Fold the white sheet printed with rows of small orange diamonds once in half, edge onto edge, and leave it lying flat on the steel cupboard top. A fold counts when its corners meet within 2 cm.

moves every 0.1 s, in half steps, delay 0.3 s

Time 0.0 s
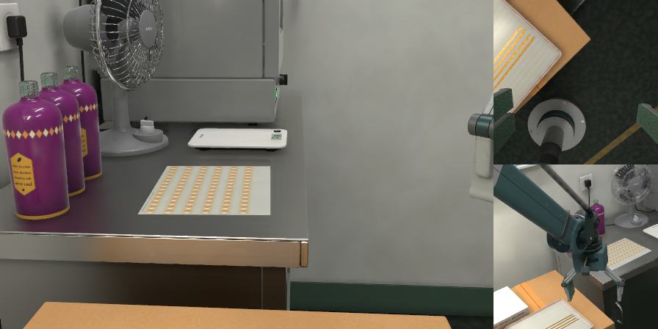C516 R577545388500600500576500565164e627370279

hold
R488498514500496500500
R473498537500492500500
R457496560500488500500
R447494574500484500500
R441494582500480500500
R438494586502480500500
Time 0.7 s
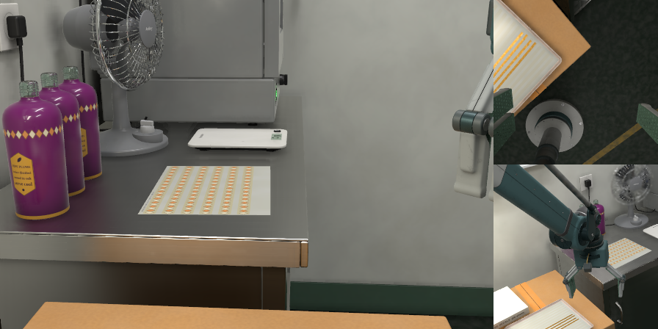C516 R573544394500600500574500568164e625371282

R437494583501482502500
R437494583501480502500
R438494586503480503500
R439494584503482503500
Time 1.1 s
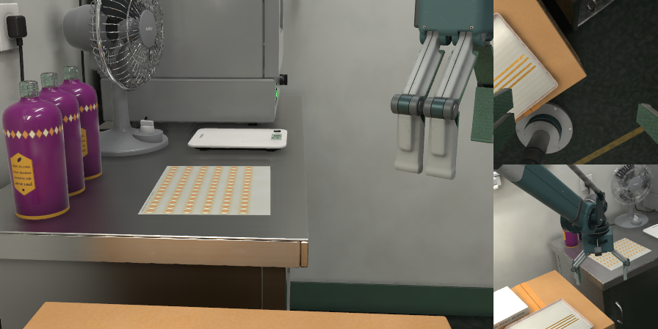C516 R560543411501600499563500578164e617376296

R439494584503482503500
R439494584503480503500
R439494582503480503500
R439496584503482503500
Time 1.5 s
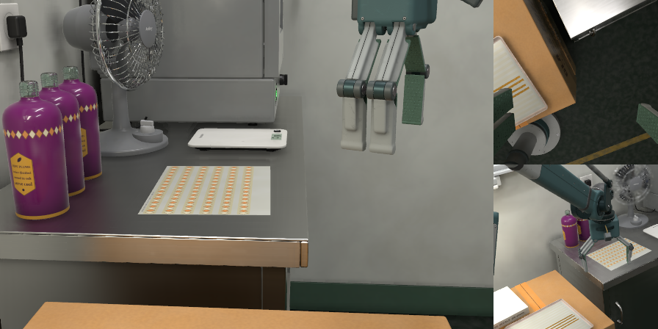C516 R546541430501600498551501586164e609383310

R438494586504482501500
R438494586504480501500
R437494583503480503500
R439494584505482503500
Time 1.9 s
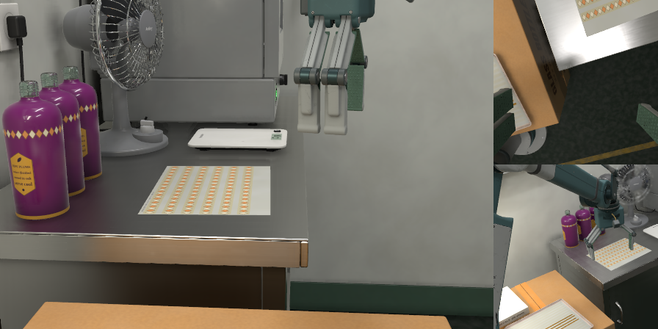C516 R533540448501600498538502593164e601392323

R439494584505482503500
R439494584505480503500
R439496584503480503500
R439496584503480503500
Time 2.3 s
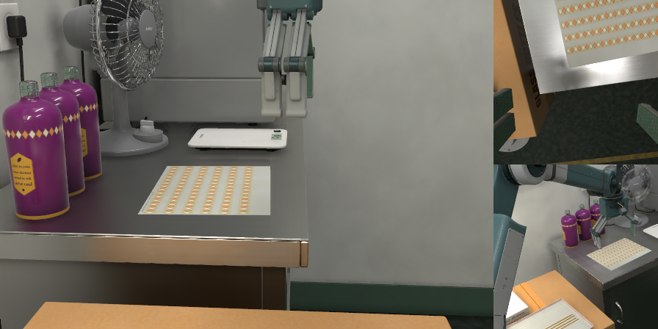C516 R519538467501600498523501597164e592405336

R444496577505484503500
R454494563505486503500
R470498540505490503500
R488502518
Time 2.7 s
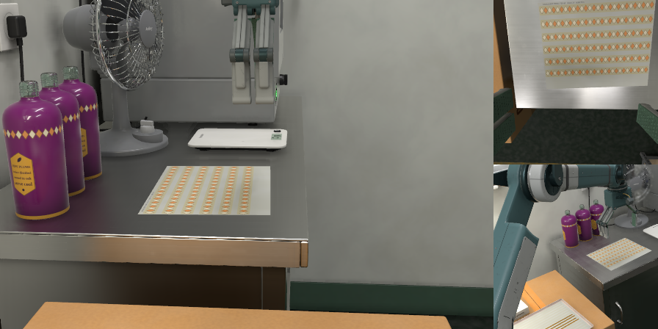C516 R505537485502600497508502600164e583422349

hold
hold
R489522502501500502489
R477548503501500502473
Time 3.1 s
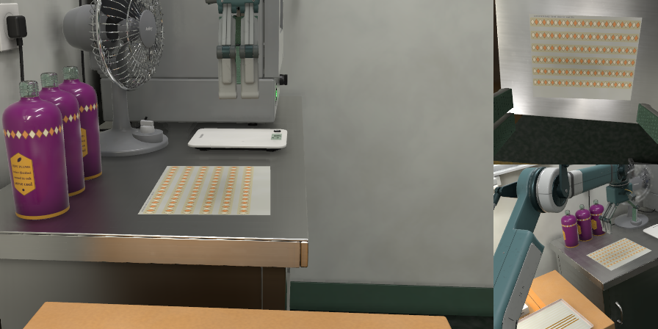C516 R500537492501600499503501600164e579433356

R466570504502502500500
R465576502502502500460
R460580503502500500460
R461580501500500500460
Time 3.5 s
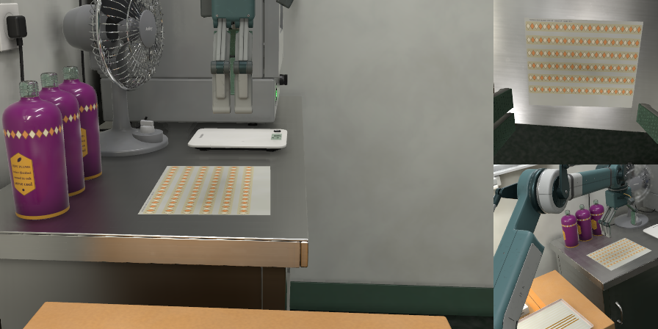C516 R497544492500600500503500600164e578434356

R465580500500500500478
R475580502
R485566501501500502500
R493552502
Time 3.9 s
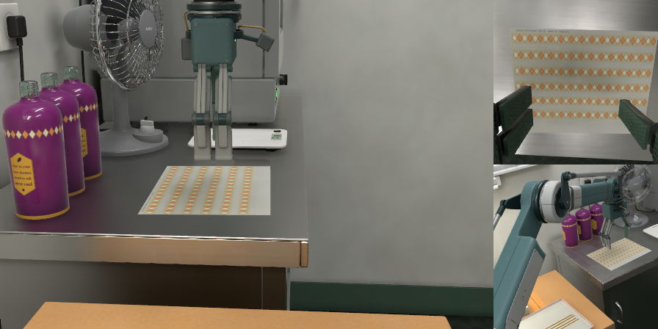C516 R488561493500600501504499600124e572445359

R498532500
R498520500
R500510500
hold
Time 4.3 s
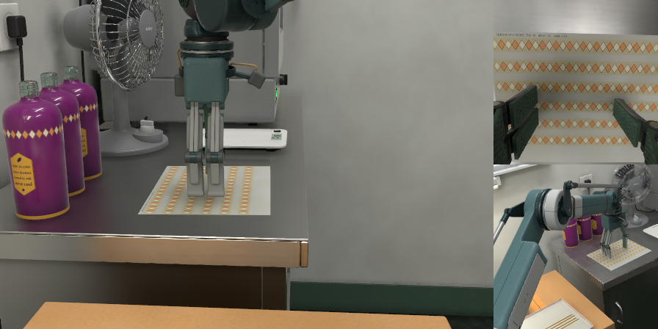C516 R485575493499600502504498600110e569452362

hold
hold
R500506500502500500488
R500504500
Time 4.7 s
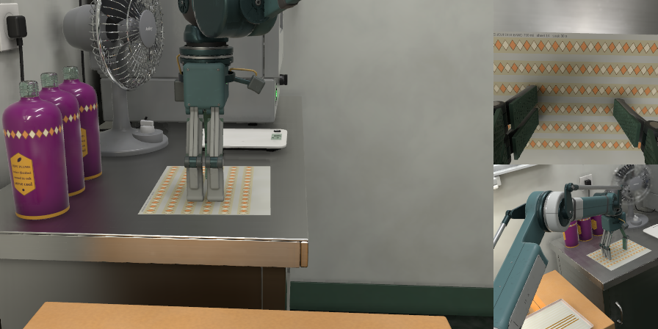C516 R485576493499600500504500600110e568454363

R500504498502500500490
hold
R499506498504500501490
R499504498504500501490
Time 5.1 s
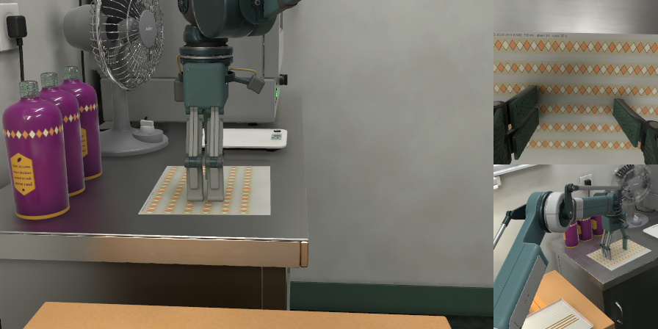C516 R485576493499600500504500600105e568455363

R499500496502500500490
R500500498502500500463
R500500498501500502460
R500502498501500502462
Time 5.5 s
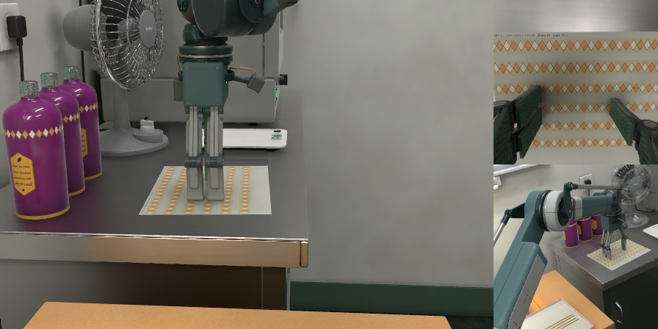C516 R485576492500600501504499600100e568454362

R500502498502500500460
R499502498502500500460
R500504502502500500467
hold
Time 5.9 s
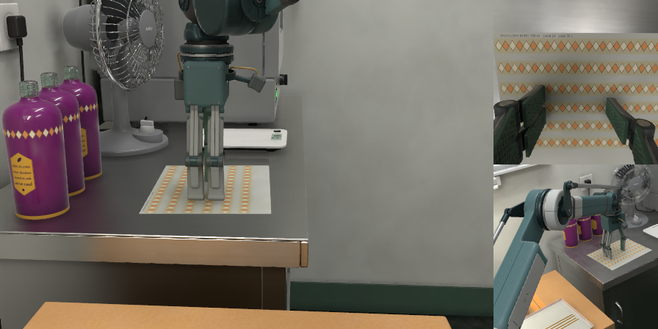C516 R485575491499600500504500600083e568452362

hold
hold
hold
hold
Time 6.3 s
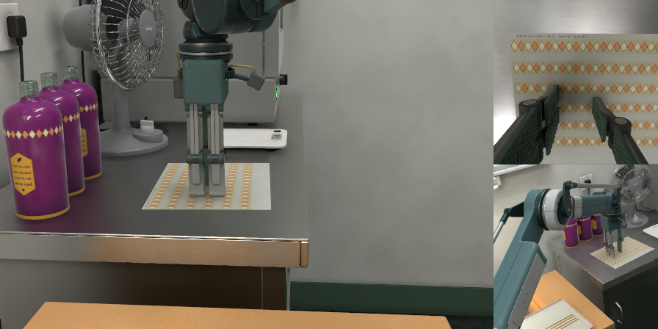C516 R485575491499600500504500600050e568452362

R500504500
hold
hold
R500504498500500500530
R501502496500500500540
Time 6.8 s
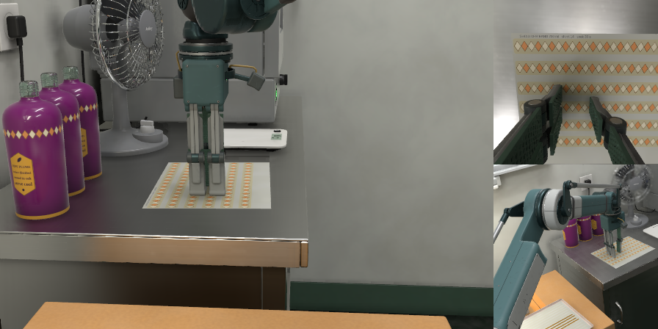C516 R485575491499600501504499600041e568452362

R500500498500498500540
R500498498500498500540
R500498500500500500540
R500496500500500500540
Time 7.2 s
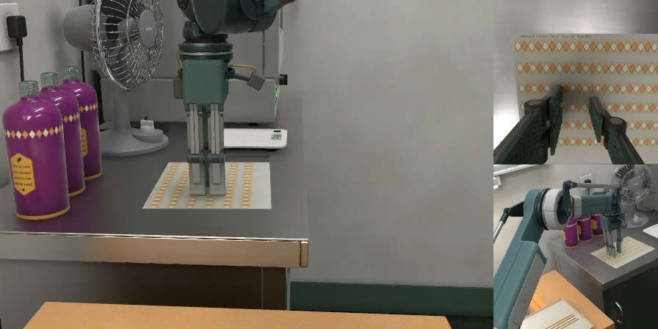C516 R485575491500600500504500600041e568452361

R499494504500500500540
R500492508500500500521
R501494515
R502496519
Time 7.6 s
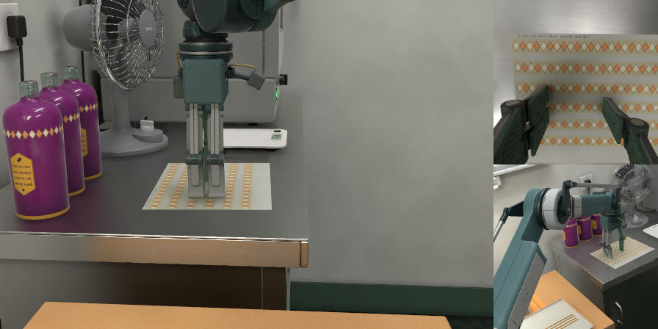C516 R485574491500600500503500600089e568452361

R500500516
R501504513
hold
hold
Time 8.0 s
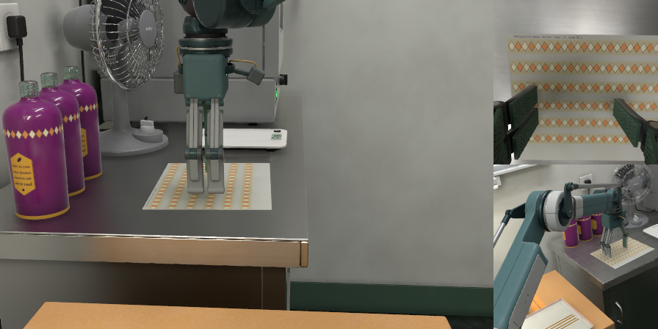C516 R485573494500600500503500600110e568454363

R500500500
hold
R500502502
R502506511
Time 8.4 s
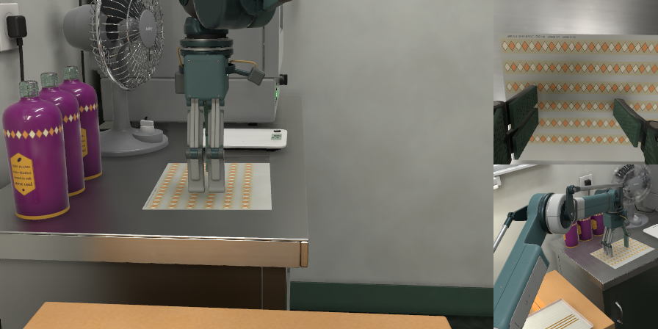C516 R486573495500600500503500600110e568456364

R502512517500498500500
R501516513
R501516504
R502510500
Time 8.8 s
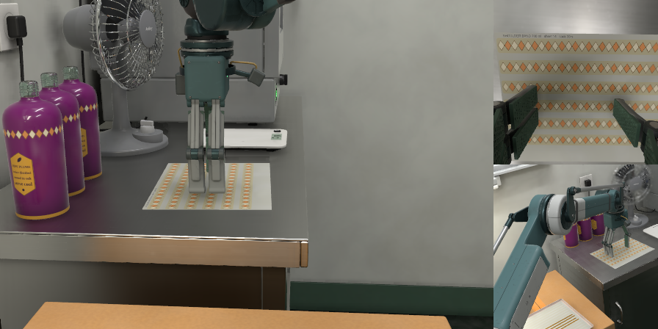C516 R486574497500600500503500600110e568457364

R500506500
hold
hold
R500506500500500500490
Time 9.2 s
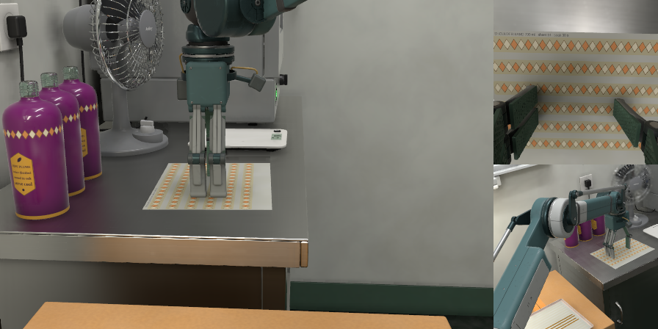C516 R486576498500600500503500600110e568460366

R500506498500500500490
R499506496500500500490
R499504496
R499504496
R499506496500500500490
R499504496500500500490
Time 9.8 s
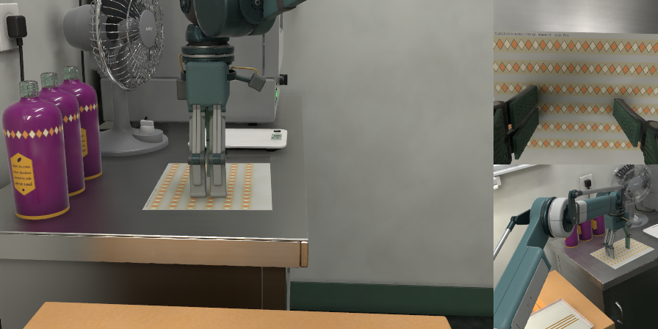C516 R486576497500600500502500600105e568460365

R499504496500500500490
hold
R499506498500500500490
R499506496500500500490
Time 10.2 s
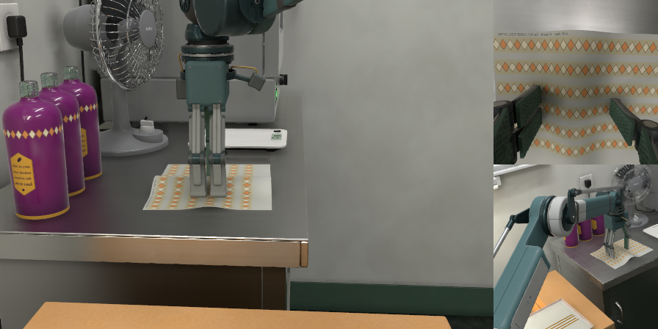C516 R486576497500600500502500600095e568459365

R499508498500500500490
R500508500500500500490
R500508500500500500490
R500508500500500500490
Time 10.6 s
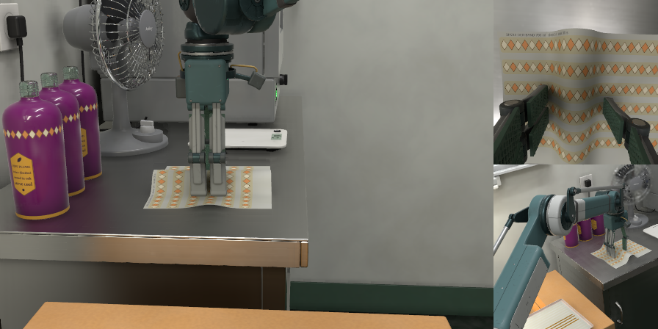C516 R486575496500600500502500600081e568458364

R500506500
R500508500500500500490
R500508502500500500490
R500508502500500500490
R500508500500500500490
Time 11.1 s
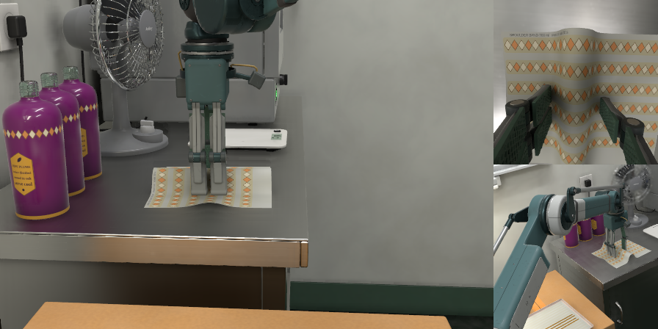C516 R486575496500600500502500600072e568458364

hold
R500508502500500500490
R500508502500500500490
R500508500500500500490
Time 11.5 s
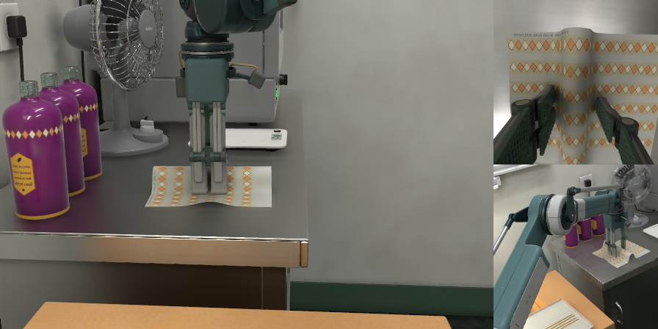C516 R486575496500600500502500600063e568458364

R498506500500500500490
R498506500500500500490
hold
R500506500500500500495
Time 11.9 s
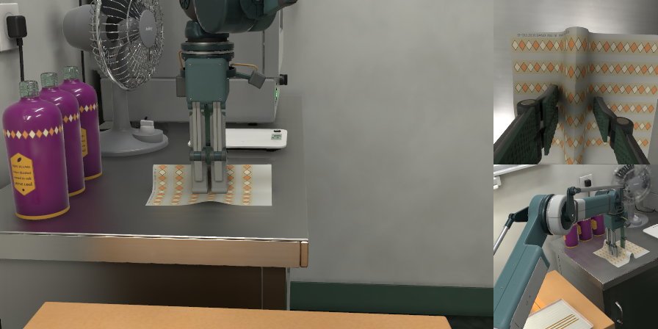C516 R486575496500600500502500600053e568457364

hold
hold
hold
hold
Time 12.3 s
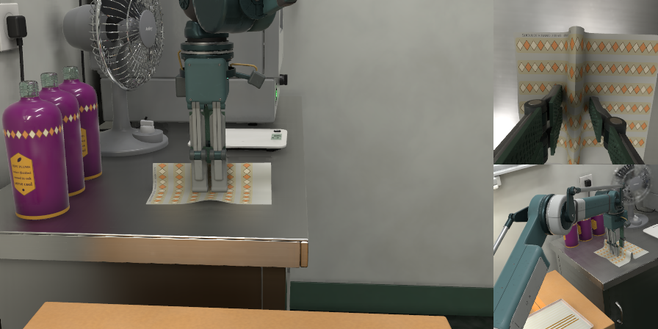C516 R486575496500600500502500600040e568457364

R500504500500500500530
R500502500500502500540
R500500500500502500540
R500500500500500500540
R500500500500500500540
R500498500500500500540
R501494504500500500533
R500492510
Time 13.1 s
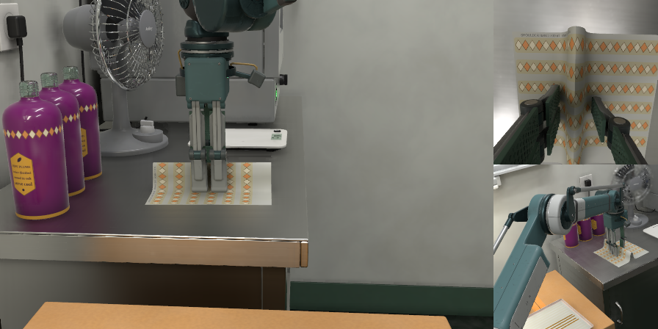C516 R486575496500600500503500600057e568457364

R500496516
R500498516
R503502515
R501502513
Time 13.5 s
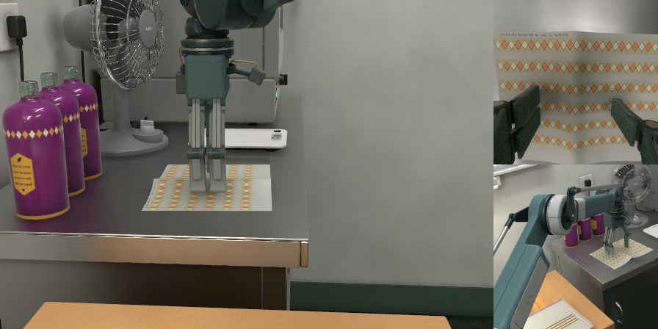C516 R486573497500600500503500600111e568458364

hold
hold
hold
R500508502
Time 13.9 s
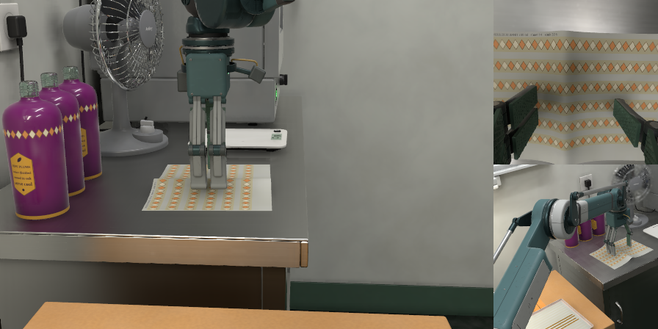C516 R486573500500600500503500600110e568462366

R498512501502498500500
R498516501
R500512498
R502510500
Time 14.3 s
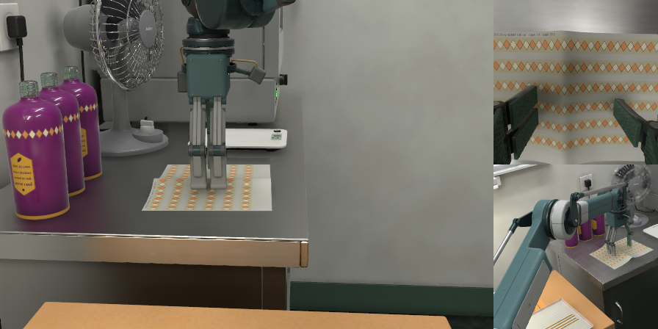C516 R486574500500600500503500600110e568463367

R500506500
hold
hold
R500506500500500500490
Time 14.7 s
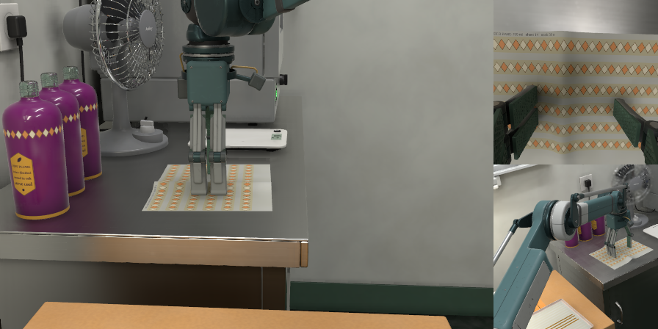C516 R486576500500600500502500600111e568463367

R500504500500500500490
R500504498500500500490
R499504496
hold
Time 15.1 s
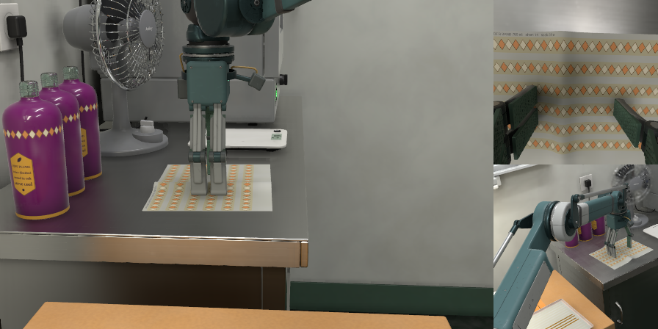C516 R486577500500600500502500600111e568464367

R499506498500500500490
R500504498500500500490
R499502498500500500490
R499502498
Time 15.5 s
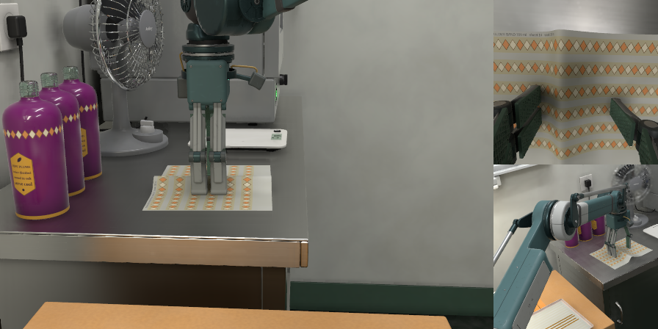C516 R486576500500600500502500600101e568463367

R499506498500500500490
R500506498500500500490
R501506496500500500490
hold
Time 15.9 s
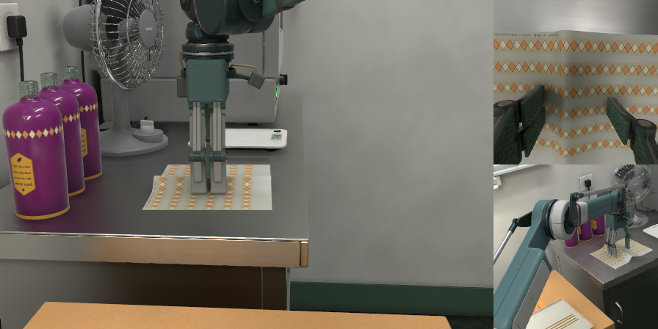C516 R486576499500600500502500600092e568462366

R499508498500500500490
R499506498500500500490
R500506498500500500490
R500506500
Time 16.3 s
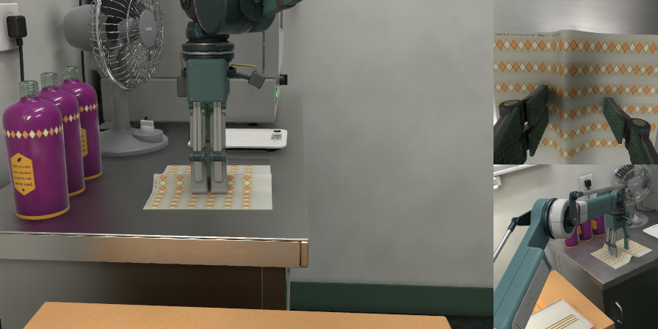C516 R486575499500600500502500600082e568461366

R500508502500500500490
R500508502500500500490
R500506500500500500490
R500506500500500500490
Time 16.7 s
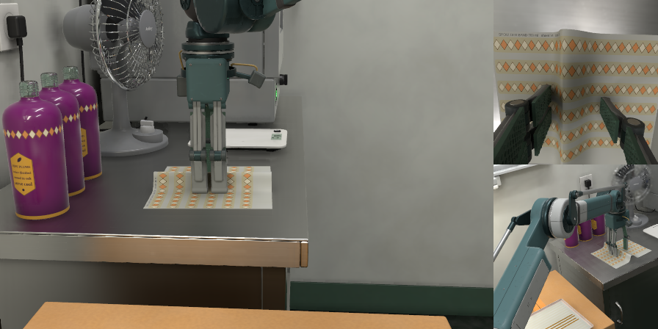C516 R486575498500600500502500600073e568461366

hold
R500508502500500500490
R500506502500500500490
R500506502500500500490
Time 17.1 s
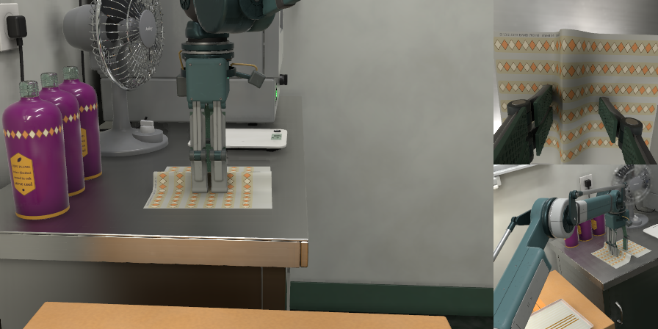C516 R486575498500600500502500600063e568461366

R500506500500500500490
R500506500500500500490
R500506500500500500490
R500506500500500500490
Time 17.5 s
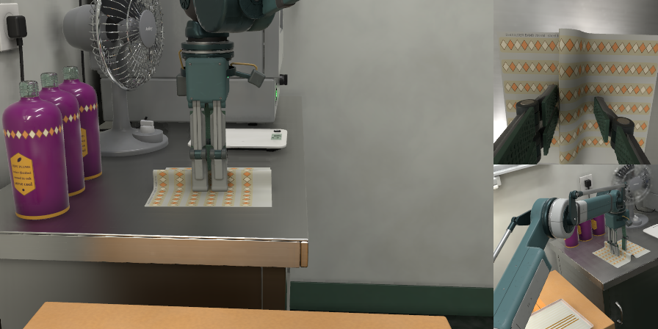C516 R486575499500600500502500600054e568461366

R500506500500500500490
R500506500500500500490
R500506500500500500490
R500506500500500500492
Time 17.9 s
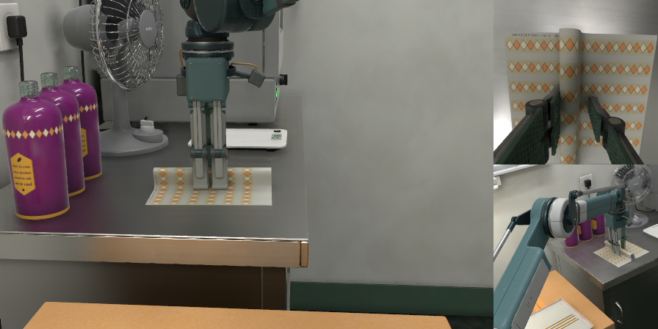C516 R486575498500600500502500600035e568460366

hold
R500504500
hold
hold
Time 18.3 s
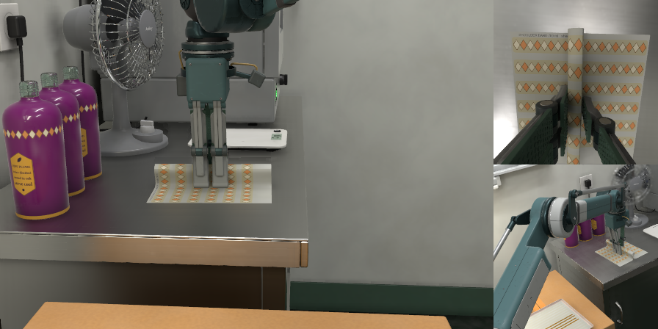C516 R486575498500600501502499600017e568460365

hold
R500504500498500500523
R500502500498500500540
R500502500498500500540
R501500502500500500540
R501500504500500500540
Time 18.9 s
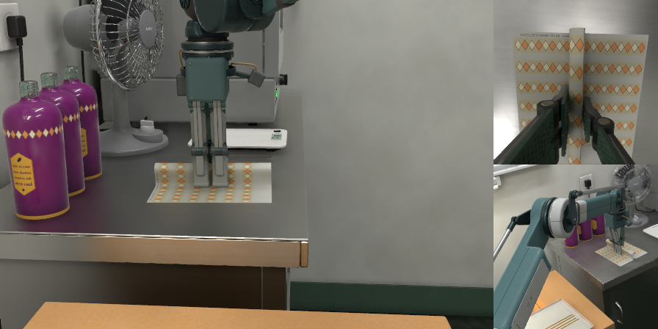C516 R486575498500600500502500600017e568460366

R501498504500500500540
R499498504500500500540
R500494502500500500540
R499494504500500500540
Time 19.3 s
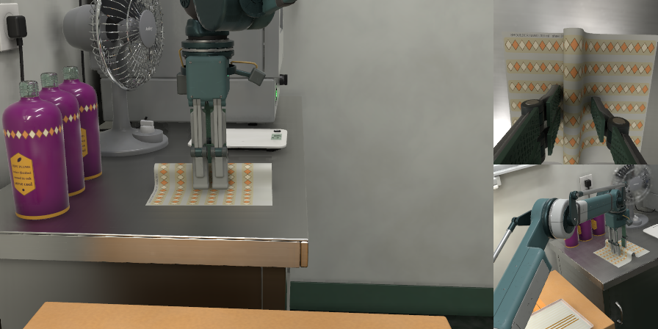C516 R486574499500600500502500600056e568461366

R501496504500500500540
R501498502500500502540
R500500500500500502522
hold
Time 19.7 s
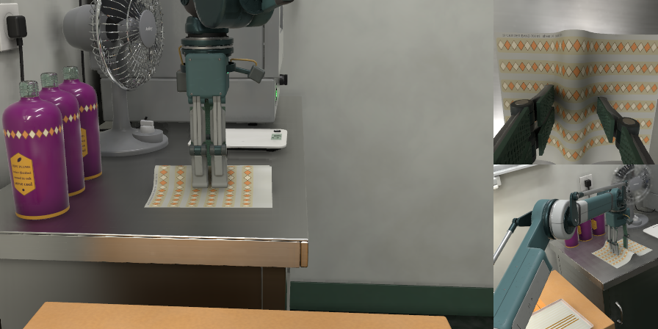C516 R486573500500600499502501600073e568462366

hold
hold
hold
hold
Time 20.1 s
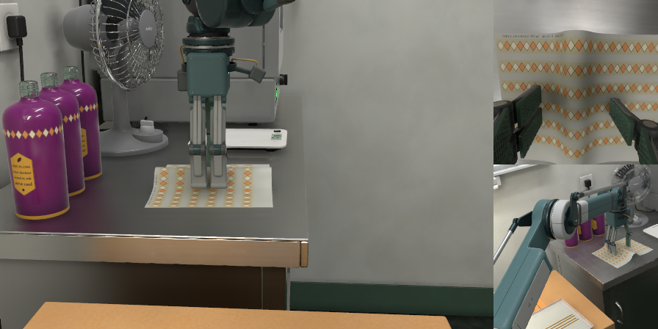C516 R486573500500600499502501600105e568462366

R500508500502498499500
R500516500
R500516500
R502512500
R501508496
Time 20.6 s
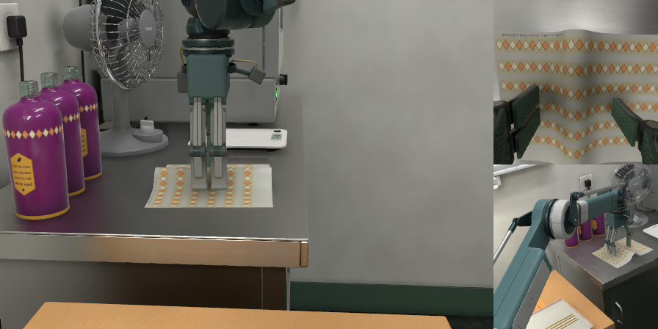C516 R486574500500600500501500600105e568462366

R499504494
R499504485
R499504477
R500504473
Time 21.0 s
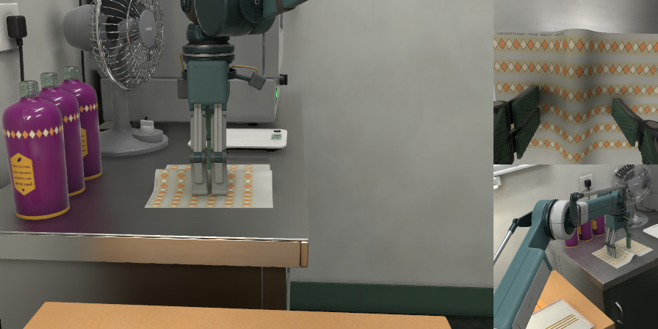C516 R486576499500600500501500600106e568462366

R499502477
R499498485
R499492494500498500497
R500480498500498500496
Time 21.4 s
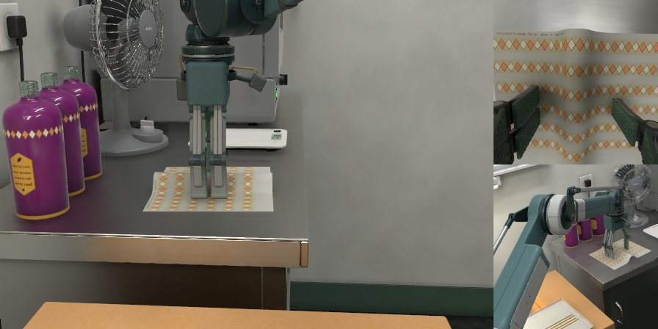C516 R486576495500600500501500600106e568457364

R500468502500500500490
R500460508
R500458516500500500487
R501464531
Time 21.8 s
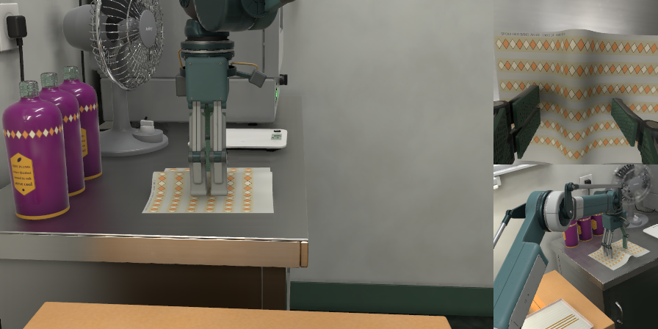C516 R486573493500600500501500600099e569454363

R501476546500500500491
R501490556
R500500558
R501514548
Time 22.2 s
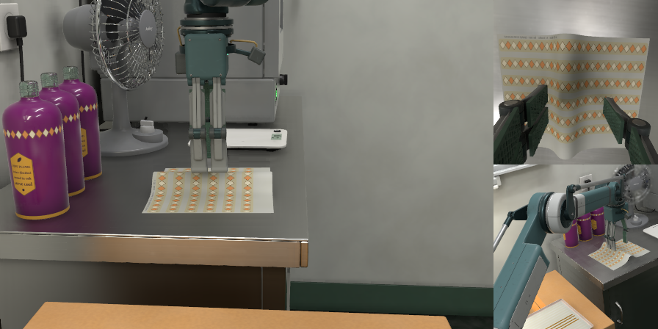C516 R486565499501600500501500600078e569456364

R500522533
R498516518
hold
hold
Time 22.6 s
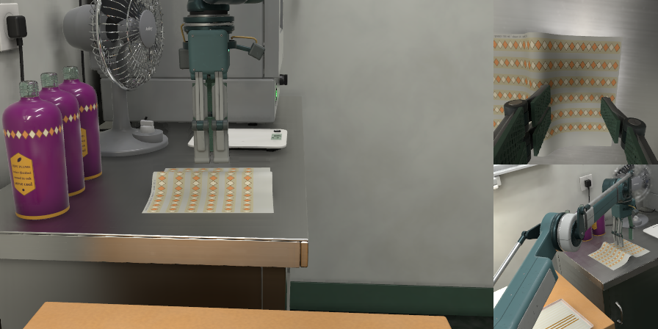C516 R486565509501600499501501600075e568475371

hold
R500514502502500500503
R501528504
R501532504
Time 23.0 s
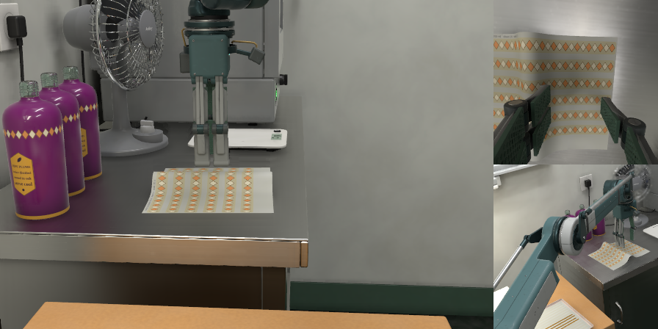C516 R486567511500600500501500600075e568479372

R500526502
R500522500
R500520500
R500516500
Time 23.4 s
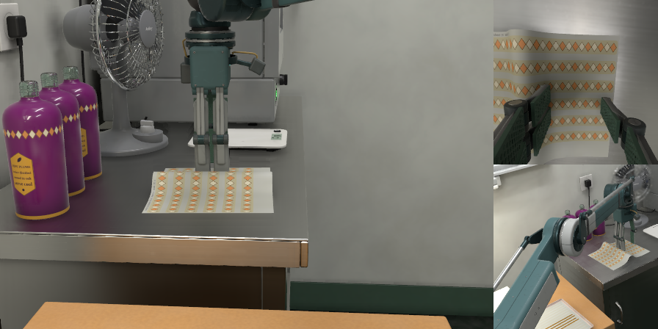C516 R486572511500600500501500600076e568480372

R500512500
hold
hold
hold
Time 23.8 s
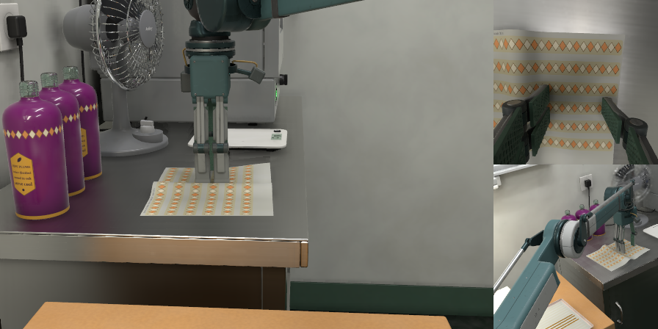C516 R486575511500600500501500600078e568482373

R500508500502500500493
hold
R500508498502500500490
R499506498502500500490
R499506498502500500490
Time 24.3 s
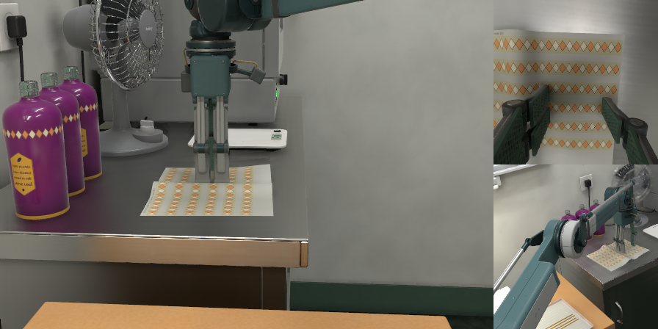C516 R486575511500600500501500600078e568482373

R500508500502500500496
hold
hold
hold
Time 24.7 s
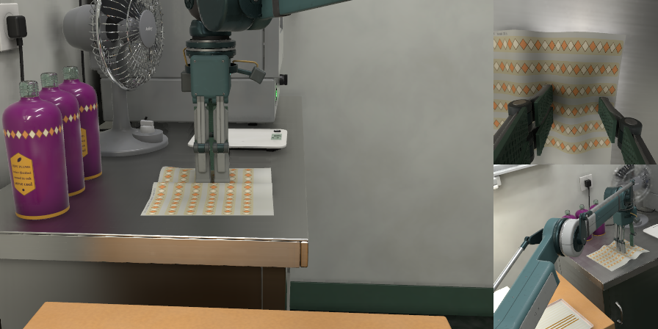C516 R486575511500600500501500600068e568480372

hold
hold
R498508501502500500497
R498510500
R498512500502500500492
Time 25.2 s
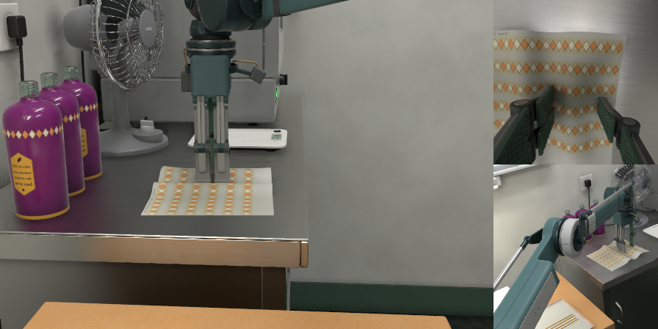C516 R486575511500600500501500600065e568480372

R498510500
R500510500502500500490
R499510498502500500490
hold
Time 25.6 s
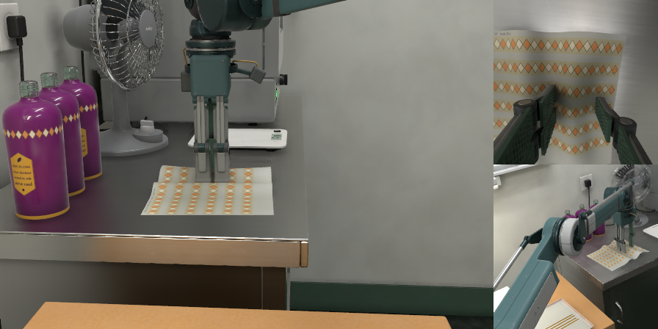C516 R486575510500600500501500600055e568479372

hold
hold
hold
hold
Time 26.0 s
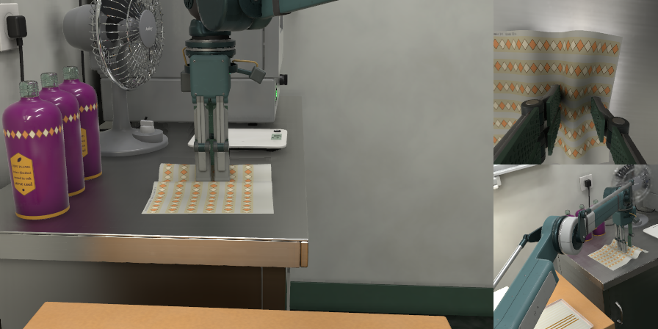C516 R486575510500600500501500600045e568478372

hold
R500500502500500500507
R499490504500502500511
R499476504
R499466504500500500506
R500460500
R500460492502500500513
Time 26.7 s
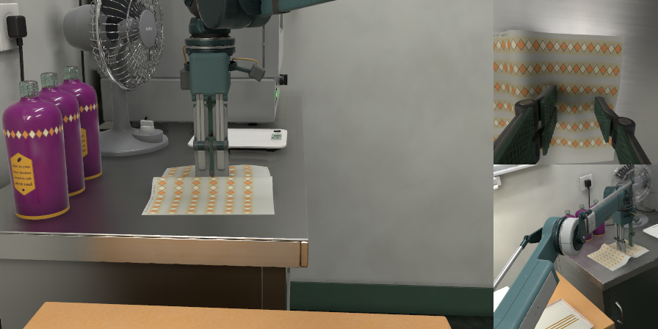C516 R486573510500600500502500600057e568479372

R500468473
R500482459500500500514
R499498452
R497514454498500500503
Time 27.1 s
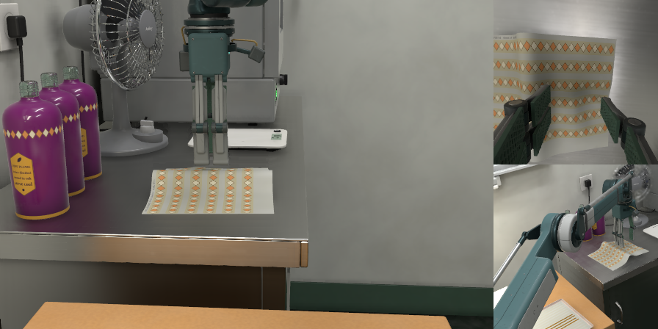C516 R486565509500600500502500600076e568475371

R498530465
R499538479
R499528494
hold
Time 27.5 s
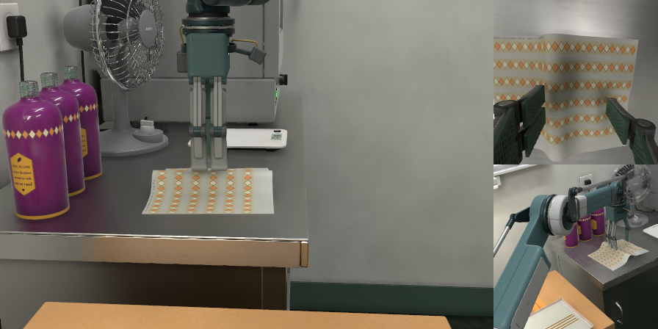C516 R486566499500600501502499600091e569458365

R502500500
R500502500500500500500
hold
R500500498500500500504
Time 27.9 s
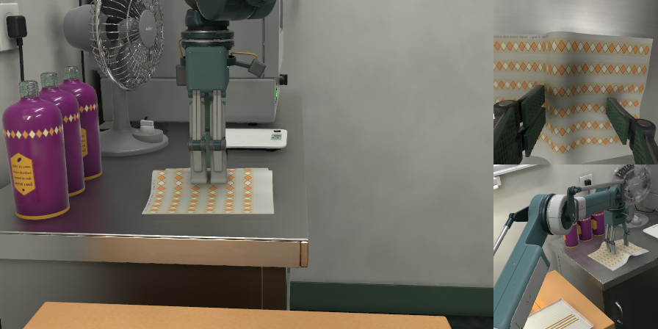C516 R486570498500600500501500600091e569457364

R502496492
R502494484
R501498486498498500500
R500506492
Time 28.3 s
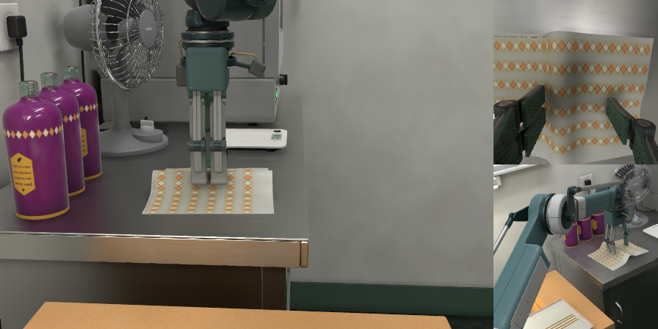C516 R486570497500600500502500600091e569457364

R499516498
R500522500
R500524502
R500520500
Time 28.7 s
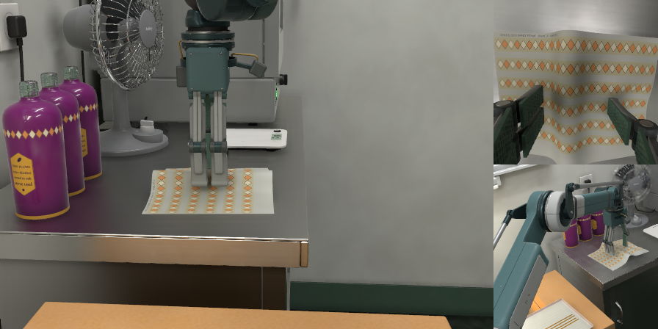C516 R486571495500600500501500600095e569454363

R500516500
R500512500
R500508500
R500508500500500500500
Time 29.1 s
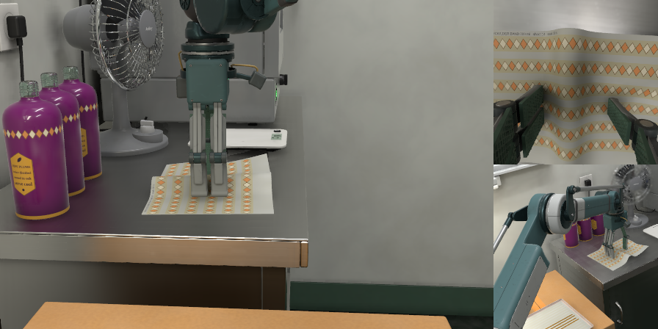C516 R486576495500600500501500600095e568456364

hold
hold
hold
hold
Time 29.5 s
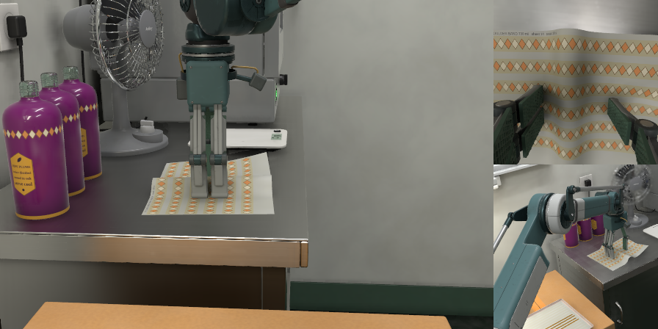C516 R486576495500600500501500600095e568456364

R500510500500500500490
R500510500500500500490
R500510498500500500490
R500510498500500500490
R499512498500500500490
R499510496500500500490
R499510496500500500490
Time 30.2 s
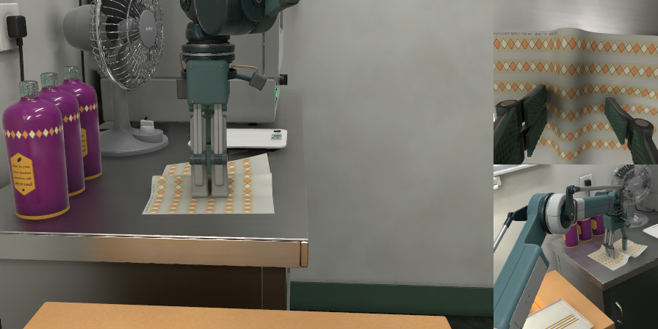C516 R486575494500600500501500600085e568456364

R499510498500500500490
R499512498500500500490
R499510498500500500490
R499510498500500500490
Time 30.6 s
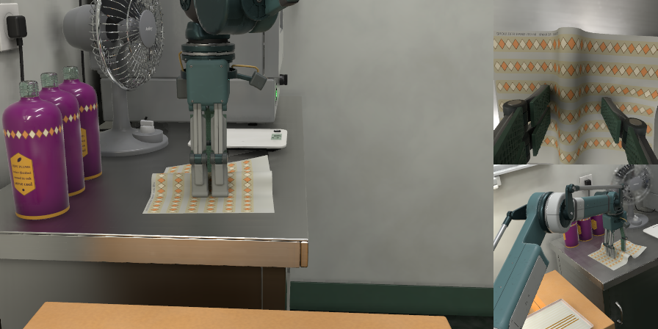C516 R486575494500600500501500600076e568455363

R499512496
R500512498500500500490
R500512500500500500490
R500512500500500500490
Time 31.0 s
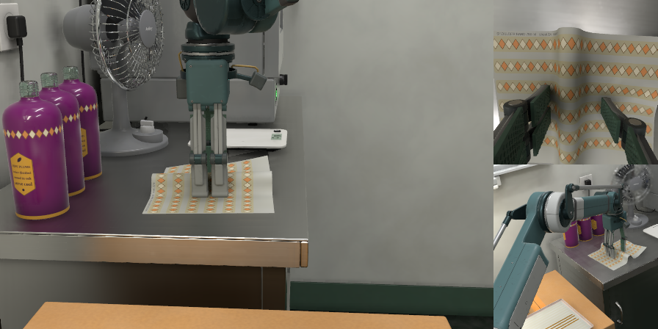C516 R486575493500600500501500600070e568455363

R500512500500500500490
hold
hold
hold
hold
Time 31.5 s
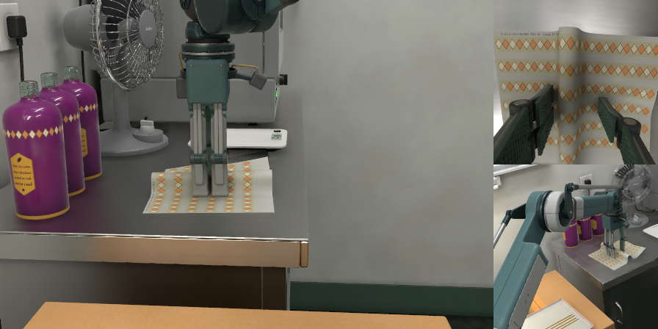C516 R486575493500600500501500600066e569454363

R498512501500500500490
R498512501500500500490
R500514500500500500490
R500514500500500500490
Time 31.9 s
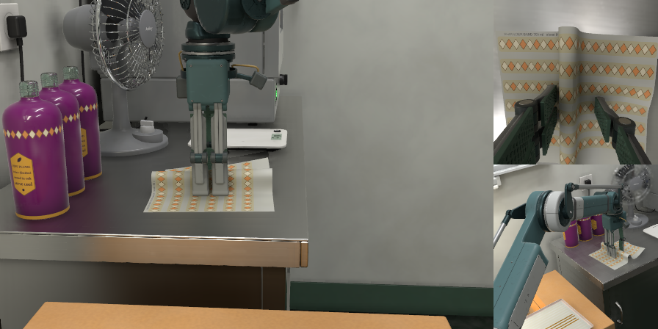C516 R486575493500600500501500600053e569454363

R500514502500500500490
R500512500
R499510498500500500494
R499508498500500500490
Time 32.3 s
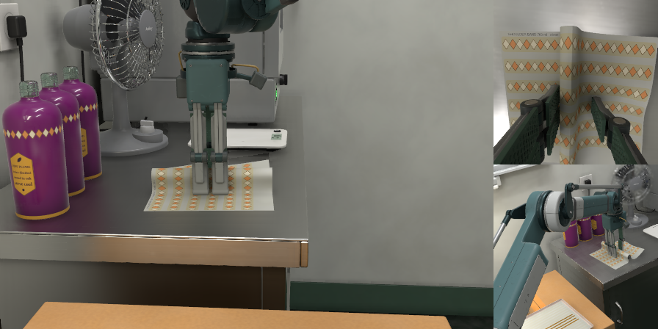C516 R486575493500600500501500600044e569454363

R499510498500500500490
R499510498500500500490
R498510500500500500490
R500508500
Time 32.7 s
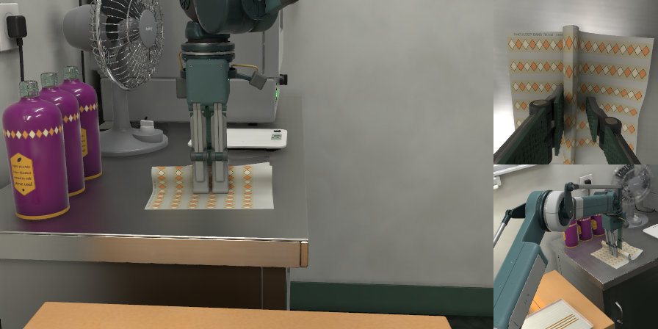C516 R486575493500600500501500600028e569454363

hold
hold
R500498500500500500496
R500486500500500500491
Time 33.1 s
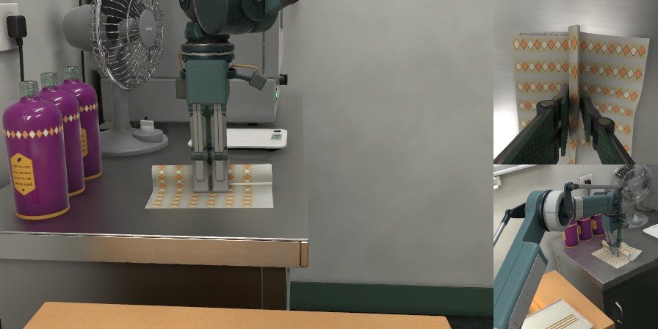C516 R486575492500600500501500600018e569454362

R500470500
R500460500500498500495
R500450500
R500444500
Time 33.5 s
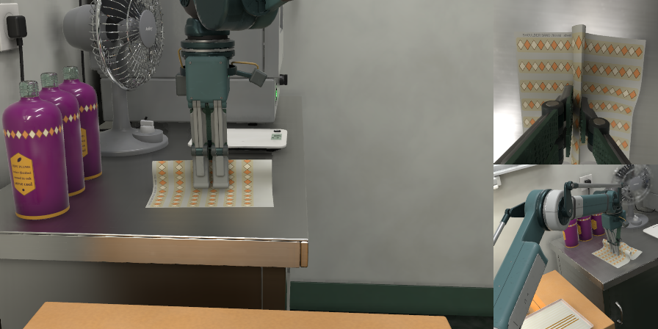C516 R486573492500600500501500600008e569453362

R500442500
R500446500
R500454500
R500464500
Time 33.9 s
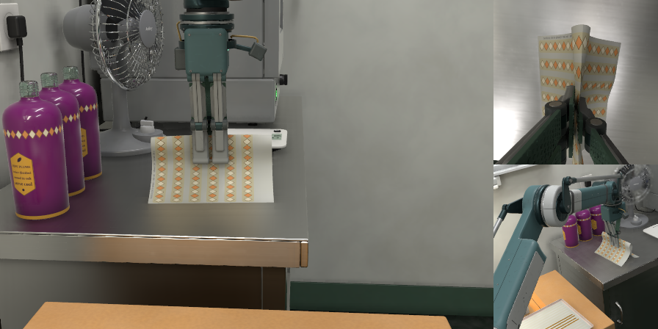C516 R486561492500600500500500600002e570449361

R500482502
R500494500
hold
hold
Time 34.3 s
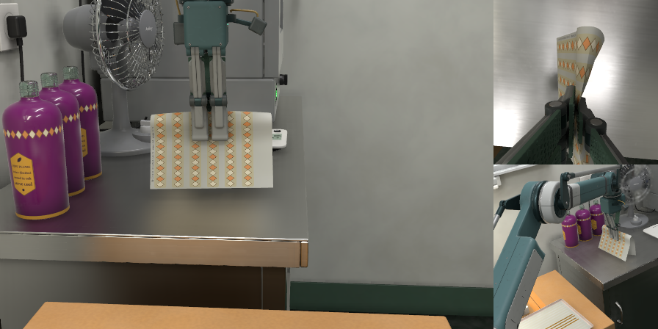C516 R486552492500600500500500600002e571445359

hold
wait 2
R498500500513502499500
R499502498527502500500
R500498492535500500500
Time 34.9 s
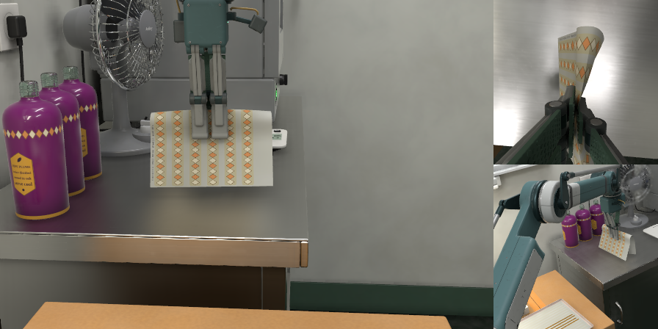C516 R486552492500600500500500600002e571445359

R501498494537500499500
R499496494537500499500
R499498494537500499500
R499500494537500499500
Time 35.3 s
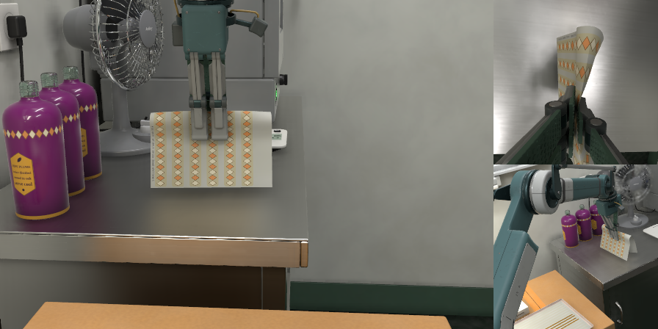C516 R486552492500599516501484599002e572433351

R499502494538502497500
R500512492536502496500
R497522485535500498500
R499532485537500499500
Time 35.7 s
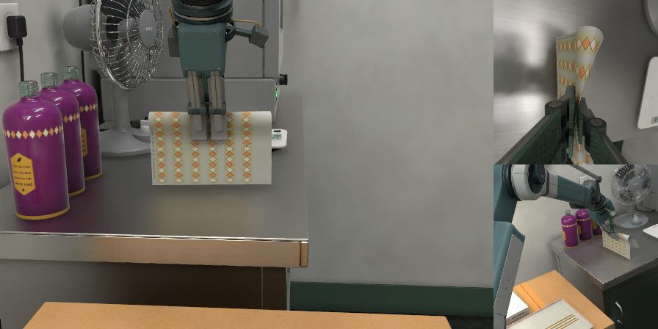C516 R486552491500590543501457590002e573420341

R499540479535500498500
R499554471533502498500
R498564465530502497500
R495564460519502498500
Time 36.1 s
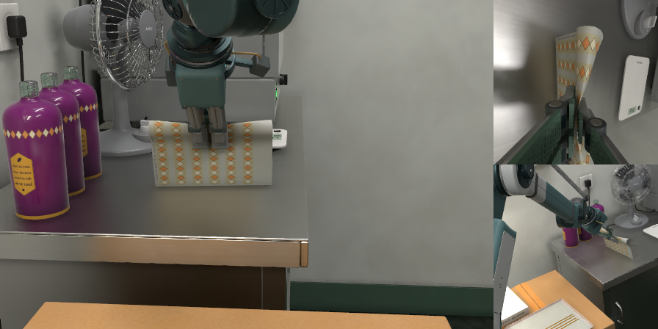C516 R486557488500575566501434575002e570416335

R501556463506502499506
R500534475492502498500
R500510492478502499511
R500496498469500499500
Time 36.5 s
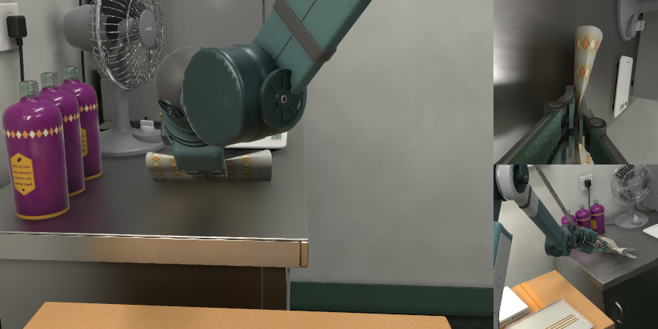C516 R486569481500558582501418558002e563422334

R500492498465500500514
R499492498463500501500
R499492496463500501510
R499494494463500501500
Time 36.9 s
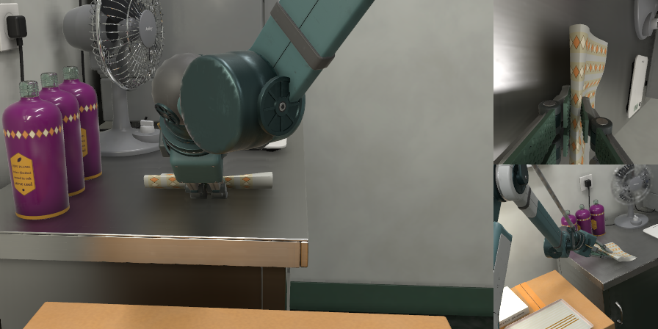C516 R486573477501566575501425566013e563421334

R499496494462500503512
R499498494464498504500
R502500492465498502513
R502504492463500501500
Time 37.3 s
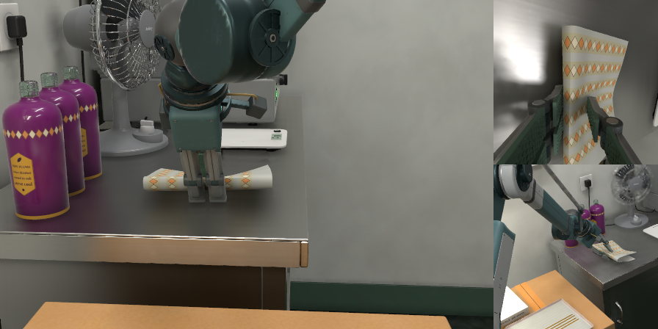C516 R486571476502584554501446584034e568420336

R499508494463500501512
R499510496465500502500
R499512494468500503511
R499512494475500502500
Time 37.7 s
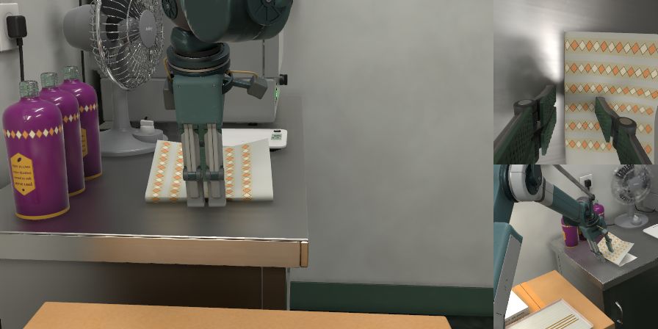C516 R486571474501596528501472596058e570424342

R501508494481500502490
R501496494487500501500
R499480494496500501460
R498462493500500500460
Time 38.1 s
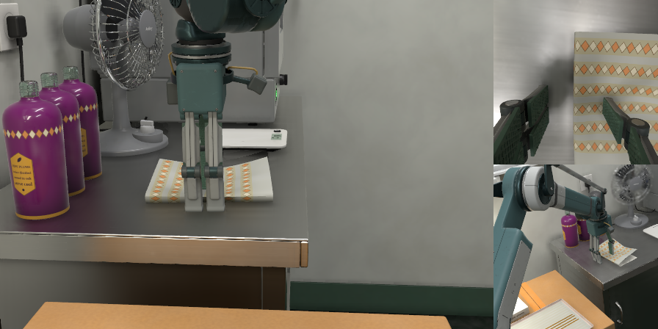C516 R486573473500600505501495600081e569433350

R493452494500500500460
R481452491500500500460
R467466492500500500466
R448484496
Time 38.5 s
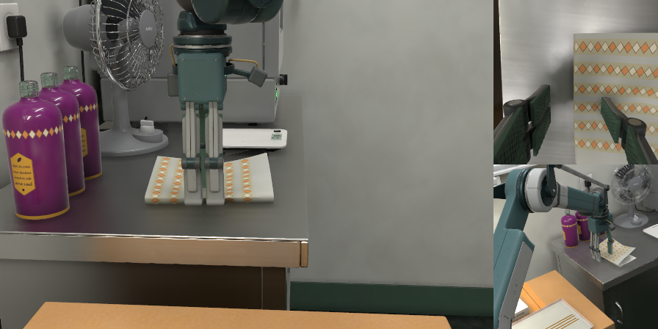C516 R486569472500600500501500600066e570433350

R438500501
R441514506
R459520509
R478516505
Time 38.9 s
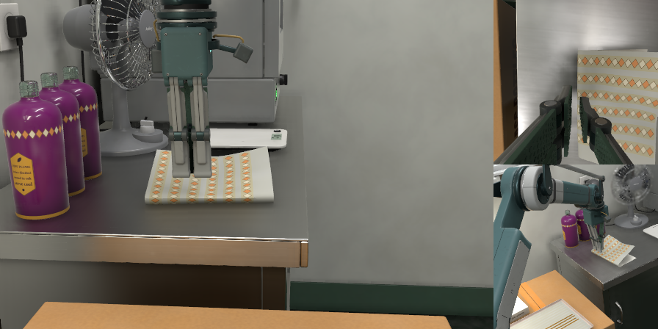C516 R479561470500600500501500600012e568433348

hold
hold
hold
hold
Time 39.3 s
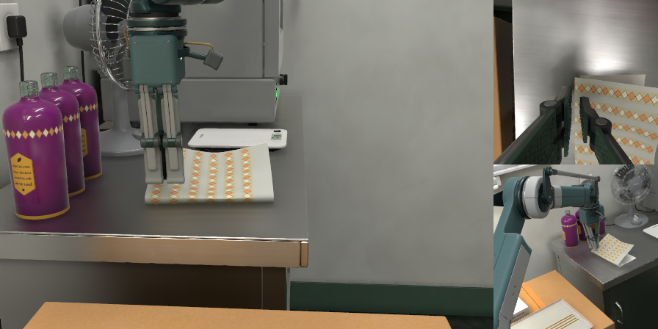C516 R469564471501600499501501600012e562441350

hold
R501500502
hold
hold
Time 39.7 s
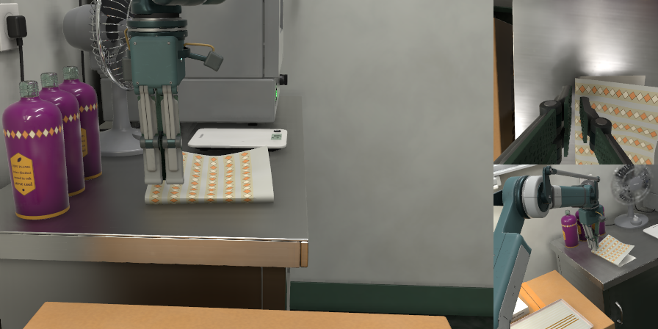C516 R469564471500600500501500600012e562440350

R500500500
hold
hold
R500518510
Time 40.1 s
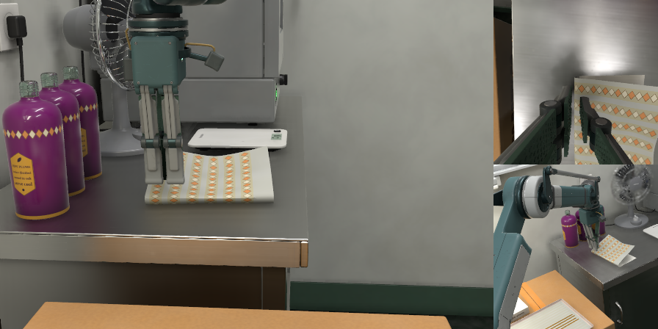C516 R470564471500600500501500600012e563440350

R500534518502498500500
R501540515
R502532500
R501530496500500500500
R499524496
R499516498
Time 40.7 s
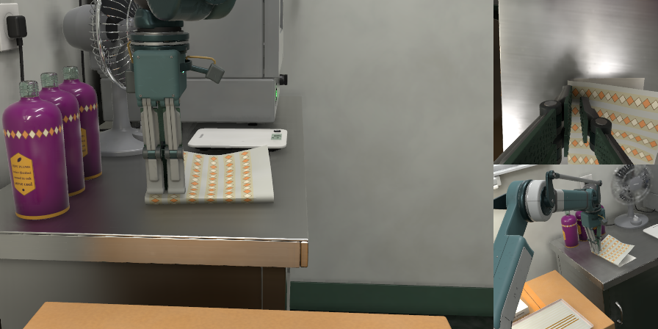C516 R470570474500600500500500600012e562444352

R500512500
R500510500
R500506500
R500488498
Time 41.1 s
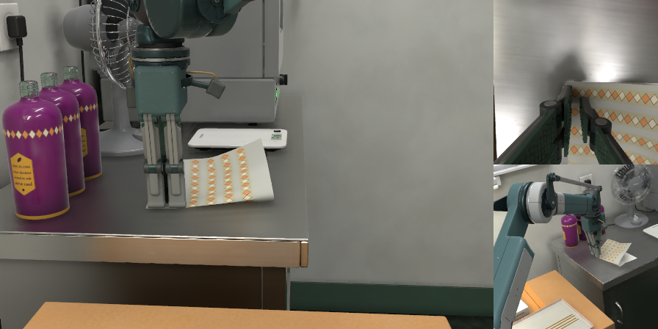C516 R470575473500600501500499600012e561446353

R503466497
R520450495
R543450494
R570462492
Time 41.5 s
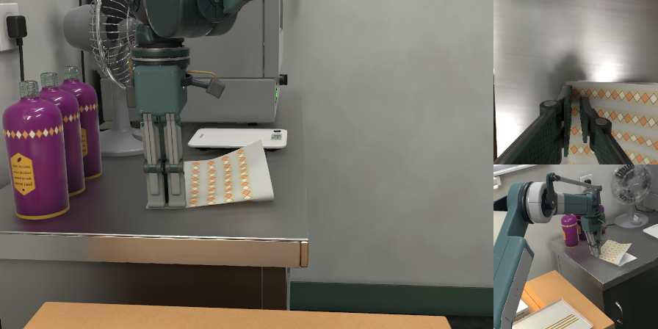C516 R470574473500600500500500600012e561445353

R586478492
R596494496
R595502500
R579510505
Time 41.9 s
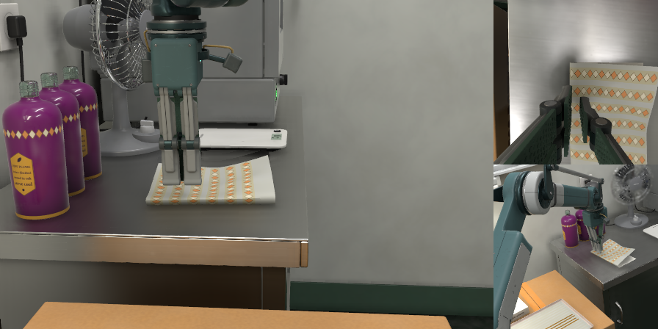C516 R479565472500600501501499600012e567435349

R562514507
R534512506
hold
hold
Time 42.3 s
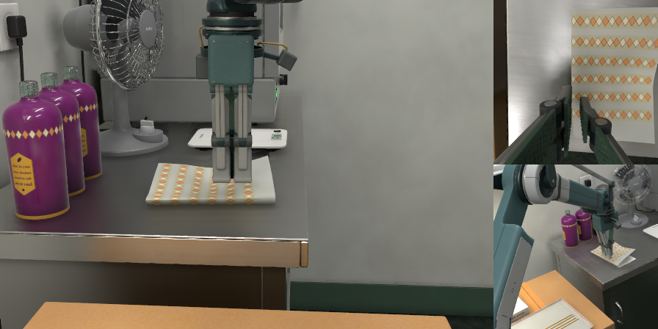C516 R498564472499600501500499600012e577424348

hold
hold
R500500500
R500500498
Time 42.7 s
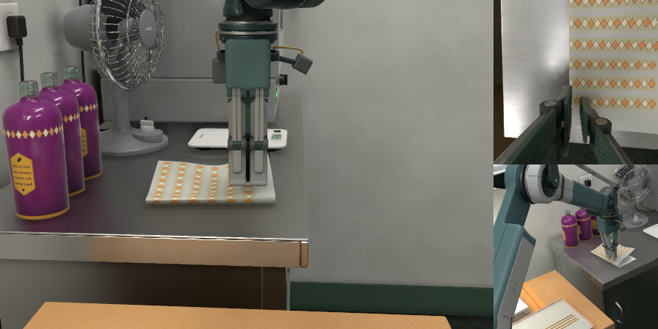C516 R503566472499600501500499600012e579424349

R499500498
hold
hold
hold
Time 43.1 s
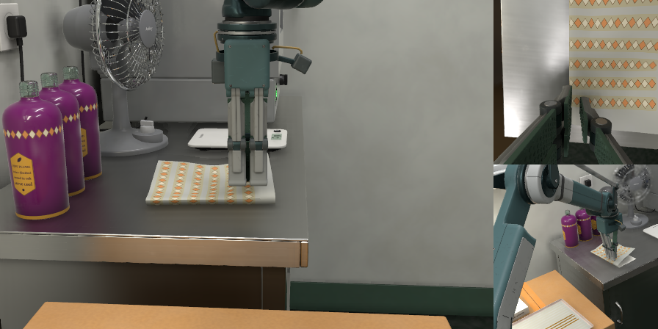C516 R503566472500600500500500600012e579424349

R503512503
R505524505498498500500
R503532505
R500532500
R499528496
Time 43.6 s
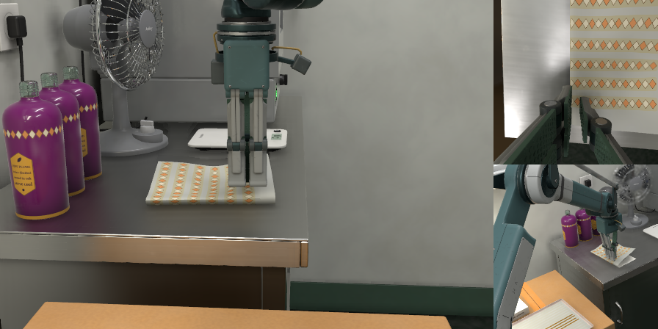C516 R503567472500600500500500600012e579425349

R499524496
R500518498
R500514500
R500512500
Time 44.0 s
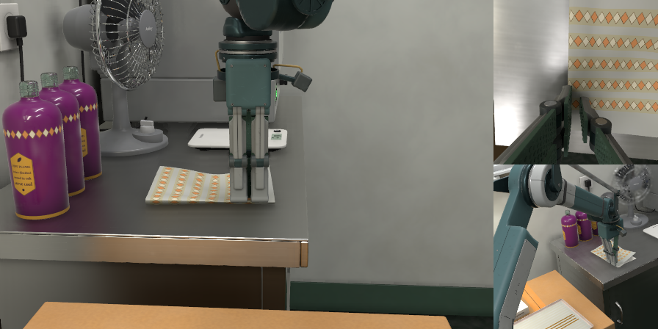C516 R503574472500600500500500600012e578428351

hold
hold
hold
hold
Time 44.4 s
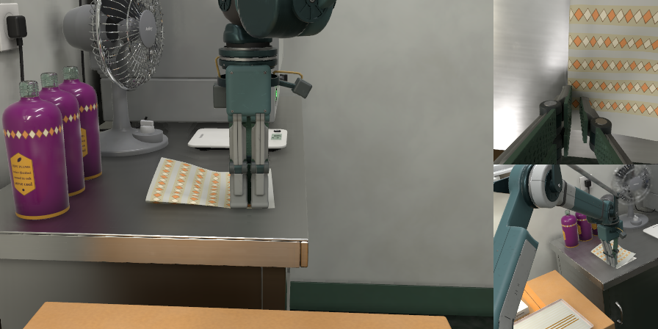C516 R503575472500600500500500600012e577429351

hold
R500508500
R500488500
R499460498500500500533
R498430491
R497412487500500500540
R495408486500500500540
R495418488500500500540
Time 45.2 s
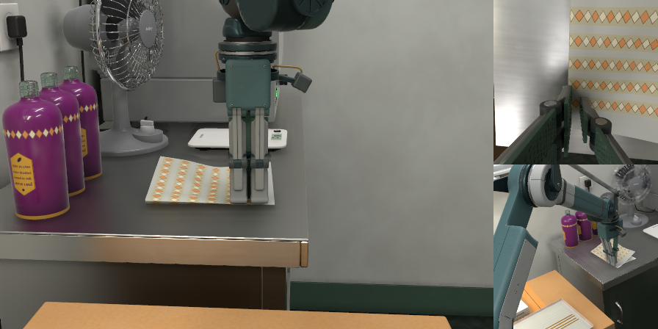C516 R503571472500600500500500600012e578427350

R496450493500500500540
R499484498500500500534
hold
hold
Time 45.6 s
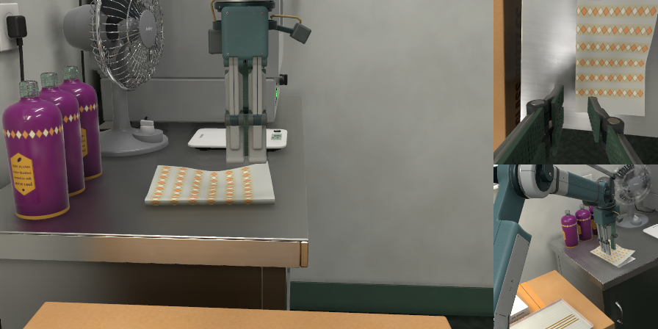C516 R502552469500600500499500600047e581418344

hold
hold
hold
R496506509500514500507
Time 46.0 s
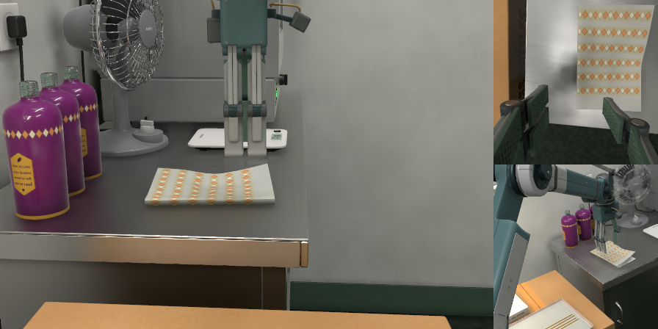C516 R502550469500600500499500600081e581417343

R489510518500530500514
R486514523500536500500
R488512524500538500522
R488514524500538500500
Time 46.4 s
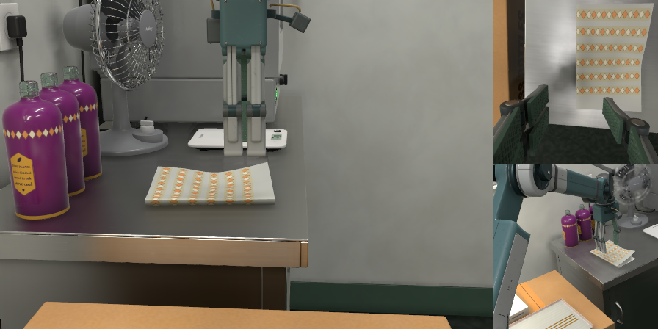C516 R501551469500600500504500600081e581418343

R486516523502536500523
R486514523502536500500
R488512524502538500507
R488512524502538500500
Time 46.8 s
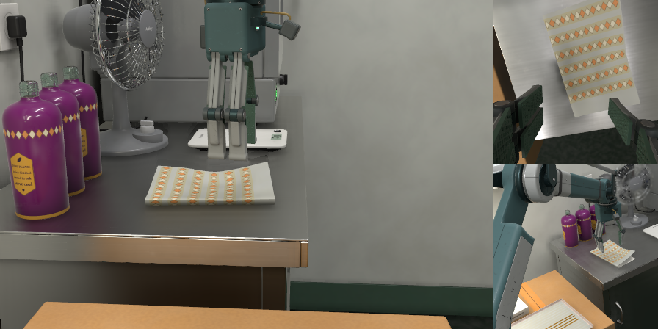C516 R498554475501600499532501595103e578424348

R487512521502536500508
R486516523500536502500
R488514524501536502507
R488514524502536500500
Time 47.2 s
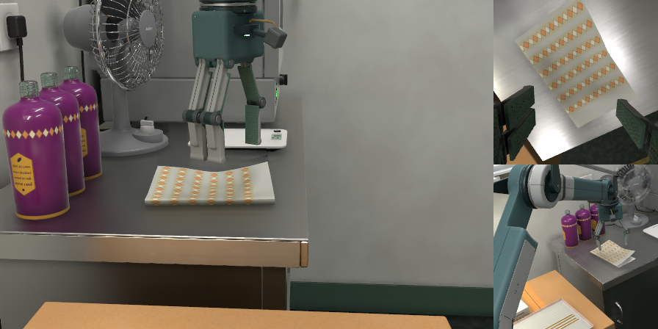C516 R496556480501600500558500581118e576430351

R487512521502536500508
R488514524502536500500
R488514524500536500507
R486514523500536500500
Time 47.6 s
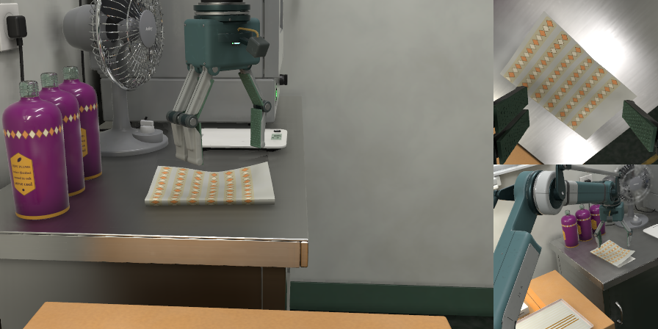C516 R493559485500600499578500562133e574437355

R488514524502536500507
R489512522502536500500
R488514524501538502507
R486514523501536502500
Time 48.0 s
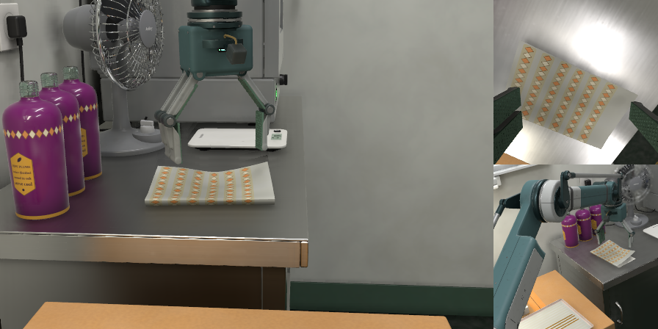C516 R490563490501600499593500537149e571445359

R489514520502532500500
R493524511502518500500
R497536503502506500500
R500540500
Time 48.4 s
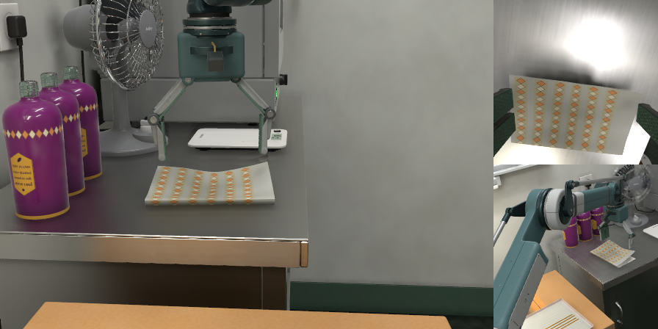C516 R487565495500600499600500509164e570453363

R500536500
R500534500
R500530500
R500524500
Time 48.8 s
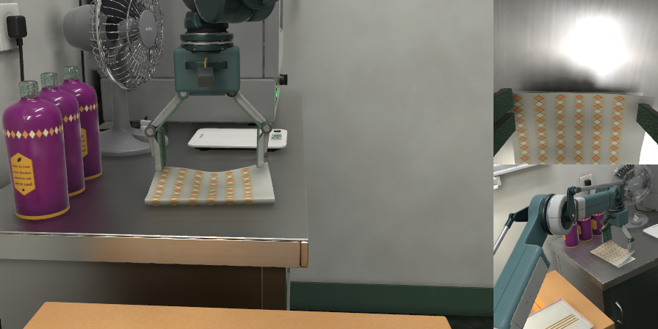C516 R486572497500600500600500500164e568457364

R500518500
R500514500
R500510500
hold
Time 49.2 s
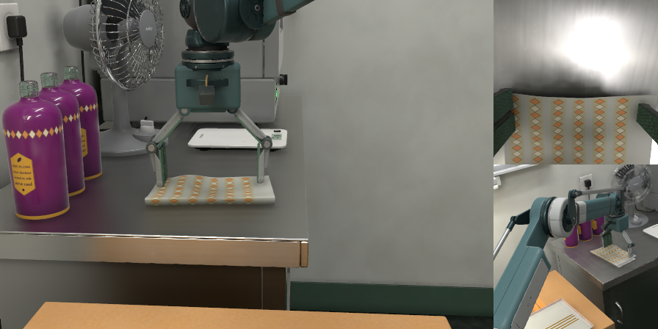C516 R486579497500600500600500501164e568460365

R500504500
hold
hold
R500494500
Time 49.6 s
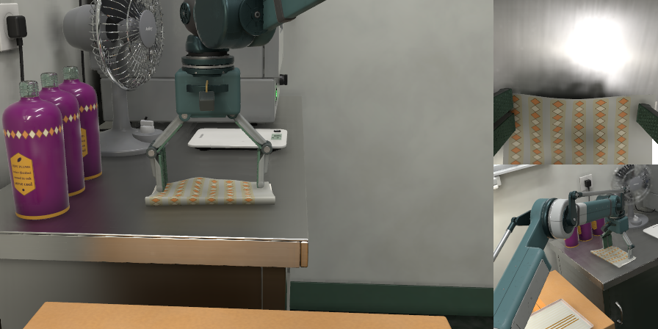C516 R486581497500600500600500501164e568461366

R500484500
R500470500
R500458500
R501444496
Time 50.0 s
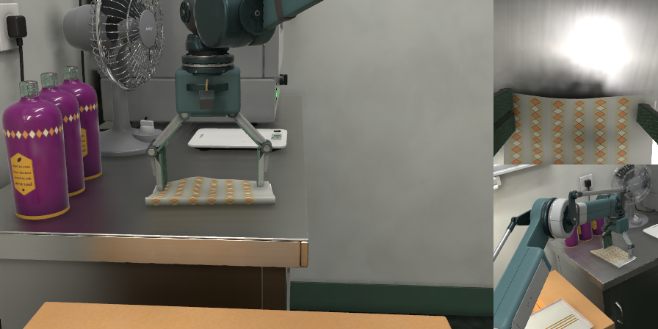C516 R486580497500600500600500501164e568461365

R499436494
R500432492
R500432490
R500438490
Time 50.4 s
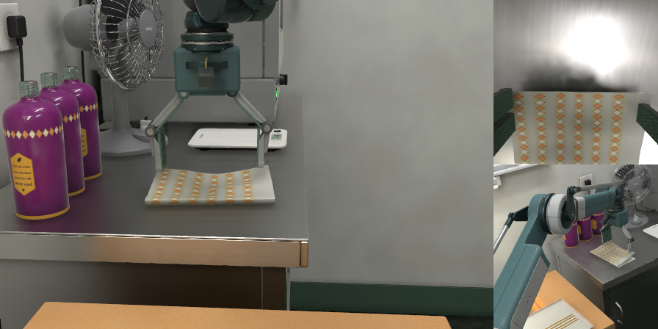C516 R486569496500600500600500501164e569457364

R500454492
R499474494
hold
hold
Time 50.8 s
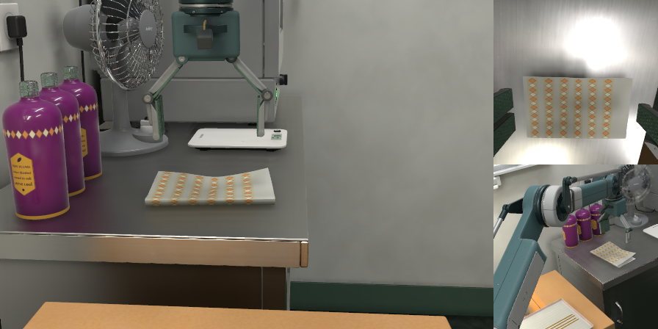C516 R486555494500600500600500501164e570449361

hold
hold
R504526499500498500497
R505554497
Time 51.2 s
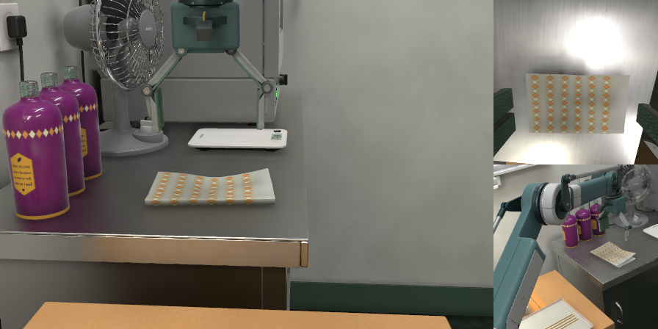C516 R486553494500600500600500501164e570447360

R503572497
R501576494
R501574496
R499562496
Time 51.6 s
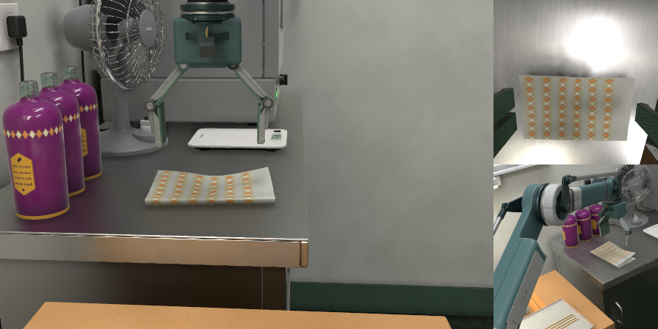C516 R487561493500600500600500502161e570447360

R499546496
R500534498
R500526500
R500518500
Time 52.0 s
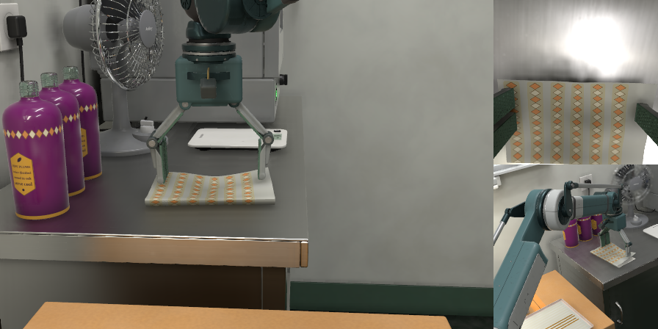C516 R487576492500600500600500502161e569453362

R500510500
R500508500500500500497
R500508500500500500508
hold
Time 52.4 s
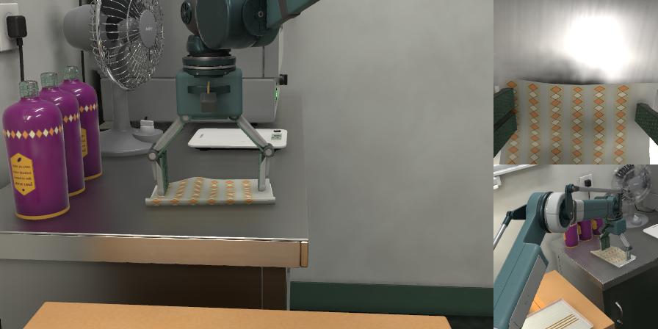C516 R487580492500600500600500501161e568455363

hold
hold
R498508500
hold
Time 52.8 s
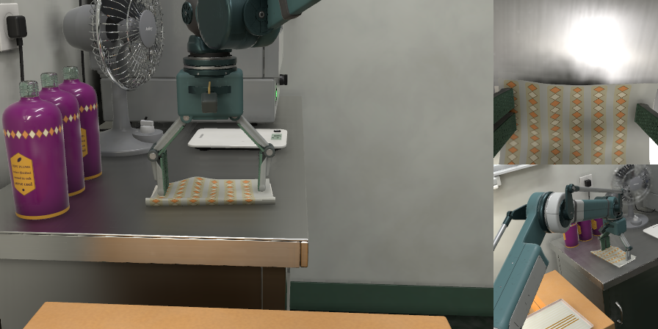C516 R487580492500600500600500501162e568455363

hold
R498508500500502500492
hold
R500506500
R500506500498500500490
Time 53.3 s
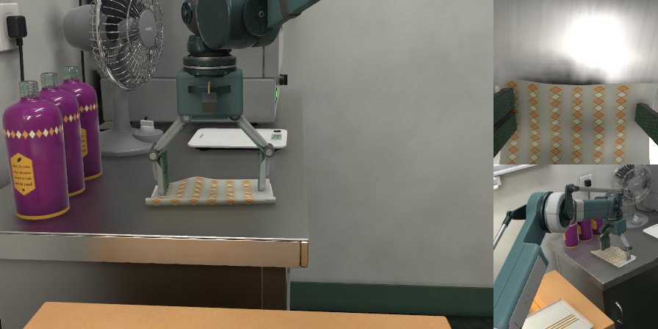C516 R487580492500600500600500501161e568455363

R498510501500500500492
R500510502
R500510502
hold
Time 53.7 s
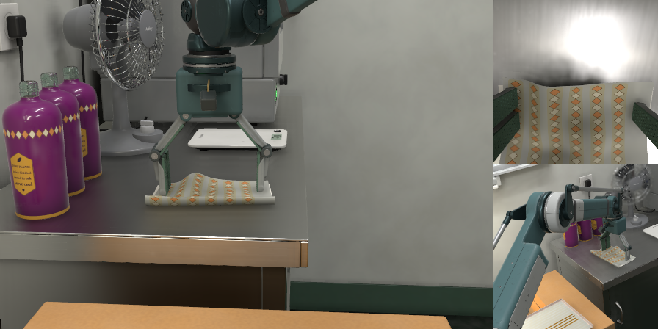C516 R487580492500600500600500501154e568455363

R500506500500500500492
R500504502
R500506502
hold
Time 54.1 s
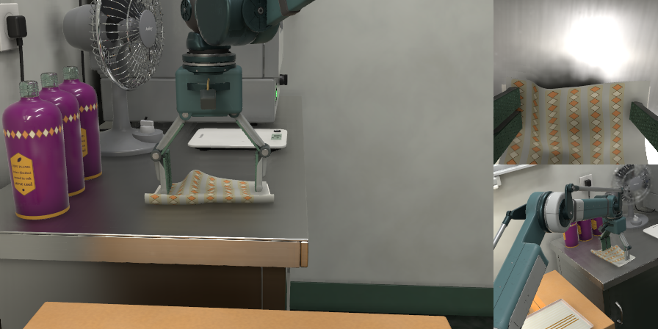C516 R487579492500600500600500501150e568455363

R500504500
hold
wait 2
R500492502
R500480502500502500503
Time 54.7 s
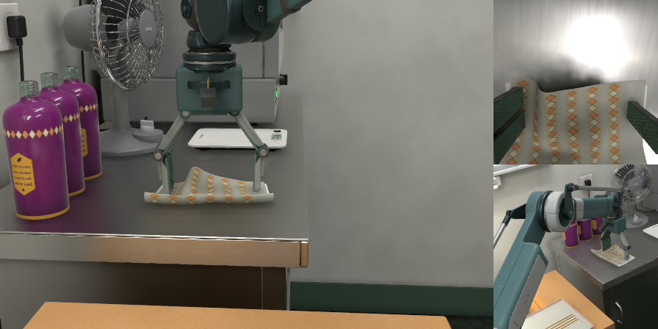C516 R487579492500600500600500501143e568454363

R500468500
R500460500500500500513
R500452502
R500444502500500500509
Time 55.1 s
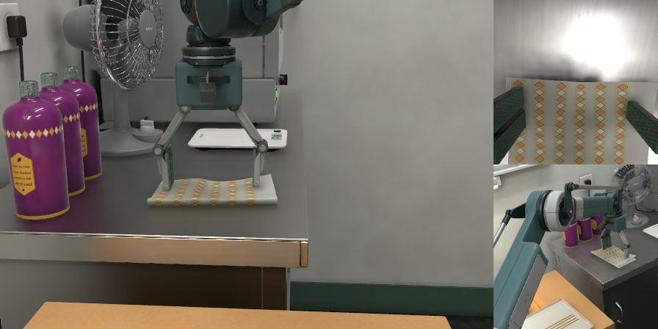C516 R487576492500600500600500500142e569454363

R500442502
R500446502
R500470502
hold
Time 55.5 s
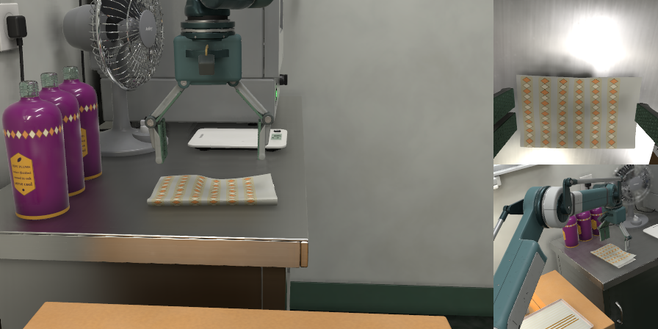C516 R487564492500600499600500500161e570450361

hold
hold
hold
hold
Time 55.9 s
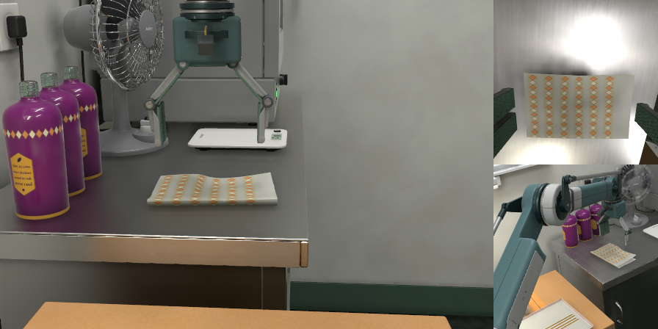C516 R487559493500600500600500500161e570447360

R511504497500500500460
R524510495502498500460
R533514498502498500460
R539518499
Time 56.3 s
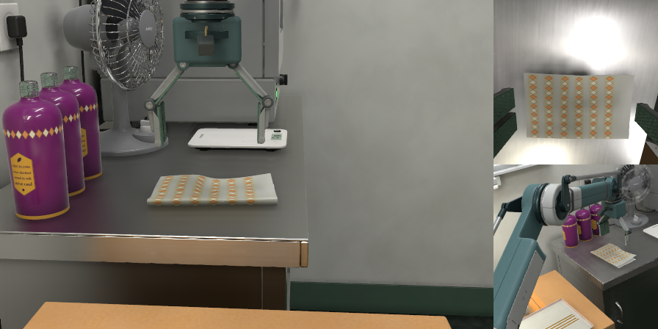C516 R487559493500600500600500500161e570447360

R541524500499500498460
R537530499499500498460
R527536500498500500460
R518538502498500500460
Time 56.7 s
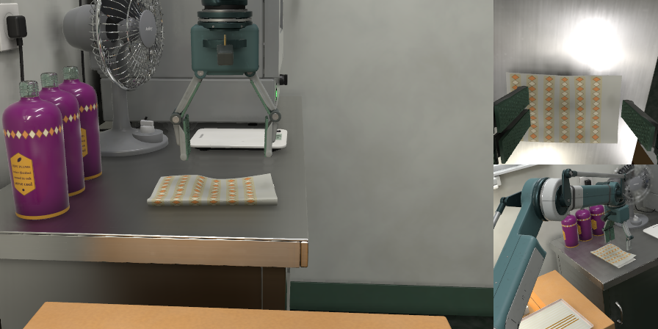C516 R495563492500600501600500501121e574442359

R508536502499500498469
R502534499
R500528500
R500520500
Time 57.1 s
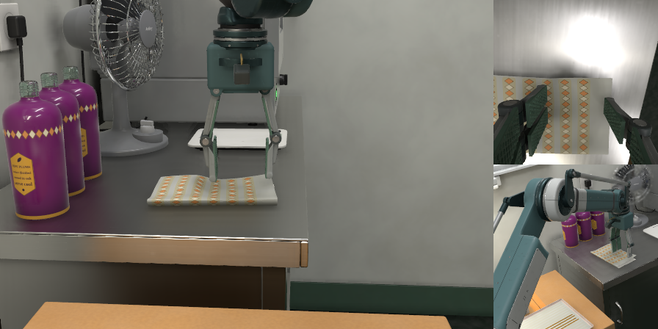C516 R500571492500600501600500501074e576442360

R500512500
hold
hold
hold
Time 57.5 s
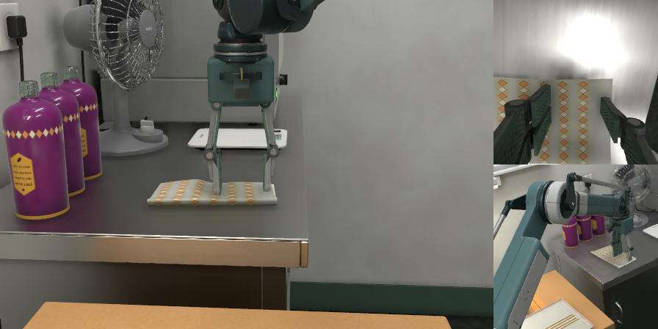C516 R500575492500600500600500501074e575445362

R500508500500500500492
hold
R500506500500502500490
hold
R500508502500500500492
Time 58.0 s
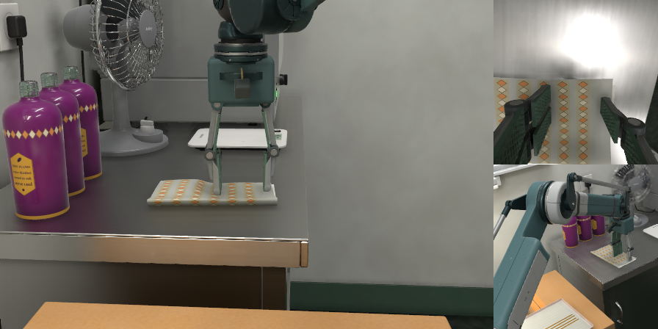C516 R500575492500600500600500501074e575445362

hold
R500508500500500500490
R500506500500500500490
hold
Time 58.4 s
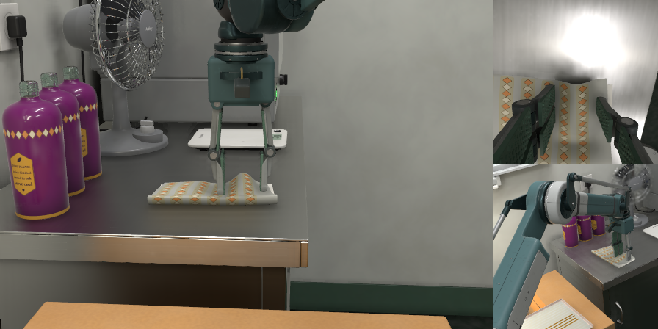C516 R500575492500600500600500501059e575445362

hold
hold
hold
hold
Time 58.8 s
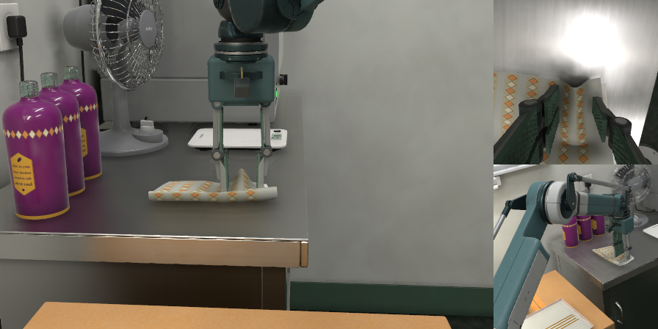C516 R500575492500600500600500501049e575445362

R500494502502500500504
R498482501502500500525
R498466500
R498456500500500500540
R498442500500500500540
R492434498500500500540
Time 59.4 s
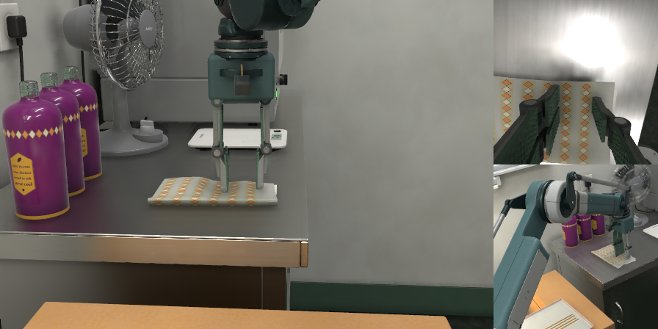C516 R500573492500600500600500501049e576444361

R484430496500500500540
R478434497500500500540
R474436496502500500540
R470438495502500500531
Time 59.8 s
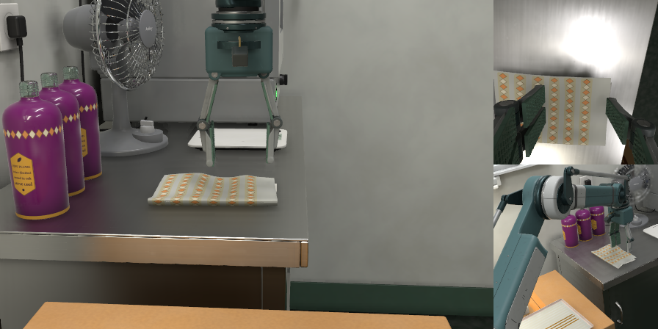C516 R499561492500600500600500501099e576440359

R472446495
R478460497
R488478497
hold
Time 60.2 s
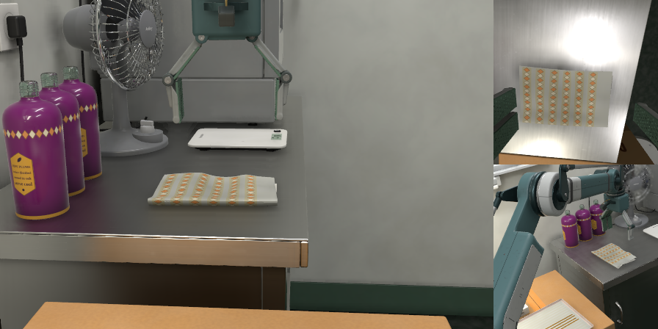C516 R494546491500600500600500501164e575437356

hold
hold
R495512503500506500461
R488526505498512500460
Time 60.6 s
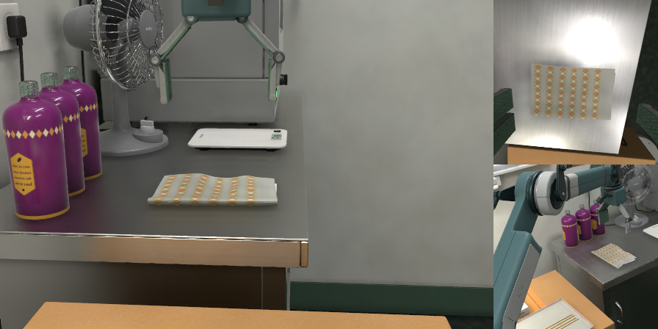C516 R491541491500600501600500501164e574436355

R478554505498508500460
R472574504
R468584505502500500460
R470582505500500500460
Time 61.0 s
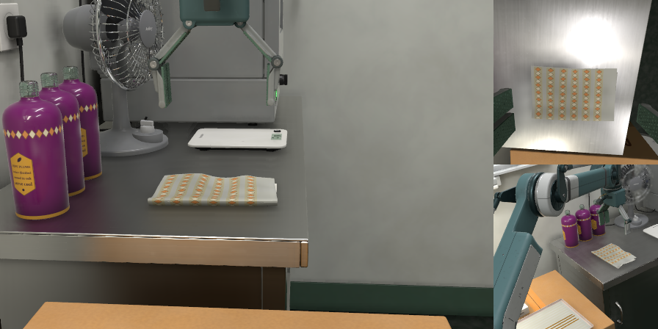C516 R489543491500600500600500496164e573439356

R474574504500500500460
R481566504500500500460
R489552502500500502460
R498542501500500502462
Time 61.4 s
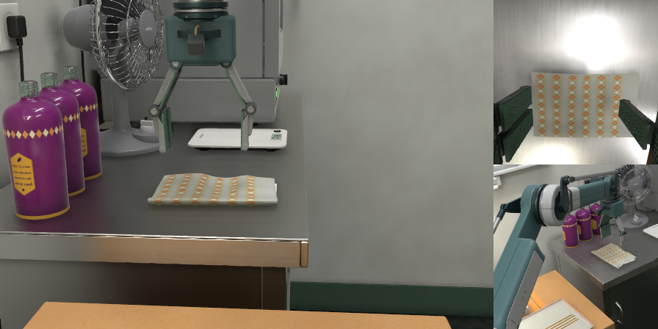C516 R483560492500600500600500495124e568450360

R502532500
R500524500
R500512500
hold
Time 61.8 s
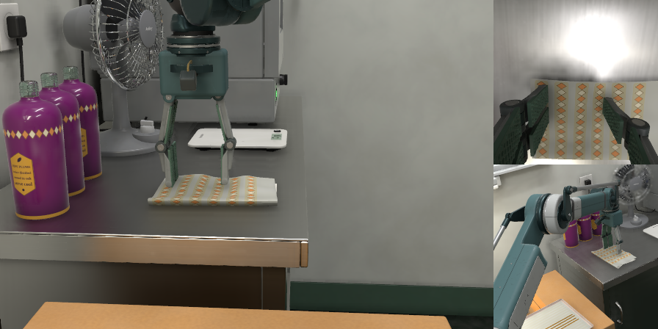C516 R481573493500600500600500495074e566457363

R500508500
hold
R500508500500500500490
R500506500500500500490
R500506500500498500490
R500504500
R500504500500500500490
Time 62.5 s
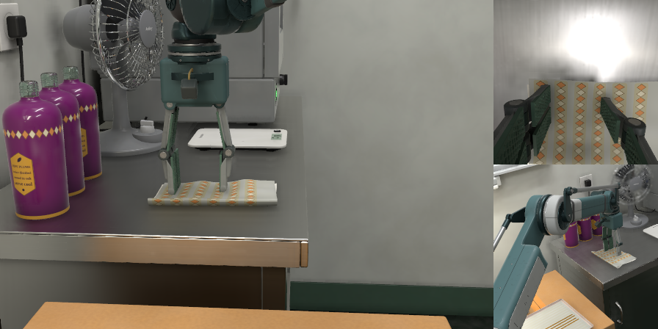C516 R481575493500600500600500495074e566458363

R500506500500500500493
hold
R500506502
R500504502500500500490
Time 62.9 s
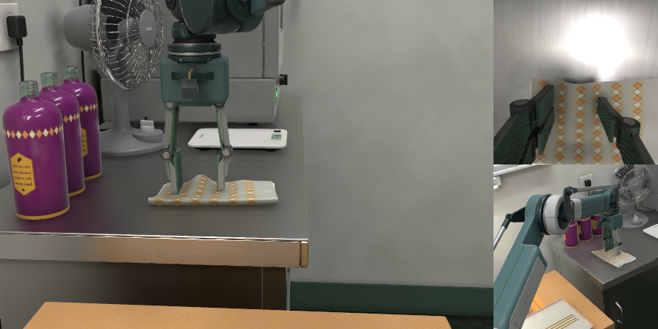C516 R481575493500600500600500496064e566458363

R500506500
hold
hold
hold
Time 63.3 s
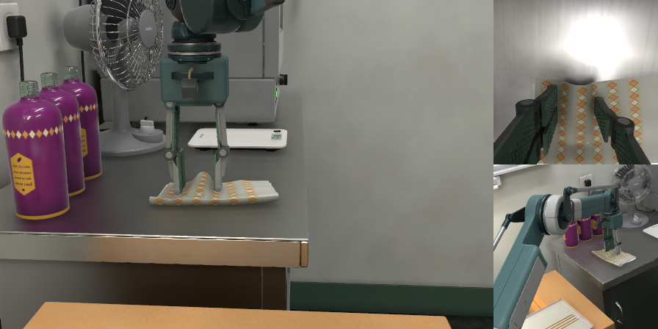C516 R481575493500600500600500496049e566458363

R500506500
hold
hold
R500506500500502500495
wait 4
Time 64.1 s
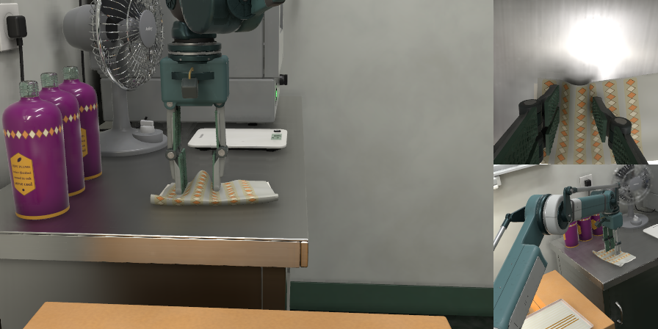C516 R481575493500600500600500496049e566457363

hold
hold
hold
hold
R498498500500500498505
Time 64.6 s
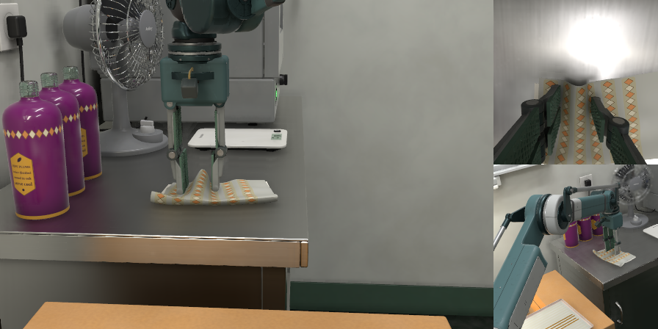C516 R481575493500600500600500495045e566457363

R498488500500500498527
R498472500
R500456500500500500540
R498442500500500500540
R496434499500500500540
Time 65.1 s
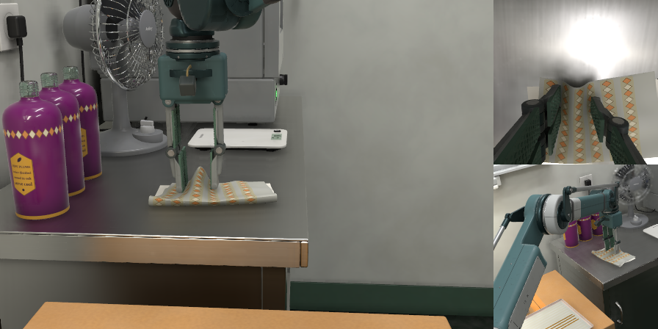C516 R480573493501600500600499495045e566457362

R492428498500500500540
R488430497500500500540
R484430496500500500540
R483434496502500500540
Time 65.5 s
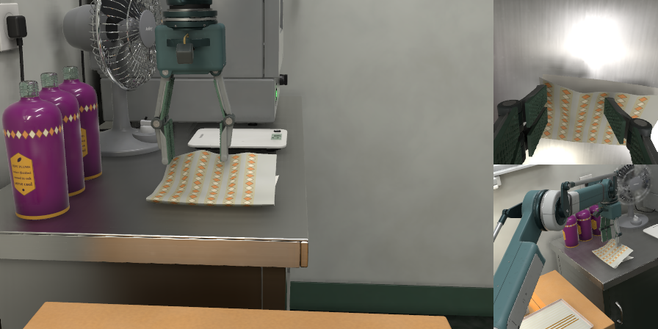C516 R480560492501600500600499495085e566453361

R484442496501500502540
R486454497500500502540
R492476500500500500540
R496494499
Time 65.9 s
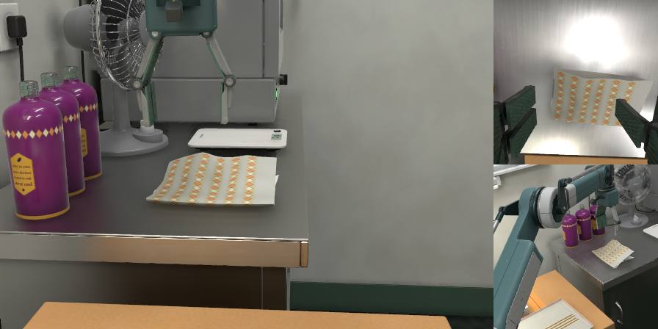C516 R476545491501600500600499495124e566451359

hold
R500500500
hold
hold
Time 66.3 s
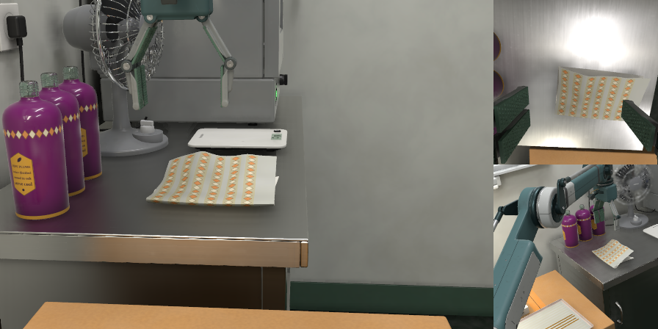C516 R475540491501600500600499495140e565450359

hold
R515518496500508502486
R533538491501514502500
R545556492501510502500
R547570491
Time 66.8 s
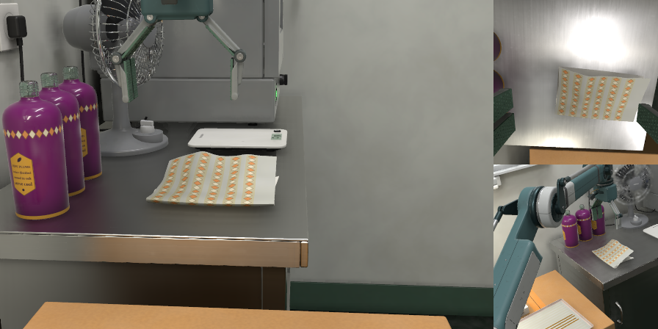C516 R475540491501600500600499495164e565450358

R547578493
R536576494497500497500
R522570503
R510566509
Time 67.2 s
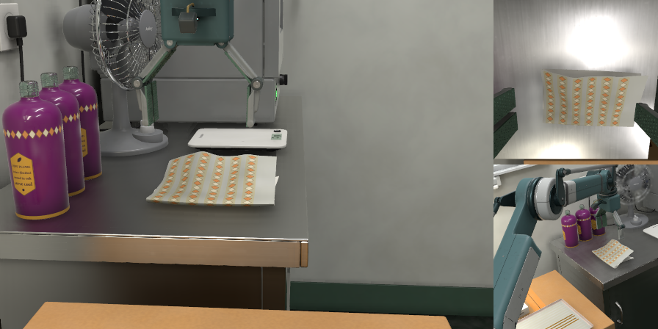C516 R484552490498600502599502488151e571441356

R504556509
R502550509
R501542506
R501534504
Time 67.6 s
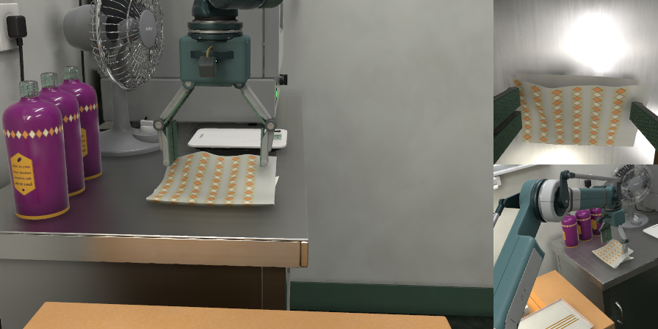C516 R489568490499600501599501488150e571445359

R501526502
R500520502
R500510500
hold
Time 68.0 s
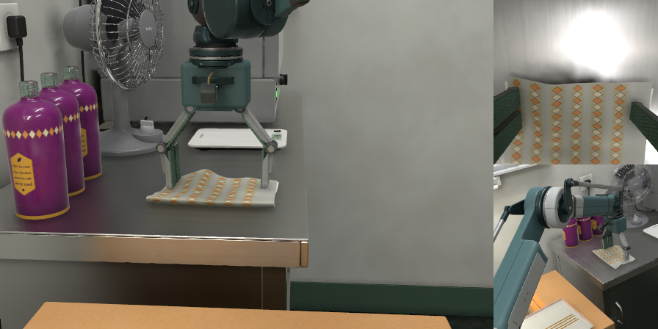C516 R490577491500600500599500488150e570451362

hold
R498502500
R498498500
R500494500500502500500
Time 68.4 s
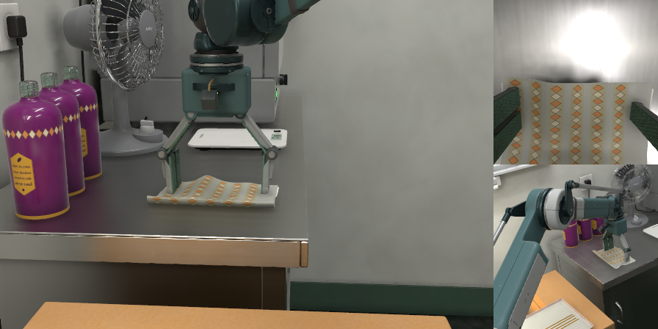C516 R490579491500600500599500488151e570452362

R500490500
R500490500
R500490500
R500488500
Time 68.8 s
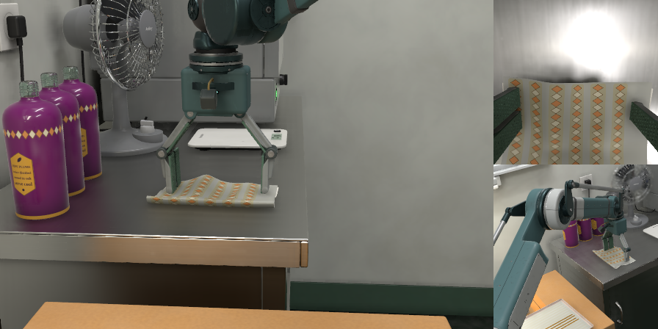C516 R490579491500600500599500488150e570452362

R500486500
R500484500
R500482500
R500478498
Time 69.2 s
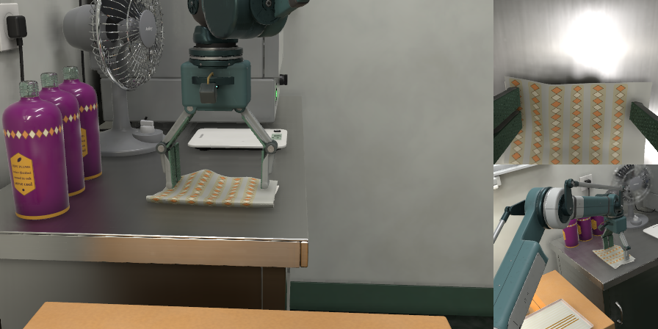C516 R490576491500600500599500487150e570451362

R500474498
R500468498
R500460498
R500446498
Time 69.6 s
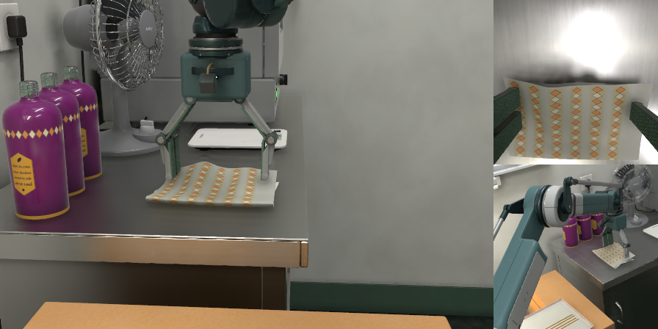C516 R490572491500600500599500487150e571449361

R498438500
R500440500
R500446500
R500468500
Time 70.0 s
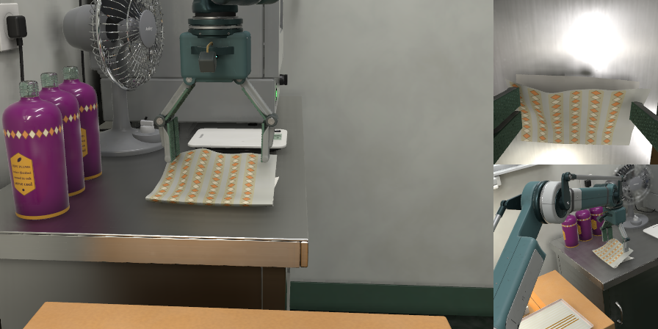C516 R490563491500600500599500487150e572444359

hold
R500502502
hold
R500500500500500500495
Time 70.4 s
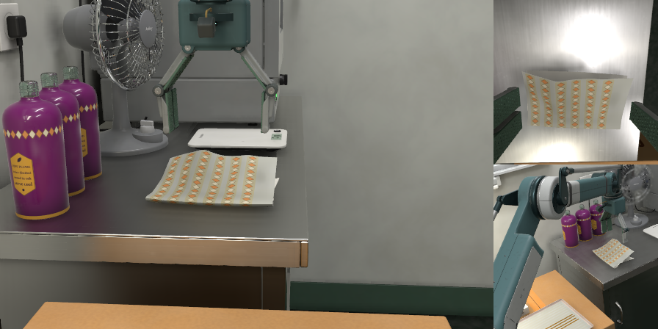C516 R490552491500600500599500487150e573441357

R499502496500508500500
R500504492500520500489
R499504487500528500500
R497504487500532500481
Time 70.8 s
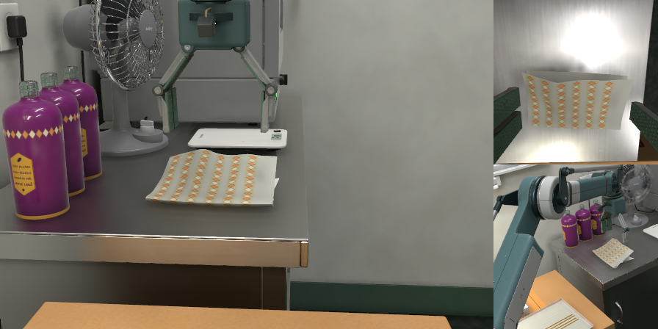C516 R490552491500600500599500487150e573441357

R497504485500534500500
R497504485500534500493
R497502485500534500500
R497504485498534500494
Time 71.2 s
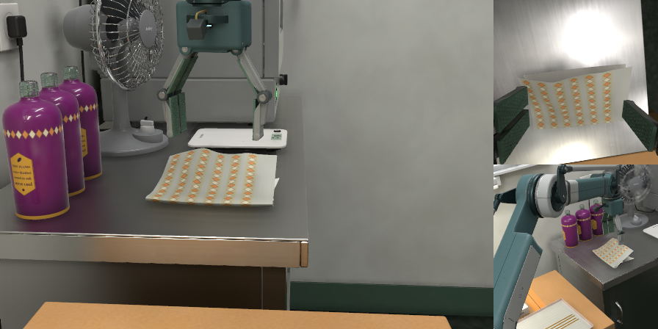C516 R489553488500600500595500468131e573439356

R497504485498534500500
R496504485500534500493
R496504485500534500500
R497504485498534500493
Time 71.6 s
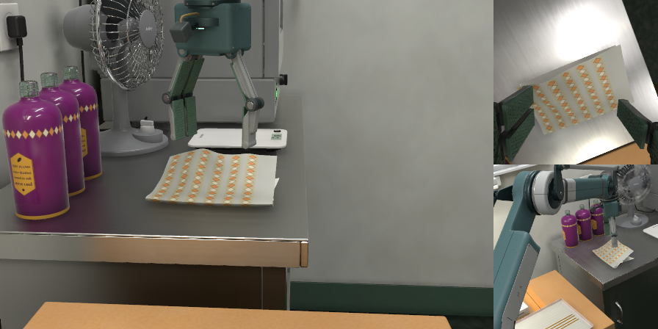C516 R489554485500600500583500444118e573436354

R497504487498536500500
R497504485500536500493
R497504485500534500500
R499504485498534500493
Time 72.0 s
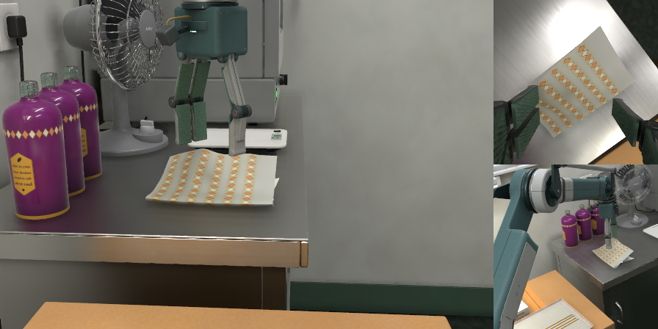C516 R488555482500600500565500424103e573434352

R497506487498534500500
R497504487500534500494
R497504485500534500500
R499504485500534500493
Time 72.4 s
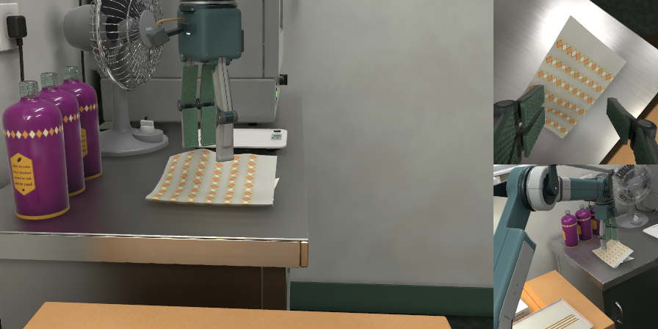C516 R488556478500600500542500409089e573432351

R497504485498534500500
R497504485498534500493
R497504487500534500500
R497506487500530500500
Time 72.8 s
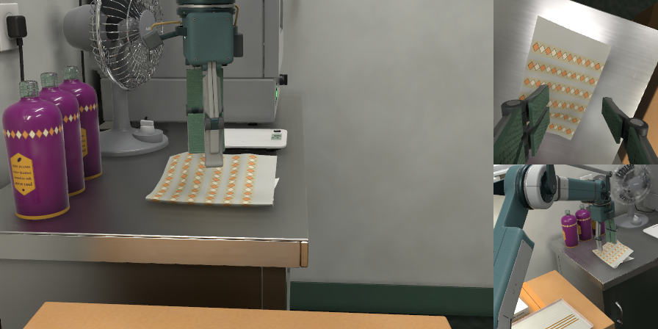C516 R487557475500600500516500401075e572430349

R498530491500518500500
R499552498
R500556502
R501548504498500500500
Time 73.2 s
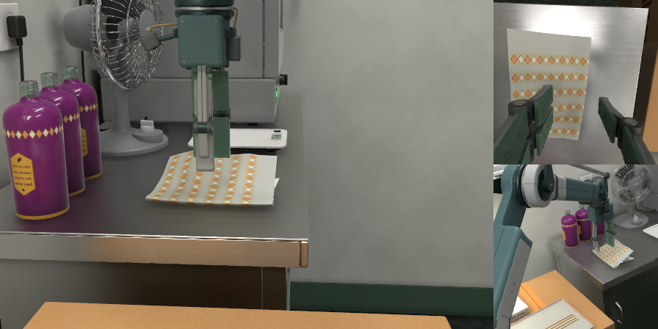C516 R487558472500600500491500400068e572428348

R501542506
R501538506
R500528502
R500520500
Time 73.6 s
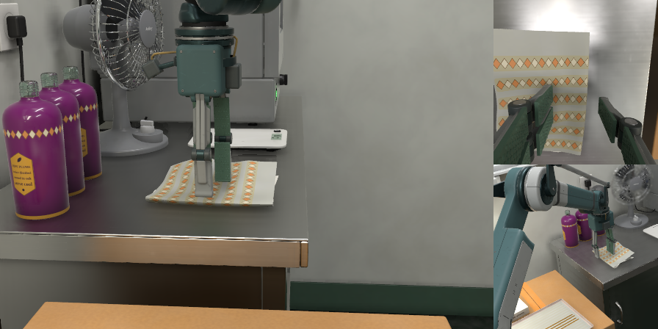C516 R487569472500600500488500401068e570433350

R500512500
hold
hold
R500506500498500500490
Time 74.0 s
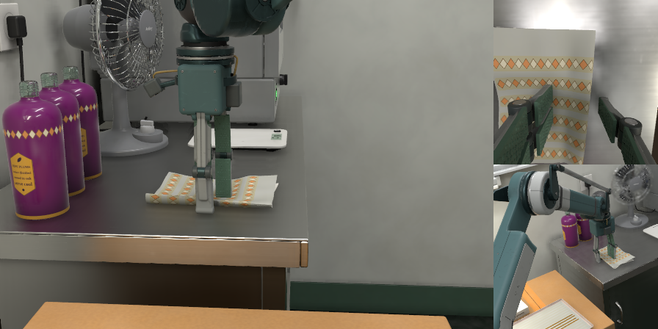C516 R487575473500600500488500401068e569437352

hold
R500506502496500501480
R501506506
R502506511498500501470
R502506511
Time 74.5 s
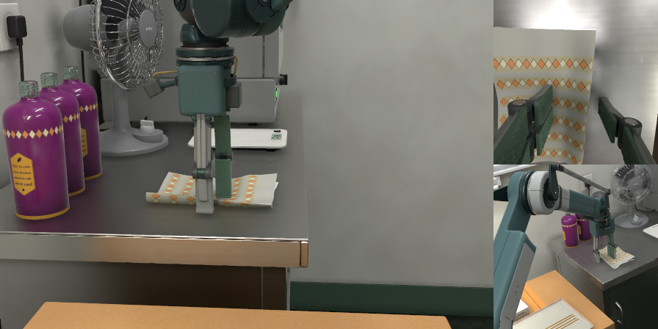C516 R487575473500600500488500401068e569436352

R502508511498500500490
R501506513498500500490
R501506513498500500490
R503506513498500500490
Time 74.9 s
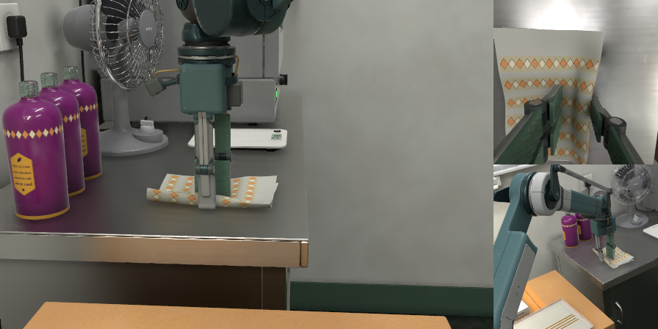C516 R487575475500600500488500401040e570437353

R503506513
R503504511
R502504509
R501504506
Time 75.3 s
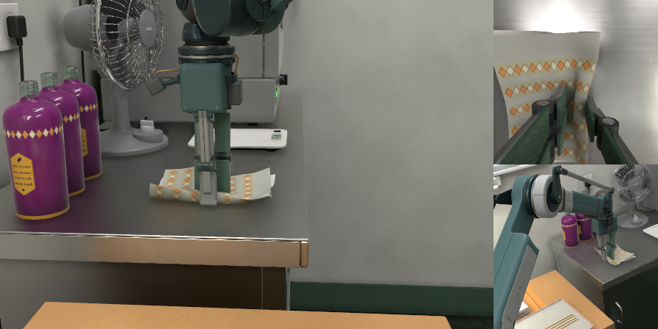C516 R487575477500600499488499401024e569440355

R501504504
hold
hold
R500504500502502500513
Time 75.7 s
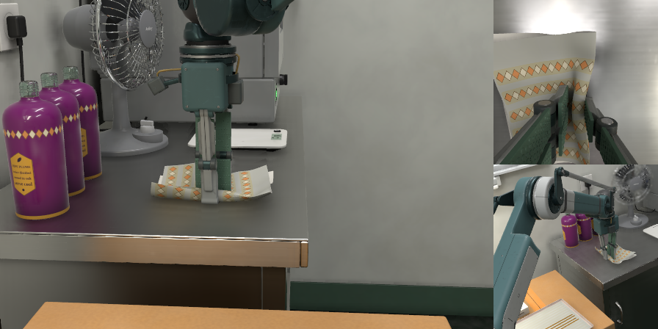C516 R487575478500600498488499401023e569441356

R500502498502502500529
R500500492
R499500487500500500540
R498500483500500500527
R498498483498500500511
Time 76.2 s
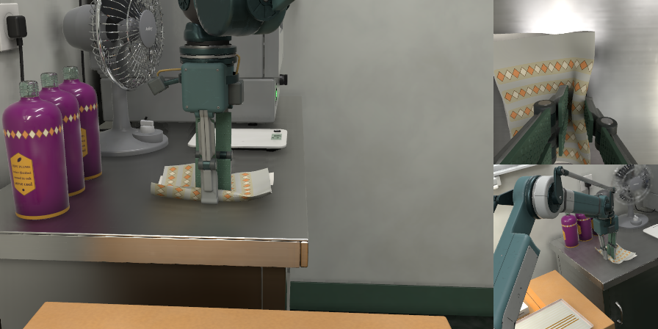C516 R487575478500600500487500401024e570440355

R497496485
R499494487
R498486491500500500500
R499480496
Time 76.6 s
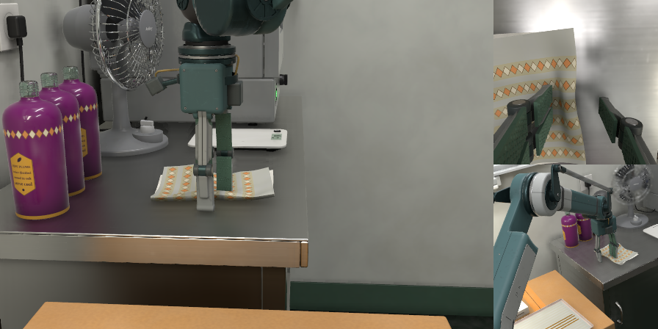C516 R487575475500600500487500401071e570437353

R500474498
R500464498
R500454502
R501446504
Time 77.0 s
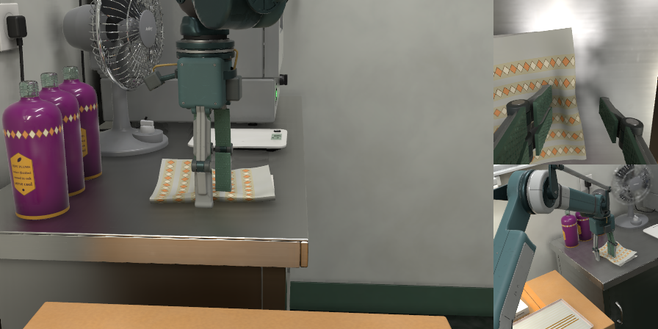C516 R487572473500600500487500401070e570435352

R501440506
R501438506
R502444509
R502454509
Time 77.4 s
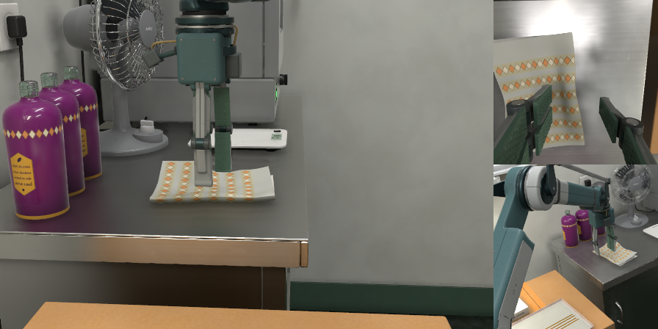C516 R487562473500600499487499401070e572431350

R501474506
hold
hold
hold
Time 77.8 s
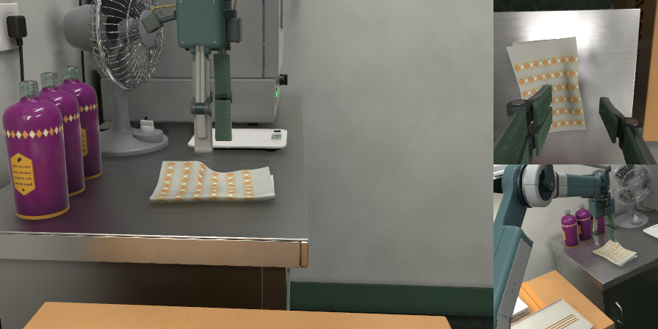C516 R487550475500600499487499401070e573428348

R481510518500496500496
R460520538500492500492
R445530550500490500500
R442528552502488500490
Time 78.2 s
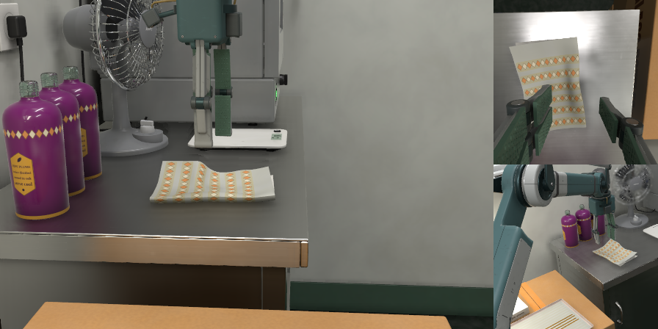C516 R487549475500600499487499401070e573428348

R448528545504490501500
R461520534504492501500
R479510518
hold
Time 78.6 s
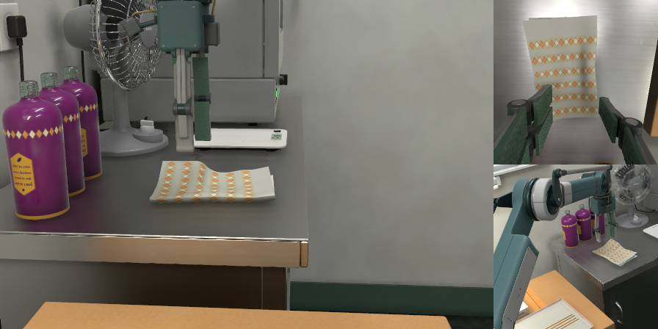C516 R477553485501600498495498400064e566446356

hold
hold
R500518502501500502500
R500536502
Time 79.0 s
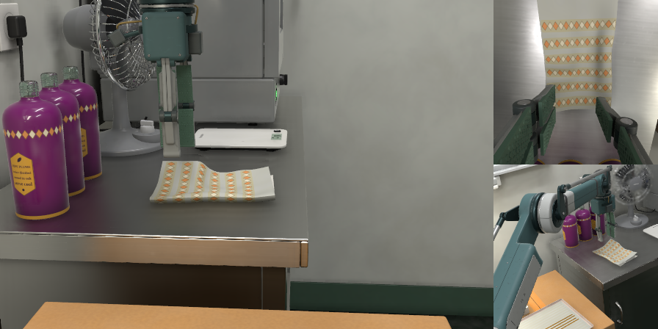C516 R471556489501600499498499400060e562456359

R500546502
R498542500
R500540502
R499536506
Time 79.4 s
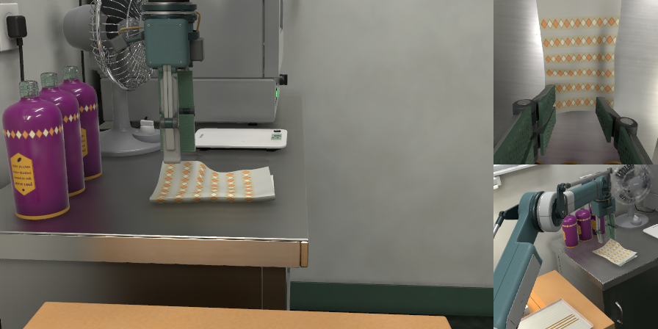C516 R471561490500600500498500400060e563455359

R501530506
R499526504
R500522502
R500520502
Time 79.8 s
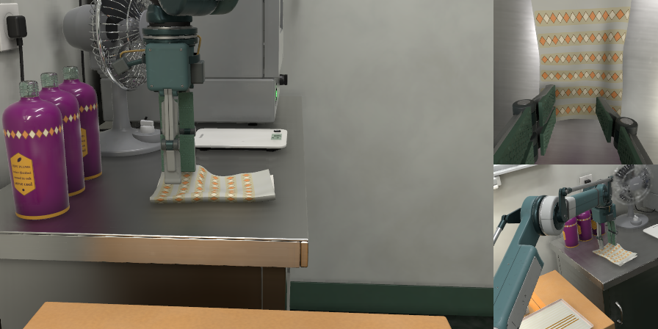C516 R471569490500600500498500400060e562459361

R500516502
R500512500
hold
hold
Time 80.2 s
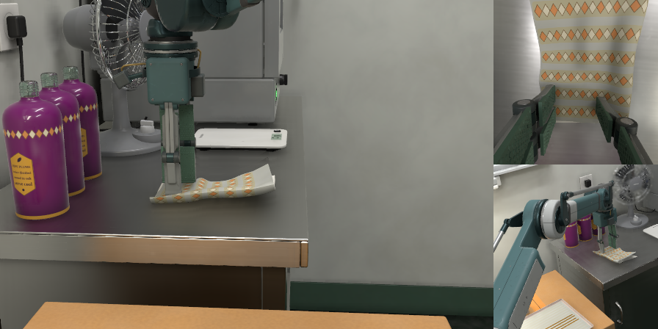C516 R471574491500600500498500400061e561463362

hold
hold
R500500500
R500492500
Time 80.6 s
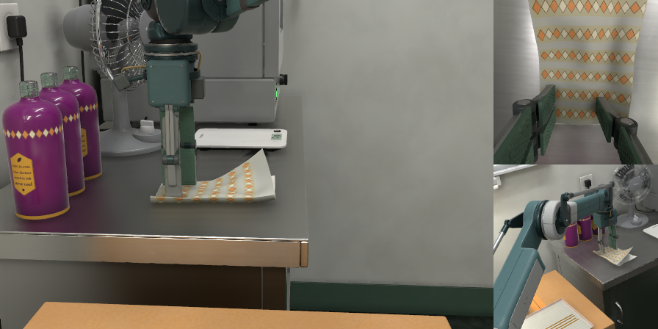C516 R471575491500600500498500400060e561463362

R498484500
R498478500
R500472498
R501466496
R501460496
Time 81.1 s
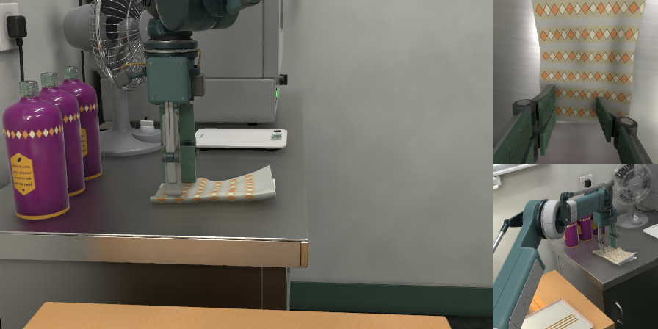C516 R471573491500600500498500400060e561462362

R501454496
R501448494
R499450494
R499470496
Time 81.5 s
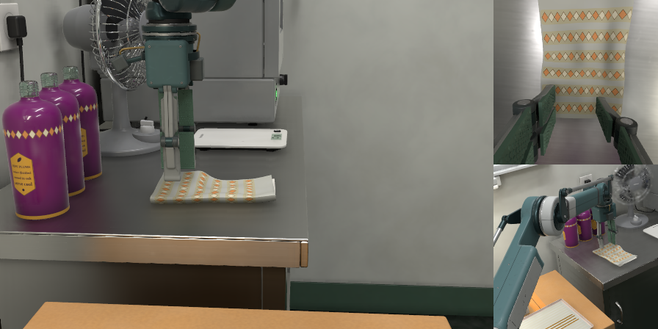C516 R471566490500600500498500400061e562458361

R500490498
R500502500
hold
R500502500500496500500
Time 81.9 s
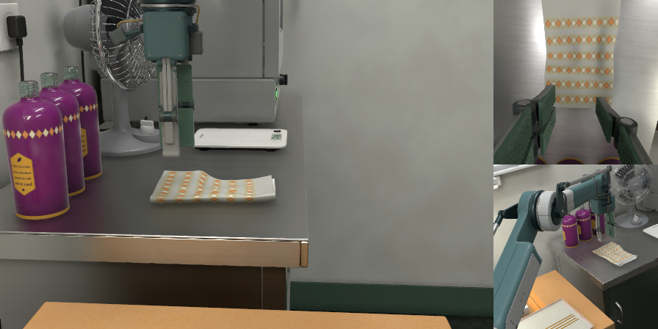C516 R471556489500600500498500400060e563454359

R500500500500474500500
R500500500500446500500
R500500500500424500500
R500500500500412500500
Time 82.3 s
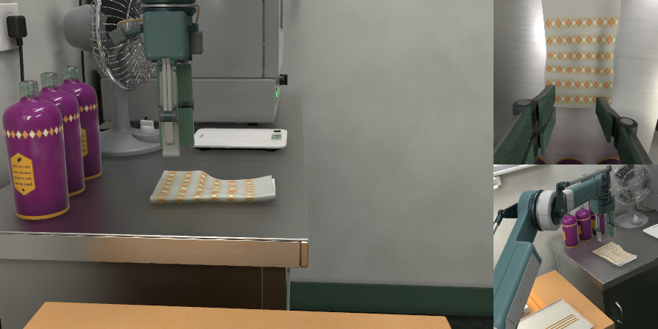C516 R471556489500600500500500400060e563453359

R500500500500406498500
R500500500500404498500
R500500500500406500500
R500500500500406500500
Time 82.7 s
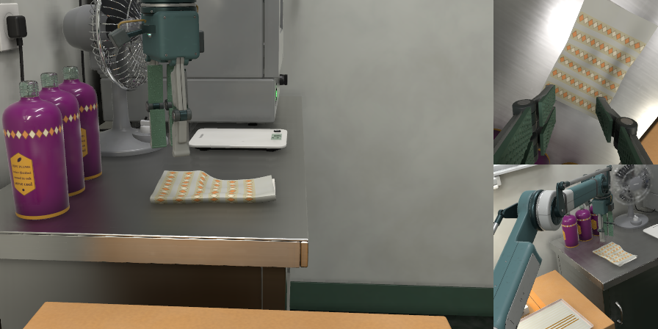C516 R471556489499600500550500414060e563453359

R500500500500406500500
R500500500500406500500
R501500502500404500500
R500500500500404500500
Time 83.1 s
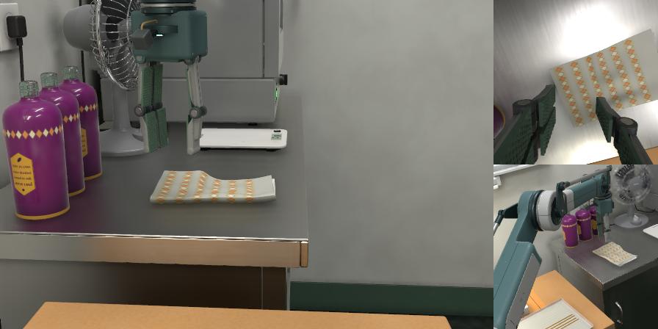C516 R471556489500600500595500469060e563454359

R500500500502406499500
R500500500502406499500
R498500500500408500500
R500502500500422500500
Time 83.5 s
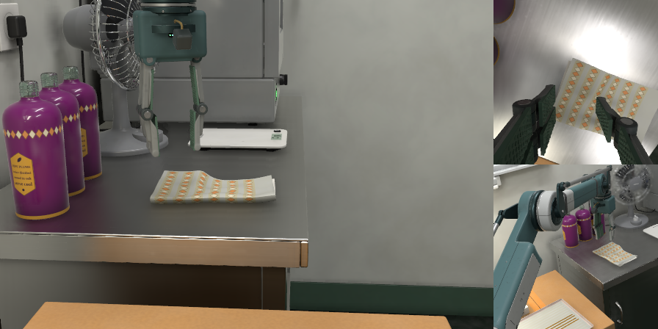C516 R471556489499600500591501541060e563454359

R498502500500436500497
R488512497500450500500
R479526495499460498494
R475534492500464498500
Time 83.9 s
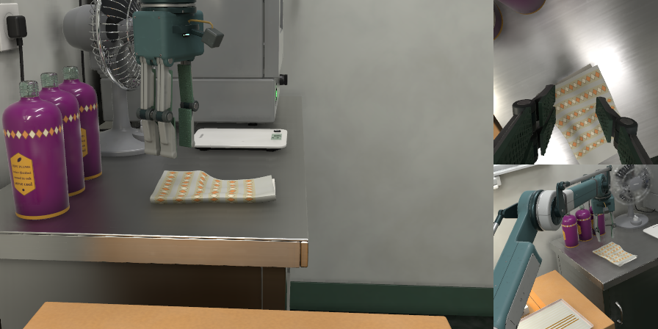C516 R471556489499600501545500589060e563453359

R479534495500468500500
R486520497500480500500
R494508501
hold
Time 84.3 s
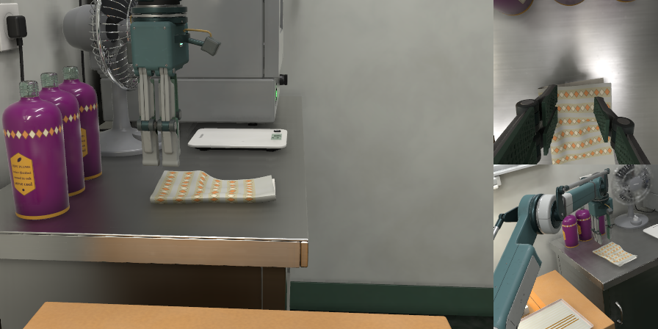C516 R467561488500600500512500599054e560458359

hold
R498516500
R498532500500500502500
R498538500
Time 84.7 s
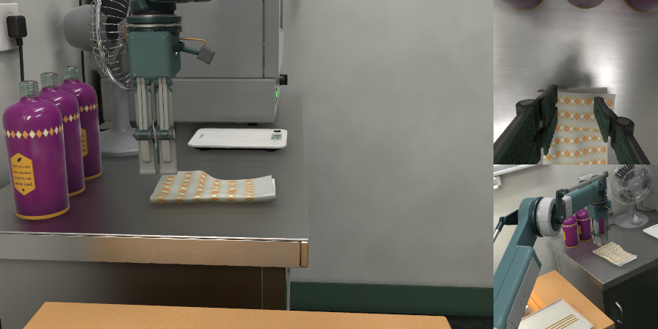C516 R466564488500600500503500600054e559460359

R502532500
R500528500
R500524500
R500520500
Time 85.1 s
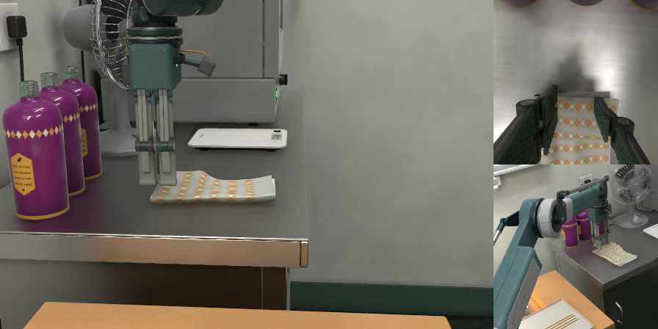C516 R465569488499600500503500600054e559462360

R500516500
R500510500
R500510502500500500500
hold
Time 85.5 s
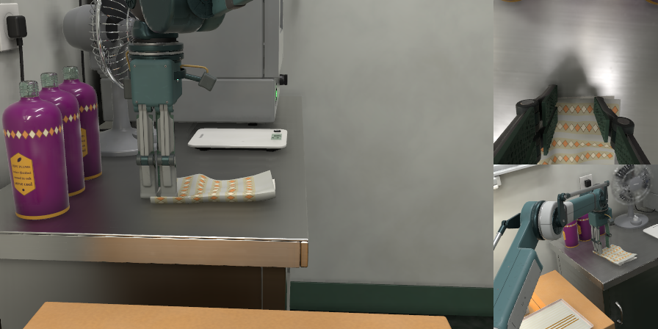C516 R465575488499600500504500600055e559464361

hold
hold
hold
R500510500502500500490
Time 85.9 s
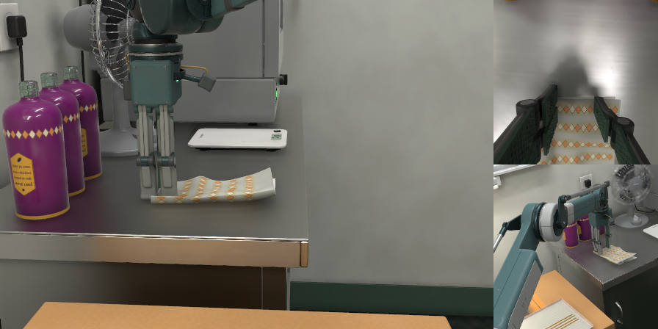C516 R465575488500600499504501600054e558466361

R500508500
R500508502502500500490
hold
R500508502504500501490
R500508502504500501490
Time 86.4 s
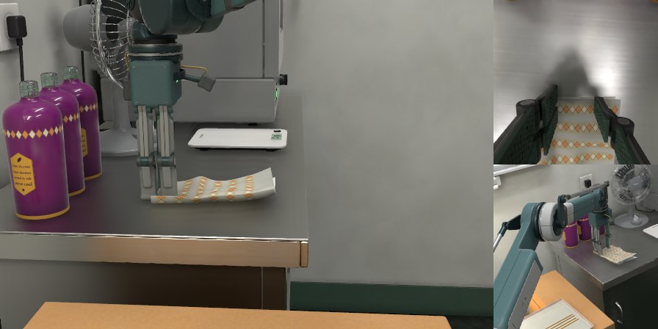C516 R465575488500600499504501600054e558465361

R500508502502500500490
R500508502501500502490
R500508502501500502495
hold
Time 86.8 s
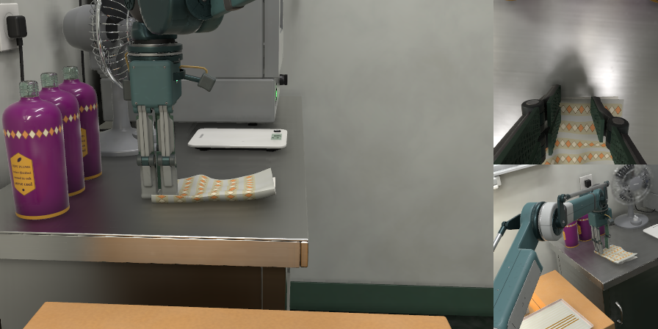C516 R465575488500600500504500600045e558465361

hold
hold
hold
hold
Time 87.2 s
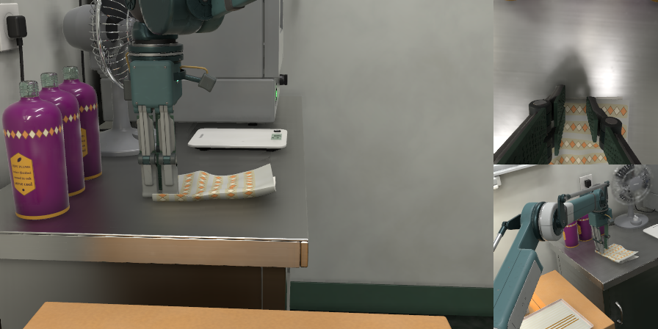C516 R465575488500600500504500600032e558465361

hold
hold
hold
R500502500500500500500
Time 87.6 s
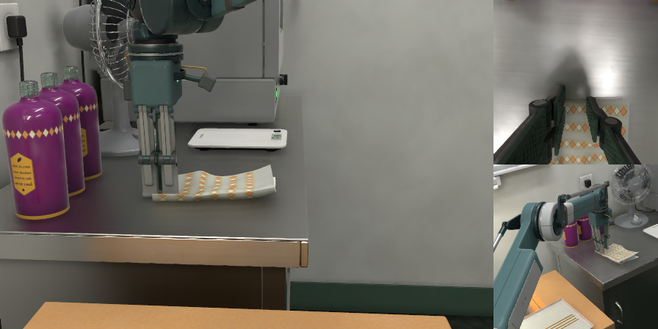C516 R465575488500600500504500600032e558465361

hold
hold
hold
hold
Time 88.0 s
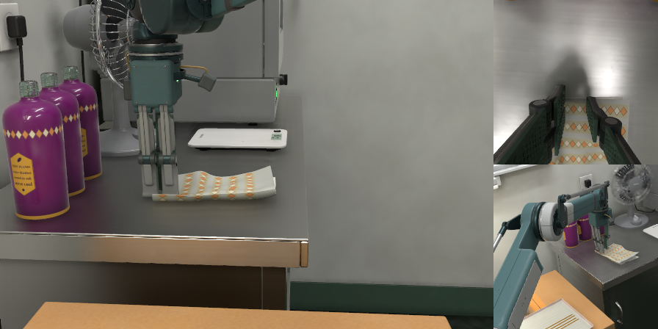C516 R466575488500600499504501600032e558465361

R500500500500500500500
hold
hold
hold
R500502500500500500523
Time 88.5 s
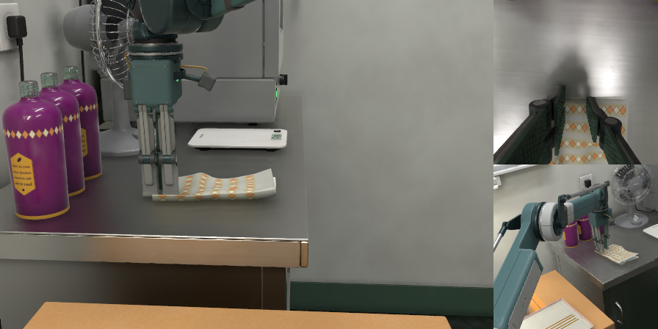C516 R466575488500600499504501600032e558465361

hold
hold
hold
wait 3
R498506501
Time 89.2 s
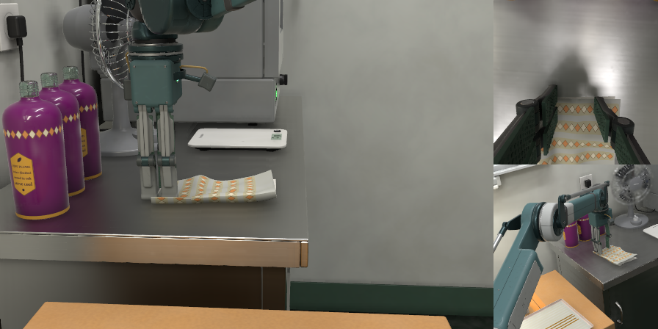C516 R466575487500600499504501600054e558465361

R498510501501500502500
R498512501
R500514502
R498514501500500500500
hold
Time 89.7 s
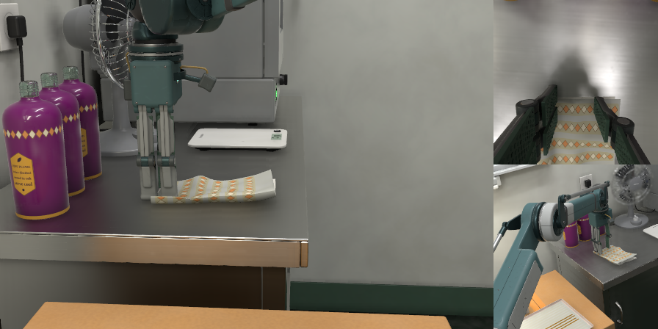C516 R465575488500600499504501600055e558465361

hold
R500514502500500502500
hold
R500514502500500502490
R498514501500500502490
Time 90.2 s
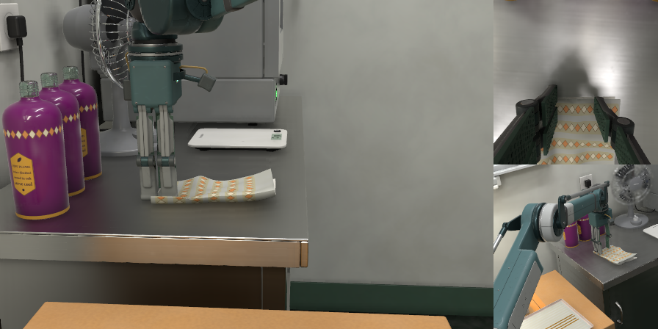C516 R465575488500600499504501600055e558466361

R498514501500500502490
hold
R498514500500500500490
hold
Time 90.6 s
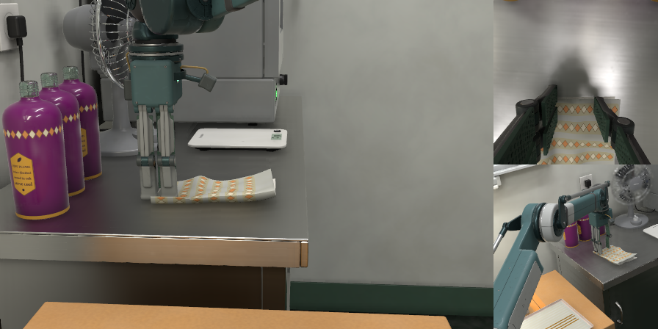C516 R465575488500600499504501600055e558466361

R498514500
hold
R500514500498500501490
R500514500498500501490
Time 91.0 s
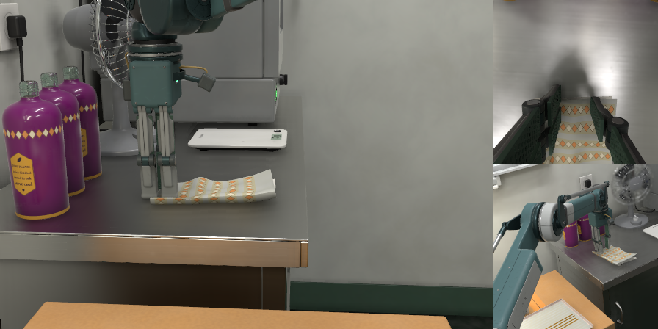C516 R465575488500600500504500600044e558465361

R498514500498500501497
hold
hold
hold
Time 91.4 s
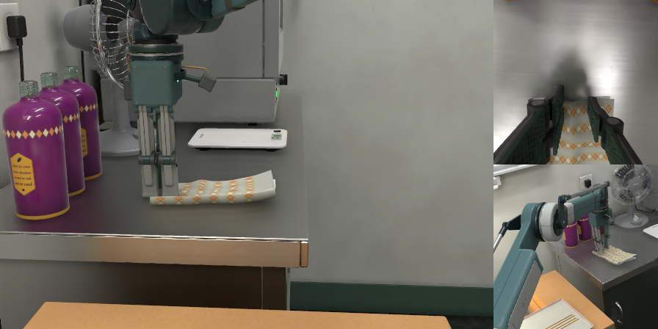C516 R465575488500600500504500600033e558465361

R499514498500500500500
R499516498502500500490
hold
R500514502500500502497
hold
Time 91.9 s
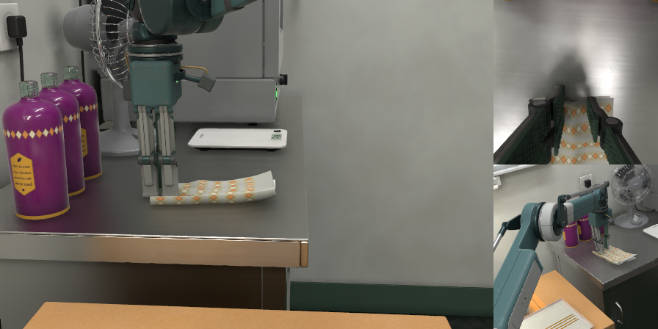C516 R465575488500600500504500600029e558465361

hold
hold
hold
hold
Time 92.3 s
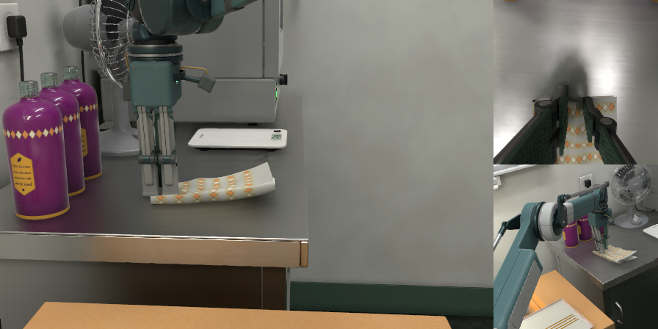C516 R465575487500600500504500600022e558465361

hold
R500514502500500500497
R500514502500500502493
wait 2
R500514502
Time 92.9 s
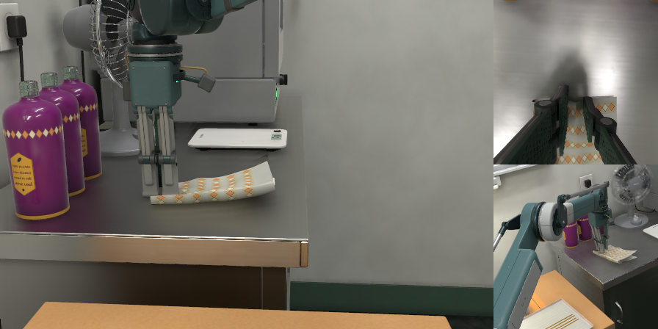C516 R465575487500600500504500600022e558465361

hold
hold
hold
hold
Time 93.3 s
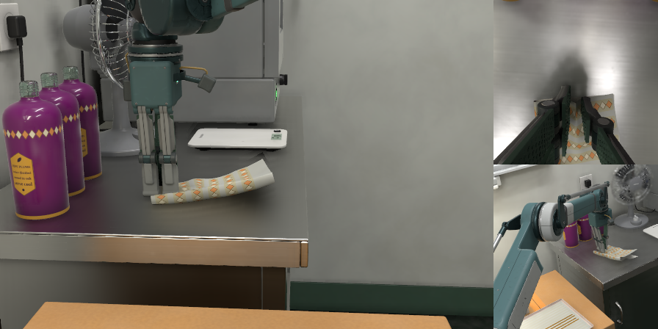C516 R465575487500600499504501600016e558465361

hold
R500510502502498500504
R500506502502498500516
R500502502
R501498502500500502530
R500492500
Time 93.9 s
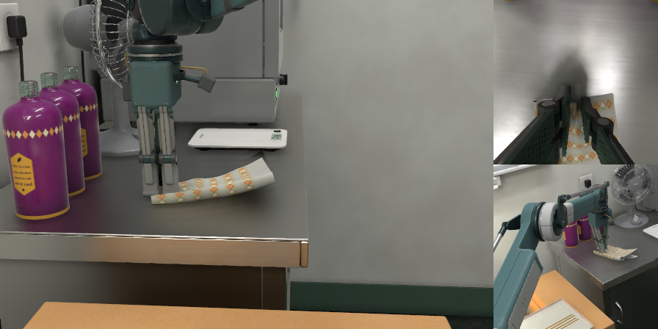C516 R465575487500600500503500600015e558465361

R500488500500500500521
R500480500
R500474500500500500508
R500462500
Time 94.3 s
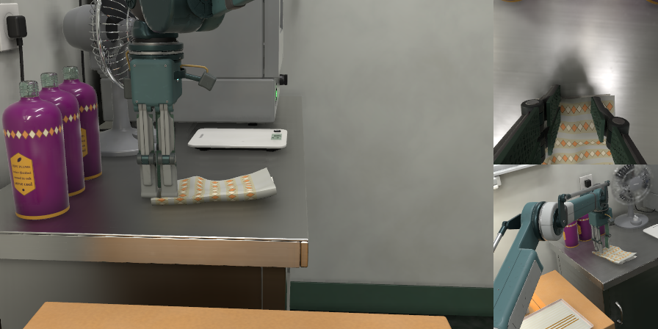C516 R465574488500600499503501600050e559465361

R500454500500500500506
R500442500
R500438500
R500460498
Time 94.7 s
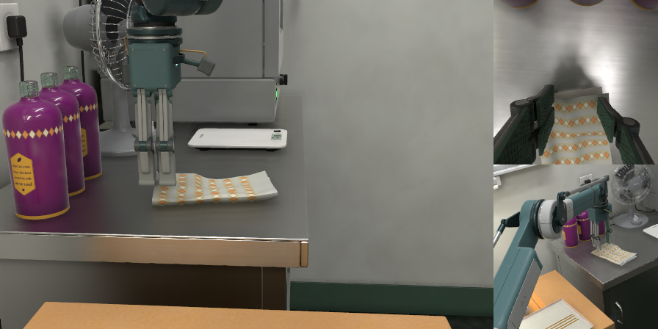C516 R465567488500600499503501600068e559462360

R500488500
hold
hold
hold
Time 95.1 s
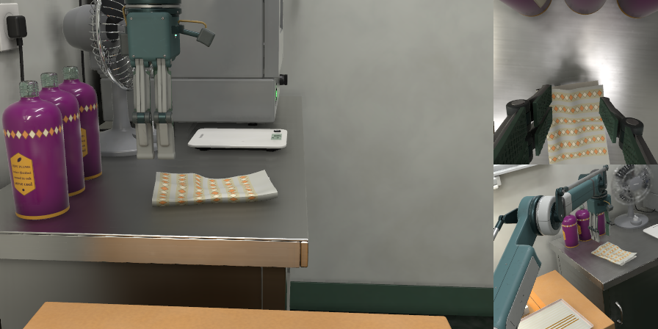C516 R465557488500600499503501600071e560459359

R500500500500528500500
R500500500500556500500
R500500500500576500500
R500500500500590500500
R500500500500594500500
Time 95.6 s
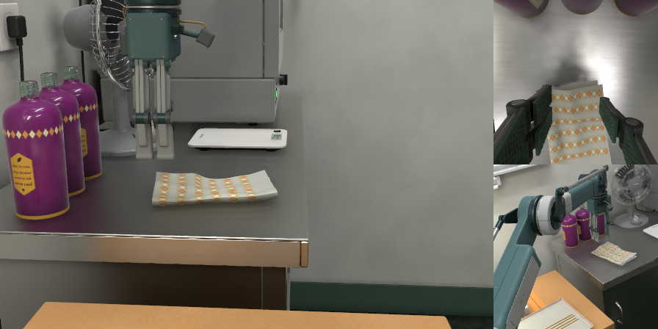C516 R465557488500600499512501599071e560459359

R500500500500594500500
R500500500500594500500
R500500500500594500500
R500500500498596500500
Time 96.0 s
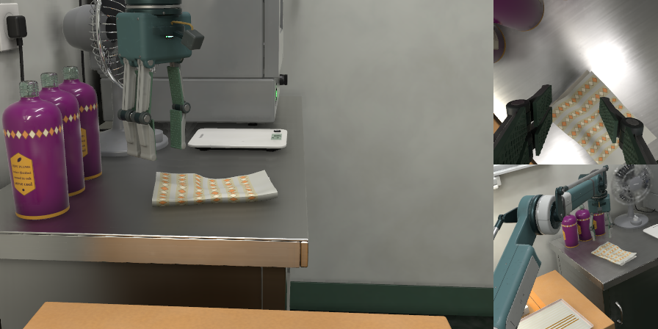C516 R465557488499600500570501572071e560458359

R500500498498596500500
R500502500500594500500
R500500500500594500500
R500500500500594500500
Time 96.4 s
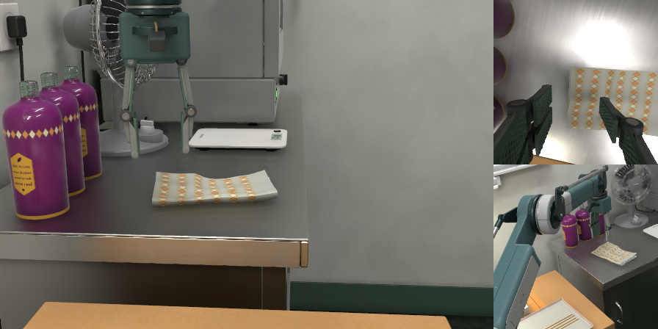C516 R465557488500600500600500507071e560458359

R500500500500594500500
R500500500500594500500
R500500500500582500500
R500500498500568500500
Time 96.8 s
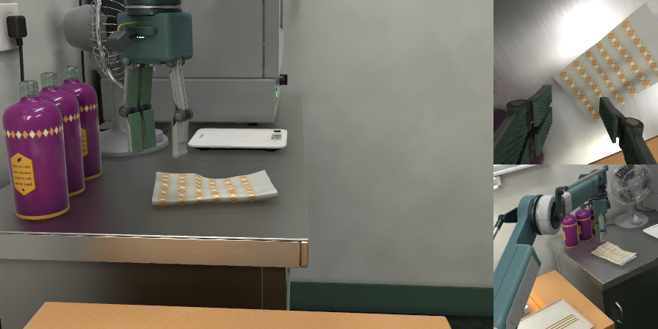C516 R465557488500600500579500439071e560458359

R502498490500554500500
R502496482500540500500
R502496484500522500500
hold
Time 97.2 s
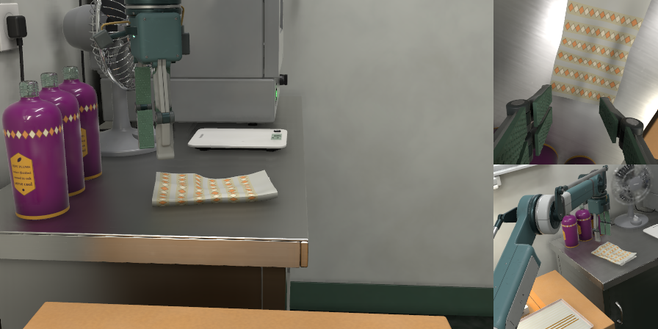C516 R465557488500600500528500404071e560458359

R500500500500500500500
hold
R500500500500498500496
R499504506500490500500
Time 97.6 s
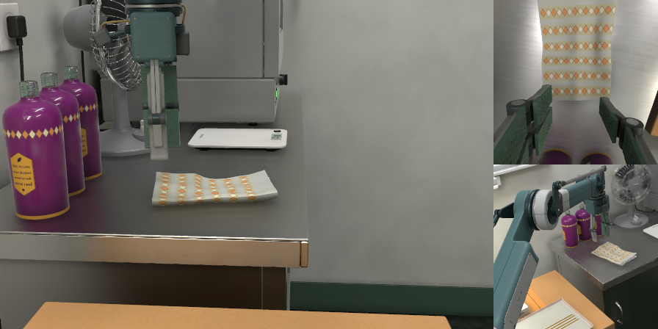C516 R466556485500600500508500400071e561453357

R499508512500482500490
R500510518498474500500
R499510520498468500484
R498514524500464500500
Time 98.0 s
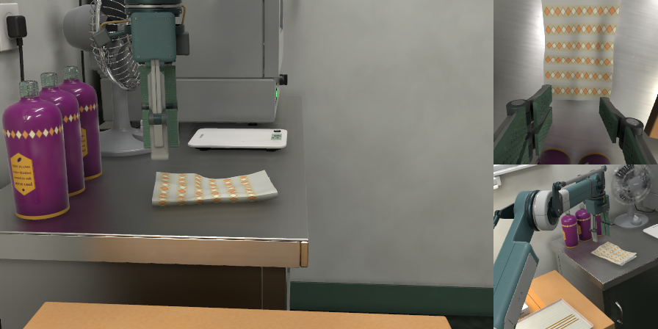C516 R466557486500600501513501401071e560454357

R500514525502464500494
R500514525500464500500
R499510522500466500494
R498514524500466500500
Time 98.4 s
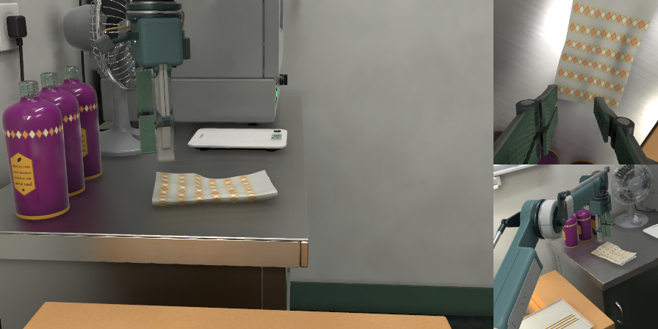C516 R465559491500600499538499407051e559462361

R501512523502464500495
R500514525502466500500
R499510520500468500497
R498512518500474500500
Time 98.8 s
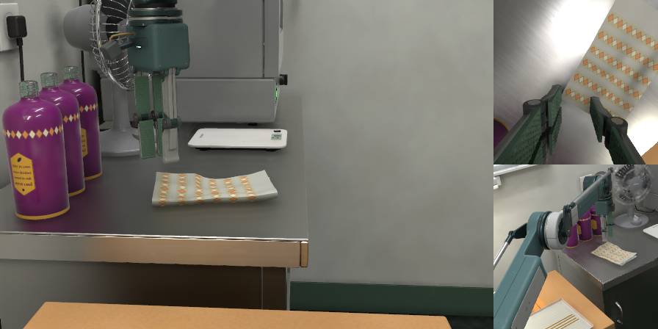C516 R465562496501600499561499421039e558474364

R499508512500480500500
R500504508
R499504504502498500500
hold
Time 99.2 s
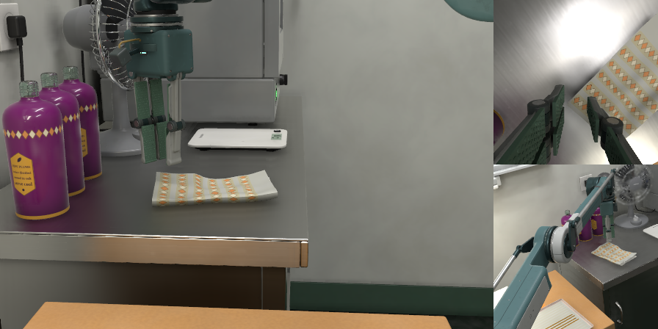C516 R465564500501600499577499437034e557489368

hold
R500500502500500500500
hold
R500506500
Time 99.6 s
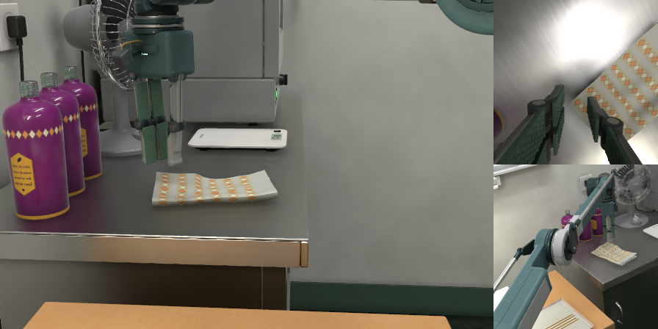C516 R465565500501600500579499439034e557491368

R500518498
R500526500
R500528500
R500528500
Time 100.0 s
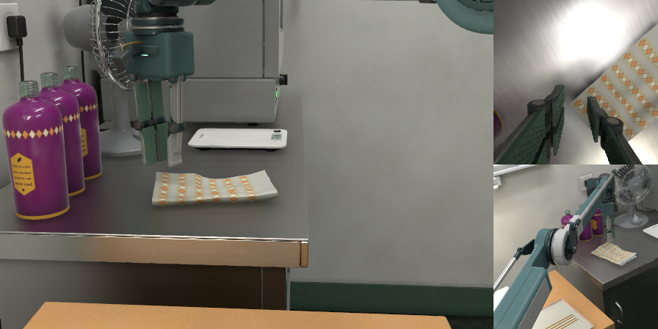C516 R465566500501600499579499439034e557491368

R500524500
R500522500
R500522500
R500516500
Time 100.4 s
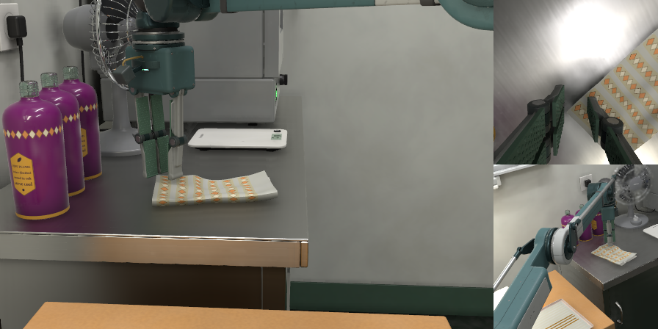C516 R465572500501600500579499439034e557490368

R500508500
hold
hold
hold
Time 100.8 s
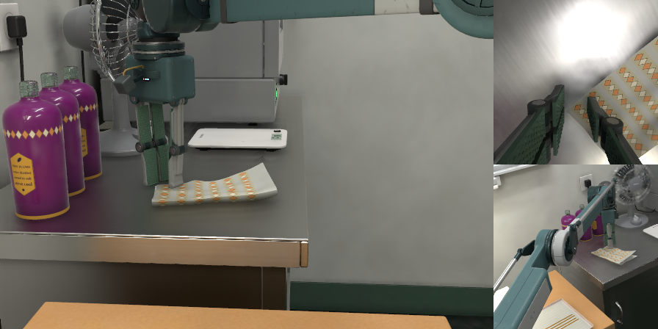C516 R465575500501600499579499439034e557492368

hold
hold
hold
R500508500
R500512500500500502495
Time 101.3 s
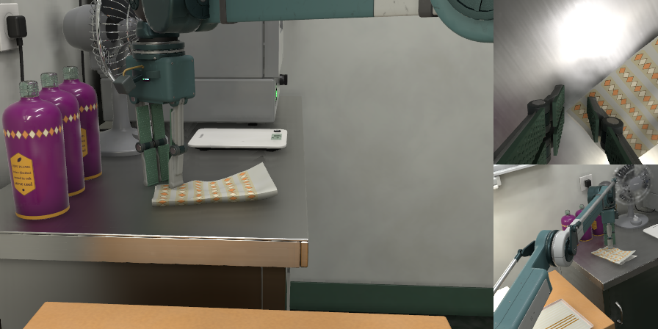C516 R465575500501600499579499439034e557493368

hold
hold
hold
hold
hold
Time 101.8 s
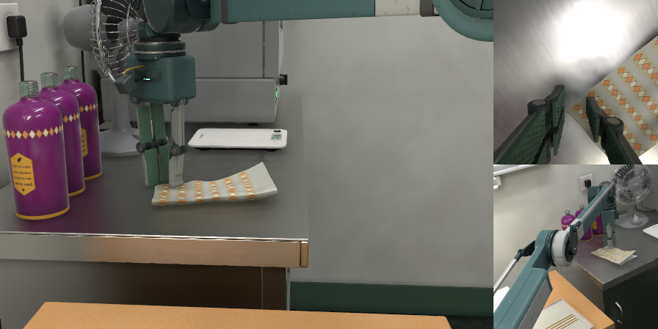C516 R466575500501600499579499439034e557493368

hold
hold
R497512503500500500495
hold
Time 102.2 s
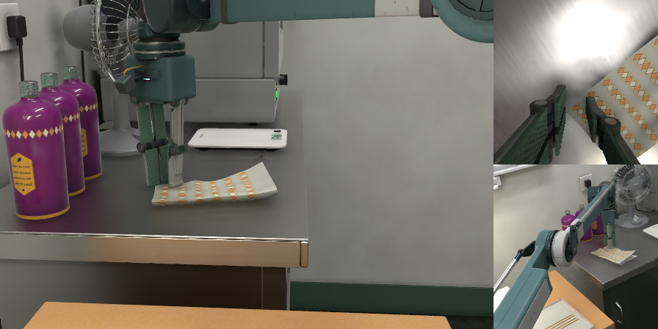C516 R466575500501600499579498439030e557493368

hold
hold
hold
R498512501501500502495
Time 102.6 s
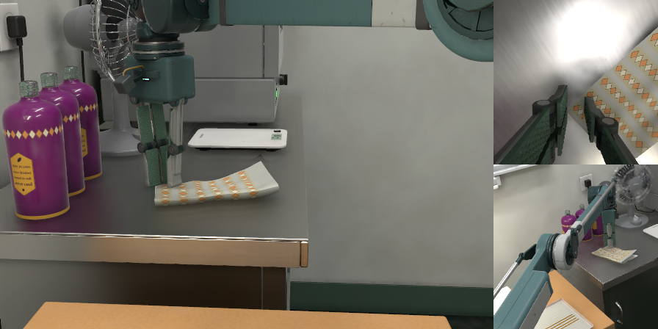C516 R465575500501600498579498439025e557496369

hold
hold
R498510501500498500500
hold
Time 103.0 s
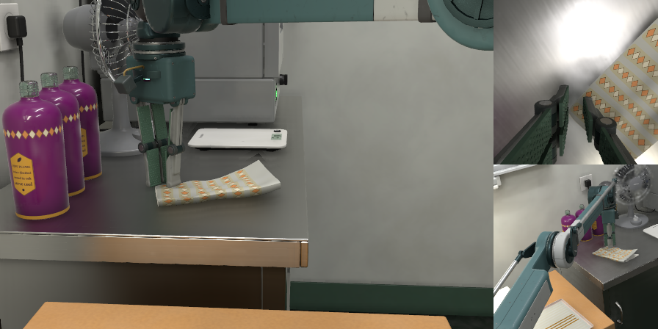C516 R465575500501600499579499439021e557494369

hold
hold
R498510501500500500511
R498508501
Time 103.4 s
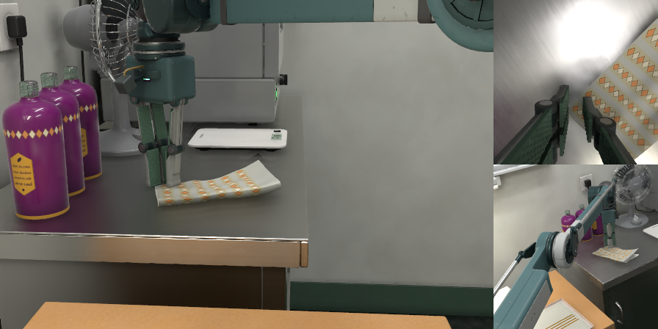C516 R465575500501600499580498440021e557494369

hold
hold
hold
R500508500
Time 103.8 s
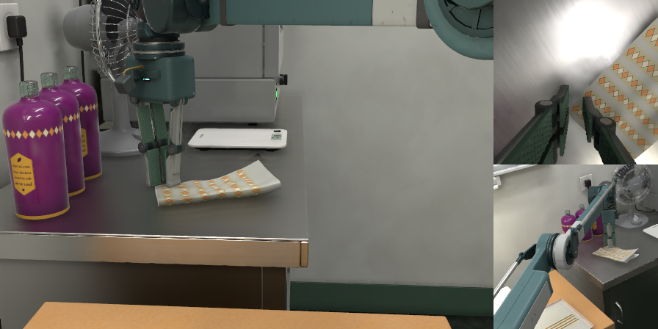C516 R465575500501600498580498440020e557496369

hold
hold
R500502502
R500494502500500502509
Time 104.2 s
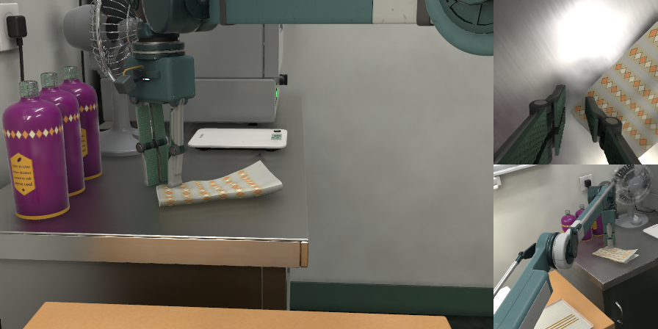C516 R465575500501600499580498440031e557495369

R500488500
R500482498500500500523
R498478500
R499470498500500500538
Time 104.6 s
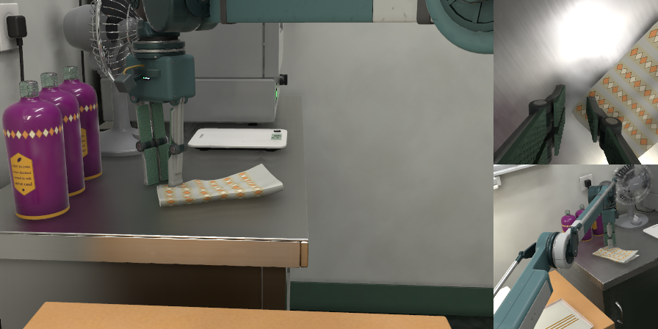C516 R465574500501600498580499439032e557495369

R499462494
R500454492500500500518
R499444487
R498440483
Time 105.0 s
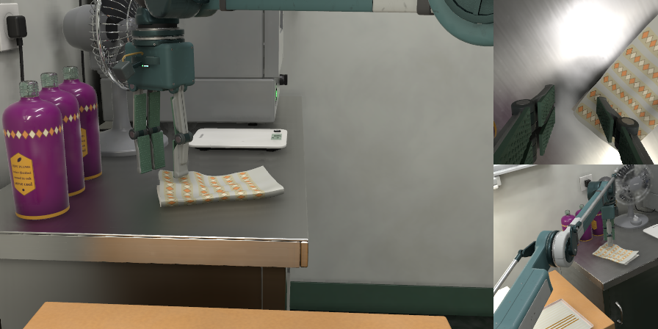C516 R465568500501600498580498439070e557493368

R499460487
hold
hold
R500500500
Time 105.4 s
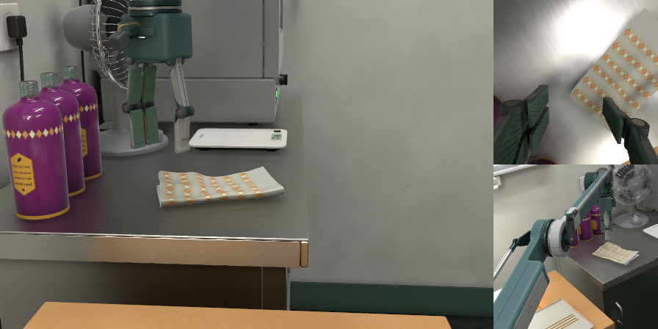C516 R465556497501600498580498440080e557482366

hold
R506502499502492500532
R518508502502476500500
R529512501500466500540
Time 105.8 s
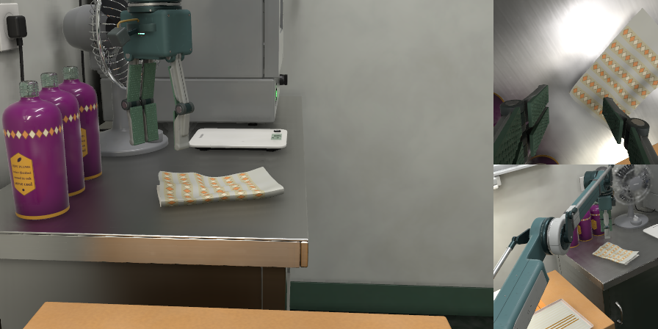C516 R465556497501600498580498439080e558480366

R536522503500464500540
R541524500500462500540
R543526500500462500539
R543524500500464500500
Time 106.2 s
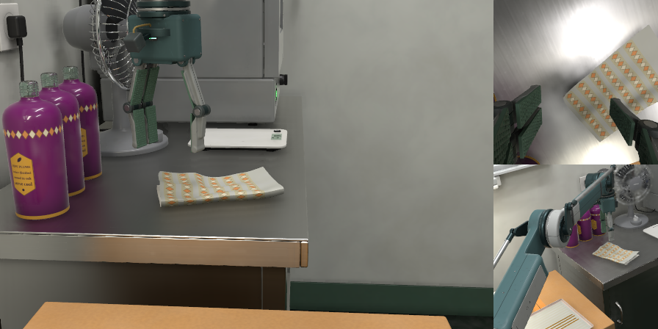C516 R469559497501600499590499456111e560472365

R543520500498464500500
R539520499498464500500
R533522498500464498500
R529524499500464498500
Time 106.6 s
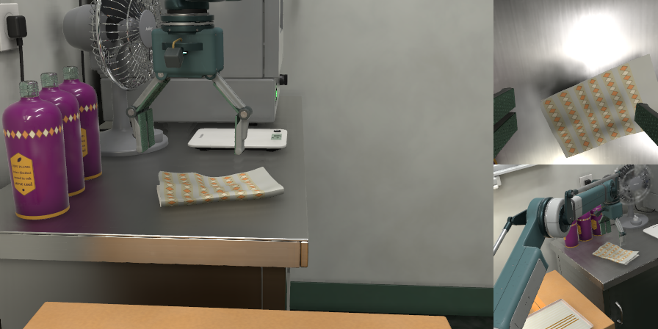C516 R479564497500600501599500483160e565461364

R522528501498464500500
R514532501498472500500
R504538499500486498500
R500540500
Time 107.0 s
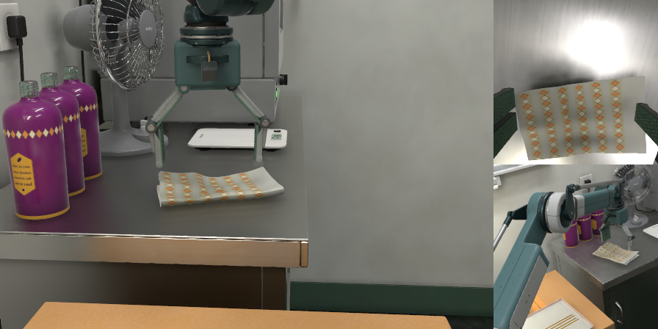C516 R486569497499600501599501512160e569455363

R500532500
R500526500
R500520500
R500514500
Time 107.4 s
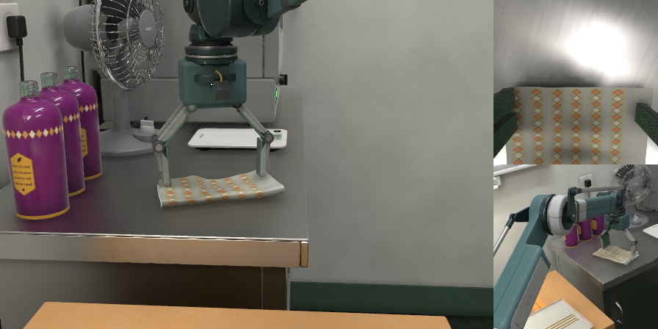C516 R487577497500600501598500522160e569457365

R500508500
hold
hold
R500508500500500500492
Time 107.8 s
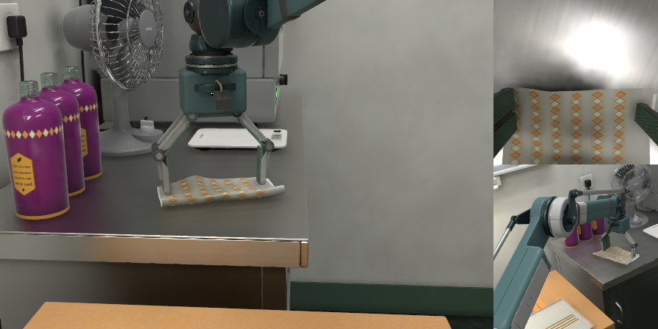C516 R487580497500600501598500522161e568460365

hold
R498508500500502500490
hold
R498512501500500502493
R500512502
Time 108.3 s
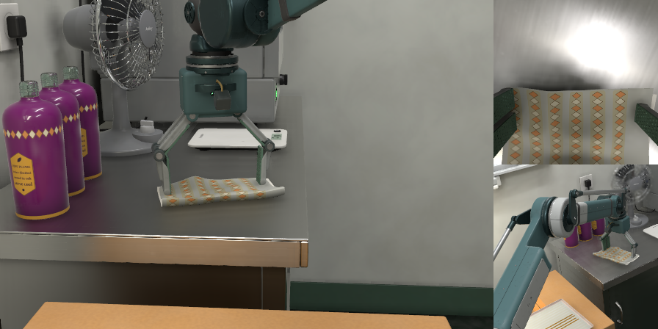C516 R487580497500600500598500522161e569460366

R498514501500500502492
R498510501
R498512501500500502490
R498510501
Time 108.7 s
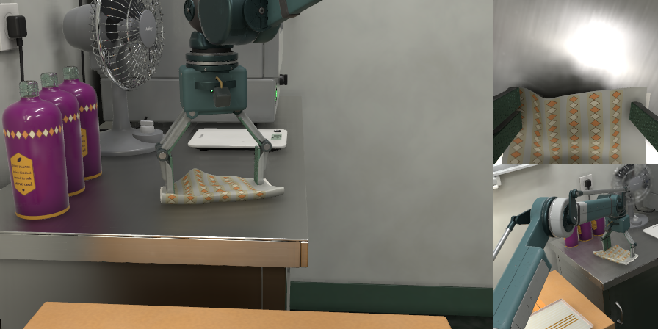C516 R488579497500600500598500521150e569460366

R498512501500500502493
hold
R500512502
R500510500
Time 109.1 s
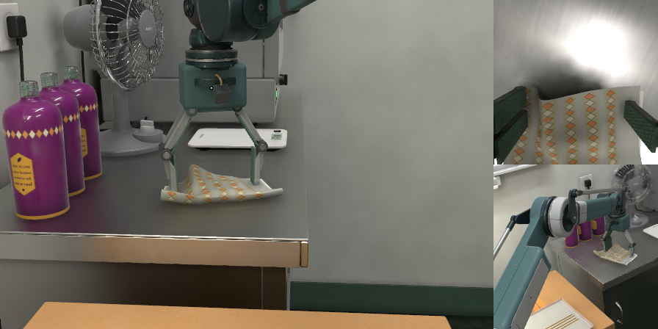C516 R487578497500600500598500521136e569459365

R500508500
hold
hold
hold
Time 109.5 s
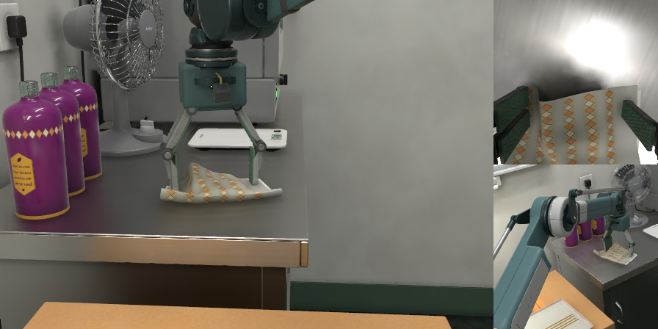C516 R487578497500600500598500521131e569459365

R498500501501500502503
R498494501501500502511
R498488500
R500482500500500500520
R500472500
R500460500500502500500
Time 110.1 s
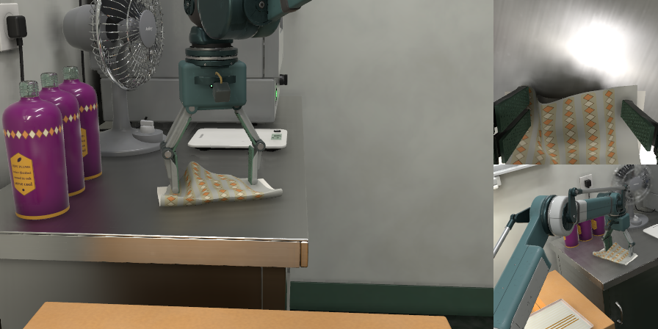C516 R487577497499600500598501521130e569458365

R498446500500514500500
R494438501500526500485
R484438500500532500500
R473444502500532500465
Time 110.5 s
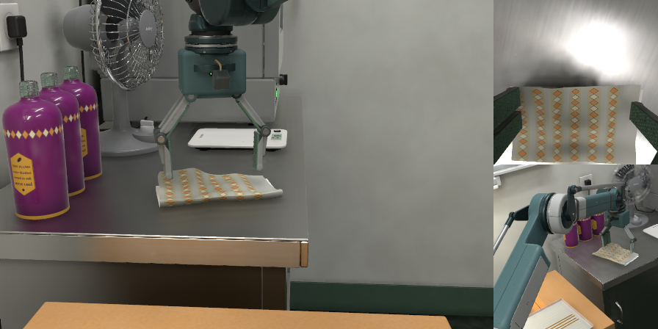C516 R487571497499600500598501521150e569456364

R461458501500532500500
R455472499500532500460
R453482499502532500469
R453490499502532500475
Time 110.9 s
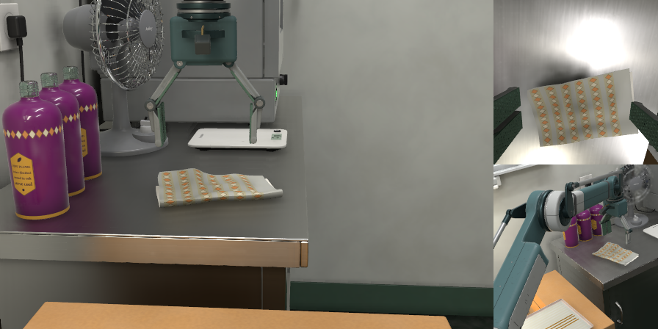C516 R484557497500600500600500499145e569454363

R455498499500532500500
R459502500500532500500
R465504502501532502500
R471504499501532502500
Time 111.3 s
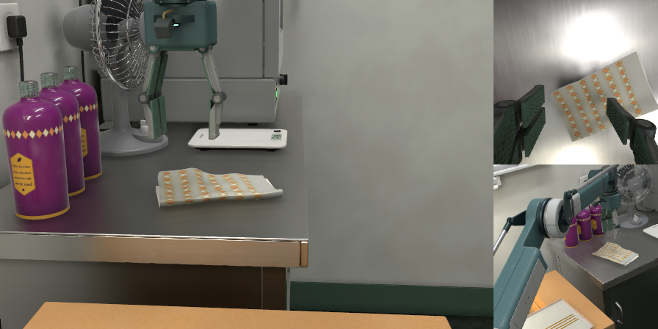C516 R474552497500600500597500474083e563463363

R484506500502532500500
R489506502500530500500
R496504501500518502500
hold
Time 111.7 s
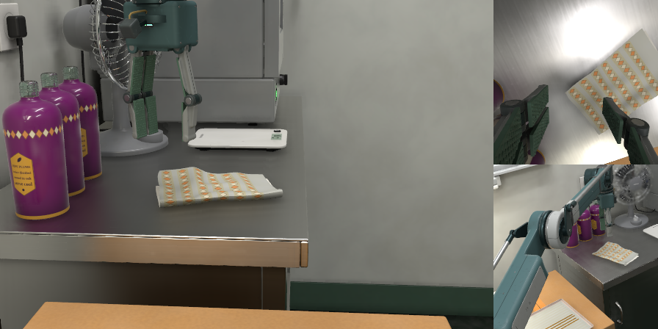C516 R466553497500600499587499451080e559474365

hold
hold
R503502497500516500495
R505508495500532500500
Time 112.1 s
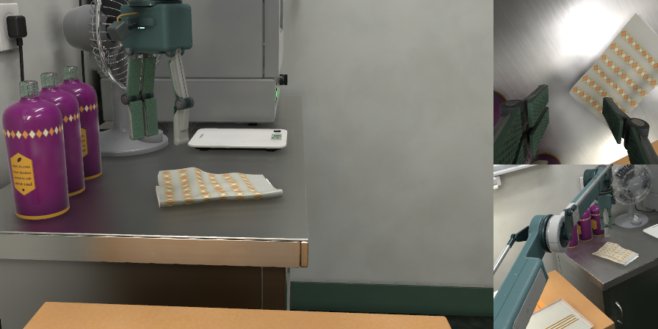C516 R465553497500600499579499439080e558477365

R509514490500536500500
R510518486500536500500
R510518484500536500500
R512522484500536498500
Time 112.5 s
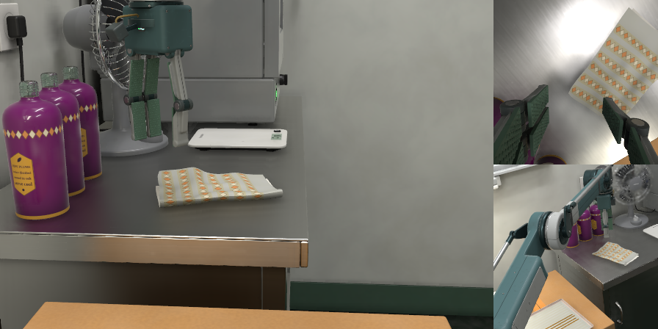C516 R465554496500600500571500430080e559474365

R512524484500536498500
R510526486498536500500
R507528489498534500500
R506532493498532500500
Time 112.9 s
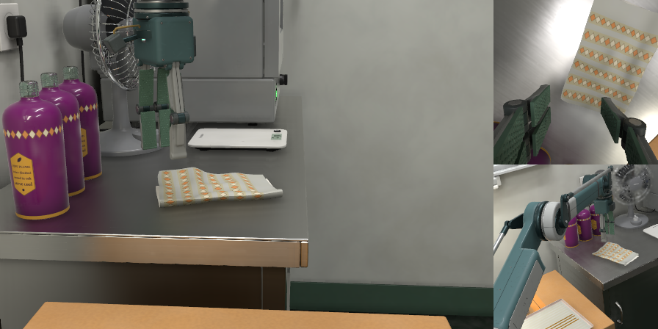C516 R468559493500600500549501413075e561463362

R503534495500520500500
R502536500
R498534500
R500532500
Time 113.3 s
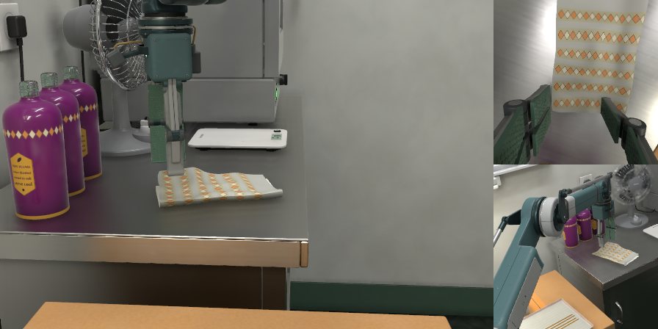C516 R470565491500600500524500403075e561460361

R500528500
R500524500
R500512500
hold
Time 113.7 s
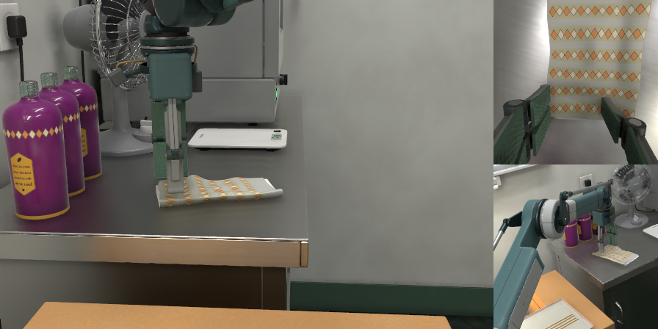C516 R470573490500600501521501402075e561462362

hold
R500506500498500500500
R500504500494500499506
hold
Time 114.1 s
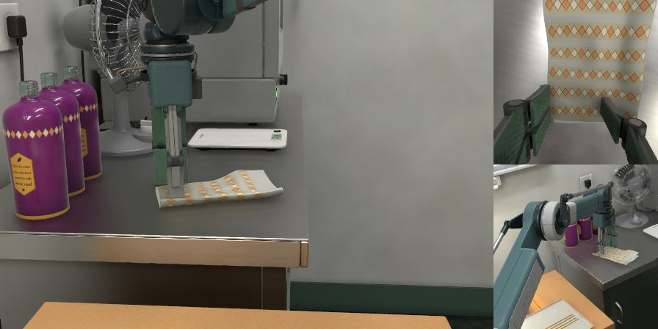C516 R470575490500600500522500402075e560464362

hold
hold
hold
R500504498
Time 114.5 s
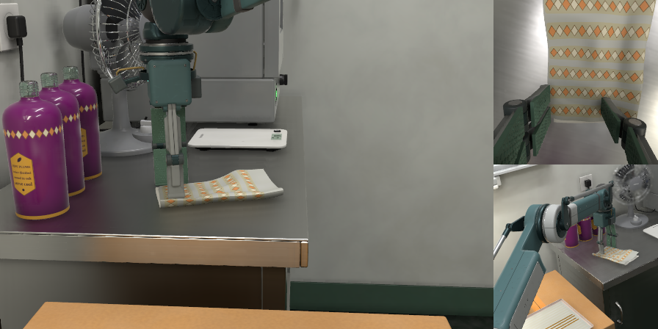C516 R470575490501600498522498402075e560467363

R501504496
hold
hold
hold
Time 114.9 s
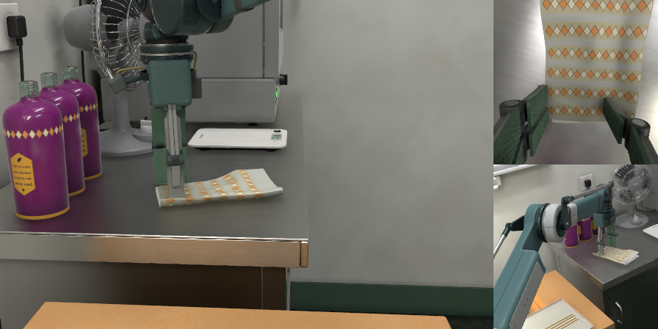C516 R470575490501600498521498402082e560466363

R500506500
R500508500502500500500
R500512500504500501500
hold
hold
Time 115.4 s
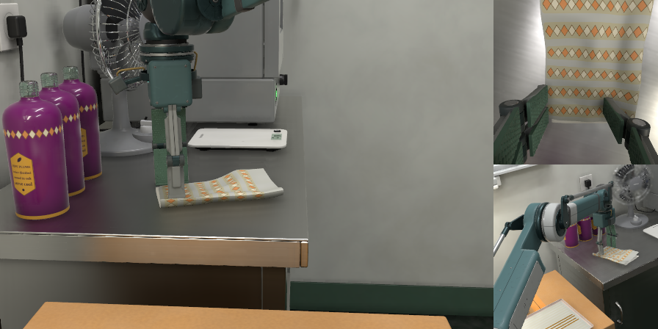C516 R470575490501600499522498402082e560466363

hold
hold
R500512500500500500494
hold
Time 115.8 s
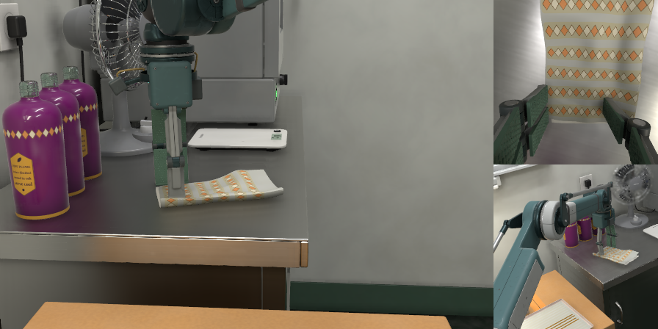C516 R470575490500600500522500402082e560464362

hold
hold
hold
R500512502
R500512502500500500492
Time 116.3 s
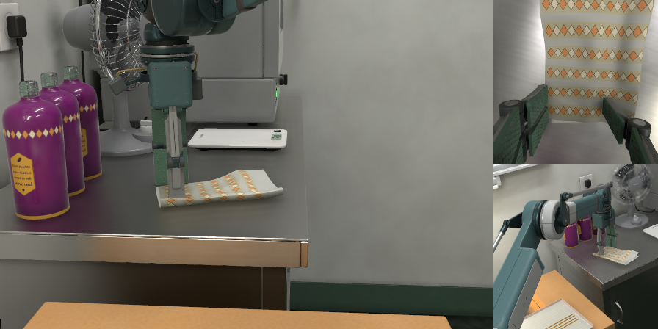C516 R470575490500600500522500402081e560463362

hold
R500512502
hold
hold
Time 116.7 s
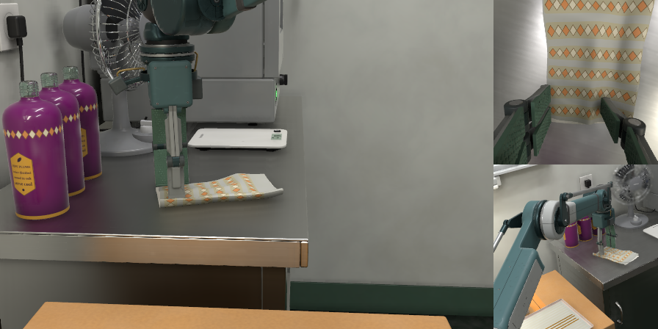C516 R470575489500600500522500402071e560463362

hold
R500512502500502500493
hold
hold
R500512502500500500504
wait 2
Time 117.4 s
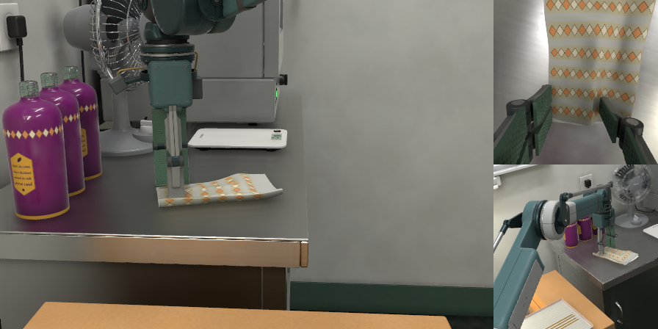C516 R470575490500600500521500402071e560463362

R498514501502500500492
R498512501500500500491
hold
hold
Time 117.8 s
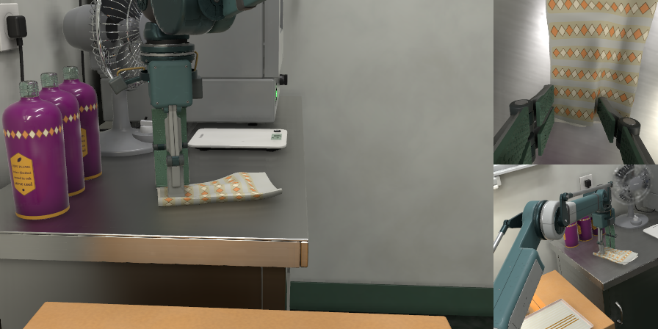C516 R470575490500600500521500402066e560463362

R500512500
hold
R500512502
hold
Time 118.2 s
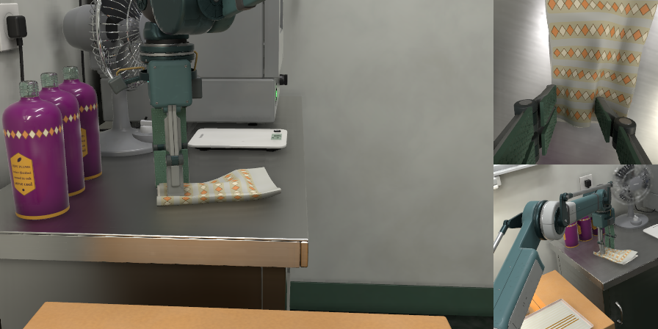C516 R470575490500600500521500402058e560463362

hold
hold
R500502502500500500505
R500494502500500500515
R500490500
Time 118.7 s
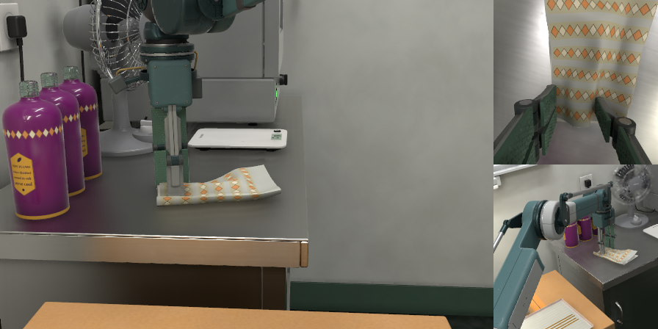C516 R470575490500600500521500402057e560463362

R500488500502500500526
R500484500
R500478500500500500530
R500470502
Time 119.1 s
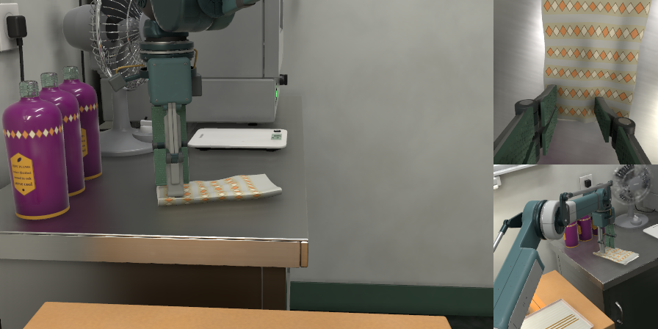C516 R470574490500600500521500402056e560463362

R497462505500500500506
R494450509
R489444512500500500504
R487440513
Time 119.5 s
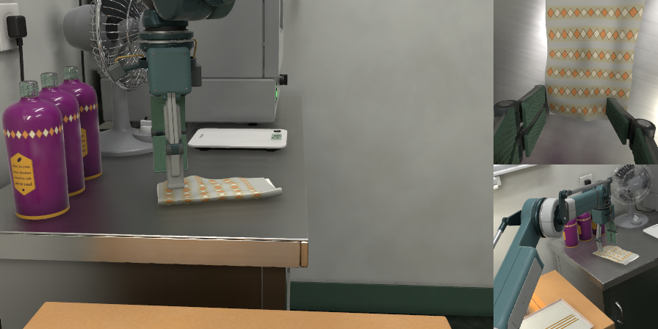C516 R470569490500600500521500402090e561461361

R486446515
R491468510
R497490503
hold
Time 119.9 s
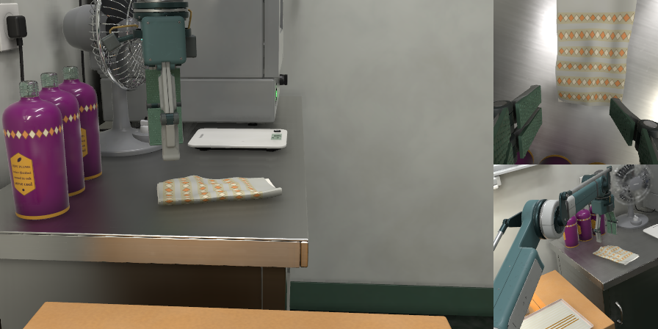C516 R468557492501600500521499402100e560463362

hold
R511478490500500502514
R519452480500500500534
R528430470
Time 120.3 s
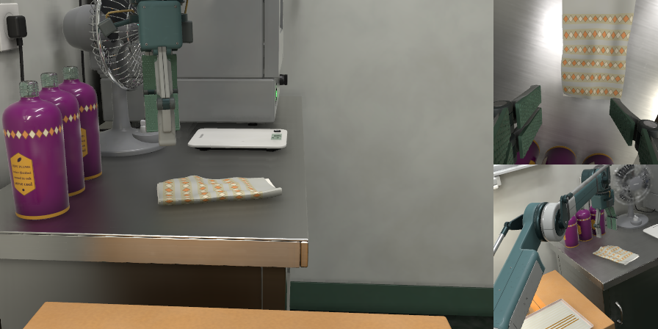C516 R467552493501600500521500402100e560465362

R528428468500500500540
R535422467500500500531
R530428470500500500521
R523442475
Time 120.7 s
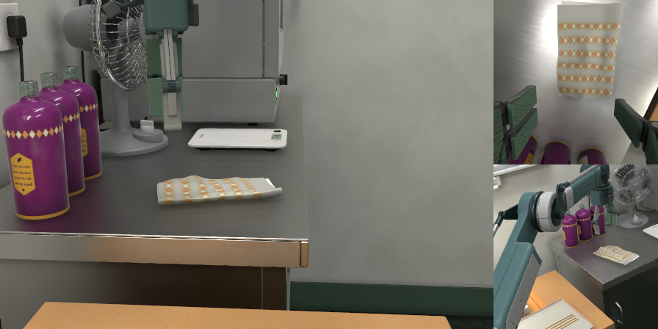C516 R470544490500600500521500402122e563452358

R517456481
R508478492
hold
R500502500
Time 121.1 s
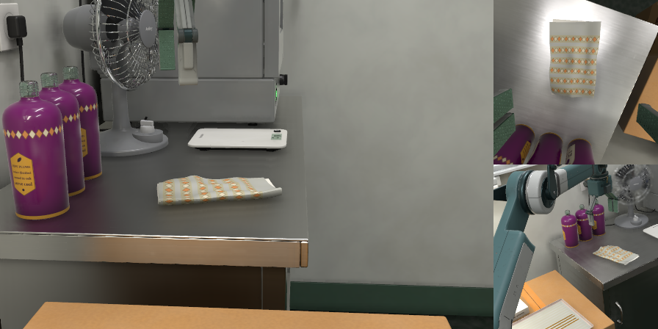C516 R477528483499600501521501402164e569434351

hold
hold
hold
hold
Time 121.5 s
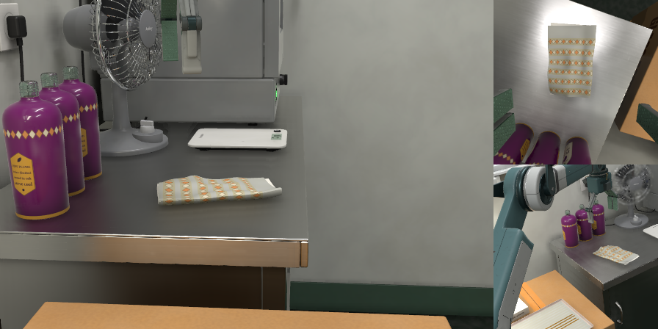C516 R478525482500600501521501402164e570432349

hold
hold
hold
hold
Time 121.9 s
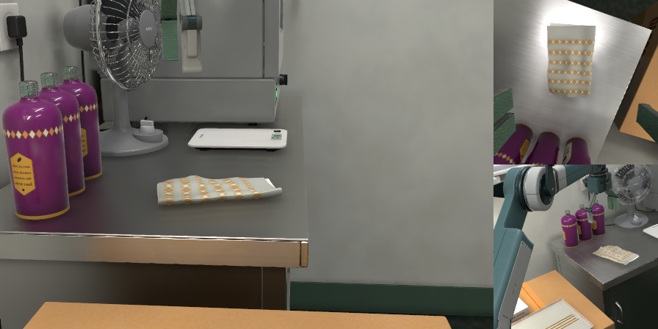C516 R478525482500600501521501402164e570432350

hold
hold
hold
hold
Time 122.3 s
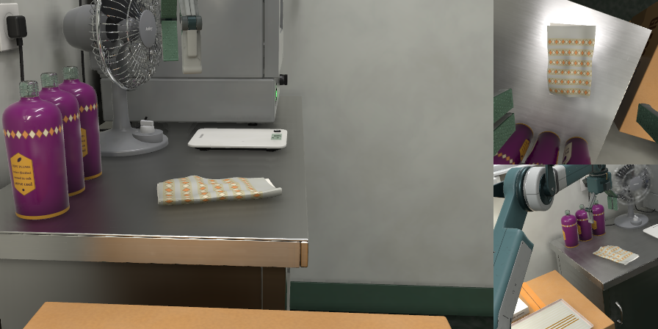C516 R478525482500600501521501402164e570432350

done
